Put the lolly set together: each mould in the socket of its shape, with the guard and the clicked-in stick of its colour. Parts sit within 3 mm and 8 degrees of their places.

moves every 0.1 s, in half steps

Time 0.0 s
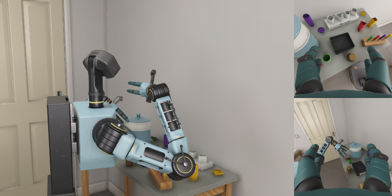C509 R492546606469507595594517529112t519434631i519566631m481566631r481434631e527606517 L463606688568573499511489401112t519566631i519434631m481434631r481566631e380617655

R498500497 L498498497
R498494497 L498492497
R498480497e500482500 L498480497e500482500
R499460496e500462500 L499460498e501464502
R499442496e501444502 L500444497e501446502
R499434496e502436503 L499432496e500440507
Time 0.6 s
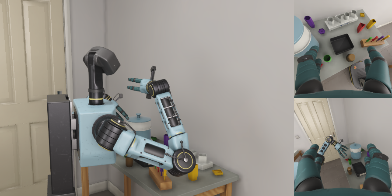C509 R492540606469507595594517529112t519434631i519566631m481566631r481434631e527601518 L463601688568573499511488401112t519566631i519434631m481434631r481566631e380612655

R498436497e502438503 L499434496e499440506
R498440497e501442502 L498440497e500444503
R498452497e498452497 L499452498e498450494
R498468497e495468494 L498468497e499462488
hold
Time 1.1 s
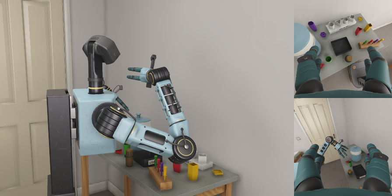C509 R492529606469507595594517529112t519434631i519566631m481566631r481434631e528589518 L463589688568573499511488401112t519566631i519434631m481434631r481566631e380601656

hold
hold
L499498498
hold
hold
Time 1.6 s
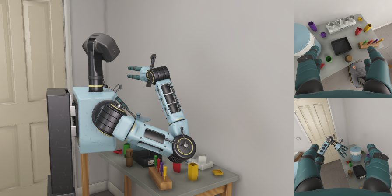C509 R492528606469507595594517529112t519434631i519566631m481566631r481434631e527589517 L463589688568573499511488401112t519566631i519434631m481434631r481566631e380600655

B500501500
B501506503
B502514506
B503524511
B504533515
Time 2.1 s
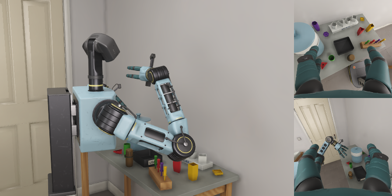C509 R490528613467507594593517531112t519434631i519566631m481566631r481434631e527589524 L460588694568573501513489401112t519566631i519434631m481434631r481566631e377600659

B505541519
B506548521
B506554524
B507559526
B507563528
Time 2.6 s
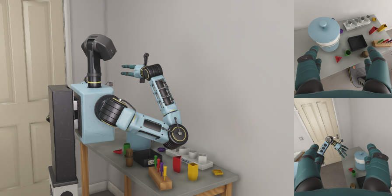C509 R480528644460507591591517539112t519434631i519566631m481566631r481434631e525589556 L443589722568573506521489403112t519566631i519434631m481434631r481566631e365600679

B507565529
B507565530
B507564529
B507562528
B506559526
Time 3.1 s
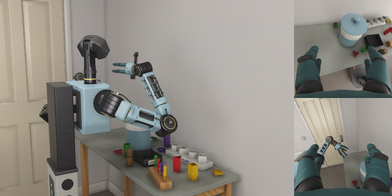C509 R464528682451507587586517548112t519434631i519566631m481566631r481434631e518589598 L419589756567573513531488406112t519566631i519434631m481434631r481566631e347600704

B506554524
B505547521
B505540518
B504532515
B503524511
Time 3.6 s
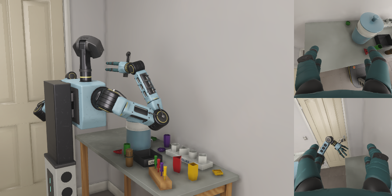C509 R452528705445507583583517553112t519434631i519566631m481566631r481434631e511589627 L402589775566573517537488408112t519566631i519434631m481434631r481566631e332600720

B502514507
hold
hold
hold
hold
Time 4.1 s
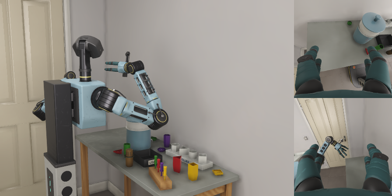C509 R451528706444507583582517554112t519434631i519566631m481566631r481434631e509589631 L401588777566573518538489408112t519566631i519434631m481434631r481566631e329600723

hold
hold
hold
hold
hold
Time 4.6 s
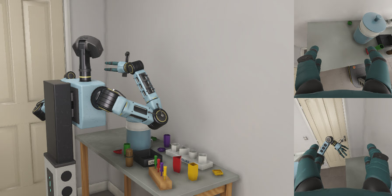C509 R450528707444507583582517554112t519434631i519566631m481566631r481434631e509589632 L400589777566573518538488408112t519566631i519434631m481434631r481566631e329600723

hold
hold
hold
E488500
E462501
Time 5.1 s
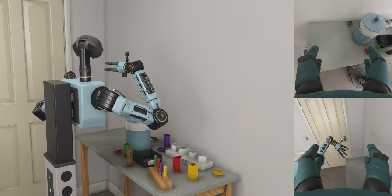C509 R450528707444507583582517554112t519434631i519566631m481566631r481434631e509589632 L400589777566573518538488408112t519566631i519434631m481434631r481566631e329600723

E430502
E408502
E407502
E429502
hold
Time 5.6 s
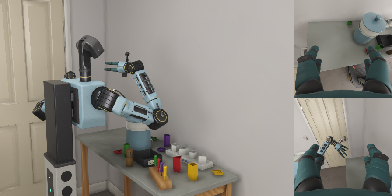C509 R451528707444507583582517554112t519434631i519566631m481566631r481434631e509589632 L400589777566573518538488408112t519566631i519434631m481434631r481566631e329600723

hold
hold
hold
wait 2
R501500496t500501500i500499500m500499500r500501500
R507504495497502500500t500512500i500488500m500488500r500512500
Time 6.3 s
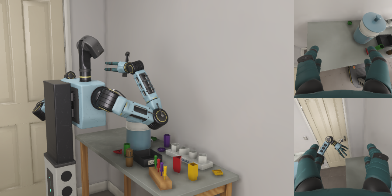C509 R451528707444507583582517554112t519435631i519565631m481565631r481435631e509589632 L400589777566573518538488408112t519566631i519434631m481434631r481566631e329600723

R518512495493506502500
R538526491486514503500t500511500i500489500m500489500r500511500
R556538489480520506500t500510499i500490499m500490499r500510499
R576550485475526507500t500511500i500490500m500490500r500510500
R587556485469530507500t500511500i500489500m500489500r500511500
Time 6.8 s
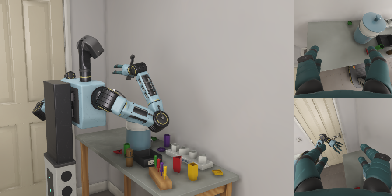C509 R461536706454516587587526541077t519454631i519548631m481548631r481452631e510590625 L400589777566573518538488408112t519566631i519434631m481434631r481566631e329600723

R594562480466532507500t500512500i500489500m500489500r500511500
R594562478465534509500t500512500i500489500m500489500r500511500
R594564472465534509500t500512500i500489500m500489500r500511500
R592564471465534509500t500505500i500489500m500489500r500511500
R591566466465532509500t500505500i500495500m500495500r500505500
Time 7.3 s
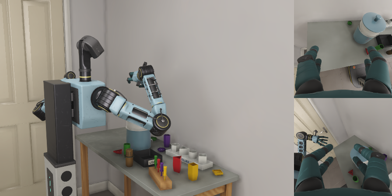C509 R482550702474536590592539512047t519469631i519532632m481532632r481468632e512591610 L400589777566573518538488408112t519566631i519434631m481434631r481566631e329600723

R589568462465532509500t500504500i500495500m500495500r500505500
R587570458465534509500t500505499i500494499m500494499r500506499
R583572454465534509500t500513496i500479494m500479494r500521494
R579576450465534509500t500505499i500493498m500493498r500507498
R574578449465532509500t500497501i500502501m500502501r500498501
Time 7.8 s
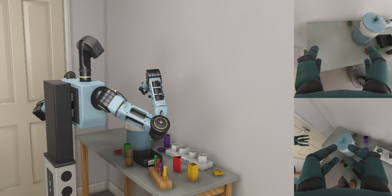C509 R500565693491556582588544480024t519479629i519519629m481519629r481481629e510590597 L400589777566573518538488408112t519566631i519434631m481434631r481566631e329600723

R571582446465532509500
R568584446465534509500
R566586443464534507500
R561588442464534507500
R557590441465532506500
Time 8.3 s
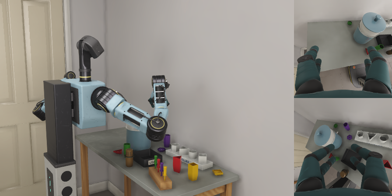C509 R515584681505575566576540449038t519472631i519527631m481527631r481473631e507589585 L401589777566573518538489408112t519566631i519434631m481434631r481566631e329600723

R554594441465532509500
R551596441465532509500
R551598441465534509500
R548600441465534509500
R547602443465534509500
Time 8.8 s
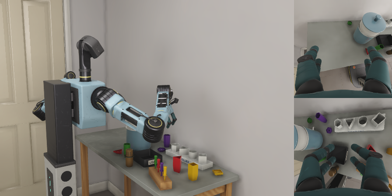C509 R526605669512589544559529425038t519472631i519527631m481527631r481473631e504587577 L400589777566573518538489408112t519566631i519434631m481434631r481566631e329600723

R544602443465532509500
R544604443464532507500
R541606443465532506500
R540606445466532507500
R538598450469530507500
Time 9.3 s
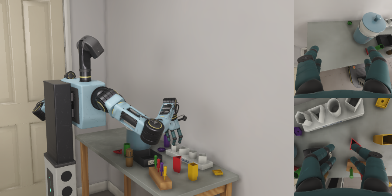C509 R536627657513598517538511408038t519472631i519527631m481527631r481473631e502590577 L401589777566573518538489408112t519566631i519434631m481434631r481566631e329600723

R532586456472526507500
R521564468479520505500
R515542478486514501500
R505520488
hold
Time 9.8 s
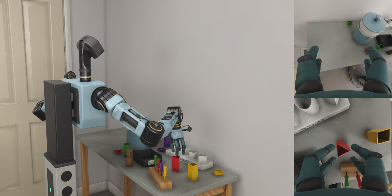C509 R540639651512599503526500404038t519472631i519527631m481527631r481473631e502593580 L401589777566573518538489408112t519566631i519434631m481434631r481566631e329600723

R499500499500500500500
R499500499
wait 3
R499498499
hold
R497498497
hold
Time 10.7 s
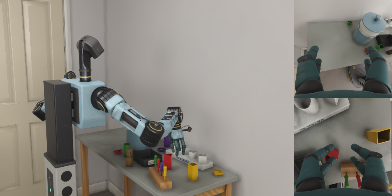C509 R540639651512599503527500404038t519472631i519527631m481527631r481473631e502593580 L401589777566573518538489408112t519566631i519434631m481434631r481566631e329600723

hold
R499498499
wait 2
R493496505
R485494511
R470492524500498500500
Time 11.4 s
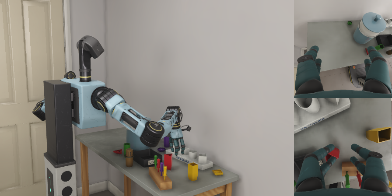C509 R538638652512599503527500404038t519472631i519527631m481527631r481473631e502593580 L401589777566573518538489408112t519566631i519434631m481434631r481566631e329600723

R459494533500496500500
R451496542500494500500
R452500540
R462504533500496500500
R473506521
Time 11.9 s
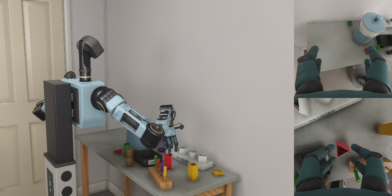C509 R530638659512599503530500404038t519472631i519527631m481527631r481473631e502597585 L400589777566573518538489408112t519566631i519434631m481434631r481566631e329600723

R485504511
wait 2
R499500499
hold
R499500499
R497504500
R496512502
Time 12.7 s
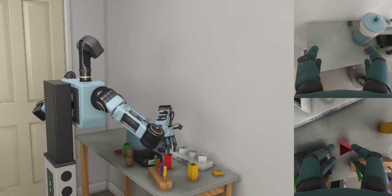C509 R528639661512599504530500405038t519472631i519527631m481527631r481473631e502598586 L401589777566573518538489408112t519566631i519434631m481434631r481566631e329600723

R494524503t500503500i500495499m500495499r500505499
R494536503t500512497i500482495m500482495r500518495
R496542502t500505499i500492498m500492498r500508498
R497544500t500513496i500481493m500481493r500519493
R499538499t500502501i500500502m500500502r500500502
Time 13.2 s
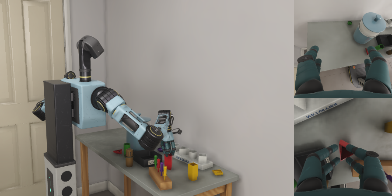C509 R528646661512599503530500405013t519483629i519512627m481513628r481486628e501600586 L400589777566573518538489408112t519566631i519434631m481434631r481566631e329600723

R499526499t500501502i500501503m500504503r500496503
Rt500495502i500503504m500508503r500493503
Rt500496501i500501502
Rt500511496i500486494m500483494r500517494
Rt500524490i500470483m500465482r500534482
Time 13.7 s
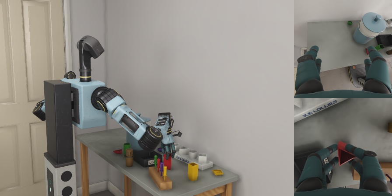C509 R528649661512599503530500405012t519483630i519511629m481515630r481485630e500601586 L401589777566573518538489408112t519566631i519434631m481434631r481566631e329600723

Rt500531483i500461471m500457470r500543470
Rt500522488i500470480m500465478r500534478
Rt500517492i500476485m500471483r500528484
hold
Rm500470483
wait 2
R499494499
R500488497500498500500
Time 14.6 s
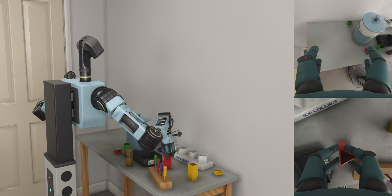C509 R528649661512599504530500405008t519486629i519510629m481514630r481487630e500601586 L401589777566573518538489408112t519566631i519434631m481434631r481566631e329600723

R504476498500496500500
R511464500499492501500
R527452503499484501500
R544444508499476501500
R563440514499466501500
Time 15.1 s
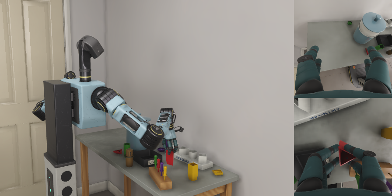C509 R531642662511599504537499407008t519486629i519510629m481514630r481487630e503599588 L400589777566573518538489408112t519566631i519434631m481434631r481566631e329600723

R576438521499458501500
R582438529497452500500
R581438536497452500500t500520490i500472481m500466478r500532479
R570442554499452499500t500523488i500468478m500463474r500536475
R557452571499452499500t500525486i500465474m500460470r500539471
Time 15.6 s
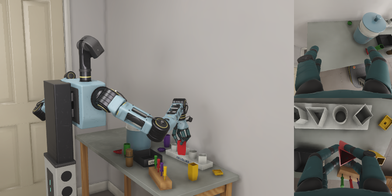C509 R548629669508600505565499424008t519486629i519510629m481514630r481487630e510593600 L401589777566573518538489408112t519566631i519434631m481434631r481566631e329600723

R534468591499450499500e525466597
R511486603497450500500
R494502604499454499500r500538472
R483512593499462499500
R482516570499472499500
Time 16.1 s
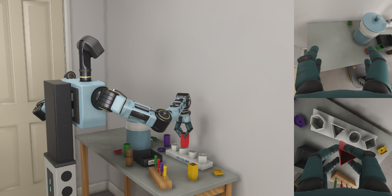C509 R551626689505600505587498450007t519486629i519510629m481514630r481487630e513587620 L401589777566573518538489408112t519566631i519434631m481434631r481566631e329600723

R484512547501482499500
R490508523501490499500
R495502509t500520491i500472482m500466478r500532479
Rt500516493i500477486m500470482r500528483
hold
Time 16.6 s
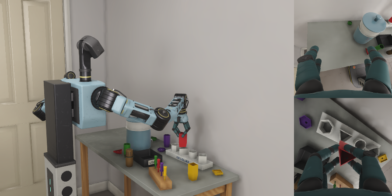C509 R549628695506600506591497458008t519485629i519510629m481514630r481487630e512587625 L400589777566573518538489408112t519566631i519434631m481434631r481566631e329600723

hold
R505500507
R511502518
R515508530
R517514535
R513520528t500519491i500472483m500466478r500532480
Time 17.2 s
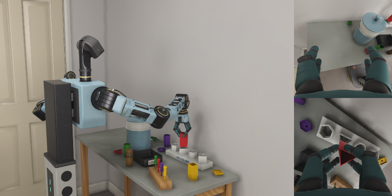C509 R551629699505600506591498458008t519485629i519510629m481514630r481487630e511585630 L400589777566573518538489408112t519566631i519434631m481434631r481566631e329600723

R508524515t500522489i500469479m500463474r500535476
R503530503t500525487i500466475m500460470r500538472
R501534499503500500500t500520491i500472482m500465477r500533479
R500538497t500516494i500477487m500470482r500528484
R500540497
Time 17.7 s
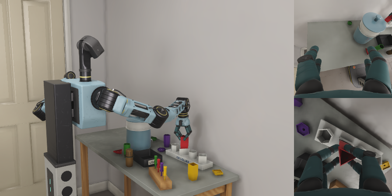C509 R553636702505600506591498458008t519485629i519510629m481514630r481487630e510587633 L400589777566573518538489408112t519566631i519434631m481434631r481566631e329600723

R500538497t500516493
R498532496
R497520497t500515494i500479488m500472484r500526485
R499510499i500479489
Rt500514494i500480489r500525486
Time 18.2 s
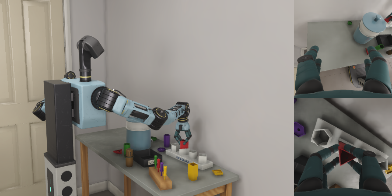C509 R553642702505600506591498458009t519485630i519510629m481514630r481487630e509589633 L400589777566573518538489408112t519566631i519434631m481434631r481566631e329600723

hold
R500500497m500473485
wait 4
R500500497
hold
hold
Rt500507497i500490495m500485493r500513494
Rt500499500i500499500m500500499r500501500
Rt500498500i500502500m500502500r500498500
Rt500496500i500504500m500504500r500496500
R500502497t500493500i500510500m500507500r500492500
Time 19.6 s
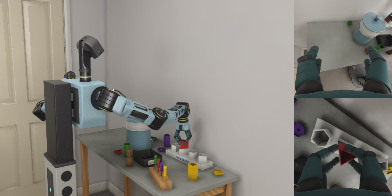C509 R553642702505600507590498457013t519483630i519512629m481517630r481484630e509589633 L400589777566573518538489408112t519566631i519434631m481434631r481566631e329600723

Rt500492501i500513501m500508501r500491500
Rt500495501i500512502m500508501r500493501
Rt500498501i500506502m500504501
Ri500502501m500501501
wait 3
R500492497
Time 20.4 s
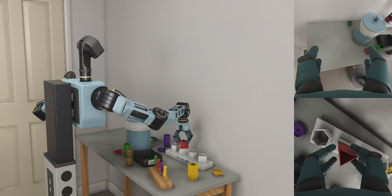C509 R553643702505600506591498458033t519476631i519525631m481525631r481476631e509589633 L400589777566573518538488408112t519566631i519434631m481434631r481566631e329600723

R500484497
R500470497
R499456499
R496444502501500499500
R490438507504500498500t500494500i500506500m500506500r500494500
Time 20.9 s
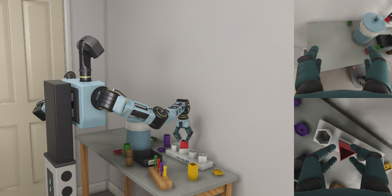C509 R553636702506600507591498458033t519476631i519525631m481524631r481476631e510587633 L400589777566573518538489408112t519566631i519434631m481434631r481566631e329600723

R478444524511498497500t500488500i500512500m500512500r500488500e507488493
R468454544518498492500i500511500e503498494
R453470569528498487500e496512496
R447486587535498486500
R445502601540496486500
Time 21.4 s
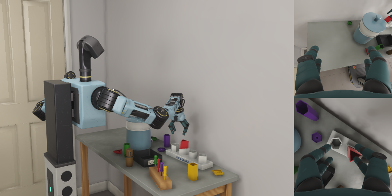C509 R546627713512597520591498458056t519464631i519536631m481536631r481464631e510588632 L400589777566573518538489408112t519566631i519434631m481434631r481566631e329600723

R448514610542496484500
R454522615543496483500
R458524619543498483500
R464526619543496483500
R465526618542496484500e462522544
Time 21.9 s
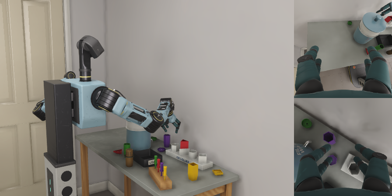C509 R537631738522585548592499460056t519464631i519536631m481536631r481464631e503594639 L400589777566573518538489408112t519566631i519434631m481434631r481566631e329600723

R471524606539496484500e465516544
R474520590533498487500
R482514564525498490500
R488510543517500494500
R494506521510500495500
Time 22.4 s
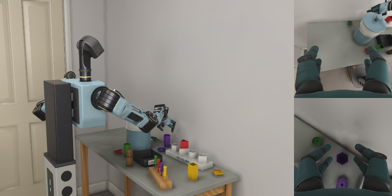C509 R532635756527571565592500462056t519464631i519536631m481536631r481464631e497597647 L400589777566573518538489408112t519566631i519434631m481434631r481566631e329600723

hold
hold
hold
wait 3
R500496497
hold
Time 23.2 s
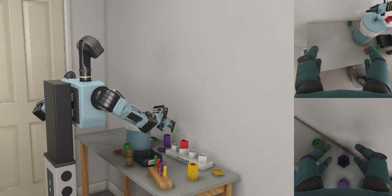C509 R532635758528570566592500462056t519464631i519536631m481536631r481464631e496597647 L400589777566573518538488408112t519566631i519434631m481434631r481566631e329600723

hold
R501506496
R501516496i500499500m500499500r500501500
R500532494t500508499i500488498m500488498r500512498
R500542494t500503500i500497500m500497500r500503500
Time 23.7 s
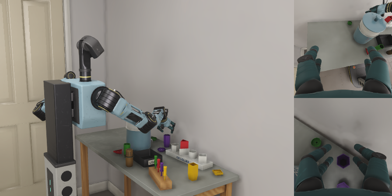C509 R532638758528569566592500462048t519467630i519531630m481531631r481469630e495597647 L400589777566573518538488408112t519566631i519434631m481434631r481566631e329600723

R500546494t500512498i500483497m500483497r500517497
R501542496t500504501i500496501m500496501r500504501
R500530497t500504501i500496501m500496501r500504501
R500520497t500503501i500499501m500502501r500498501
R499508499i500496499m500495499r500505499
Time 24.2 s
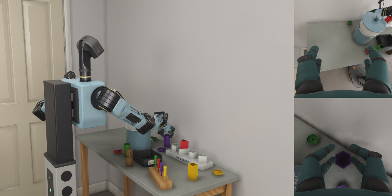C509 R532646757528569566592500462034t519474631i519524631m481527631r481473631e493599648 L400589777566573518538489408112t519566631i519434631m481434631r481566631e329600723

R500502497500502500500t500512496i500480493m500479493r500520493
Rt500521492i500467485m500464484r500535485
Rt500521490i500468483m500462481r500538482
Rt500492503i500514505m500498500r500502501
Rr500502501
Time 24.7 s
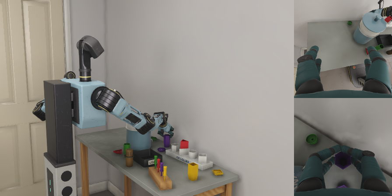C509 R532646757528569566592500461004t519486628i519506625m481525631r481474631e493599648 L400589777566573518538489408112t519566631i519434631m481434631r481566631e329600723

Rt500488505m500497500r500503501
R500500497m500496500r500505500
Rm500495500r500506500
Rr500507499
R500498497m500494499
R500492497m500493499r500507498
R500482494m500492499r500508498
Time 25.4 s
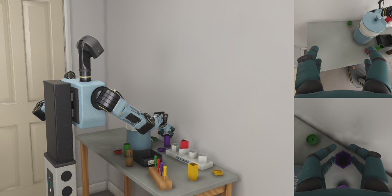C509 R532646757528570566592500461029t519477631i519523631m481526632r481474632e493599648 L400589777566573518538488408112t519566631i519434631m481434631r481566631e329600723

R501466490500504500500
R503448476500510500500m500491498r500509498
R507432457500518500500m500490498e527504459
R513422436500526500500e532506445
R519418417501536499500m500489497r500510497e531508439
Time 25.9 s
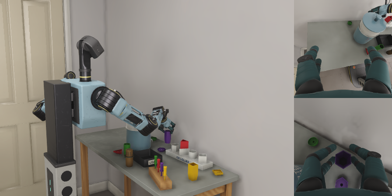C509 R533635752534570563588500453029t519477631i519523631m481526632r481474632e497600642 L400589777566573518538488408112t519566631i519434631m481434631r481566631e329600723

R530424402503542500500m500488497
R538436394503546500500r500511497
R545456395500546500500m500488496
R547478405500542500500m500487496r500512497
R542494425500534500500
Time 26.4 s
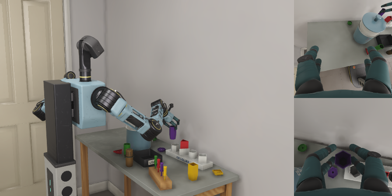C509 R541623731551569551570500429029t519477631i519523631m481526632r481474632e501603629 L400589777566573518538488408112t519566631i519434631m481434631r481566631e329600723

R535504448500526500500m500486496r500513496e506502476
R521506468
R512504484499508499500r500514496
Rm500485496
Rr500515496
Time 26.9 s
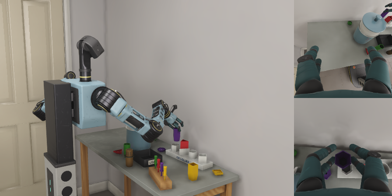C509 R546624724557569545562500421029t519477631i519523631m481525631r481474631e502603626 L400589777566573518538488408112t519566631i519434631m481434631r481566631e329600723

Rm500484495
Rr500516495
R498500496
R494500486m500483495r500517495
R489502476
R486506465500502500500r500518495
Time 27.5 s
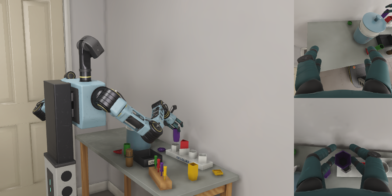C509 R545625722557569544561500421029t519477631i519523631m481525631r481474631e502604625 L400589777566573518538488408112t519566631i519434631m481434631r481566631e329600723

R484512461m500482494
R487520469
R494526480r500519494
R497532492m500481494
R498534496r500520494
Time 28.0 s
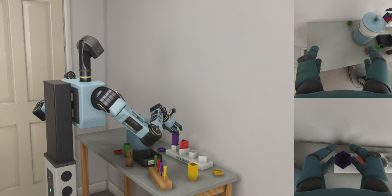C509 R544629718558569544561500421029t519477631i519523631m481525631r481474631e501607619 L400589777566573518538488408112t519566631i519434631m481434631r481566631e329600723

R500538497
R500540497m500480494r500521494
R500536497
R498532496r500522493
R500520497m500479493
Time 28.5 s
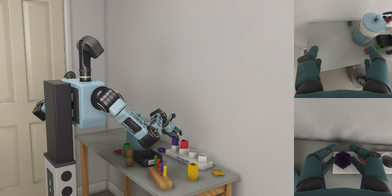C509 R544637718558569544561500421029t519477631i519523631m481525631r481475631e498609619 L400589777566573518538489408112t519566631i519434631m481434631r481566631e329600723

R500512497
Rm500478493r500523493
hold
hold
Rt500488500i500512500m500489495r500512495
Rm500491496r500510496
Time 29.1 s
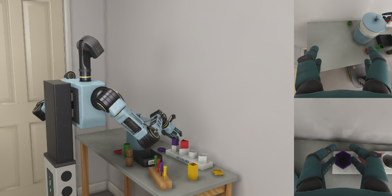C509 R544638718558569544561500421033t519475631i519524631m481525631r481475631e498609619 L400589777566573518538488408112t519566631i519434631m481434631r481566631e329600723

Rm500492496r500508496
Rm500494497r500507497
Rm500495498r500505498
Rm500497498r500504498
Rm500498499r500502499
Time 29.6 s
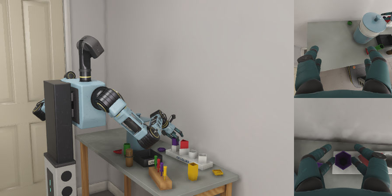C509 R544638718558569544561500421053t519465631i519534631m481527629r481474630e498610619 L400589777566573518538488408112t519566631i519434631m481434631r481566631e329600723

Rm500499500r500500499
Rm500500501r500499500
Rm500502501r500497500
Rm500503501r500496501
Rm500504501r500495501
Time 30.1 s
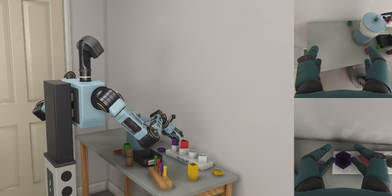C509 R544638718558569544561500421053t519465631i519534631m481529630r481471630e498609619 L400589777566573518538488408112t519566631i519434631m481434631r481566631e329600723

Rm500505501r500495501
Rr500496501
Rm500503500r500497501
Rm500502500
R499498499
R499492499e507492501
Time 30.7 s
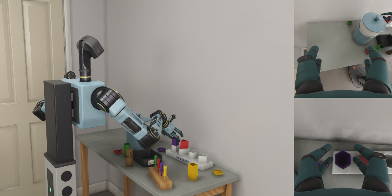C509 R544638718558569544561500421053t519465631i519534631m481534631r481466631e498609619 L400589777566573518538488408112t519566631i519434631m481434631r481566631e329600723

R500482497
R500466497
R500452494
R501442487
R505440474499502501500m500501500r500499500
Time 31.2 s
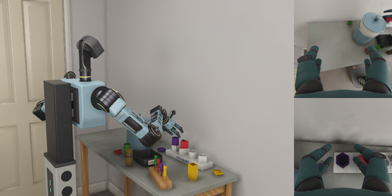C509 R544630717558569544561500421053t519465631i519534631m481534631r481466631e500607619 L400589777566573518538488408112t519566631i519434631m481434631r481566631e329600723

R511450450497502503500
R514464423496504504500e516486441
R521480394496504504500e512486413
R526492374496504507500e508484393
R528500363496504507500e499480383
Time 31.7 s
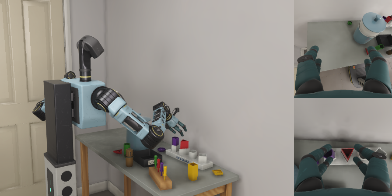C509 R548624698556572541559500419053t519465631i519534631m481535631r481465631e503605606 L400589777566573518538488408112t519566631i519434631m481434631r481566631e329600723

R528502360495506509500e493472380
R527504359493506507500e489460379
R527508359493506507500
R527514359495506509500
R524518359495506509500
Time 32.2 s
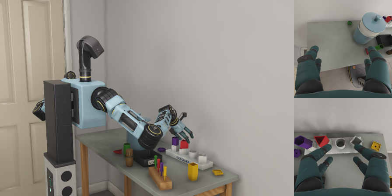C509 R553626669554576536556500417053t519465631i519534631m481535631r481465631e500597580 L401589777566573518538488408112t519566631i519434631m481434631r481566631e329600723

R522524360495506509500
R520528360493506507500
R521530362492506509500
R518530365492506509500
R517528378495504509500
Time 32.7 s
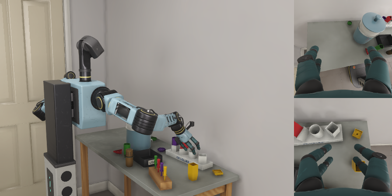C509 R558633640550581531552500415053t519465631i519535631m481535631r481465631e494574560 L401589777566573518538489408112t519566631i519434631m481434631r481566631e329600723

R514524393496504507500
R509518422e494404495
R506510446497502503500e496446502
R503504470
hold
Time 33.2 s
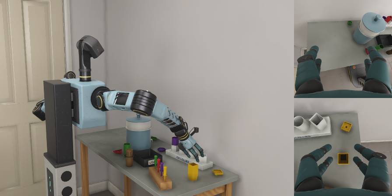C509 R560636627548583529551500414053t519465631i519535631m481535631r481465631e493553558 L400589777566573518538489408112t519566631i519434631m481434631r481566631e329600723

hold
hold
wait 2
R499500501
R497500503
hold
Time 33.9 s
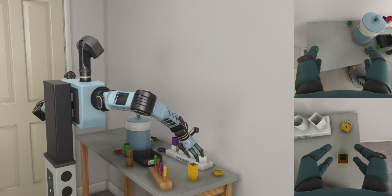C509 R559636627548583529551500414053t519465631i519535631m481535631r481465631e493553558 L401589777566573518538489408112t519566631i519434631m481434631r481566631e329600723

hold
hold
R499508499
R500518500i500499500m500499500r500501500
R500534500t500508499i500488498m500488498r500512498
R500542500t500503500i500497500m500497500r500503500
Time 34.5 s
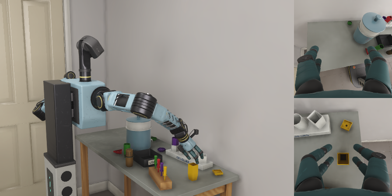C509 R560639627548583529551500414045t519469630i519530630m481530630r481470631e493556558 L400589777566573518538489408112t519566631i519434631m481434631r481566631e329600723

R500546500t500512498i500483497m500483497r500517497
R499542501t500504501i500497501m500496501r500504501
R499530501t500504501i500497501r500504501
R497520500t500503501i500499501m500503501r500498501
Rt500502499i500497499m500496499r500504499
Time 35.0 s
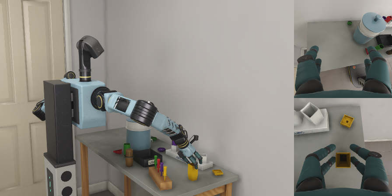C509 R559647627548583529551500414031t519476631i519523631m481527631r481474631e493564558 L401589777566573518538489408112t519566631i519434631m481434631r481566631e329600723

Rt500512496i500481494m500480494r500520494
Rt500521491i500467484m500464484r500535484
Rt500525488i500463478m500458476r500542476
Rt500513494i500480488m500463481r500537481
Rt500488506i500520509m500498501r500501501
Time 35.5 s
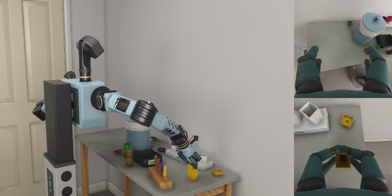C509 R560647627548583529551500414000t519491625i519501622m481523630r481477631e493565558 L401589777566573518538489408112t519566631i519434631m481434631r481566631e329600723

R499500499499500501500t500486506i500522509r500501501
Rr500502501
Rt500494502i500511503m500496500r500504500
R500500500m500495499r500505499
Rm500494499r500506499
R500498500t500501500i500500501
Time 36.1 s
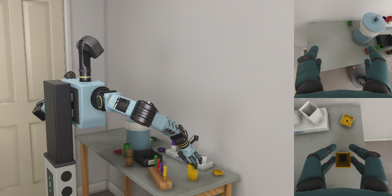C509 R559647627548583528551500414029t519477631i519522631m481525632r481475632e493565558 L400589777566573518538489408112t519566631i519434631m481434631r481566631e329600723

R500492500m500493499r500507499
R500482503501502499500r500507498
R499468510501504499500m500492498r500508498
R500454527500510500500r500509498
R502440548500520500500m500491498r500509498
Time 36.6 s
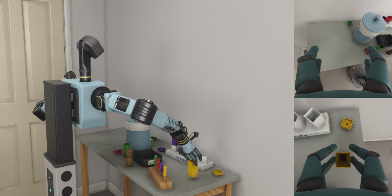C509 R560641629549583527548500412028t519478631i519522632m481524632r481476632e493563558 L401589777566573518538489408112t519566631i519434631m481434631r481566631e329600723

R506432571500530500500i500500499m500490497r500509497
R511428586500540500500r500510497
R518428598499546499500
R526432602499548499500m500489497r500511497
R534444602500550497500
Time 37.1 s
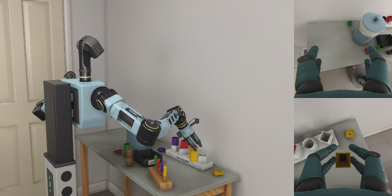C509 R563627647554583511520500402027t519478631i519522631m481524632r481476632e498589571 L401589777566573518538489408112t519566631i519434631m481434631r481566631e329600723

R541460600500550497500r500512496
R545478593500546497500m500488496
R543494583499542499500m500487496r500513496
R535504565499534499500
R525510544500524497500e514498573
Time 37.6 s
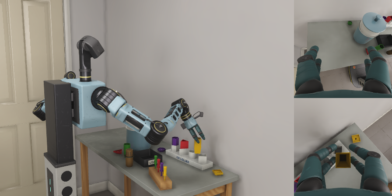C509 R572624665555583494490499401027t519478631i519522631m481524632r481476631e507598601 L401589777566573518538489408112t519566631i519434631m481434631r481566631e329600723

R514510523500514497500m500486496r500514496
hold
Rm500485496
Rm500485495r500515496
hold
Rm500484495r500516496
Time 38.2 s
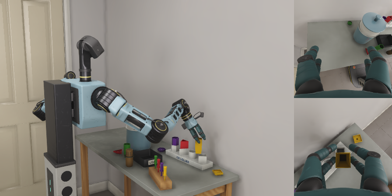C509 R573625667555583491485499401027t519478631i519522631m481524631r481476631e508598606 L400589777566573518538489408112t519566631i519434631m481434631r481566631e329600723

Rr500516495
Rm500484495r500517495
R500498497m500483495
R501500496r500518495
hold
Rm500482494r500518494
Rr500519494
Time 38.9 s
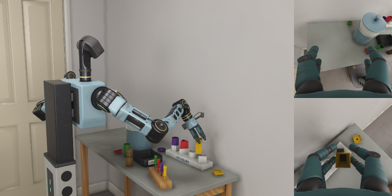C509 R574625667555583491485499401027t519478631i519522631m481523631r481476632e508598606 L401589777566573518538489408112t519566631i519434631m481434631r481566631e329600723

R499498499
Rm500481494
R500498500r500520494
R509498502r500520493
R519500506m500480493
R530506511r500521493
R535512513
R526520510503498500500m500479493
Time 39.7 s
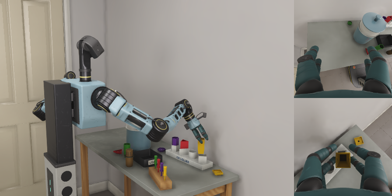C509 R578626668555583491485499401027t519478631i519522631m481524631r481477632e509597610 L401589777566573518538489408112t519566631i519434631m481434631r481566631e329600723

R514524505r500522492
R504530498
R500532497m500478493
R499538499
R499540499m500477492r500523492
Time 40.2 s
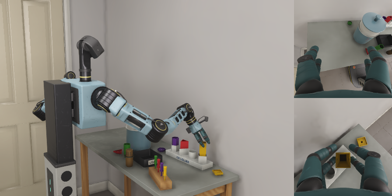C509 R580632669555583492486500401027t519478631i519522631m481523631r481477631e508598610 L400589777566573518538489408112t519566631i519434631m481434631r481566631e329600723

R499538499
R499530499
R499520499r500524491
R499512499m500476491
hold
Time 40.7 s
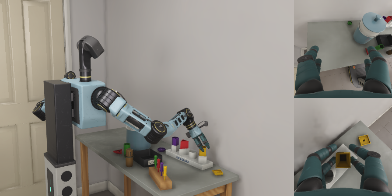C509 R580639669555583493486500401027t519478631i519522631m481523631r481477631e506600611 L400589777566573518538489408112t519566631i519434631m481434631r481566631e329600723

hold
R500498497m500475491r500525491
hold
Rr500525490
Rm500475490
Rt500489500i500511501m500486494r500514494
Ri500511500m500488494r500512494
Ri500510500m500489494r500510494
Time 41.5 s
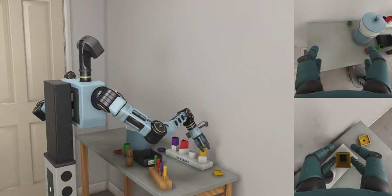C509 R580639669555583493486500401041t519471631i519528631m481524631r481476631e506600611 L400589777566573518538489408112t519566631i519434631m481434631r481566631e329600723

Rm500491496r500509496
Rm500493497r500507497
Rm500494498r500506498
Rm500496498r500504498
Rm500497499r500503499
Rm500499500r500502500
Rm500500501r500500501
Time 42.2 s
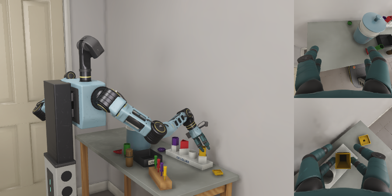C509 R580639669555583493486500401049t519467631i519533631m481525629r481475629e506600611 L400589777566573518538489408112t519566631i519434631m481434631r481566631e329600723

Rm500502501r500499501
Rm500503501r500498501
Rm500503501r500497501
Rm500505501r500494501
Rm500505501r500494501
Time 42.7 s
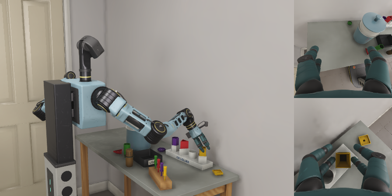C509 R580639669555583493486500401049t519467631i519533631m481529631r481471631e506600611 L400589777566573518538489408112t519566631i519434631m481434631r481566631e329600723

hold
Rm500503500
hold
R499498499
R499492499
R499484499
R499470499e510486498
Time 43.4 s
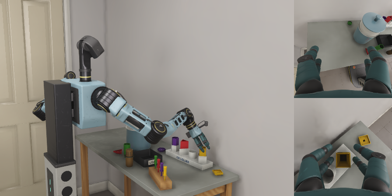C509 R580638669555583493486500401049t519467631i519533631m481533631r481468631e506600611 L401589777566573518538489408112t519566631i519434631m481434631r481566631e329600723

R497456497
R492446500500498500500
R482442502500494500500t500495500i500505500m500504500r500495500
R461450510500488500500
R437462518499480499500i500504500m500504500
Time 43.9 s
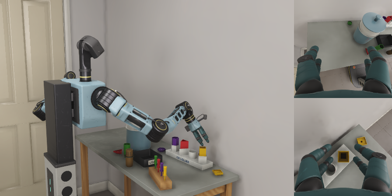C509 R578628670556583494489501401056t519464631i519536631m481535631r481465631e508597609 L401589777566573518538489408112t519566631i519434631m481434631r481566631e329600723

R409480528500470497500
R390492534503462497500e483518460
R376500538503458497500e481520458
R370504538501456499500e481518464
R369506540501456499500e482518472
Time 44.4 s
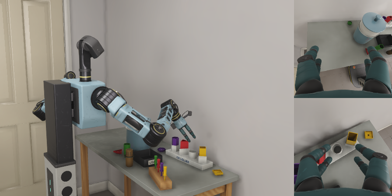C509 R556625677558581510515501401058t519463631i519537631m481537631r481463631e505601601 L400589777566573518538489408112t519566631i519434631m481434631r481566631e329600723

R370508541501456499500
R370506541501456499500
R370508541501454499500
R370508541501454499500
R370508541503454500500e486516501
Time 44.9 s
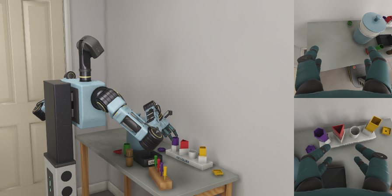C509 R529627687553580528545501411058t519463631i519537631m481537631r481463631e501605598 L400589777566573518538489408112t519566631i519434631m481434631r481566631e329600723

R370508541503456500500e488516508
R370510541503456500500e488516513
R370512541503456497500e484520521
R370512541503454497500e484522526
R370514541503454497500e483524530
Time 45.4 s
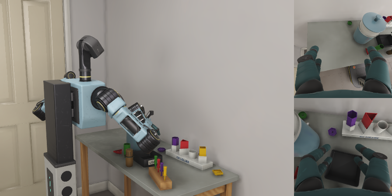C509 R502629696544578544571501429058t519463631i519537631m481537631r481463631e498609601 L400589777566573518538489408112t519566631i519434631m481434631r481566631e329600723

R371514539501454499500e482524535
R373518541501456499500e480524539
R377520539501456499500e479522538
R390522534503460500500e480518533
R405524530503464500500
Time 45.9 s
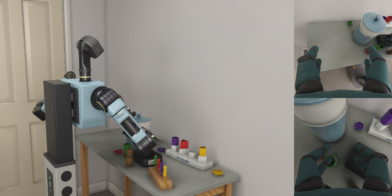C509 R476632705529577557589500455058t519463631i519537631m481537631r481463631e494614609 L400589777566573518538489408112t519566631i519434631m481434631r481566631e329600723

R433520520503474500500
R455516513501482499500
R476508505
hold
hold
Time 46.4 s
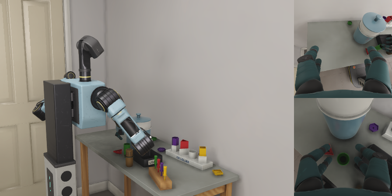C509 R466636708522576561594499467058t519463631i519537631m481537631r481463631e491616612 L400589777566573518538489408112t519566631i519434631m481434631r481566631e329600723

hold
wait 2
R503508497500500503500
R504516498i500499500m500499500r500501500
R506532500t500508499i500487499m500487499r500513499
R504542501t500503500i500497500m500497500r500503500
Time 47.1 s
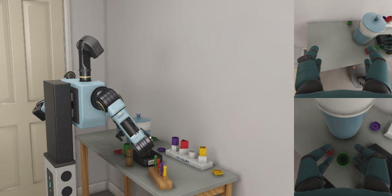C509 R466639708521577560594500467050t519466631i519532631m481532631r481468631e491616611 L400589777566573518538488408112t519566631i519434631m481434631r481566631e329600723

R503546500t500513498i500481497m500481497r500518497
R501542499t500505500i500495500m500495500r500505500e499500486
R500530497t500505500i500496500m500496500r500505500e501498490
R500522497m500501501r500500501e501500493
Rt500507498i500489497m500488497r500512497
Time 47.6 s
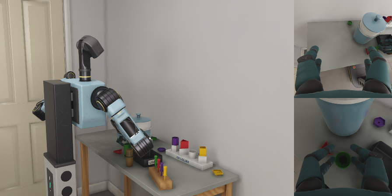C509 R466646709521577560594500467035t519473631i519525630m481528631r481472631e490616609 L400589777566573518538488408112t519566631i519434631m481434631r481566631e329600723

R500504497t500518494i500473489m500471489r500529489
Rt500527489i500460479m500458478r500542478
Rt500519492i500471484m500461480r500539480
Rt500487506i500521509m500498501r500502501
Ri500524510
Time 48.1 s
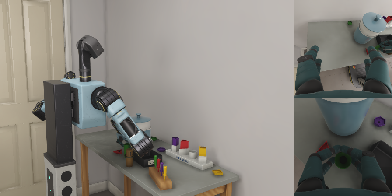C509 R466646709521577560594500467005t519485628i519506625m481526631r481473631e490616609 L400589777566573518538488408112t519566631i519434631m481434631r481566631e329600723

Rt500487505
Rm500496500r500504500
Rm500495500r500505499
Rm500494500r500506499
R501498499
R501492499m500493499r500507499
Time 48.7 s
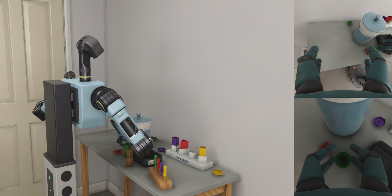C509 R466646708521577560594500467031t519476631i519524631m481527632r481473632e490616609 L400589777566573518538488408112t519566631i519434631m481434631r481566631e329600723

R503480500
R506464500m500492498r500508498
R517444502
R531424504r500509498e528480517
R551408506m500491498e538470521
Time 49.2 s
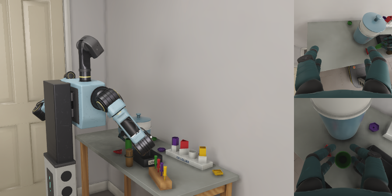C509 R470636709521577561594500467032t519476631i519524631m481527632r481473632e492615611 L400589777566573518538488408112t519566631i519434631m481434631r481566631e329600723

R568398506m500491497r500509498e546460518
R582396502m500490497r500510498e547456508
R593400493r500510497e547452497
R601408484m500490497r500511497e546452480
R611420474m500489497
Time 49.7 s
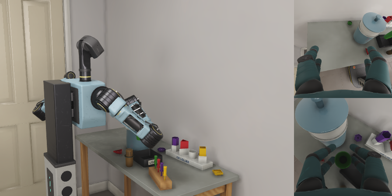C509 R488616709521577560594501467032t519476631i519524631m481526631r481474631e502606612 L400589777566573518538488408112t519566631i519434631m481434631r481566631e329600723

R619436465r500512497
R624452459m500488497
R628468452
R628484449r500513497
R631498446m500487496r500513496
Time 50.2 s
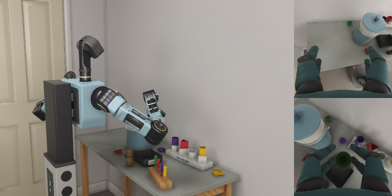C509 R514608700520577560594501467032t519476631i519524631m481526631r481474631e507597599 L400589777566573518538488408112t519566631i519434631m481434631r481566631e329600723

R629512445
R628524446m500486496r500514496e496474439
R625536447
R625544449m500485496r500515496
R623552452
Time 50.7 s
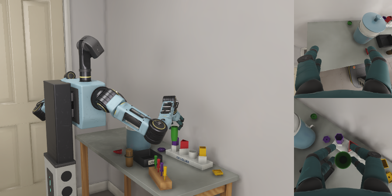C509 R541614690520577561594501467032t519476631i519524631m481526631r481474631e506593587 L401589777566573518538489408112t519566631i519434631m481434631r481566631e329600723

R613556457
R602554463m500484496r500516496
R578546471
R554534479m500483496
R531520487r500517496
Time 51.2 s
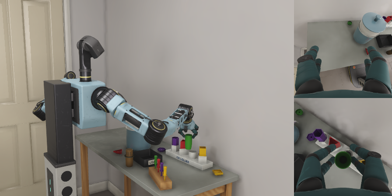C509 R560624684521577561594501467032t519476631i519524631m481526631r481474631e506593587 L401589777566573518538489408112t519566631i519434631m481434631r481566631e329600723

Rr500517495
R504502498m500483495r500518495
Rm500482495
hold
Rr500519495
Rm500481495
Rr500520494
R497498500m500481494
Rm500480494
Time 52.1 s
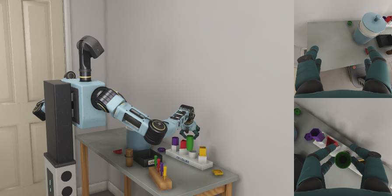C509 R561625683521577561594500467032t519476631i519524631m481526631r481474631e506593588 L401589777566573518538489408112t519566631i519434631m481434631r481566631e329600723

R497498500r500520494
Rr500521494
Rm500479494
Rm500479493r500521493
Rr500522493
R500498500m500478493
R506500505
R516500512
R523506519500498500500m500477492r500523492
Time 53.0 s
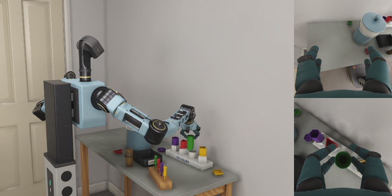C509 R563625685521577561594500467032t519476631i519524631m481526631r481474631e506594589 L400589777566573518538489408112t519566631i519434631m481434631r481566631e329600723

R528512523
R522520517
R512526508r500524492
R504530501m500476492
R499534499
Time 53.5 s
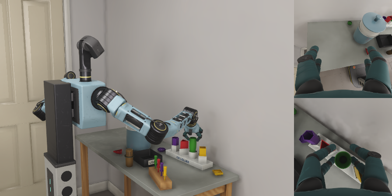C509 R566630688520577561595501468032t519476631i519524631m481526631r481474631e507595595 L401589777566573518538489408112t519566631i519434631m481434631r481566631e329600723

R499538499r500525491
R499540499m500475491
R499538499
R499530499
R499520499r500526491
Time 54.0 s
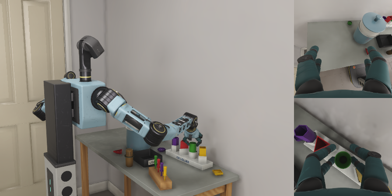C509 R566638688521577561595500468032t519476631i519524631m481526631r481474631e506598596 L401589777566573518538489408112t519566631i519434631m481434631r481566631e329600723

Rm500474491r500526490
R499504499
Rm500474490
Rr500527490
Rm500473490
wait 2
Rt500488500i500512500m500484493r500516493
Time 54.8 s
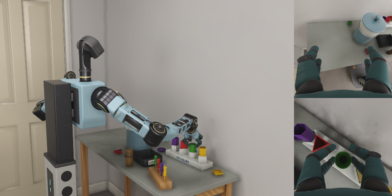C509 R566639688521577561595500467032t519476631i519524631m481526631r481474631e506598596 L401589777566573518538489408112t519566631i519434631m481434631r481566631e329600723

Rm500486494r500514494
Rm500487494r500513494
Rm500489496r500511496
Rt500499500m500490497r500509497
Rm500492498r500508498
Rm500494498r500506498
Rm500495499r500505499
Rm500497499r500503499
Rm500499500r500502500
Rm500501500r500500499
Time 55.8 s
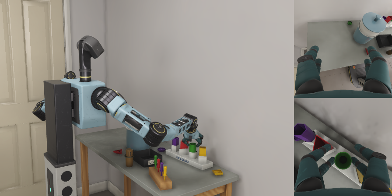C509 R566639688521577561595500467055t519464631i519535631m481527630r481473630e506598596 L401589777566573518538489408112t519566631i519434631m481434631r481566631e329600723

Rm500501501r500499501
Rm500502501r500497501
Rm500503501r500496501
Rm500505501r500494501
Rm500506501r500494501
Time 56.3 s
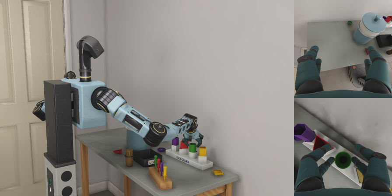C509 R566639688521577561595500467055t519464631i519535631m481531631r481469631e506598596 L401589777566573518538489408112t519566631i519434631m481434631r481566631e329600723

Rm500505500
hold
hold
hold
R500492497
R500482497
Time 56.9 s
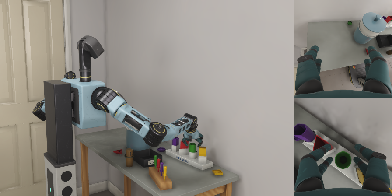C509 R566638688521577561595500467055t519464631i519535631m481536631r481465631e506598596 L401589777566573518538489408112t519566631i519434631m481434631r481566631e329600723

R499466499
R497452497
R497442489500504500500
R499440475500510500500t500497500i500504500m500503500r500496500e507474471
R498448449500518500500
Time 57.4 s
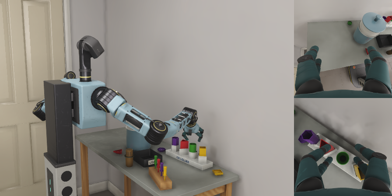C509 R566628686523577560593500464058t519463631i519537631m481536631r481463631e507595593 L401589777566573518538489408112t519566631i519434631m481434631r481566631e329600723

R498462425500526500500i500503500m500503500
R500480400500536500500
R505492385500542500500
R513502382500548500500
R524508389500548500500
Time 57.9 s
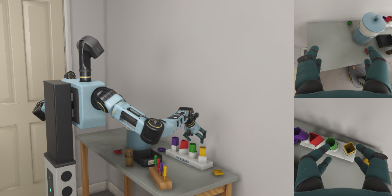C509 R568625664539577551580500440061t519461631i519539631m481538631r481461631e502589576 L400589777566573518538489408112t519566631i519434631m481434631r481566631e329600723

R535518399500548500500
R549528412500548500500
R556542427497550500500
R563552441497550500500
R565562456499550499500
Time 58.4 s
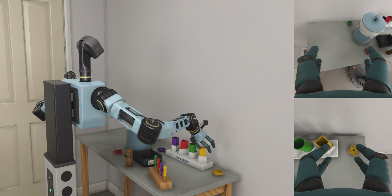C509 R579632647554577535554500416061t519461631i519539631m481539631r481461631e499587570 L401589777566573518538489408112t519566631i519434631m481434631r481566631e329600723

R565566468499550499500
R563570479499550499500
R562570486499548499500
R553566492499544499500
R545558495499538499500
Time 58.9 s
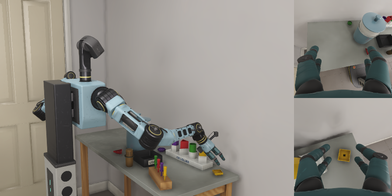C509 R593647643562577514523500403061t519461631i519539631m481539631r481461631e501598583 L401589777566573518538489408112t519566631i519434631m481434631r481566631e329600723

R531542499499530499500
R518528501499520499500
R507514501
hold
R500500500
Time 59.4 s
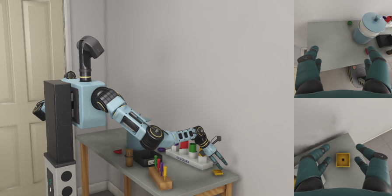C509 R596652642564577507511499401061t519461631i519539631m481539631r481461631e502601591 L401589777566573518538489408112t519566631i519434631m481434631r481566631e329600723

hold
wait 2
R499506499501502499500e503496500
R499514499m500499500
R499528499503502500500t500508499i500488499m500487499r500512499
R499538499t500503500i500497500m500497500r500503500
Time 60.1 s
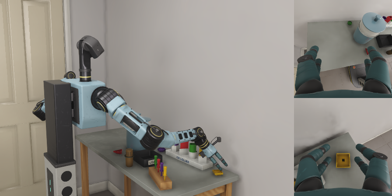C509 R597654642564576507510500401058t519463631i519537631m481536631r481463631e502601591 L401589777566573518538489408112t519566631i519434631m481434631r481566631e329600723

R496542499t500512498i500482497m500482497r500518497
R497538497t500505500i500495500m500495500r500505500
R499526499t500505500i500495500r500505500
R499516499t500504501i500499501m500502501r500499501
Rt500505500i500492499m500492499r500509499
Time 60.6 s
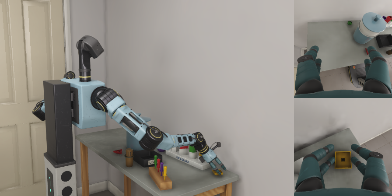C509 R596660642564577507510500401038t519472631i519527631m481529631r481471631e501603593 L400589777566573518538489408112t519566631i519434631m481434631r481566631e329600723

Rt500505499i500491498m500488498r500512498
Rt500505499i500489498m500485498r500515497
Rt500505499i500492498m500484497r500515497
Rt500504499i500493498m500483496r500517496
Rt500496501i500509502m500497500r500504500
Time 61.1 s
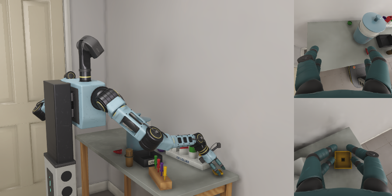C509 R596661642564577507510500401018t519480630i519515628m481528631r481472631e501603593 L400589777566573518538489408112t519566631i519434631m481434631r481566631e329600723

Rm500496500
Rr500505500
Rm500494499r500506499
Rm500493499r500507499
R500498500r500508498
R500494500m500492499
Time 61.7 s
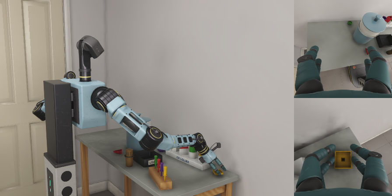C509 R596661642564577507510500401034t519475631i519525631m481529632r481472632e501603593 L400589777566573518538489408112t519566631i519434631m481434631r481566631e329600723

R499482499m500491499r500509498
R497468497r500509498
R493448496m500490498r500510498
R486428498m500489498
R480408495r500511498
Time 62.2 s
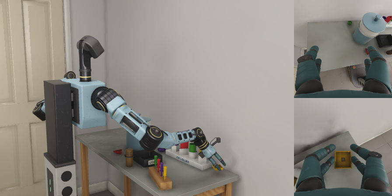C509 R595652642564577507510501401034t519475631i519525631m481529632r481472631e501601590 L401589777566573518538489408112t519566631i519434631m481434631r481566631e329600723

R476392494m500488497r500512498e505466456
R471382493m500487497e507460454
R469376493r500513497e507456457
R469382493m500486496
R471394493r500514497
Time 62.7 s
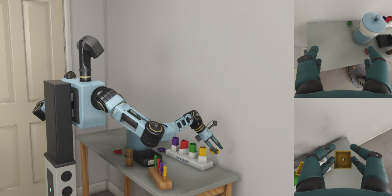C509 R589628641564576507510501401034t519475631i519525631m481528632r481472632e502594581 L401589777566573518538489408112t519566631i519434631m481434631r481566631e329600723

R476416494m500485496r500515496
R483440495
R490462496m500484496r500516496
hold
Rm500483496r500517496
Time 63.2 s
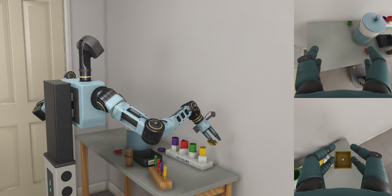C509 R587618640564577507510501401034t519475631i519525631m481528631r481472632e503590579 L401589777566573518538489408112t519566631i519434631m481434631r481566631e329600723

hold
Rm500482495r500518495
Rr500519495
Rm500481495 B500501500
Rr500520495 B502508500
Rr500520494 B506520499
Rm500480494r500521494 B511535499
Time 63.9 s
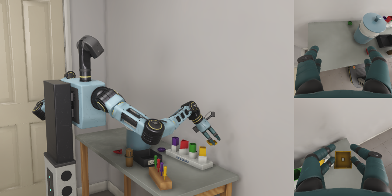C509 R586618642564577508510501401034t519475631i519525631m481528631r481472632e502590582 L400588779566573518538489408112t519566631i519434631m481434631r481566631e328600726

B515548499
Rm500479494r500521494 B517556499
Rr500522493 B518559499
Rm500478493 B517557499
Rr500523493 B515551499
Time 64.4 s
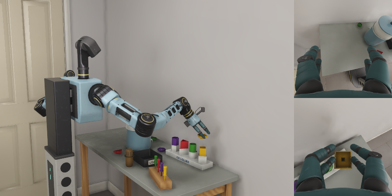C509 R577617671564577507510500401034t519475631i519525631m481528631r481472631e494590609 L392589808566573517537488408112t519566631i519434631m481434631r481566631e321600753

Rm500477493 B512540498
Rr500524492 B508527499
Rm500476492
hold
Rm500475492r500525492
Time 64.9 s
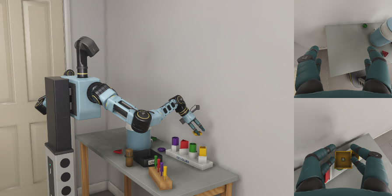C509 R573617682564577506510500400034t519475631i519525631m481528631r481472631e490590620 L388589820566573517537488408112t519566631i519434631m481434631r481566631e317600765

hold
R497498506m500474492r500526491
hold
Rm500473491r500527491
hold
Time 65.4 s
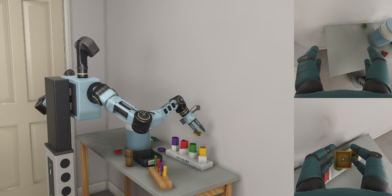C509 R574618682564577506510500400034t519475631i519525631m481528631r481472631e490590620 L389589820566573517537488408112t519566631i519434631m481434631r481566631e317600765

hold
Rm500472490r500528490
hold
Rm500471490r500529490
hold
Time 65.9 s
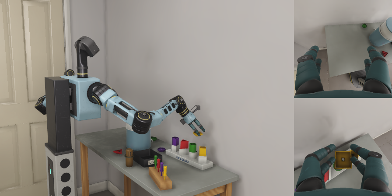C509 R574618681564577507510500400034t519475631i519525631m481528631r481473631e490590620 L389589819566573517537489408112t519566631i519434631m481434631r481566631e317600765

Rr500529489
R497502494500502500500m500470489r500530489
R492506490500506500500
R488516481500512500500m500469489
R482528470500522500500r500531488
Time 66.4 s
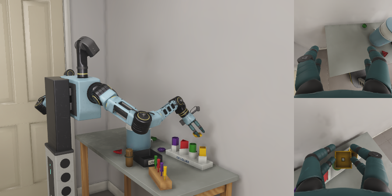C509 R573619679564577504506500400034t519475631i519525631m481527631r481473631e489590620 L389589819566573517537489408112t519566631i519434631m481434631r481566631e317600765

R477538460500528500500m500468488
R475544456500532500500r500532488
R478540459500528500500
R482530470500520500500r500532487
R488516481500512500500m500467487r500533487
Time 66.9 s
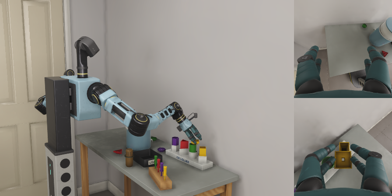C509 R569627671564577492487501401034t519475631i519525631m481527631r481473631e486592617 L389589819566573517537489408112t519566631i519434631m481434631r481566631e317600765

hold
Rm500466487r500533486
R499500499r500534486
Rm500466486
Rm500465486
Rr500535485
R501498499
R511500497m500464485r500536485
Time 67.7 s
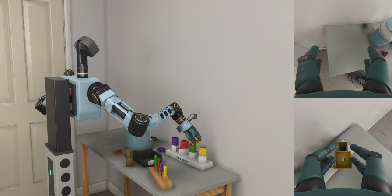C509 R569628671564577491485501401034t519475631i519525631m481527631r481473631e486592616 L389589819566573518537489408112t519566631i519434631m481434631r481566631e317600765

R525500496
R546504493r500536484
R558506493501498499500r500537484
R552516493m500463484
R535522494r500537483
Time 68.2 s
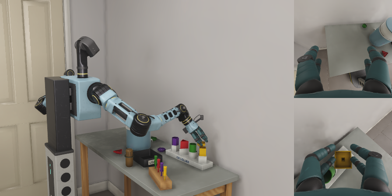C509 R578630670563577492486501401034t519475631i519525631m481527631r481473631e488594621 L389589819566573518537489408112t519566631i519434631m481434631r481566631e317600765

R517524496r500538483
R506522497m500462483
R500518497
R499512499500500500500r500539482
hold
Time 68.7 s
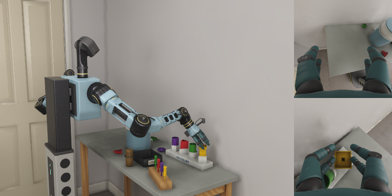C509 R580634669564577492486501401034t519475631i519525631m481527631r481473631e488595622 L389589819566573518537489408112t519566631i519434631m481434631r481566631e317600765

Rm500461482
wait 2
Rt500488500i500512500m500471488r500529488
Rm500473488r500527488
Rm500474489r500526489
Rm500476490r500524490
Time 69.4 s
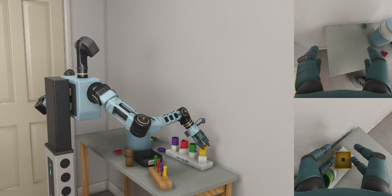C509 R580634669564577492486501401055t519464631i519535631m481527631r481473631e488595623 L389589819566573518537489408112t519566631i519434631m481434631r481566631e317600765

Rm500477491r500523491
Rm500479492r500521492
Rm500481493r500519493
Rm500482494r500518494
Rm500484495r500516495
Rm500485496r500515496
Rm500487497r500513497
Rm500489497r500512497
Rm500490498r500510498
Rm500492498r500508498
Rm500493499r500507499
Rm500495499r500505499
Rm500496500r500503500
Rm500498500r500502500
Rm500499500r500501500
Rm500501501r500499501
Rm500502501r500498501
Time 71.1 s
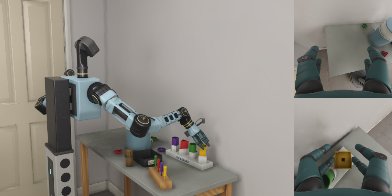C509 R580634669564577492486501401057t519463631i519537631m481530631r481470631e488595623 L389589819566573518537489408112t519566631i519434631m481434631r481566631e317600765

Rm500503501r500497501
Rm500505500r500495500
Rm500506500r500494500
hold
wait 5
R499494499
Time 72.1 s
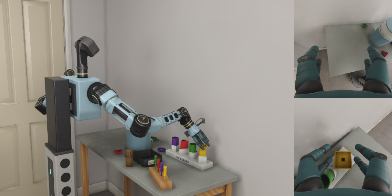C509 R580634669564577492486501401057t519463631i519537631m481537631r481463631e488595623 L389589819566573518537489408112t519566631i519434631m481434631r481566631e317600765

R499488499
R499476499
R497466500e507484495
R493458502499498501500
R490456505499494501500
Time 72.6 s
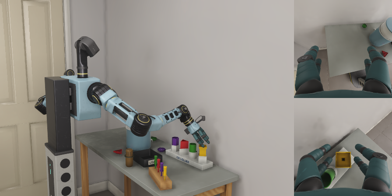C509 R580630670564577492486501401057t519463631i519537631m481537631r481463631e489593622 L389589819566573518537489408112t519566631i519434631m481434631r481566631e317600765

R482460514496486504500
R473466524495476506500
R461476535492468509500
R452482541491462510500i500499500m500499500r500501500
R447488547489458512500t500508500i500488499m500488499r500512499
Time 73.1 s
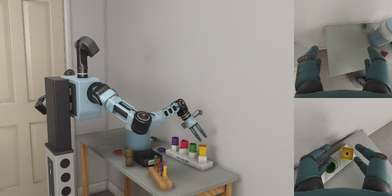C509 R574623675561579499503496400057t519463631i519537631m481537631r481463631e489591620 L389589819566573518537489408112t519566631i519434631m481434631r481566631e317600765

R444488549489456512500t500503500i500497500m500497500r500503500
R442488550488456513500t500512498i500483497m500483497r500517497
R440488551488456513500t500499500i500503500m500503500r500497500
R437490551488456513500
R435490551489454512500
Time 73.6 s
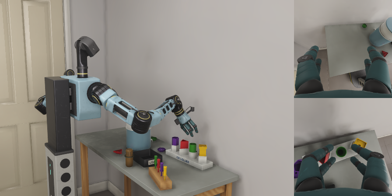C509 R562621686552585510535489407044t519469631i519529630m481529630r481471630e490589620 L389589819566573518537489408112t519566631i519434631m481434631r481566631e317600765

R430490550489454512500e507492504
R427490550491456513500
R425490550489456515500
R420492549489456515500
R415494547488456513500
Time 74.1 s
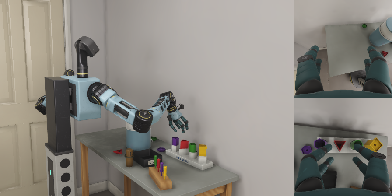C509 R546619697540590517564487424050t519467631i519533631m481533631r481467631e491589621 L389589819566573518537489408112t519566631i519434631m481434631r481566631e317600765

R407496543488456513500
R400500533488456513500
R393506522489456515500
R387516506489456515500
R383526492489456515500
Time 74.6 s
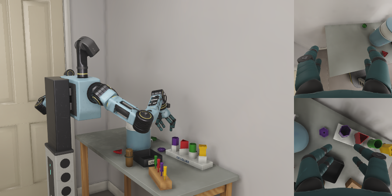C509 R525620704525595520585488449050t519467631i519533631m481533631r481467631e491590622 L389589820566573517537489408112t519566631i519434631m481434631r481566631e317600765

R383538475489458512500
R384548465489458512500
R385558460489462512500e473476446
R386564465491464513500e475480456
R387568479492468512500
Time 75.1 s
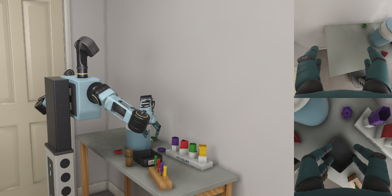C509 R501630698512598518597492477050t519467631i519533631m481533631r481467631e486587613 L389589819566573517537489408112t519566631i519434631m481434631r481566631e317600765

R386568494492470512500
R386566516492474509500
R386562534493476507500
R389556551495480506500
R391550563496482507500
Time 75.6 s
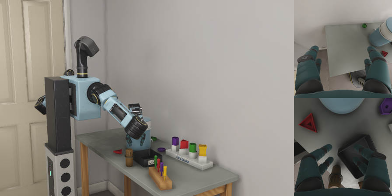C509 R477644701504599514600497497050t519467631i519533631m481533631r481467631e483598618 L389589819566573518537489408112t519566631i519434631m481434631r481566631e317600765

R395544575497486506500
R399540579499488504500
R409534577499492501500
R423526568499494501500
R443518551
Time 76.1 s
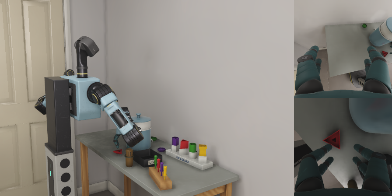C509 R457653717500599512600499505050t519467631i519533631m481533631r481467631e477614638 L388589820566573518537489408112t519566631i519434631m481434631r481566631e317600765

R462510533
R481506515
hold
R499500499
hold
hold
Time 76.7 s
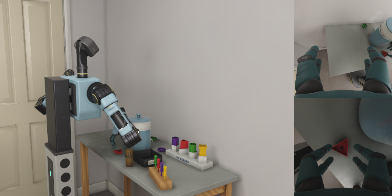C509 R452654721500599512600500505050t519467631i519533631m481533631r481467631e475617644 L388589820566573517537488408112t519566631i519434631m481434631r481566631e317600765

hold
hold
R503502497
hold
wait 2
R500506500e506496500
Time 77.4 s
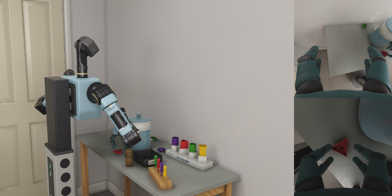C509 R453655721499599512600500505050t519467631i519533631m481533631r481467631e475617643 L388589820566573517537489408112t519566631i519434631m481434631r481566631e317600765

R500514500e504498498
R500528500t500509499i500487498m500487498r500513498
R501538499501502501500t500503500i500497500m500497500r500503500
R501542499t500513497i500481496m500481496r500519496
R501538499t500503501i500498501m500497501r500503501
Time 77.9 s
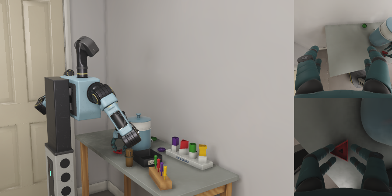C509 R453661722499599512600500505031t519475630i519522629m481522629r481477629e475617642 L388589820566573517537488408112t519566631i519434631m481434631r481566631e317600765

R500528497t500504501i500497501m500497501r500503501
R499516499t500502502i500499502m500500502r500501502
Rt500504500i500498501m500498501r500502501
Rt500512496i500482494m500482494r500518494
Rt500523490i500466483m500466483r500534483
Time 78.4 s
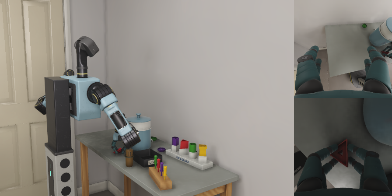C509 R453664722499599513600500505017t519483630i519516629m481514629r481486629e474618642 L388589820566573517537489408112t519566631i519434631m481434631r481566631e317600765

R501500499t500499501i500502501m500502501r500498501
Rr500487505
Rt499493503i500510504r500483506
Ri500507502r500486503
Rt499497501i500502501r500490502
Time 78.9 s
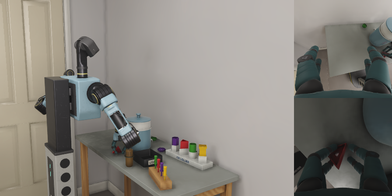C509 R453664722499599513600500505027t518478632i519521632m481519631r481477632e474618642 L388589820566573517537488408112t519566631i519434631m481434631r481566631e317600765

Rr500494501
Rt500501500i500499500r500502500
Rt500502499i500499499r500505499
Rr500506499
Rr500504499
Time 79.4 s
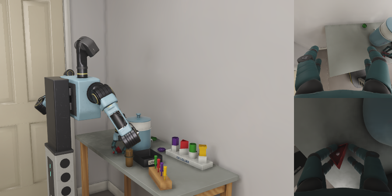C509 R453664722499599513600500505024t518480631i519520631m481520631r481478632e474618642 L388589820566573517537489408112t519566631i519434631m481434631r481566631e317600765

hold
hold
hold
hold
Rt500491500i500510500m500510500r500491500
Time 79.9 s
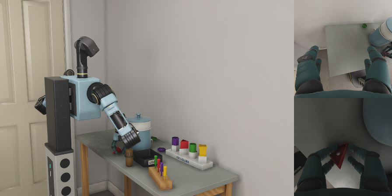C509 R453664722499599513600500505024t518479631i519520631m481520631r481479631e474618642 L388589820566573517537489408112t519566631i519434631m481434631r481566631e317600765

Rt500487500i500514500m500514500r500487500
hold
Ri500507500
hold
hold
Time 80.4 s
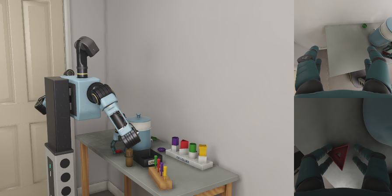C509 R453664722499599513600500505050t518467631i519533631m481533631r481467631e474618642 L388589820566573517537489408112t519566631i519434631m481434631r481566631e317600765

hold
hold
hold
hold
R500490497
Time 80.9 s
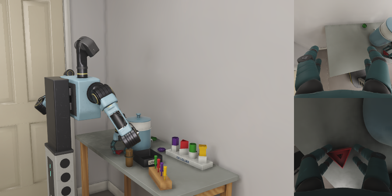C509 R453664722499599513600500505050t518467631i519533631m481534631r481467631e474618642 L388589820566573517537489408112t519566631i519434631m481434631r481566631e317600765

R500478497
R500456497
R500440497
R497432497
R497440497
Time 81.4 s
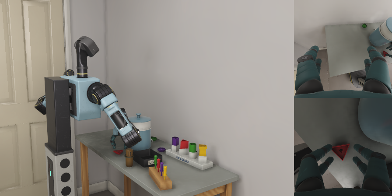C509 R453654721499599513600500505050t518467631i519533631m481534631r481467631e475617643 L388589820566573517537489408112t519566631i519434631m481434631r481566631e317600765

R497468497
R499496499499500499500
R500518497
R501526499
hold
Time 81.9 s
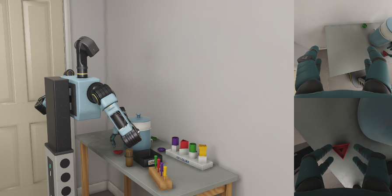C509 R452654721500599512600500505050t518467631i519533631m481534631r481467631e475617644 L388589820566573517537488408112t519566631i519434631m481434631r481566631e317600765

R501510499
hold
hold
hold
R500500497500494500500
R500500497500490500500
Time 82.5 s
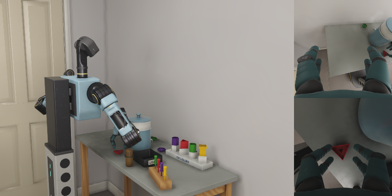C509 R453655722499599512600500506050t518467631i519533631m481534631r481467631e475617644 L388589820566573517537488408112t519566631i519434631m481434631r481566631e317600765

R498502496500480500500e515490498
R497502492500472500500
R495504490500462500500
R495504490500456500500
R495504490501452501500
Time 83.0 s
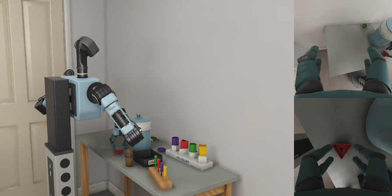C509 R452655720497599511596500529050t518467631i519533631m481534631r481467631e478615643 L388589820566573517537489408112t519566631i519434631m481434631r481566631e317600765

R495502490501452501500
R495500490501452501500
R494498492500452500500
R494496495500456500500
R496494499500462500500
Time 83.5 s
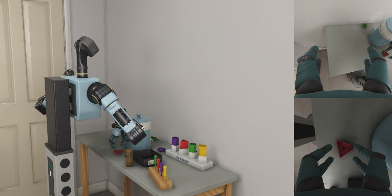C509 R451655719493599510580500560050t518467631i519533631m481534631r481467631e481612643 L389589820566573517537489408112t519566631i519434631m481434631r481566631e317600765

R497494500500472500500
R499494499500482500500
hold
R500498497500496500500
hold
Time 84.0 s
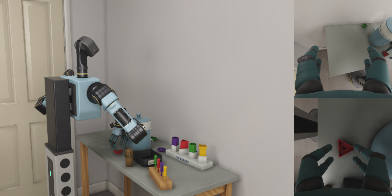C509 R450654719492599509573500568050t518467631i519533631m481534631r481467631e483611644 L388589820566573517537489408112t519566631i519434631m481434631r481566631e317600765

hold
R499500499
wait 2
R500506497
R500516497i500499500m500499500r500501500
R500530497t500508499i500488498m500488498r500512498
R500538497499502501500t500503500i500497500m500497500r500503500
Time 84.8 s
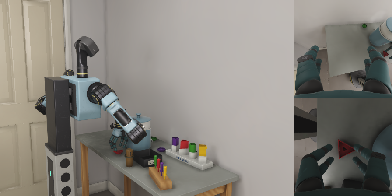C509 R450657719492599509573500568047t518468631i519531631m481532631r481469631e482612643 L388589820566573517537489408112t519566631i519434631m481434631r481566631e317600765

R500540497t500512497i500483496m500483496r500517496
R497536497t500504501i500496501m500496501r500504501
R499526499t500504501m500496501r500504501
R499516499t500503502i500499502m500499502r500501502
Rt500503500i500497500m500497500r500503500
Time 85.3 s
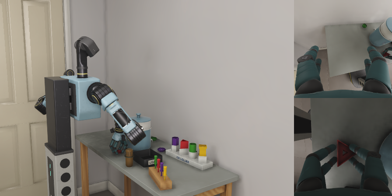C509 R450664719491599508574501568029t518477631i519522631m481522631r481478631e481613643 L388589820566573517537489408112t519566631i519434631m481434631r481566631e317600765

R500502497t500513495i500481493m500481493r500519493
Rt500502500i500499500m500499500r500501500
hold
Rt501498502i500506503m500508503
Rm500506502
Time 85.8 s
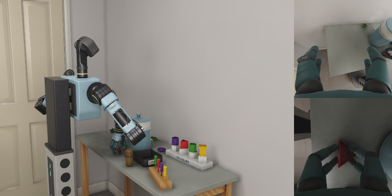C509 R450664719491599508574501568023t518480631i519519631m481519631r481482631e481613642 L388589820566573517537489408112t519566631i519434631m481434631r481566631e317600765

Ri500502501m500502501
Ri500500499
Rt500500499i500499499m500499499
hold
hold
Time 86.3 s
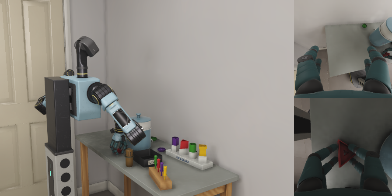C509 R450664719491599508574501568024t519480631i519520631m481520631r481480631e481613642 L388589820566573517537489408112t519566631i519434631m481434631r481566631e317600765

hold
hold
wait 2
Rt500488500i500512500m500512500r500487500
Rt500486500i500513500m500513500r500486500
Ri500512500m500512500
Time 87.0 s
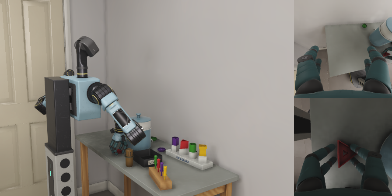C509 R450664719491599508574501568040t519471631i519527631m481527631r481472631e481613642 L388589820566573517537489408112t519566631i519434631m481434631r481566631e317600765

hold
hold
hold
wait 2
R500500497500500497500t500503500i500495500m500495500r500505500
R498500496497498494500t500514497i500479495m500479495r500521495
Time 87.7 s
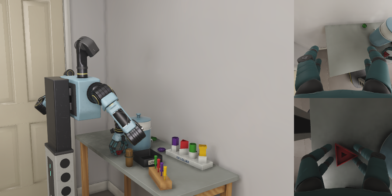C509 R450664719492599508574500568048t519468631i519531631m481531631r481469631e480613642 L388589820566573517537489408112t519566631i519434631m481434631r481566631e317600765

R498498493491498489500t500505500i500492499m500492499r500508499
R498498493488496486500t500517496i500475492m500476492r500525492
R498498493487498488500t499495502i500509502m500509502r500492502
R500498494491498492500i500512503m500511503r500489502
Rt499492502i500515503m500513503r500487502
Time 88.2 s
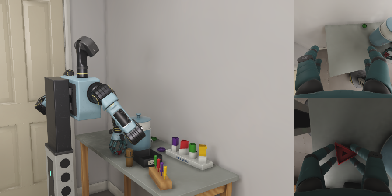C509 R450664718499600501572500569040t518472631i519527631m481527631r481473631e480614647 L388589820566573517537488408112t519566631i519434631m481434631r481566631e317600765

Rt500497500i500508501m500507501r500493501
Ri500501500m500501500r500499500
hold
Rt500509498i500486497m500486497r500513497
Rt500503500i500496500m500496500r500504500
Rt500511498i500483496m500483496r500517496
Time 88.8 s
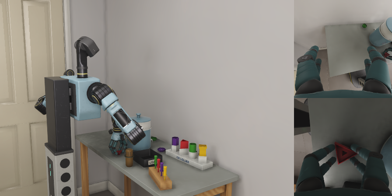C509 R450664718499600501572500569033t518475630i519525630m481524630r481475630e480614647 L388589820566573517537488408112t519566631i519434631m481434631r481566631e317600765

Rt500498501i500501501m500501501r500499501
Rt500504500i500493499m500494499r500506499
Rt500498501i500504501m500505501r500495501
Ri500504501m500505501r500496501
Ri500505501r500495501
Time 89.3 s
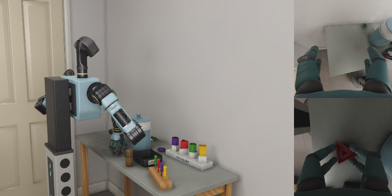C509 R450664718499600501572500569031t518476631i519523631m481524631r481476631e480614647 L388589820566573517537488408112t519566631i519434631m481434631r481566631e317600765

Rr500498501
Ri500501500m500500501
Rm500499500r500501500
Ri500499500
Rt500502500i500496499m500495499r500504499
Rt500508498i500487496m500487496r500513496
Rt500505499i500493498m500493498r500507498
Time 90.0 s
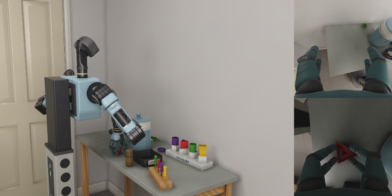C509 R450664718499600501572500569027t518478630i519521630m481521630r481479630e480614647 L388589820566573517537488408112t519566631i519434631m481434631r481566631e317600765

Rt500513496i500481494m500481494r500519494
Rt500519493i500472488m500473488r500528488
Rt500517493i500475489m500475489r500526489
Rt500517493i500474488m500473487r500527487
Rt500515494m500474488r500525488
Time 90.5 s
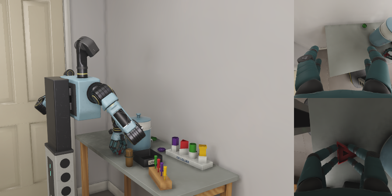C509 R450664718499600501572500569021t518481629i519519630m481519630r481481630e480614647 L388589820566573517537488408112t519566631i519434631m481434631r481566631e317600765

Ri500476489m500475489r500525489
Rm500476489r500524489
hold
Rt500514495i500477490
Rr500523490
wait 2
R499496499
R500490497t500513495m500477490
R503480494
R508470491501504499500
R518456484503508500500e518484484
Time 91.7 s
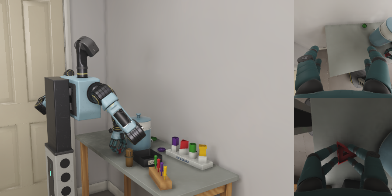C509 R450661717500600501572500569021t518481629i519519630m481519630r481481630e481613647 L388589820566573517537488408112t519566631i519434631m481434631r481566631e317600765

R530446473503514503500e523476469
R549440461504520504500
R568440451506528505500
R588444445509532505500
R601450443509534505500
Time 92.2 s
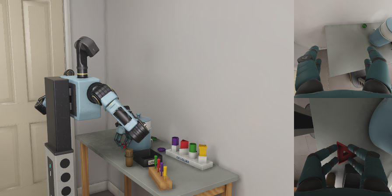C509 R461649710497600505582499557021t518481629i519519630m481519630r481481630e485606635 L389589820566573517537488408112t519566631i519434631m481434631r481566631e317600766

R612458445507534504500
R616464449507534504500
R618468456506536503500
R616468462501536501500
R612468469497538500500
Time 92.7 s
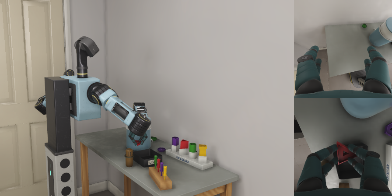C509 R485641700496599511594500534021t518481629i519519630m481519630r481481630e487592618 L389589819566573517537489408112t519566631i519434631m481434631r481566631e317600766

R608468476496540499500
R607470483494544497500
R606470488491544498500
R609474490491544498500
R613476494490544499500
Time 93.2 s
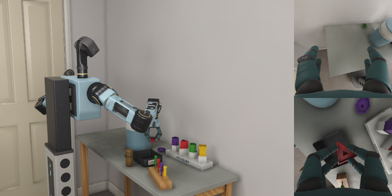C509 R508635696499600507600501505021t518481629i519518630m481519630r481481630e490588619 L389589819566573518537489408112t519566631i519434631m481434631r481566631e317600766

R619482497491544498500
R623484501491542498500
R625488502493540499500
R621490504493538499500e530492565
R605492503496534499500
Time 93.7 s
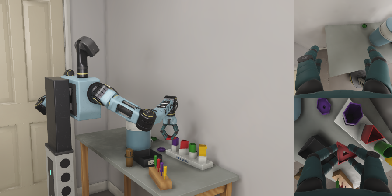C509 R534632696499600501597501474021t518481629i519519630m481519630r481481630e496589631 L389589819566573518537489408112t519566631i519434631m481434631r481566631e317600765

R587492503496528499500
R561494501497520497500
R540496501497512497500
hold
hold
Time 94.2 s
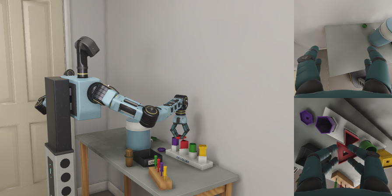C509 R547631697499600499592500460021t518481629i519518630m481519630r481481630e499587639 L389589819566573518537489408112t519566631i519434631m481434631r481566631e317600765

hold
hold
hold
R507500504
R518502510
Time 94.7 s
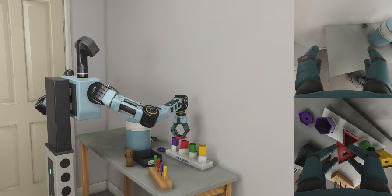C509 R548631697500600499592500460021t518481629i519519630m481519630r481481630e499587639 L389589819566573518537489408112t519566631i519434631m481434631r481566631e317600765

R528508520501500501500
R532514524
R525520520
R515524511
R504524504
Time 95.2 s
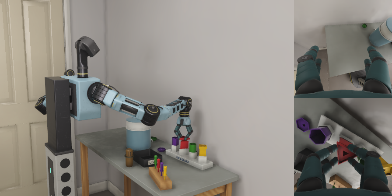C509 R553635701499600499592501460021t518481629i519519630m481519630r481481630e500587647 L389589820566573517537489408112t519566631i519434631m481434631r481566631e317600765

R501520499
R499514499
R499508499
Rt500512496i500478490
hold
hold
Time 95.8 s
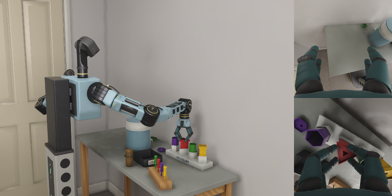C509 R553637701499600500592501460021t518481629i519518630m481519630r481482630e500588647 L389589819566573517537489408112t519566631i519434631m481434631r481566631e317600765

hold
R499500499
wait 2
Rt500506498i500489496m500488496r500511496
Rt501500500i500501500m500499500r500499500
Rt500498500i500502500m500502500r500498500
Rt500496500i500504500m500504500r500496500
Rt500491500i500508500m500509500r500492500
Rt500490501i500510501m500511501r500490501
R497500497t500493501i500511501m500511501r500493501
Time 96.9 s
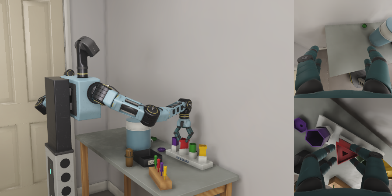C509 R553638701499600499592501460037t519473630i519526630m481527630r481474630e500588647 L389589819566573517537489408112t519566631i519434631m481434631r481566631e317600765

Rt500497501i500505501m500505501
Rm500501500
Ri500499500
Rr500499500
Rm500499500
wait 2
R499494499 Lt500488500i500512500m500512500r500488500
R499488499
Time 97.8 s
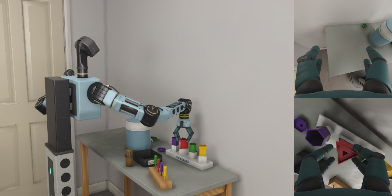C509 R553637701499600499592501460045t519469631i519531631m481531631r481470631e500588647 L389589819566573517537489408105t519560632i519439632m481439632r481561632e317600765

R499478499 Lt500489500i500511500m500511500r500489500
R497468500 Lt500489499i500510499m500510499r500490499
R494458503503500500500 Lt500489500i500511500m500511500r500489500
R486450509504502498500t500494500i500506500m500506500r500494500 Lt500490500i500511500m500511500r500489500
R470446518510504495500t500490500i500510500m500510500r500490500 Lt500496500
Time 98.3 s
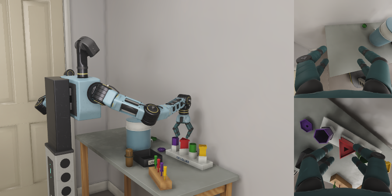C509 R552630702500600501592501460050t519467631i519533631m481533631r481467631e500586646 L389589819566573517537489408072t519544631i519455631m481455631r481545631e317600765

R450444528515508492500 Lt500484499i500524498m500524498r500476498
R427444539521512489500 Lt500495500i500507500m500507500r500493500
R409446544525514487500e486512455 Lt500484498i500524496m500524496r500476496
R396460549526514486500 Lt500507500i500491500m500491500r500509500
R393482549525514487500
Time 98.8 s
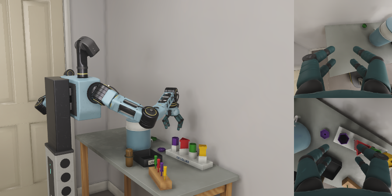C509 R536619711510598516588498452064t519460631i519540631m481540631r481460631e498588638 L389589819566573517537489408048t519534631i519470631m481470631r481530631e317600765

R402514552524512489500
R418544555521510492500
R442574561518508492500
R462596563515506495500
R482608565513506495500
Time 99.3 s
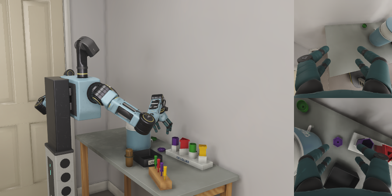C509 R522631724518594527584500446065t519460631i519540631m481540631r481460631e493596637 L389589819566573517537489408066t519542631i519459631m481459631r481541631e317600765

R493612561510504495500
R503604554507504495500
R507590546506502497500
R506568532e490518526
R504544522504500498500
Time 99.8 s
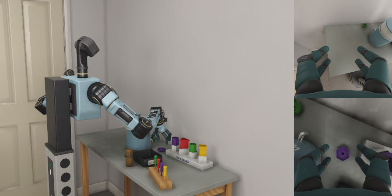C509 R523651735520593531583500444065t519460631i519540631m481540631r481460631e489604644 L389589820566573517537489408067t519542631i519459631m481459631r481541631e317600765

R502522510
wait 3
R500500497
hold
L498498496
R501500499
hold
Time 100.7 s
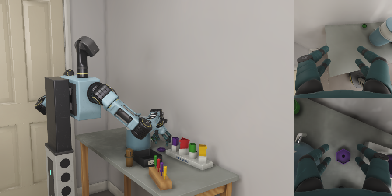C509 R523653736520593532583501444065t519460631i519540631m481540631r481460631e489605645 L389589819566573517537489408067t519542631i519459631m481459631r481541631e317600765

hold
R500498497
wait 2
R500506497
R500514497499502499500t500501500i500499500m500499500r500501500
R498528496t500508499i500488499m500488499r500512499
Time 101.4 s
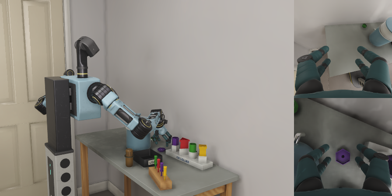C509 R523654736521593531583500444064t519460631i519540631m481540631r481460631e489605645 L389589819566573517537489408067t519542631i519459631m481459631r481541631e317600765

R497538497t500503500i500497500m500497500r500503500
R497540497t500512499i500483498m500483498r500517498
R497536497t500505501i500495501m500495501r500505501
R499524499t500505500m500495500
R500516497i500501501m500501501r500499501
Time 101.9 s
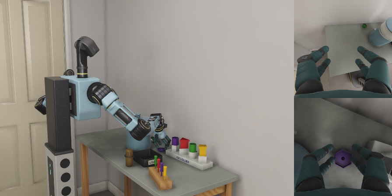C509 R523661735521593531583500444043t519470631i519529631m481530631r481470631e487607646 L388589819566573517537489408067t519542631i519459631m481459631r481541631e317600765

R500512497t500505499i500492498m500491498r500509498
Rt500505499i500490498m500488498r500512498
Rt500506499i500489497m500487497r500513497
Rt500505499i500492498m500486497r500514497
Ri500494499m500485497r500516497
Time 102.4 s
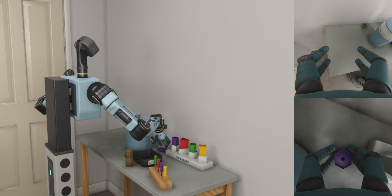C509 R523662735521593531583500444024t519477629i519518628m481530631r481470631e487607646 L388589819566573517537489408067t519542631i519459631m481459631r481541631e317600765

Rt500497501i500508502m500497500r500503500
Rt500496502m500496500r500504500
Rr500505500
Rm500494500r500506500
Rr500507499
R499498499m500493500r500508499
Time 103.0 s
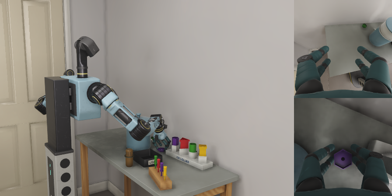C509 R523662735521593531583500444036t519474631i519526631m481530632r481470632e487607646 L388589819566573517537489408067t519542631i519459631m481459631r481541631e317600765

R499494499m500492500
R500482497m500491499r500509499
R500466494500502500500
R499444489500506500500m500490498r500510499
R499424480500512500500m500489498r500510498
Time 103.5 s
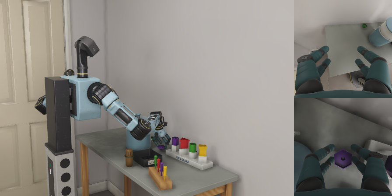C509 R523656734522593530582500442037t519474631i519526631m481530632r481470632e488606645 L389589819566573517537489408067t519542631i519459631m481459631r481541631e317600765

R503408467500520500500m500489497r500511498e517474475
R508396453500526500500m500488497r500512497
R518396441499530499500
R535404435499530499500m500487497r500513497
R552420439499530499500r500513497
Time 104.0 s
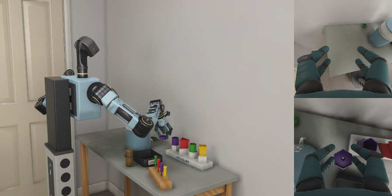C509 R527635724528592526569499428037t519474631i519526631m481530632r481470632e491601639 L388589819566573517537488408067t519542631i519459631m481459631r481541631e317600765

R564442447500526500500m500486496r500514496
R562462462500522500500
R551480476500514500500m500485496r500515496
R533490487500508500500
Rm500484496r500516496
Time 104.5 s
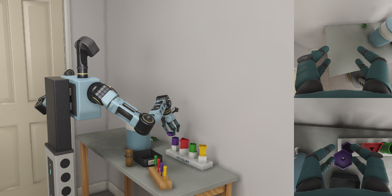C509 R538629718530593522560500420037t519474631i519526631m481530631r481471631e493597637 L389589819566573517537489408067t519542631i519459631m481459631r481541631e317600765

Rm500483496
Rr500517496
hold
Rm500482495r500518496
R501498499m500481495
R508500500r500519496
R518500500m500480495r500520495
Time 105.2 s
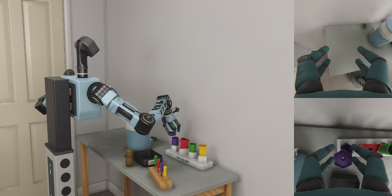C509 R539629718531593522560499420037t519474631i519526631m481529631r481471631e493597637 L389589819566573517537489408067t519542631i519459631m481459631r481541631e317600765

R530506503
R537512504500498497500
R530520503m500479494r500521494
R517522499r500522494
R504522498m500478494
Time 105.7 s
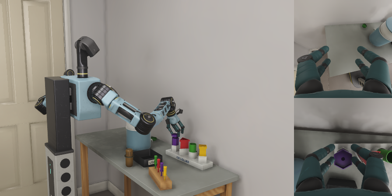C509 R545632719531592522560499420037t519474631i519526631m481529631r481471631e494597640 L389589819566573517537489408067t519542631i519459631m481459631r481541631e317600765

R500520497500500500500
R499514499m500477494r500523494
R499508499m500477493r500523493
Rm500476493r500524493
hold
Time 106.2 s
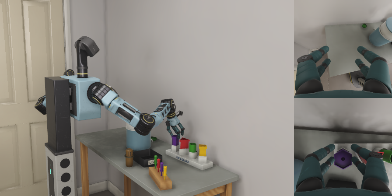C509 R545635719531592522560499420037t519474631i519526631m481529631r481471631e493598640 L389589819566573517537489408067t519542631i519459631m481459631r481541631e317600765

Rm500475493r500525493
hold
Rr500526492
Rm500474493
Rm500474492r500527492
Rm500473492
Rr500528491
R497498500m500472491
hold
Rr500529491
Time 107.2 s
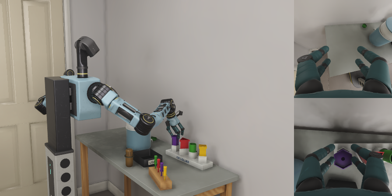C509 R545635719531592522560499420037t519474631i519526631m481529631r481471631e493598640 L389589819566573517537489408067t519542631i519459631m481459631r481541631e317600765

Rm500471491r500529490
Rm500471491r500530490
Rm500470490
Rt500488500i500512501m500482494r500519494
Rm500484495r500517495
Rm500485495r500515495
Rm500487496r500513496
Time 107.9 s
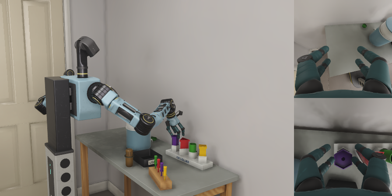C509 R545635719531592522560499420058t519462631i519537632m481530631r481471631e493598640 L389589819566573517537489408067t519542631i519459631m481459631r481541631e317600765

Rm500488496r500512496
Rm500490497r500510497
Rm500491497r500508497
Rm500493498r500507498
Rm500494499r500505499
Rm500496499r500504499
Rm500498500r500502500
Rm500499500r500501500
Rm500500501r500499501
Rm500502501r500498501
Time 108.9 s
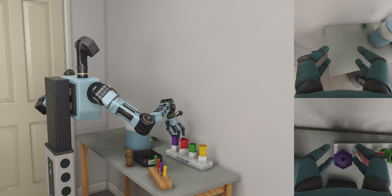C509 R545635719531592522560499420060t519462631i519538632m481531630r481468630e493598640 L389589819566573517537489408067t519542631i519459631m481459631r481541631e317600765

Rm500503501r500497501
Rm500505501r500495501
Rm500506500r500495500
Rr500495500
hold
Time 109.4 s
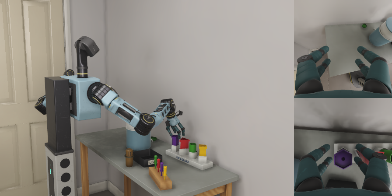C509 R545635719531592522560499420060t519462631i519538632m481538631r481462631e493598640 L389589819566573517537489408067t519542631i519459631m481459631r481541631e317600765

hold
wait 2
Le506508505
Le516520512
Re503494497 Le528530517
R500498497 L501500501e528528520
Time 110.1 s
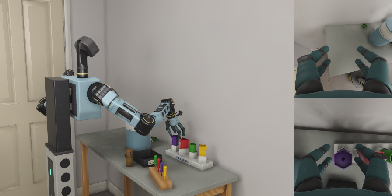C509 R545635719531592522560499420060t519462631i519538632m481538631r481462631e493598640 L389589819566573518537489408067t519542631i519459631m481459631r481541631e319602767

R500494497 L509504508e513512515
R500488497 L522512517e499494516
R499476499 L543522530503502500500
R498468496 L563534538503504500500
R500460492501500499500 L586546542503504500500
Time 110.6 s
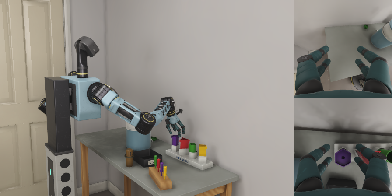C509 R545631719531592522560499420060t519462631i519538632m481538631r481462631e494596639 L396593825566573517536489407067t519542631i519459631m481459631r481541631e321602771

R499460480503500497500 L602552536504504498500e520494553
R498464460507500493500 L612556526504504498500
R495472434509500490500 L617556511504506498500
R494482405515500484500 L619558497504506498500
R491490384517500481500 L620558487506506497500
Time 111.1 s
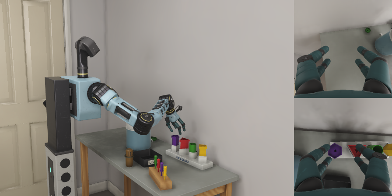C509 R544625707538588528560499420060t519462631i519538632m481538631r481462631e492594628 L420605829567573515532491406067t519542631i519459631m481459631r481541631e325600783

R487500372517500478500e437410340 L619558478
R484502375517500478500e436358350 L619556473506506497500
R482506392515500481500 L620556469504506498500
R482506416512498484500 L617558466504506498500
R486506444508498491500 L614560463503506497500e571476570
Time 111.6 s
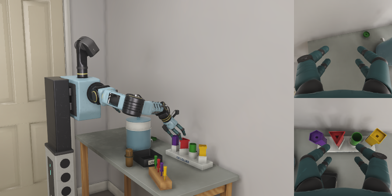C509 R542625684551578537560499420060t519462631i519538632m481538631r481462631e480565600 L446617823567572515528493404067t519542631i519459631m481459631r481541631e334593799

R490504464504498496500 L611560463503506497500e584514547
R493502481503498500500 L611558458503506497500
R497500489 L614554452503508497500
L615554445506508497500
L613554443506508497500
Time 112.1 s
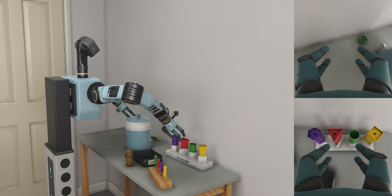C509 R541626681551577539561500420060t519462631i519538632m481538631r481462631e479551600 L469630815569571514524495403067t519542631i519459631m481459631r481541631e354602804

L613554441504508498500
L612554439503508497500
L610554438504508498500
L609556437504508498500
L607554435506508497500
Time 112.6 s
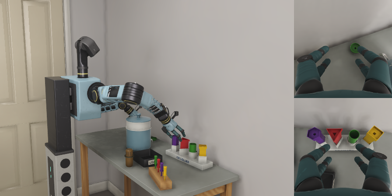C509 R541626681551577539560500420060t519462631i519538632m481538631r481462631e479551600 L493642803570571512519498402067t519542631i519459631m481459631r481541631e376613796

L602552438503508497500
L591546442503506497500e586508459
L574538451503506497500
L553526465
L531516477
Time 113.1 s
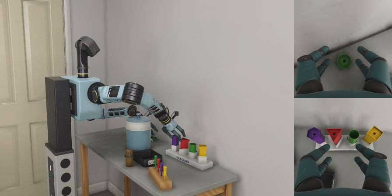C509 R541626681551577539560500420060t519462631i519538632m481538631r481462631e479550600 L510651793571570510515500401067t519542631i519459631m481459631r481541631e393615788

L515508489
L504502496
hold
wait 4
R496498502 L496498504
hold
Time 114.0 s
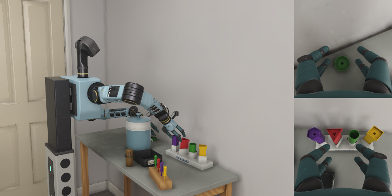C509 R541626681551577539560500420060t519462631i519538632m481538631r481462631e479550600 L511651792571569510514500401067t519542631i519459631m481459631r481541631e395615786

hold
hold
hold
L497506500501500501500
L497516500t500499500i500501500m500501500r500499500
L497530500t500491499i500513499m500513499r500487499
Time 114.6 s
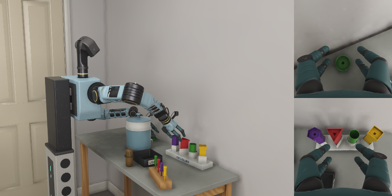C509 R541626681551577539561500420060t519462631i519538632m481538631r481462631e479551600 L511653792571570511514500401066t519541631i519459631m481459631r481541631e395616786

L497538500t500496500i500503500m500503500r500497500
L497542500t500488499i500518498m500518498r500482498
L497538500t500495500i500505500m500505500r500495500
L497528500t500495500i500505500m500505500r500495500
L497516500t500500501
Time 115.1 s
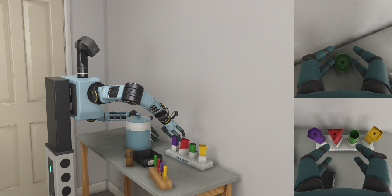C509 R541626681551577539561500420060t519462631i519538632m481538631r481462631e479551600 L511660792571570511514500401043t519531630i519471630m481469631r481531631e395617784

Lt500495500i500508499m500510499r500490499
L499504501t500494499i500510498m500512498r500488498
Lt500493499i500511498m500514498r500486498
Lt500495499i500508498m500515497r500485497
Lt500502501i500493502m500503500r500497500
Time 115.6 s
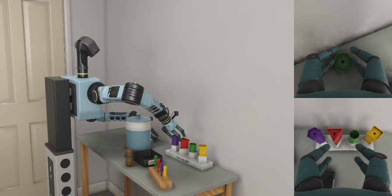C509 R541626681551577539561500420060t519462631i519538632m481538631r481462631e479551600 L511661792571570511514500401025t519523630i519482629m481470631r481530631e395617784

hold
Lm500504500r500496500
Lr500495500
Lm500505500r500494500
Lm500506500r500493500
L497498500
L497494500m500507499r500492499
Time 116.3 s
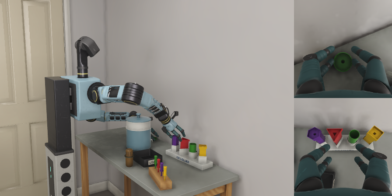C509 R541626681551577539561500420060t519462631i519538632m481538631r481462631e479551600 L511661792571570511514500401038t519527631i519473631m481469632r481530632e395617784

L496484502m500508499
L493470502r500492498
L485450505m500509498r500491498
L474432511500498500500e479494527
L461414516500494500500m500510498r500490498e469490534
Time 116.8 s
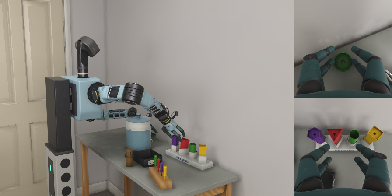C509 R541626681551577539561501420060t519462631i519538632m481538631r481462631e479551600 L508652793571570511515501401038t519527631i519473631m481470632r481530632e393616786

L449400521500492500500
L444390520500492500500m500511498
L443384518500492500500r500489497
R496498499 L452380511500490500500m500512497
L465376500500490500500r500488497
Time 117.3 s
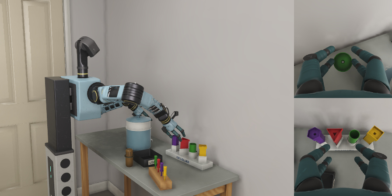C509 R541626681551577539561500420060t519462631i519538632m481538631r481462631e479551600 L498629797570570516521501402038t519527631i519473631m481470631r481530631e386614793

L481374491500490500500m500513497e529476518
L496372480500490500500m500513497r500487497e552470514
L507380474500490500500e566466508
L513392474500492500500m500514497r500486497
L513414477500494500500
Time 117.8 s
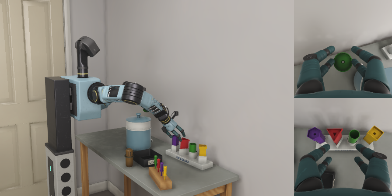C509 R541626681551577539560500420060t519462631i519538632m481538631r481462631e479550600 L498605793569570520528501404038t519527631i519473631m481470631r481530631e396608796

L508438485500496500500m500515497
L502462491r500485497
hold
Lm500516496r500484496
hold
Lm500517496r500483496
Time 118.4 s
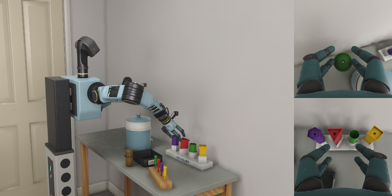C509 R541626681551577539561500420060t519462631i519538632m481538631r481462631e479550600 L499599791568570521529501404038t519527631i519473631m481470631r481530631e402605795

hold
hold
Lm500518496r500482496 B499495497
B497485491
Lr500481496 B494474484
Lm500519495 B492464478
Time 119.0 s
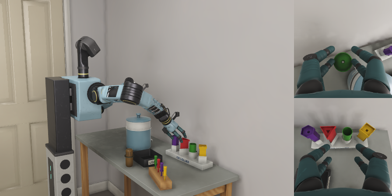C509 R543626671552577537558500419060t519462631i519538632m481538631r481462631e479550593 L504599782569570519526500403038t519527631i519473631m481470631r481530631e406605790

B490455473
Lr500480495 B488447469
Lm500520495 B487442466
L498498499r500479495 B486439464
B485438462
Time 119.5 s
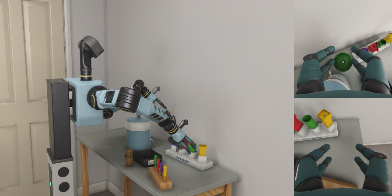C509 R549626625556577531548500412060t519462631i519538632m481538631r481462631e476550558 L524599740571570511515501401038t519527631i519473631m481470631r481530631e425605762

Lm500521494r500479494 B485439462
Lr500478494 B486441464
B488446467
Lm500522494 B489452471
Lr500477494 B491460476
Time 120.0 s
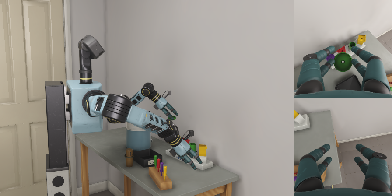C509 R549626579559577525538501407060t519462631i519538632m481538631r481462631e468550520 L537598696571570503503501400038t519527631i519473631m481471631r481529631e443605729

B493469482
Lm500523494r500477493 B496480488
hold
Lr500476493
Lm500524493
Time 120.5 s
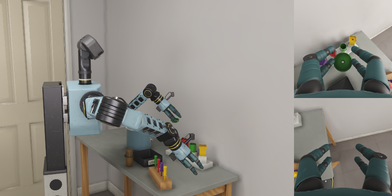C509 R548626569560577523535500406060t519462631i519538632m481538631r481462631e465551508 L540599686572570501500501400038t519527631i519473631m481470631r481529631e447605718

hold
Lr500475492
Lm500525493
hold
hold
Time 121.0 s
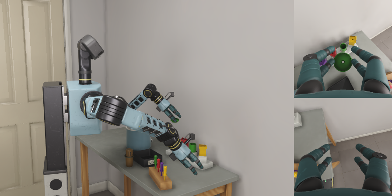C509 R548626568560577523535501406060t519462631i519538632m481538631r481462631e465550508 L540598685572570501500501400038t519527631i519473631m481471631r481529631e448605718

Lm500526492r500474492
hold
Lr500474491
Lm500527492
Lr500473491
hold
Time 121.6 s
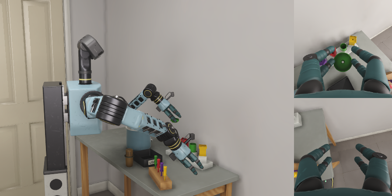C509 R548626568560577523535501406060t519462631i519538632m481538631r481462631e465550508 L540599686572570501500501400038t519527631i519473631m481470631r481529631e448605718

L499504502500502500500m500528491
L505514503500504500500
L515532505500510500500r500472490
L530554507498516499500m500529491
L542578509498522499500
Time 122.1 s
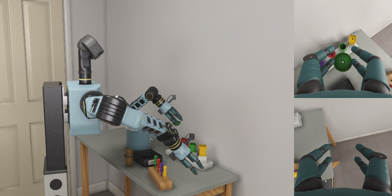C509 R548626568560577523535500406060t519462631i519538632m481538631r481462631e465550508 L543605686571570496494501400038t519527631i519473631m481471631r481529631e446606718

L555596510499528497500
L557604509501530498500m500530490
L555600510501530498500r500471490
L545582508499524497500
L530558507499518497500m500531490
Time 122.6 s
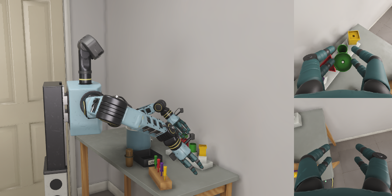C509 R548626569560577523535500406060t519462631i519538632m481538631r481462631e465550508 L555624687569570482474501403038t519527631i519473631m481471631r481529631e445608717

L518534504r500471489
Lm500531489r500470489
L502504501500502500500
Lm500532489
hold
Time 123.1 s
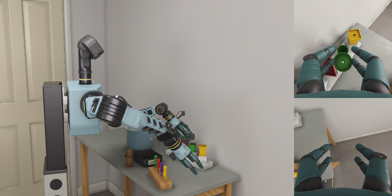C509 R548626569560577523535500406060t519462631i519538632m481538631r481462631e465550508 L557628688569570480471501404038t519527631i519473631m481471631r481529631e446608716

hold
L510500498r500469488
L523500493498500499500m500533488
L544504487
L554510484
L547516485r500468488
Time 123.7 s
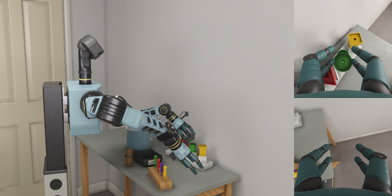C509 R548626569560577523535500406060t519462631i519538632m481538631r481462631e465550508 L563629686569569479471500404038t519527631i519473631m481471631r481529631e451605712

L531522490m500534487
L513524495
L503524499r500468487
L497518501r500467487
L496512503m500535487
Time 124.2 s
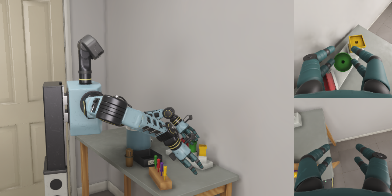C509 R548626569560577523535500406060t519462631i519538632m481538631r481462631e465550508 L567633684569569479471500404038t519527631i519473631m481471631r481529631e454605709

hold
Lm500535486
hold
Lm500536486r500466486
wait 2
Lt500512500i500488500m500525491r500477491
Lm500523492r500479492
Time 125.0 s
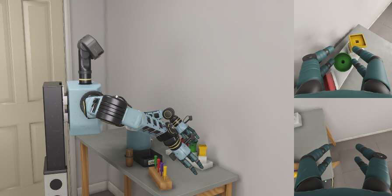C509 R548626569560577523535500406060t519462631i519538632m481538631r481462631e465550508 L567634685569569479471500404048t519533631i519468631m481471631r481530631e454605709

Lm500522492r500480493
Lt500504500m500519493r500481494
Lm500517494r500483495
Lm500515495r500484495
Lm500514496r500486496
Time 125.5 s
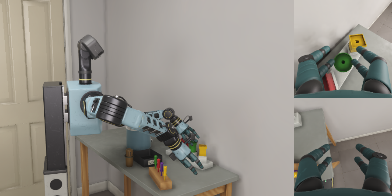C509 R548626569560577523535501406060t519462631i519538632m481538631r481462631e465550508 L567634685569569479471500404062t519539631i519461631m481471630r481530630e454605709

L497498501m500512497r500487497
Lm500510498r500489498
Lm500508499r500491498
Lm500506499r500493499
Lm500504500r500494500
Lm500503500r500496500
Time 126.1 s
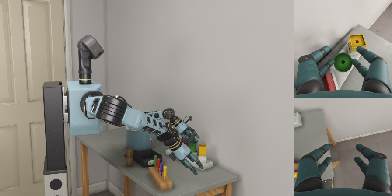C509 R548626569560577523535500406060t519462631i519538632m481538631r481462631e465550508 L567634685569569479471500404062t519539631i519461631m481470630r481531630e454605709

Lm500501500r500497500
Lm500500501r500499500
Lm500498500r500501500
Lm500497500r500503500
Lm500496500r500504500
Lm500495500r500506500
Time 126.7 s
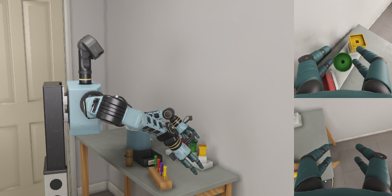C509 R548626569560577523535500406060t519462631i519538632m481538631r481462631e465550508 L567634685569569479471500404062t519539631i519461631m481466631r481533631e454605709

Lm500495500r500506500
Lm500496500r500505501
Lm500497500
hold
Lr500501500
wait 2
L497494501
L497486501e504492506
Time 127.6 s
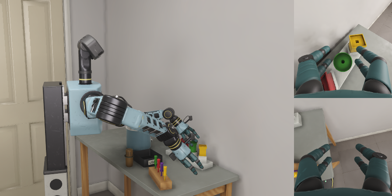C509 R548626569560577523535500406060t519462631i519538632m481538631r481462631e465550508 L567634685569569479471500404062t519539631i519461631m481461631r481540631e454605709

L497474501
L496464500
L491456491498502499500
L484452477498504499500
L471454453498508499500
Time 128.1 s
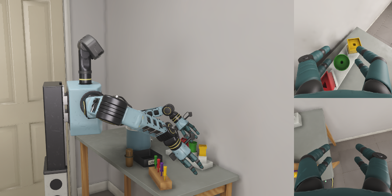C509 R548626569560577523535500406060t519462631i519538632m481538631r481462631e465550508 L566627683569569478470500405062t519539631i519461631m481461631r481540631e454603710

L456460430498510499500
L443470406499514497500
L432478391499516497500t500494500i500506500m500506500r500494500
L426484381497518496500t500488500i500512500m500512500r500488500e481526484
L423490377497518496500t500488500i500512500m500512500r500488500e483526481
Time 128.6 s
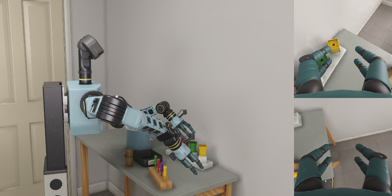C509 R548626569560577523535500406060t519462631i519538632m481538631r481462631e465550508 L555621664568568472462500408053t519534631i519465631m481465631r481535631e451608708

L424496376497518496500t500493500i500511500m500511500r500489500
L424498375496520498500t500492498i500513497m500513497r500487497
L424502375496520498500t500497500i500504500m500504500r500496500
L424506375496520498500t500489497i500515495m500515496r500485495
L426510376497520496500t500501501i500499501m500499501r500501501
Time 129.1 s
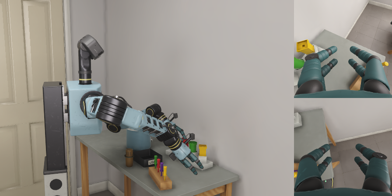C509 R548626569560577523535500406060t519462631i519538632m481538631r481462631e465550508 L540621638565566462450499413027t519523630i519479630m481479630r481521630e448613702

L428514377497520496500t500502501i500496501m500497501r500503501e492518456
L429520378497520496500m500493502e492516456
L430524381497520496500
L437530390499520497500
L444530403499518497500
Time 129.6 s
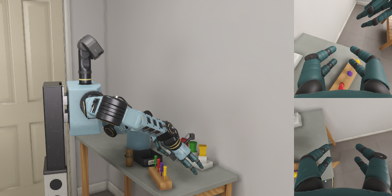C509 R548626569560577523535500406060t519462631i519538632m481538631r481462631e465551508 L526625612561564452438500421032t519524631i519476631m481477631r481524631e445617692

L459524428498514499500
L471518453
L484508477498506499500
L493504492
hold
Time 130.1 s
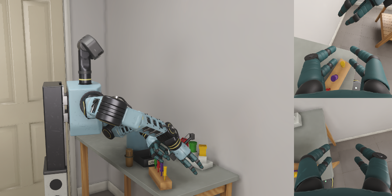C509 R548626569560577523535500406060t519462631i519538632m481538631r481462631e465551508 L520629601558563448433500426032t519524631i519476631m481476631r481524631e444619688

hold
hold
L497506501
L499518502500498500500t500499500i500501500
L499534502t500492498i500511497m500511497r500489497
L499544502t500497500i500503500m500503500r500497500
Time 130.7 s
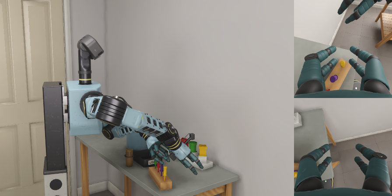C509 R548626569560577523535500406060t519462631i519538632m481538631r481462631e465551508 L520632601558563448433500425029t519522631i519478631m481478631r481522631e443619688

L498546504t500490497i500514496m500515496r500485496
L498544504t500497501i500501501m500501501r500499501e493504506
L496532503t500497501i500502501m500502501r500498501
L497522501t500499501i500500502m500496502r500504502
Lt500496500i500502501
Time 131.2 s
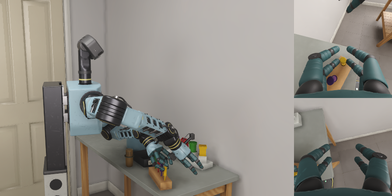C509 R548626569560577523535500406060t519462631i519538632m481538631r481462631e465551508 L521640602558563448434500425015t519516631i519484630m481484631r481516631e441620688

Lt500495500i500503500
Li500504500
Lt500496500i500504500
Lt500495500i500504500
Lt500495500i500504500
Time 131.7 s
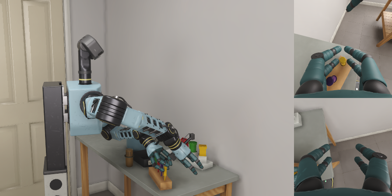C509 R548626569560577523535500406060t519462631i519538632m481538631r481462631e465551508 L520640601558563448434500425004t519509631i519489631m481482631r481518631e441620688

Lt500495500i500504500
Li500504500
Li500504500
Lt500495497i500508496m500509497r500491497
Lt500491496i500513494m500515495r500485495
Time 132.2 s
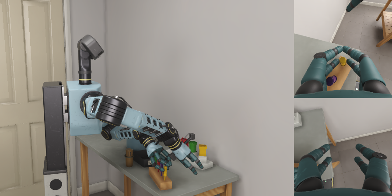C509 R548626569560577523535500406060t519462631i519538632m481538631r481462631e465551508 L521640601558563448434500425000t519505631i519493631m481485630r481515630e441620688

Lt500499500i500503500m500504500r500496500
Li500501500m500499501r500502501
Lt500498499i500504498m500502500r500498500
Lt500497498m500503499
L497494501t500495498i500506498m500504499r500496499
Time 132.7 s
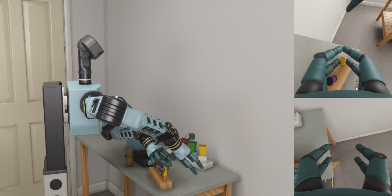C509 R548626569560577523535500406060t519462631i519538632m481538631r481462631e465551508 L521640601558563448434500425000t519505631i519493631m481486631r481514631e441620688

L497484501t500496499
L497466501
L497444501
L502426505t500497498i500505497
L509416513500498500500
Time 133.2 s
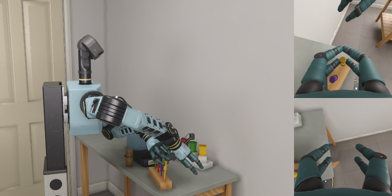C509 R548626569560577523535500406060t519462631i519538632m481538631r481462631e465551508 L521631602558563448434500425000t519505631i519493631m481487631r481514631e443619688

L525422527500492500500
L542438542501488498500i500505498e532478506
L562456560501482498500e532476513
L580468580501478498500t500498499
L586472594501474498500
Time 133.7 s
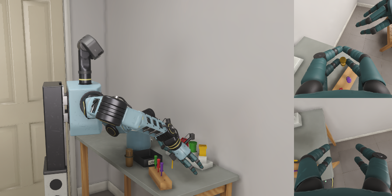C509 R548626569560577523535500406060t519462631i519538632m481538631r481462631e465551508 L532620613563563455442500419000t519505631i519493631m481487631r481514631e449615689

L587468601501472498500i500504498
L585462602501472498500i500504498
L580456602501470498500
L577450603502470496500e533466520
L575448604502470496500e533462520
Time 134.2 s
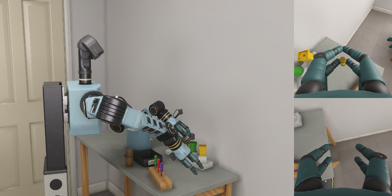C509 R548626569560577523535501406060t519462631i519538632m481538631r481462631e465550508 L551612634572562469460501409000t519506631i519493631m481487631r481514631e454610693

L574448606502470496500e533460520
L574454606499470497500e533460515
L576464607501470498500
L579476608501470498500
L578490601502472496500
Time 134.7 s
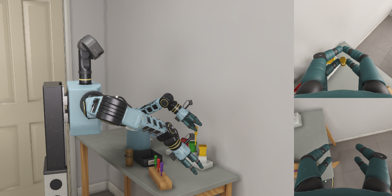C509 R548626569560577523535501406060t519462631i519538632m481538631r481462631e465550508 L567604657577562485480502402000t519506631i519493631m481487631r481514631e461601696

L573502590502474496500
L558510569502480496500t500498499
L540510550501486498500
L521508530501490498500
hold
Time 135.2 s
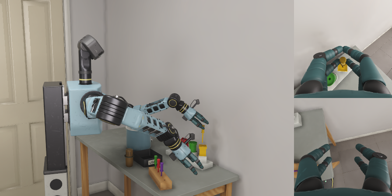C509 R548626569560577523535500406060t519462631i519538632m481538631r481462631e465550508 L578606669579561495492502400000t519506631i519493631m481487631r481514631e465595696

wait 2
Li500503499
Lt500498499
L499500502
L499508502i500503498
L499516502498500499500
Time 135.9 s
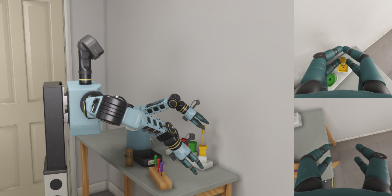C509 R548626569560577523535500406060t519462631i519538632m481538631r481462631e465550508 L579606669579561496493503400000t519506631i519493631m481487631r481514631e465595695

L499526502
L499532502
L498536504
L496538503
L496542503
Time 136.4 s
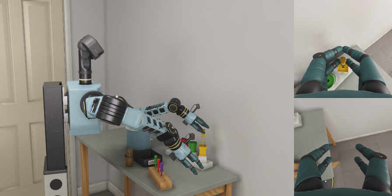C509 R548626569560577523535500406060t519462631i519538632m481538631r481462631e465550508 L579613670579561495493502400000t519506631i519492630m481487631r481514631e464598695

L496548500
L497552501e494508499
L497552501
L496546503
L495538502
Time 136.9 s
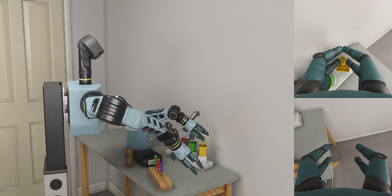C509 R548626569560577523535500406060t519462631i519538632m481538631r481462631e465550508 L579623670579561496493502400000t519506631i519492630m481487631r481514631e462600695

L496524500
L497514501
L497506501
hold
hold
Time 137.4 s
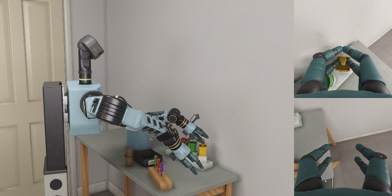C509 R548626569560577523535500406060t519462631i519538632m481538631r481462631e465550508 L579627669580560495493502400000t519506631i519492630m481487631r481514631e462601694

Lt500500499i500502499m500502499r500498499
Lt500508501i500494501m500498500r500502500
Lt500516501i500486501m500493500r500506500
Lt500516501i500485501m500492501r500507501
Lt500511500r500506500
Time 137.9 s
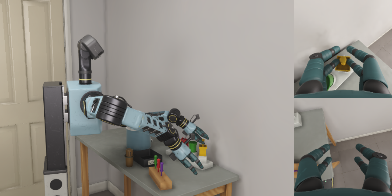C509 R548626569560577523535501406060t519462631i519538632m481538631r481462631e465550508 L579627670579561496493502400020t519519632i519482631m481482631r481518631e462601694

Lm500496500r500504500
Lt500501500i500498500r500502500
hold
Lt500499500
Li500501500
Lt500499500
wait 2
L497488501
L499478502t500494500i500506500m500505500r500495500
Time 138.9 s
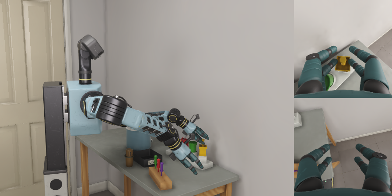C509 R548626569560577523535500406060t519462631i519538632m481538631r481462631e465550508 L579627670579561496493502400028t519522631i519478631m481478631r481521631e462601694

L499464502
L499460502t500494500
L497468501t500494500i500506500m500505500r500495500
L497480501t500494500i500506500m500505500r500495500
Lt500494500i500506500r500495500
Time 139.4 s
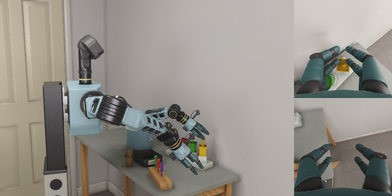C509 R548626569560577523535500406060t519462631i519538632m481538631r481462631e465550508 L579621670579561496493502400011t519513631i519486631m481485631r481515631e463599695

L497498501t500494500i500506500m500505500r500495500
Lt500494500i500506500m500505500r500495500
L497502501t500495500i500506500m500505500r500495500
Li500505500m500505500r500495500
L497504501m500505500r500495500
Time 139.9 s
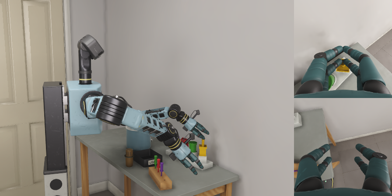C509 R548626569560577523535500406060t519462631i519538632m481538631r481462631e465550508 L579621669579561496493502400000t519506632i519493632m481491631r481508631e463599694

L497506501t500498499i500503499m500503500r500498500
L497510501t500494498i500508497m500505498r500495498
L499514502t500495498i500507497m500504498r500496498
L501518503i500507497
L503520504
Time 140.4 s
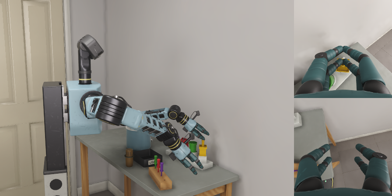C509 R548626568560577523535500406060t519462631i519538632m481538631r481462631e465550508 L579622669580560495493502400000t519505632i519493632m481493631r481506631e463600694

L503520504
Lt500494498i500508497m500505498r500496499
Lt500495498i500507497r500497499
hold
hold
hold
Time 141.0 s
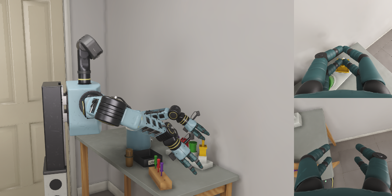C509 R548626568560577523535500406060t519462631i519538632m481538631r481462631e465551508 L580622669580560495492502400000t519505631i519493632m481492631r481505630e463599693

Lt500496497m500504498
Li500506496
hold
L500516504t500496498
L498504504t500497499
L496492503i500505498
L497482501
L496472500t500498498
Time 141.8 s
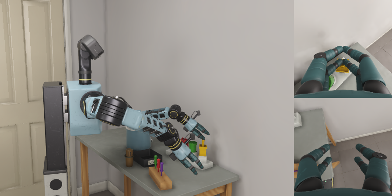C509 R548626569560577523535501406060t519462631i519538632m481538631r481462631e465551508 L580621669579561495493502400000t519505631i519493631m481493630r481506630e463599694

L491464496501502498500
L482462491500504500500t500499499r500497499
L466468477500510500500t500504500i500499499m500499500r500502500e493506514
L452476462500514500500t500514501i500488501m500490501r500512501
L430488442500520500500t500519501i500480501m500484501r500518501
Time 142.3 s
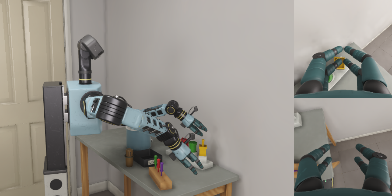C509 R548626569560577523535500406060t519462631i519538632m481538631r481462631e465550508 L574615664579561491487502401009t519514631i519488631m481488631r481511631e462600696

L414498428499524502500t500516500i500482500m500485500
L402504418499528502500m500490500r500510500
L398510416498530504500t500502499i500496499e460540510
L397512414498530504500e462536511
L399516415498530504500t500499500
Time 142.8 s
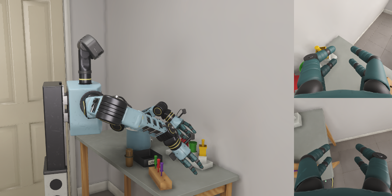C509 R548626569560577523535500406060t519462631i519538632m481538631r481462631e465550508 L554616647575562476468502405035t519525631i519474631m481476631r481524631e453609698

L400520413499530502500i500501500
L400522413499532502500
L399526415501532503500
L401530415500532504500t500499500i500501500e468524498
L401534415500530504500e469522496
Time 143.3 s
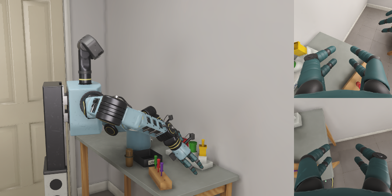C509 R548626569560577523535501406060t519462631i519538632m481538631r481462631e465550508 L534621629567563461448501414033t519525631i519475631m481476631r481524631e445616698

L403538419498530504500e469520496
L413538426499528502500e471520495
L425534438499524502500
L444526454499518502500
L463516471499512502500
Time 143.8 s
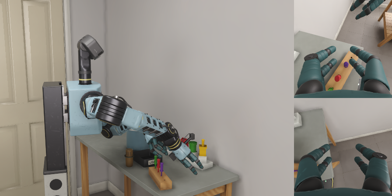C509 R548626569560577523535500406060t519462631i519538632m481538631r481462631e465551508 L518628615559564450435500424032t519524631i519476631m481476631r481524631e439620697

L480510486
hold
L496500500
hold
L497498501
hold
L497504501
L497512501
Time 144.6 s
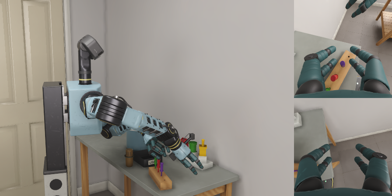C509 R548626569560577523535500406060t519462631i519538632m481538631r481462631e465551508 L517629613557564449433500425032t519524631i519476631m481476631r481524631e439621697

L497526501499500497500t500497499i500504499m500505499r500494498
L500538500t500487497i500519494m500520494r500479493
L499546502t500496499i500507498m500507498r500492498
L499546502t500486496i500521492m500521492r500479492
L497538501t500500502i500498503m500499503r500502503
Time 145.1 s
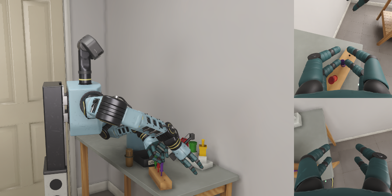C509 R548626569560577523535500406060t519462631i519538632m481538631r481462631e465551508 L517636613558563448433500426011t519516629i519488627m481488628r481511628e436622697

L497528501t500500502m500493503r500507503
Lt500501503i500495505
L502512501t500498501i500500502
Lt500496501i500503501r500502501
Lt500495500i500504500
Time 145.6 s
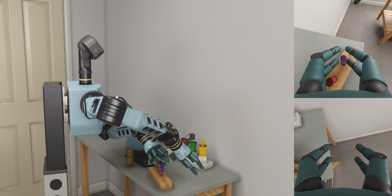C509 R548626568560577523535501406060t519462631i519538632m481538631r481462631e465551508 L517640613558563448433500425008t519512631i519488631m481482631r481517631e434623697

Lt500495500i500505500
Lt500494499i500505500r500501500
Lt500495500i500505500
Lt500496499i500505498m500505499r500494499
Lt500486493i500521488m500522491r500476490
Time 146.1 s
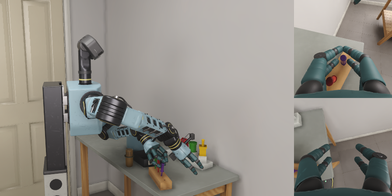C509 R548626568560577523535500406060t519462631i519538632m481538631r481462631e465551508 L517640613558563448433500425000t519506631i519493631m481482631r481518631e434623697

Lt500498500i500503500m500504501r500495501
Lm500498502r500503501
Lt500498499i500504499m500496502r500504502
Lt500495498i500507497m500501500r500499500
Lr500496499
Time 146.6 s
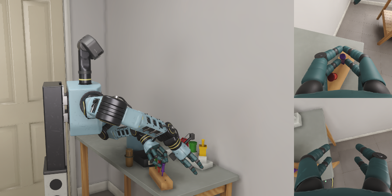C509 R548626569560577523535500406060t519462631i519538632m481538631r481462631e465551508 L517640613558563448433500425000t519506631i519493632m481488630r481511630e434623697

hold
Li500506497
Lt500496498
hold
Li500506497
Lt500497498
hold
Li500505498
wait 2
Lt500499499i500502498m500499500r500501500
Lt500508501i500493500m500494501r500506501
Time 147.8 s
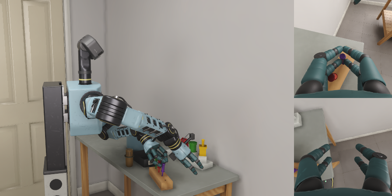C509 R548626569560577523535500406060t519462631i519538632m481538631r481462631e465551508 L517640613558563448433500425000t519506631i519493631m481490630r481509630e434623697

Lt500518500i500484500m500488501r500513501
Lt500519500i500481500m500487501r500514501
Li500486500
Li500493500
Lt500501500
hold
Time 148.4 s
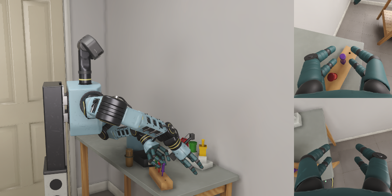C509 R548626569560577523535500406060t519462631i519538632m481538631r481462631e465551508 L517640613558563448433500425034t519525631i519475631m481476631r481524631e434623697

hold
Lt500499500i500501500
hold
Lt500499500
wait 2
L497488501
L497472501
L497446501e521488501
L499426502
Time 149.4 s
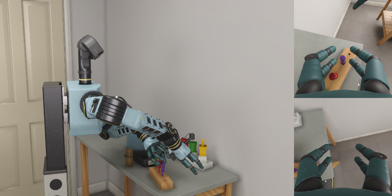C509 R548626569560577523535500406060t519462631i519538632m481538631r481462631e465551508 L517635613558563448433500425032t519524631i519476631m481476631r481524631e435622697

L497420501
L497430501
L497462501
L497494501
L499520502
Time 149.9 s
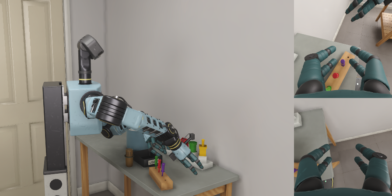C509 R548626568560577523535501406060t519462631i519538632m481538631r481462631e465551508 L517626613558563448433500425032t519524631i519476631m481476631r481524631e440620696

L496528503
L496522503
hold
hold
hold
hold
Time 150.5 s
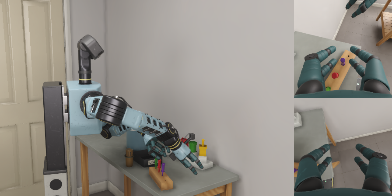C509 R548626569560577523535500406060t519462631i519538632m481538631r481462631e465551508 L517629614558563448433500425032t519524631i519476631m481476631r481524631e438621697

L504506497497500501500
L507514494t500497500i500503500m500503500r500497500
L508530493t500493498i500512497m500512497r500488497
L506542492t500497500i500503500m500503500r500497500
L504546495t500490497i500517495m500516495r500484495
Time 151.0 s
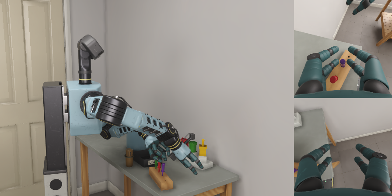C509 R548626569560577523535500406060t519462631i519538632m481538631r481462631e465551508 L518634612558563448433499425021t519520630i519482630m481482630r481518630e437621696

L501544498t500498501i500502501m500502501r500498501
L499532502t500498501i500502501m500502501r500498501
L496524503t500499502i500500502m500495502r500505502
Lt500497501i500502501
Lt500496500i500504500
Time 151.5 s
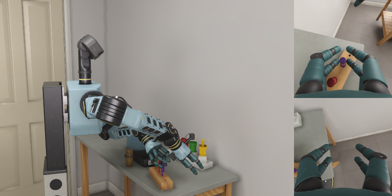C509 R548626569560577523535501406060t519462631i519538632m481538631r481462631e465551508 L519640612558563448433499426011t519514631i519488631m481483631r481517631e436622695

Lt500495500i500504500
Lt500495500i500504500
Lt500495500i500504500
Lt500495500i500504500
Lt500495500i500504500
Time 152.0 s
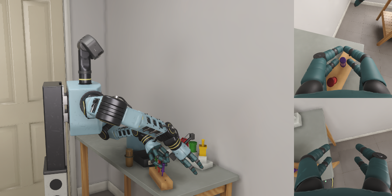C509 R548626569560577523535500406060t519462631i519538632m481538631r481462631e465551508 L519640612558563448433499425000t519507631i519493631m481482631r481518631e436622695

Lt500494497i500509496m500511497r500490497
Lt500484491i500525486m500527488r500473488
Lt500498500i500503500m500504501r500496501
Lt500500501i500501500m500498501r500502501
Lt500499499i500503498m500501499r500499499
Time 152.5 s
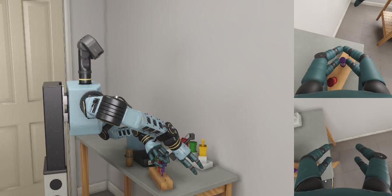C509 R548626569560577523535500406060t519462631i519538632m481538631r481462631e465551508 L519640612558563448433499425000t519507632i519493632m481486631r481514631e436622695

hold
Lt500496499i500506498m500505499r500496499
L497494501t500496499i500506498m500504499e506496505
L497486501
L497468501
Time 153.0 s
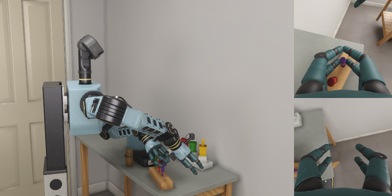C509 R548626569560577523535500406060t519462631i519538632m481538631r481462631e465551508 L519639612558563448433499425000t519506631i519494631m481487630r481514631e436622696

L497448501i500505498
L500428504
L506416512501498498500
L514418527501494498500
L526430548501490498500
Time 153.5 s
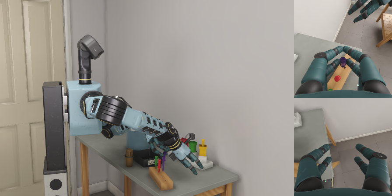C509 R548626568560577523535500406060t519462631i519538632m481538631r481462631e465551508 L520624614559563449435500424000t519506631i519494631m481487630r481514631e440620695

L537446571499484497500e518484526
L549458594499478497500t500497499
L552466611499474497500
L550466619499472497500i500504498
L546466623502472496500t500498498
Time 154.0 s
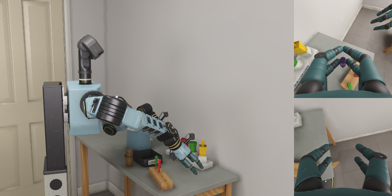C509 R548626569560577523535501406060t519462631i519538632m481538631r481462631e465551508 L531616635567561459448500415000t519506631i519493631m481487630r481514631e442617702

L539462623500472496500
L536462625502470496500e497484543
L531462625500470496500i500504498e497484543
L529462626502468496500e496482542
L526464627500468496500e493484539
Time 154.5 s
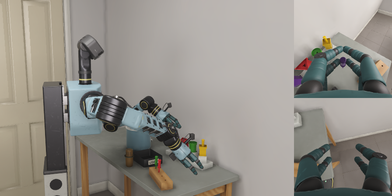C509 R548626569560577523535501406060t519462631i519538632m481538631r481462631e465550508 L538608661576560474467501406000t519507630i519494631m481487630r481514631e441614711

L521466629500468496500
L518470630500468496500
L514474633502468496500
L513480632502466496500
L508488632502466496500i500503498
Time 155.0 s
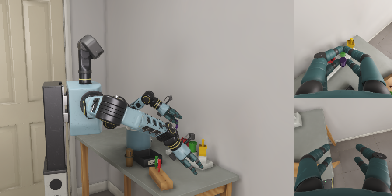C509 R548626569560577523535501406060t519462631i519538632m481538631r481462631e465550508 L543602689581558492489502401000t519507630i519494631m481487630r481514631e439611719

L506500633500466496500t500498499e477492531
L502508627500466496500e475494530
L499514615500470496500
L497516590501476498500
L497514563501482498500
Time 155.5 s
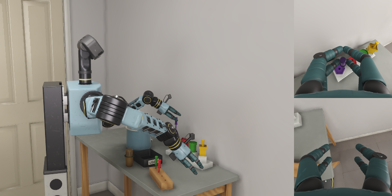C509 R548626569560577523535500406060t519462631i519538632m481538631r481462631e465550508 L543605713582556510510502401000t519507630i519493630m481487630r481514631e433610724

L498510537
hold
hold
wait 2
L497508501497500501500
L496516503
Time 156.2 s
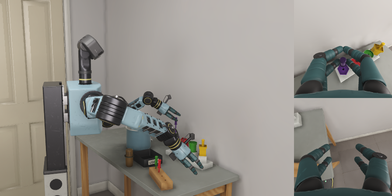C509 R548626569560577523535500406060t519462631i519538632m481538631r481462631e465550508 L544606717582556512514502401000t519507630i519493630m481487630r481514631e432611725

L496526503496500500500
L495532502
L495536502
L496538500
L497542501
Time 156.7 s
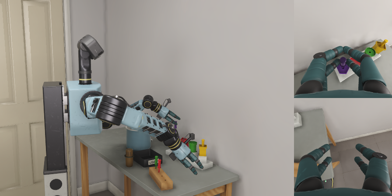C509 R548626569560577523535500406060t519462631i519538632m481538631r481462631e465550508 L543613717582556511514500401000t519507630i519493630m481487630r481514631e429613724

L497548501
L497554501
L497554501e485510495
L497548501e488506497
L497538501
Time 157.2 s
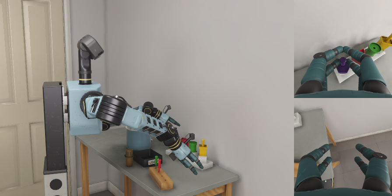C509 R548626569560577523535500406060t519462631i519538632m481538631r481462631e465550508 L543623717582556511514500401000t519507630i519493630m481487630r481514631e426615722

L497526501
hold
L497506501
hold
hold
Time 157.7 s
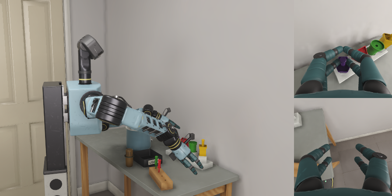C509 R548626569560577523535500406060t519462631i519538632m481538631r481462631e465550508 L543627717582556511514500401000t519507630i519493630m481487630r481514631e425616722

hold
Lt500500499i500501499m500502499r500497499
Lt500507500i500493500m500498500r500502499
Lt500515501i500485501m500493501r500506500
Lt500516501i500483501m500492501r500508501
Lt500511501i500488501
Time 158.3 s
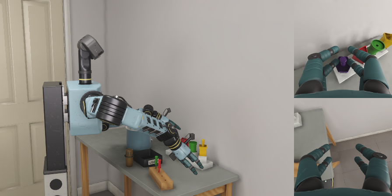C509 R548626569560577523535500406060t519462631i519538632m481538631r481462631e465550508 L543627717582556511514500401025t519521631i519480631m481481631r481519631e425616722

Lt500504500
Li500499500
hold
Lt500499500
hold
Li500501500
Lt500499500
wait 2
L497488501
L500478500t500495500i500505500m500505500r500494500
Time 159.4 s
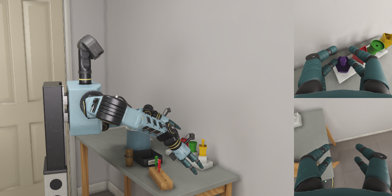C509 R548626569560577523535500406060t519462631i519538632m481538631r481462631e465550508 L543626717582556511514500401027t519521631i519478631m481479631r481522631e425616722

L500466500
L500462500t500495500i500505500m500505500r500494500
L499470502t500495500i500505500m500505500r500494500
L499482502t500495500i500505500m500505500r500494500
Lt500495500i500505500m500505500r500494500
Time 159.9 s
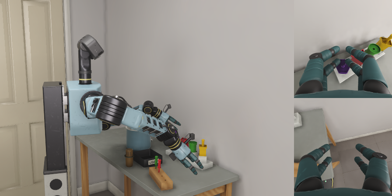C509 R548626569560577523535500406060t519462631i519538632m481538631r481462631e465550508 L544621717582556511514500401011t519513631i519486631m481486631r481513632e427615722

Lt500495500i500505500m500505500r500494500
Lt500495500i500505500m500505500r500494500
L497500501t500495500i500505500m500505500r500494500
L497502501t500495500i500505500m500505500
L497504501t500496500i500505500m500505500
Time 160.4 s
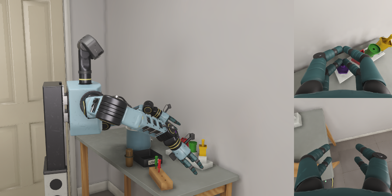C509 R548626569560577523535500406060t519462631i519538632m481538631r481462631e465550508 L544621717582556511514500401000t519506631i519492631m481492632r481506632e427615722

L497508501t500496499i500506498m500507498r500492497
L498512499t500487493i500521489m500521489r500478488
L500516500t500491496i500513494m500513494r500486493
L502520501t500497499i500506498m500506497r500494497
L503520504i500505498m500505497r500495497
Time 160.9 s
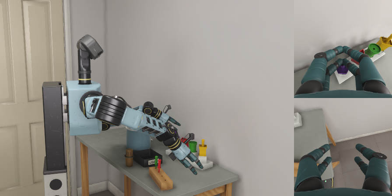C509 R548626568560577523535500406060t519462631i519538632m481538631r481462631e465551508 L544622716583555511514500401000t519505631i519493631m481493631r481505631e427615722

L503522504
Lt500497499r500496498
Lt500497498i500505497m500505498
hold
Lt500498498m500504498
Li500504498r500497499
hold
L500520504
L498512504m500504499r500498499
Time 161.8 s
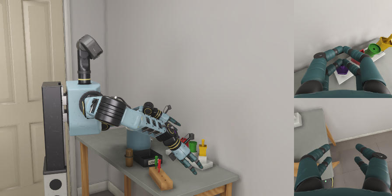C509 R548626568560577523535501406060t519462631i519538632m481538631r481462631e465551508 L544622716583555511513500401000t519506630i519493631m481493630r481504630e427615722

L497498501m500503499
L497486501
L500476500r500498499
L497468496
L492462489t500498499e509490509
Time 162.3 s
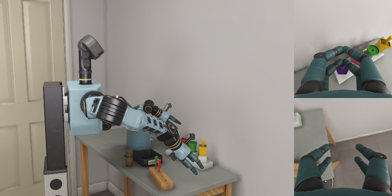C509 R548626569560577523535500406060t519462631i519538632m481538631r481462631e465551508 L544618716582556511514500401000t519506630i519493631m481492630r481506630e428615722

L484466473500504500500t500500499i500502499m500501499r500500499
L476474453501508503500t500508501i500493500m500492501r500509501
L465484428501512503500t500517501i500484501m500483501r500518501
L457494404500514504500t500518501i500482501m500481501r500520501
L449502387500518504500m500487500r500514500
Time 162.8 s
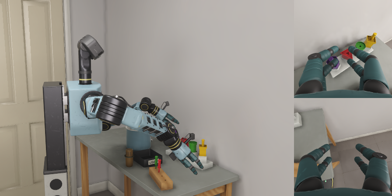C509 R548626569560577523535500406060t519462631i519538632m481538631r481462631e465550508 L538614703582557506507501400027t519522631i519479632m481477631r481522631e428615722

L446506381500518504500t500505500
L445510379500520504500m500499500r500502500e490518475
L445514379498520504500i500500499e490518473
L445518379498520504500r500499500e492518470
L445520379500520504500m500501500e494520466
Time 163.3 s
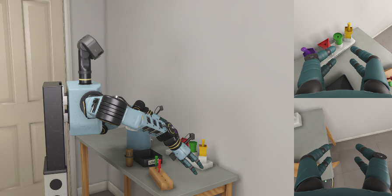C509 R548626569560577523535500406060t519462631i519538632m481538631r481462631e465550508 L527617677580560495494501400033t519525631i519475631m481475631r481526631e425619716

L445524379499520506500t500499500
L446526381499520506500r500499500
L446530381499520506500m500501500r500499500
L447534384500520504500
L450536390498520504500r500499500e491514463
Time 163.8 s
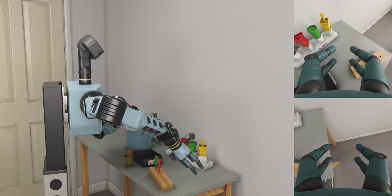C509 R548626569560577523535500406060t519462631i519538632m481538631r481462631e465551508 L516623652576563485480501402032t519524631i519476631m481475631r481525631e424624707

L455536403498518504500e493512468
L463530425498514504500e494508475
L474522448499510502500
L483514470
hold
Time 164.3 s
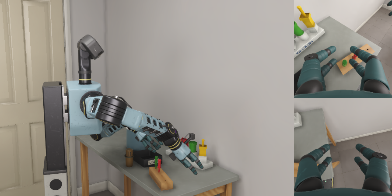C509 R548626568560577523535500406060t519462631i519538632m481538631r481462631e465551508 L510629638574564479472500404032t519524631i519476631m481476631r481524631e422626701

hold
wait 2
L500506500
L502516496500502500500t500497500i500503500m500503500r500497500
L503532495t500493498i500510498m500511497r500489497
L503544495499502497500t500497500i500503500m500503500r500497500
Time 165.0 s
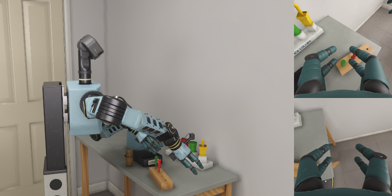C509 R548626569560577523535500406060t519462631i519538632m481538631r481462631e465551508 L511631637574564478471500404027t519521631i519478631m481478631r481521631e421626701

L501548498t500492498i500511497m500512497r500488497
L498544499t500497501i500503501m500503501r500498501
L497532501500500500500t500496501m500503501r500497501
L497520501t500497501i500501502m500497502r500503502
Lt500495500i500503501m500498501
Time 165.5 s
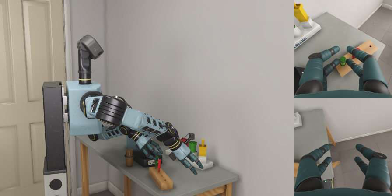C509 R548626569560577523535500406060t519462631i519538632m481538631r481462631e465551508 L511640637574563477471500404014t519515631i519484631m481484631r481516631e418626701

Lt500494500i500504500m500498500r500502500
Lt500495500i500505500
L496500503t500495500i500505500
Lt500495500i500505500
Lt500495500i500505500
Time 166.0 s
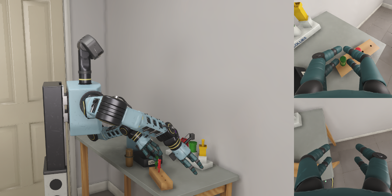C509 R548626569560577523535500406060t519462631i519538632m481538631r481462631e465551508 L511640637574563477471500404000t519507631i519491631m481483631r481517631e418626701

Lt500497500i500505500
Lt500493496i500511495m500512496r500488496
Lt500499499i500504499m500505500r500496500
Lt500499500r500496501
Lt500498499i500504498m500499500r500501500
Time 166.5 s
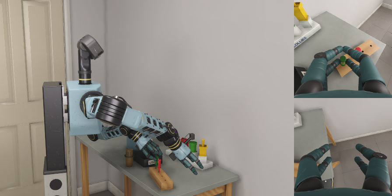C509 R548626569560577523535500406060t519462631i519538632m481538631r481462631e465551508 L511640637574563477471500404000t519506632i519493632m481487631r481514631e418626701

Lt500496498i500506497m500502498r500497498
Lt500495498i500507497m500504498r500496498
Lm500504499
hold
L497494501
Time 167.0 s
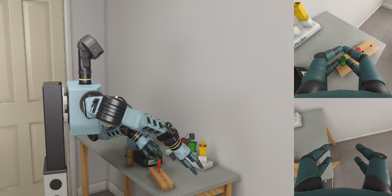C509 R548626569560577523535500406060t519462631i519538632m481538631r481462631e465551508 L511640637574563477471500404000t519505631i519493631m481487630r481513630e418626701

L497486501e509498504
L499468502t500496498i500506497e517496501
L499448502t500497498e523496498
L501428503e530494492
L506416507e540494490
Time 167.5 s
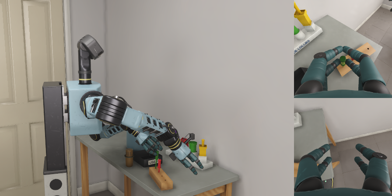C509 R548626569560577523535500406060t519462631i519538632m481538631r481462631e465551508 L511631637574563477471500404000t519506631i519493631m481487630r481513630e421626701

L519412520500498500500i500505498e548490492
L537418535501496498500e553486496
L557430553501492498500t500497499e554480503
L574442568501492498500e555476510
L586450580501490498500e556472513
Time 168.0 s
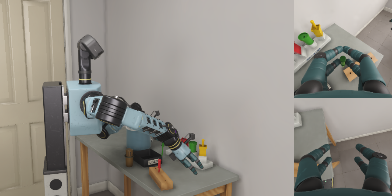C509 R548626569560577523535500406060t519462631i519538632m481538631r481462631e465551508 L522616646575563480474501403000t519506631i519493631m481487630r481513630e432623701

L590452585501490498500i500504498e557470516
L592454586501488498500t500497499e557466516
L594454587502488496500
L594458587502488496500t500498499
L597462586502488496500
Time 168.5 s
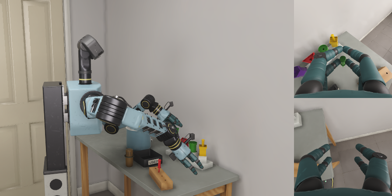C509 R548626569560577523535500406060t519462631i519538632m481538631r481462631e465550508 L542607664577562487482502402000t519506631i519493631m481487630r481513630e443615704

L597470586502488496500
L599480585502488496500
L595492580502488496500e546456506
L586502572501488498500e539458505
L567508558501490498500i500504498
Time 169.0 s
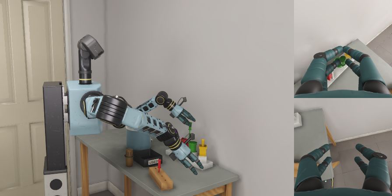C509 R548626569560577523535500406060t519462631i519538632m481538631r481462631e465550508 L562604681578562494490502401000t519506631i519493631m481487630r481513630e454606705

L545508541
L526508525
hold
L502502505501498498500
hold
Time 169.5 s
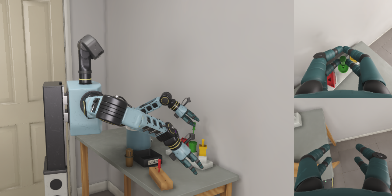C509 R548626569560577523535500406060t519462631i519538632m481538631r481462631e465550508 L567606685579561496492503400000t519506631i519493631m481487630r481513630e456603705

hold
hold
L493502501500500496500t500498499
L489508504499500493500
L488518506497500492500i500503498
L488524506497500492500
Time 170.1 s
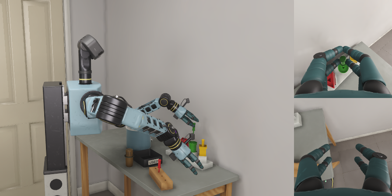C509 R548626569560577523535501406060t519462631i519538632m481538631r481462631e465550508 L567607685581559496493503400000t519506631i519493631m481487630r481513630e454606706

L492528503
L495530502
L497534501
L497540501
L497544501
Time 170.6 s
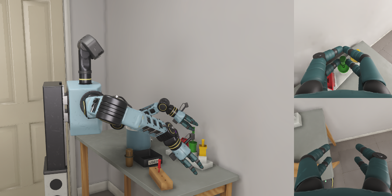C509 R548626569560577523535500406060t519462631i519538632m481538631r481462631e465550508 L566614685582557495493502400000t519506631i519493630m481487630r481513630e451609706

L497548501
L497548501
L497548501
L496542503
L496532503
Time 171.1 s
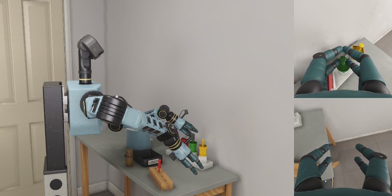C509 R548626569560577523535500406060t519462631i519538632m481538631r481462631e465550508 L566624685582557495493502400000t519506631i519493630m481487630r481513630e448612704

L497520501
L497512501
hold
hold
hold
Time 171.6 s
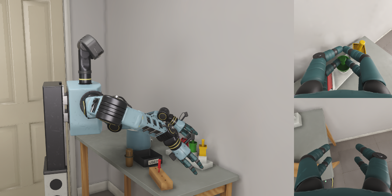C509 R548626569560577523535500406060t519462631i519538632m481538631r481462631e465550508 L566627685582557495493502400000t519506631i519493630m481487630r481513630e448612704

Lt500499499
Lt500504500i500499500m500500499r500500499
Lt500513501i500489501m500495501r500505501
Lt500517501i500483501m500492501r500508501
Lt500514500m500492501r500508501
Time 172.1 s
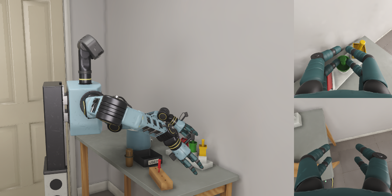C509 R548626569560577523535500406060t519462631i519538632m481538631r481462631e465550508 L566627685582557495493502400015t519516631i519485631m481484631r481516631e448612704

Li500491500
Lt500502500i500497500
Lm500499500r500501500
Lt500499500i500501500
hold
hold
Lt500499500
Li500501500
Lt500499500
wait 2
L497488501
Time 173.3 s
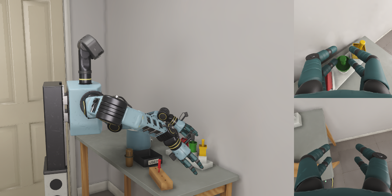C509 R548626569560577523535500406060t519462631i519538632m481538631r481462631e465550508 L566627685582557495493502400027t519522631i519478631m481478631r481522631e448612704

L500476500t500495500i500505500m500506500r500495500
L502464501
L504462502t500495500i500505500r500495500e514486507
L502470501t500495500i500505500m500506500r500495500
L499480502t500495500i500505500m500506500r500495500
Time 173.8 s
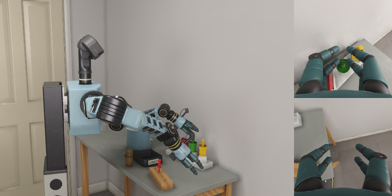C509 R548626569560577523535501406060t519462631i519538632m481538631r481462631e465550508 L567621685582557495493502400015t519515631i519484631m481485631r481516631e450611705

L497492501t500495500i500505500m500506500r500495500
Lt500495500i500505500m500506500r500495500
L497500501t500495500i500505500m500506500r500495500
Lt500495500i500505500m500506500r500495500
L497502501t500495500i500505500r500495500
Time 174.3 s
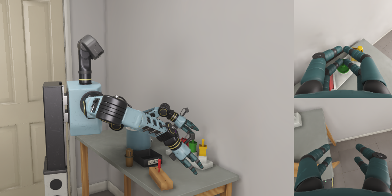C509 R548626569560577523535500406060t519462631i519538632m481538631r481462631e465550508 L567620685582557495493502400000t519507631i519491631m481494632r481509631e450610705

L497504501t500496500i500505500r500495500
L497508501t500496498i500506497m500508496r500493497
L499512502t500486492i500521488m500522487r500479488
L499514502t500491495i500514493m500515492r500486493
L501518503t500497499i500505498m500506498r500495498
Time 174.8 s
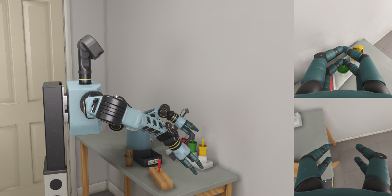C509 R548626568560577523535500406060t519462631i519538632m481538631r481462631e465550508 L567622685582557495493502400000t519505630i519494631m481495631r481506631e450611705

L501520503i500504498m500506498r500496498
L501520503t500498499i500504498m500505498
Lr500496498
L501518503499500502500m500504498
hold
L501518503t500498499r500496498
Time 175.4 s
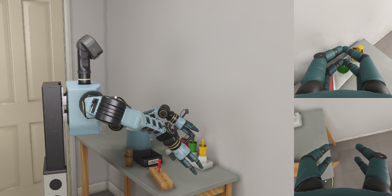C509 R548626568560577523535501406060t519462631i519538632m481538631r481462631e465551508 L567622685583556495492502400000t519506631i519493631m481495630r481507630e450610704

Li500504498
Lr500497499
L499510502r500497499
L497498501
L497486501m500503499r500498499
L497474501m500502499
L493464497
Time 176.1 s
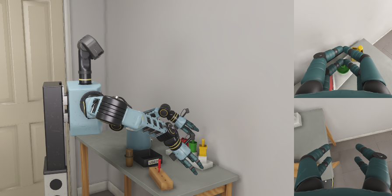C509 R548626569560577523535501406060t519462631i519538632m481538631r481462631e465551508 L568621685582557495492502400000t519506631i519493631m481495631r481508630e450610704

L485460490498502499500t500498499
L472464476500504500500t500500499i500502499m500500499r500499499
L456476457499506502500t500508500i500493500m500491500r500507500e488508501
L438490435501508503500t500517501i500484501m500482501r500516501
L421506419500510504500t500518501i500482501m500480501r500518501
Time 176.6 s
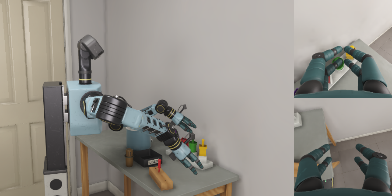C509 R548626569560577523535500406060t519462631i519538632m481538631r481462631e465550508 L561615679581558493490502401009t519513631i519488631m481488631r481513630e449611705

L409516406498510504500m500486500
L402524403498512504500t500505500i500493500m500493500r500506500
L400528402498512504500m500498500e451536481
L400532402499512506500e454532480
L403534401499512506500i500501500e456530477
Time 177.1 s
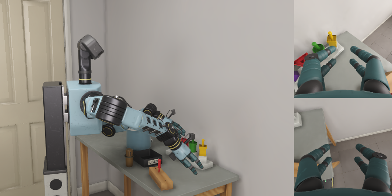C509 R548626568560577523535500406060t519462631i519538632m481538631r481462631e465550508 L542619659579560486482501402034t519525631i519475631m481474631r481525631e439619701

L404534399499512506500m500501500r500499500e456528471
L405532397500512504500t500499500e458526467
L405530397500512504500e459522465
L411528403498510504500m500501500r500499500e463520465
L421522410498510504500e470516466
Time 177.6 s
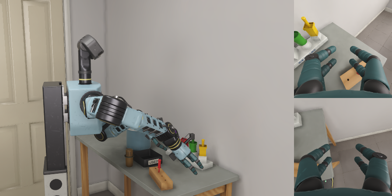C509 R548626568560577523535500406060t519462631i519538632m481538631r481462631e465551508 L523626637576562480474501403032t519524631i519476631m481475631r481525631e429625694

L437518428e479512470
L455512450498506504500e486506478
L472508471
L486504487
hold
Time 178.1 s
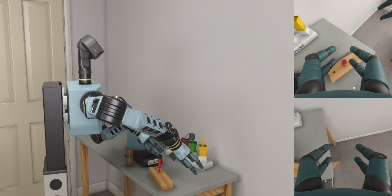C509 R548626568560577523535500406060t519462631i519538632m481538631r481462631e465551508 L514629626574563477471499404032t519524631i519476631m481476631r481524631e426627690

L496500500500500500500
L497498501
hold
L499500502
L500508500
L502518496501500498500t500499500i500501500m500501500
L503532495t500493498i500511497m500511497r500490497
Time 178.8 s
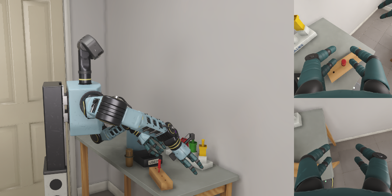C509 R548626569560577523535500406060t519462631i519538632m481538631r481462631e465551508 L514630626574563477471499404032t519524631i519476631m481476631r481524631e426627690

L504542495t500497500i500503500m500503500r500497500
L504548497t500491497i500514495m500514496r500486496
L500544500t500497501i500502501m500502501r500498501
L497532501t500497501i500503501m500503501r500498501
L496520503t500499502i500500502m500496502r500505502
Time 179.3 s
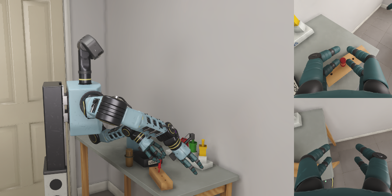C509 R548626569560577523535500406060t519462631i519538632m481538631r481462631e465551508 L515639625574563478471500404015t519516631i519485630m481484630r481516630e423627690

L497510501t500496500i500503501r500503501
Lt500495500i500504500
Lt500495500i500505500
Lt500495500i500505500
Lt500495500i500505500
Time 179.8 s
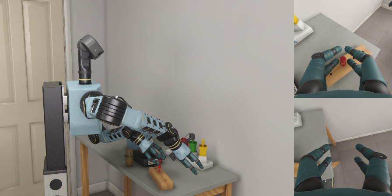C509 R548626569560577523535500406060t519462631i519538632m481538631r481462631e465551508 L515640625574563478471500404004t519510631i519490631m481482631r481519631e423627690

Lt500495500i500505500
Lt500495500i500505500
Lt500491495i500514493m500516494r500484494
Lt500497500i500503500m500505500r500496500
Lt500498500m500504501r500497501
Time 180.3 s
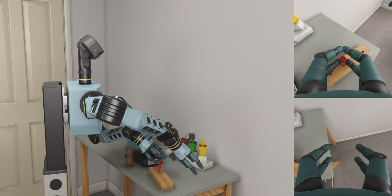C509 R548626569560577523535500406060t519462631i519538632m481538631r481462631e465551508 L515640625574563477471500404000t519506631i519494631m481487630r481513629e423627690

Lt500497499i500505498m500501500r500499500
hold
Lt500495498i500508497m500504499r500496499
Li500508497m500504499r500496499
L497494501i500507497
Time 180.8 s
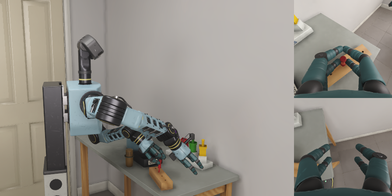C509 R548626569560577523535500406060t519462631i519538632m481538631r481462631e465551508 L515640625574563477471500404000t519506632i519494632m481487631r481514630e423627690

L497484501e510498502
L497468501t500496498e515496501
L497446501
L500428504i500506497
L504414511501498498500
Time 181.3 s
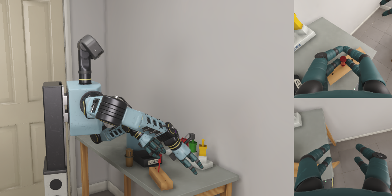C509 R548626569560577523535500406060t519462631i519538632m481538631r481462631e465551508 L515631625574563477471500404000t519506631i519494632m481487631r481514630e425627689

L514414527501494498500t500497498
L527420546501490498500e541486497
L540434570500486500500e540484510
L553448589500482500500e540484519
L561456604501480498500i500505498
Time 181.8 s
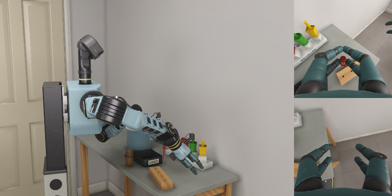C509 R548626569560577523535500406060t519462631i519538632m481538631r481462631e465551508 L522617637576563484479500402000t519506631i519494631m481487631r481514630e433624690

L565460610501478498500
L566460613501478498500
L565462615501478498500t500497499
L565464615501478498500e536474531
L564466617501480498500i500504498
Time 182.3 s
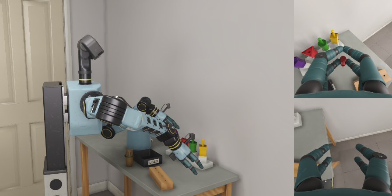C509 R548626569560577523535501406060t519462631i519538632m481538631r481462631e465551508 L537609661578563496494501400000t519506631i519494631m481487631r481514630e440620695

L564468617501480498500
L562470618501482498500t500498499
L559474619502482496500
L556482620502482496500
L550492614501482498500i500504498
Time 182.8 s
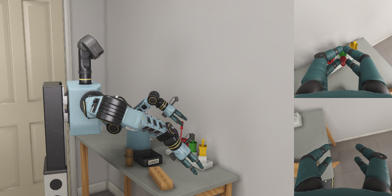C509 R548626569560577523535501406060t519462631i519538632m481538631r481462631e465550508 L550604686578562506507501400000t519507631i519494631m481487631r481514630e447614701

L541502606503484499500e513478533
L528508586503488499500
L516510560501492498500
L507510537
hold
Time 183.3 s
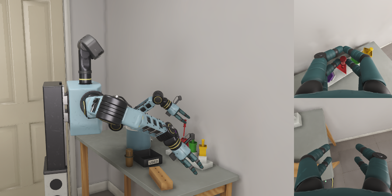C509 R548626569560577523535500406060t519462631i519538632m481538631r481462631e465550508 L556605701578562512514501401000t519507631i519494631m481487631r481514630e448611706

hold
hold
hold
L494504504500500496500
L489508504501500494500
L489518504500500491500
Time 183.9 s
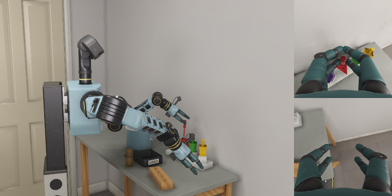C509 R548626569560577523535501406060t519462631i519538632m481538631r481462631e465550508 L555607701579560512514501401000t519507631i519494631m481487631r481514630e447612706

L489522504500500491500
L492530503499500493500i500503498
L495532502
L497534501
L497540501t500498499
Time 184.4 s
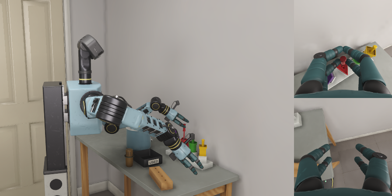C509 R548626569560577523535500406060t519462631i519538632m481538631r481462631e465550508 L554613701581557512514501401000t519506631i519493631m481487631r481514630e442616706

L497544501
L497548501
L497550501
L497546501
L497540501e488506501
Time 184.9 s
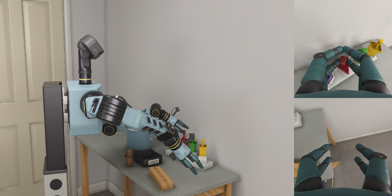C509 R548626569560577523535500406060t519462631i519538632m481538631r481462631e465550508 L555623701581557512514500401000t519506631i519493631m481487631r481514630e439618705

L497532501
L496522503
hold
hold
L497502501
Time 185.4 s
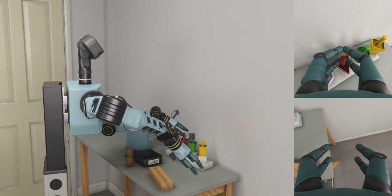C509 R548626569560577523535500406060t519462631i519538632m481538631r481462631e465550508 L554627701582557512514501401000t519506631i519493631m481487631r481514630e437619705

Lt500499499
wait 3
Lt500500499i500501499m500502499r500498499
Lt500508501i500493501m500498500r500502500
Lt500516501i500484501m500493500r500506500
Lt500516501i500483501m500491501r500508501
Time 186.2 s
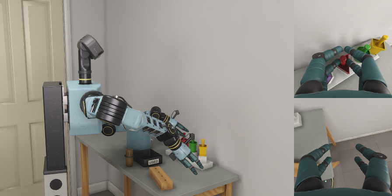C509 R548626569560577523535500406060t519462631i519538632m481538631r481462631e465550508 L554627701581557512514501401009t519514631i519488631m481486631r481515630e437619705

Lm500493500
Lt500504500i500494500m500496500
Li500499500
Lt500499500
hold
hold
Lt500499500i500501500
hold
Lt500499500i500501500
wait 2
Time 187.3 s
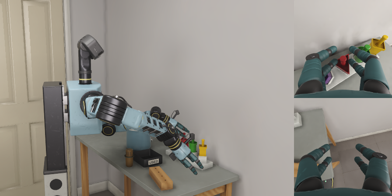C509 R548626569560577523535500406060t519462631i519538632m481538631r481462631e465550508 L555627701581557512514501401028t519522631i519478631m481479631r481522631e437619705

L499488502
L502478501t500495500i500506500m500505500r500494500
L504464502
L504462502t500495500i500506500m500505500
L502468501t500495500i500506500m500505500r500494500
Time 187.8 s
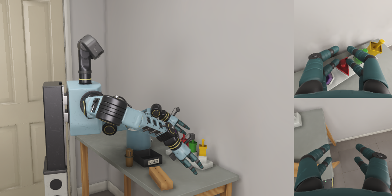C509 R548626569560577523535500406060t519462631i519538632m481538631r481462631e465550508 L555622702581557512514501401017t519517631i519484631m481483631r481516631e439618705

L500480500t500495500i500506500m500505500r500494500
L497492501t500495500i500506500m500505500r500494500
Lt500494500i500506500m500505500r500494500
Lt500495500i500506500m500505500r500494500
L497500501t500494500i500506500m500505500r500494500
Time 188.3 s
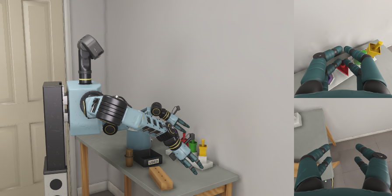C509 R548626569560577523535500406060t519462631i519538632m481538631r481462631e465550508 L556620701581557512514501401001t519509631i519492631m481490631r481508631e440617705

L497502501t500495500i500505500m500505500
L497504501m500505500
L497508501t500492496i500513494m500512495r500487494
L499512502t500495498i500507497m500506498r500493497
L499514502t500496498m500504498r500494497
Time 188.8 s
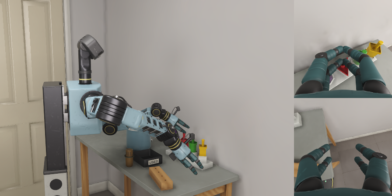C509 R548626568560577523535500406060t519462631i519538632m481538631r481462631e465550508 L556621701582556512514501401000t519506631i519494632m481493631r481505632e440617705

L501518503t500496498i500507497m500505497r500494497
L501520503t500496498i500507497
L503520504m500505498
Li500506497m500505498r500495498
hold
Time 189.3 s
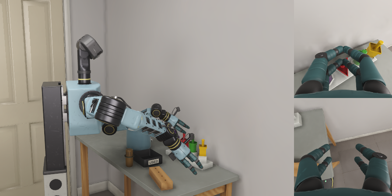C509 R548626568560577523535501406060t519462631i519538632m481538631r481462631e465551508 L556622701582556512514500401000t519506631i519494632m481493631r481505631e440617705

Lt500497498
L500520504r500496498
Lm500504498
Li500505497
L501512503
L499498502r500497499
L497484501t500497499
L497472501i500505498m500503499
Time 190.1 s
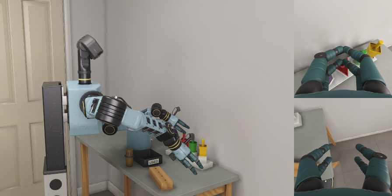C509 R548626569560577523535500406060t519462631i519538632m481538631r481462631e465551508 L556622701581557512514501401000t519506631i519494631m481492630r481505630e440617705

L493456501t500500499i500502498m500501499r500500499e511490510
L485442499t500512501i500489501m500489501r500512501e512488512
L474426499t500525501i500475501m500476501r500525501e511488514
L461412497t500526501i500472501m500474501r500528501e510488511
L451400497i500480500e512488512
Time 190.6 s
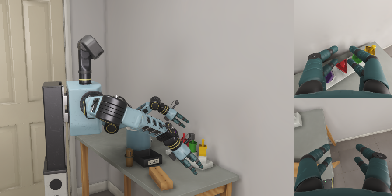C509 R548626569560577523535500406060t519462631i519538632m481538631r481462631e465550508 L553609701582557512514500401035t519527632i519476632m481475632r481524632e442616707

L444398496t500507499i500490499m500491499r500510499e515486511
L449412496e515486510
L461434497
L476458500
L487480500
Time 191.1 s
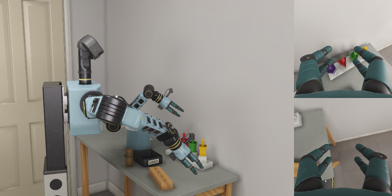C509 R548626569560577523535500406060t519462631i519538632m481538631r481462631e465550508 L544593700582557512514501401052t519534631i519466631m481466631r481534631e444613708

Lt500499500i500501500m500501500r500499500
hold
hold
hold
hold
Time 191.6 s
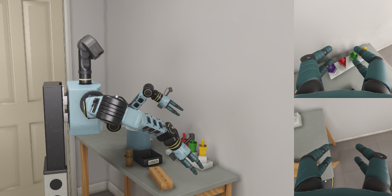C509 R548626569560577523535500406060t519462631i519538632m481538631r481462631e465550508 L543592700581557512514501401051t519533631i519466631m481467631r481533631e445613708

hold
hold
hold
hold
hold
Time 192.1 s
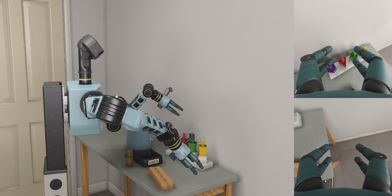C509 R548626569560577523535500406060t519462631i519538632m481538631r481462631e465550508 L543592700581557512514501401051t519533631i519466631m481467631r481533631e445613708

done
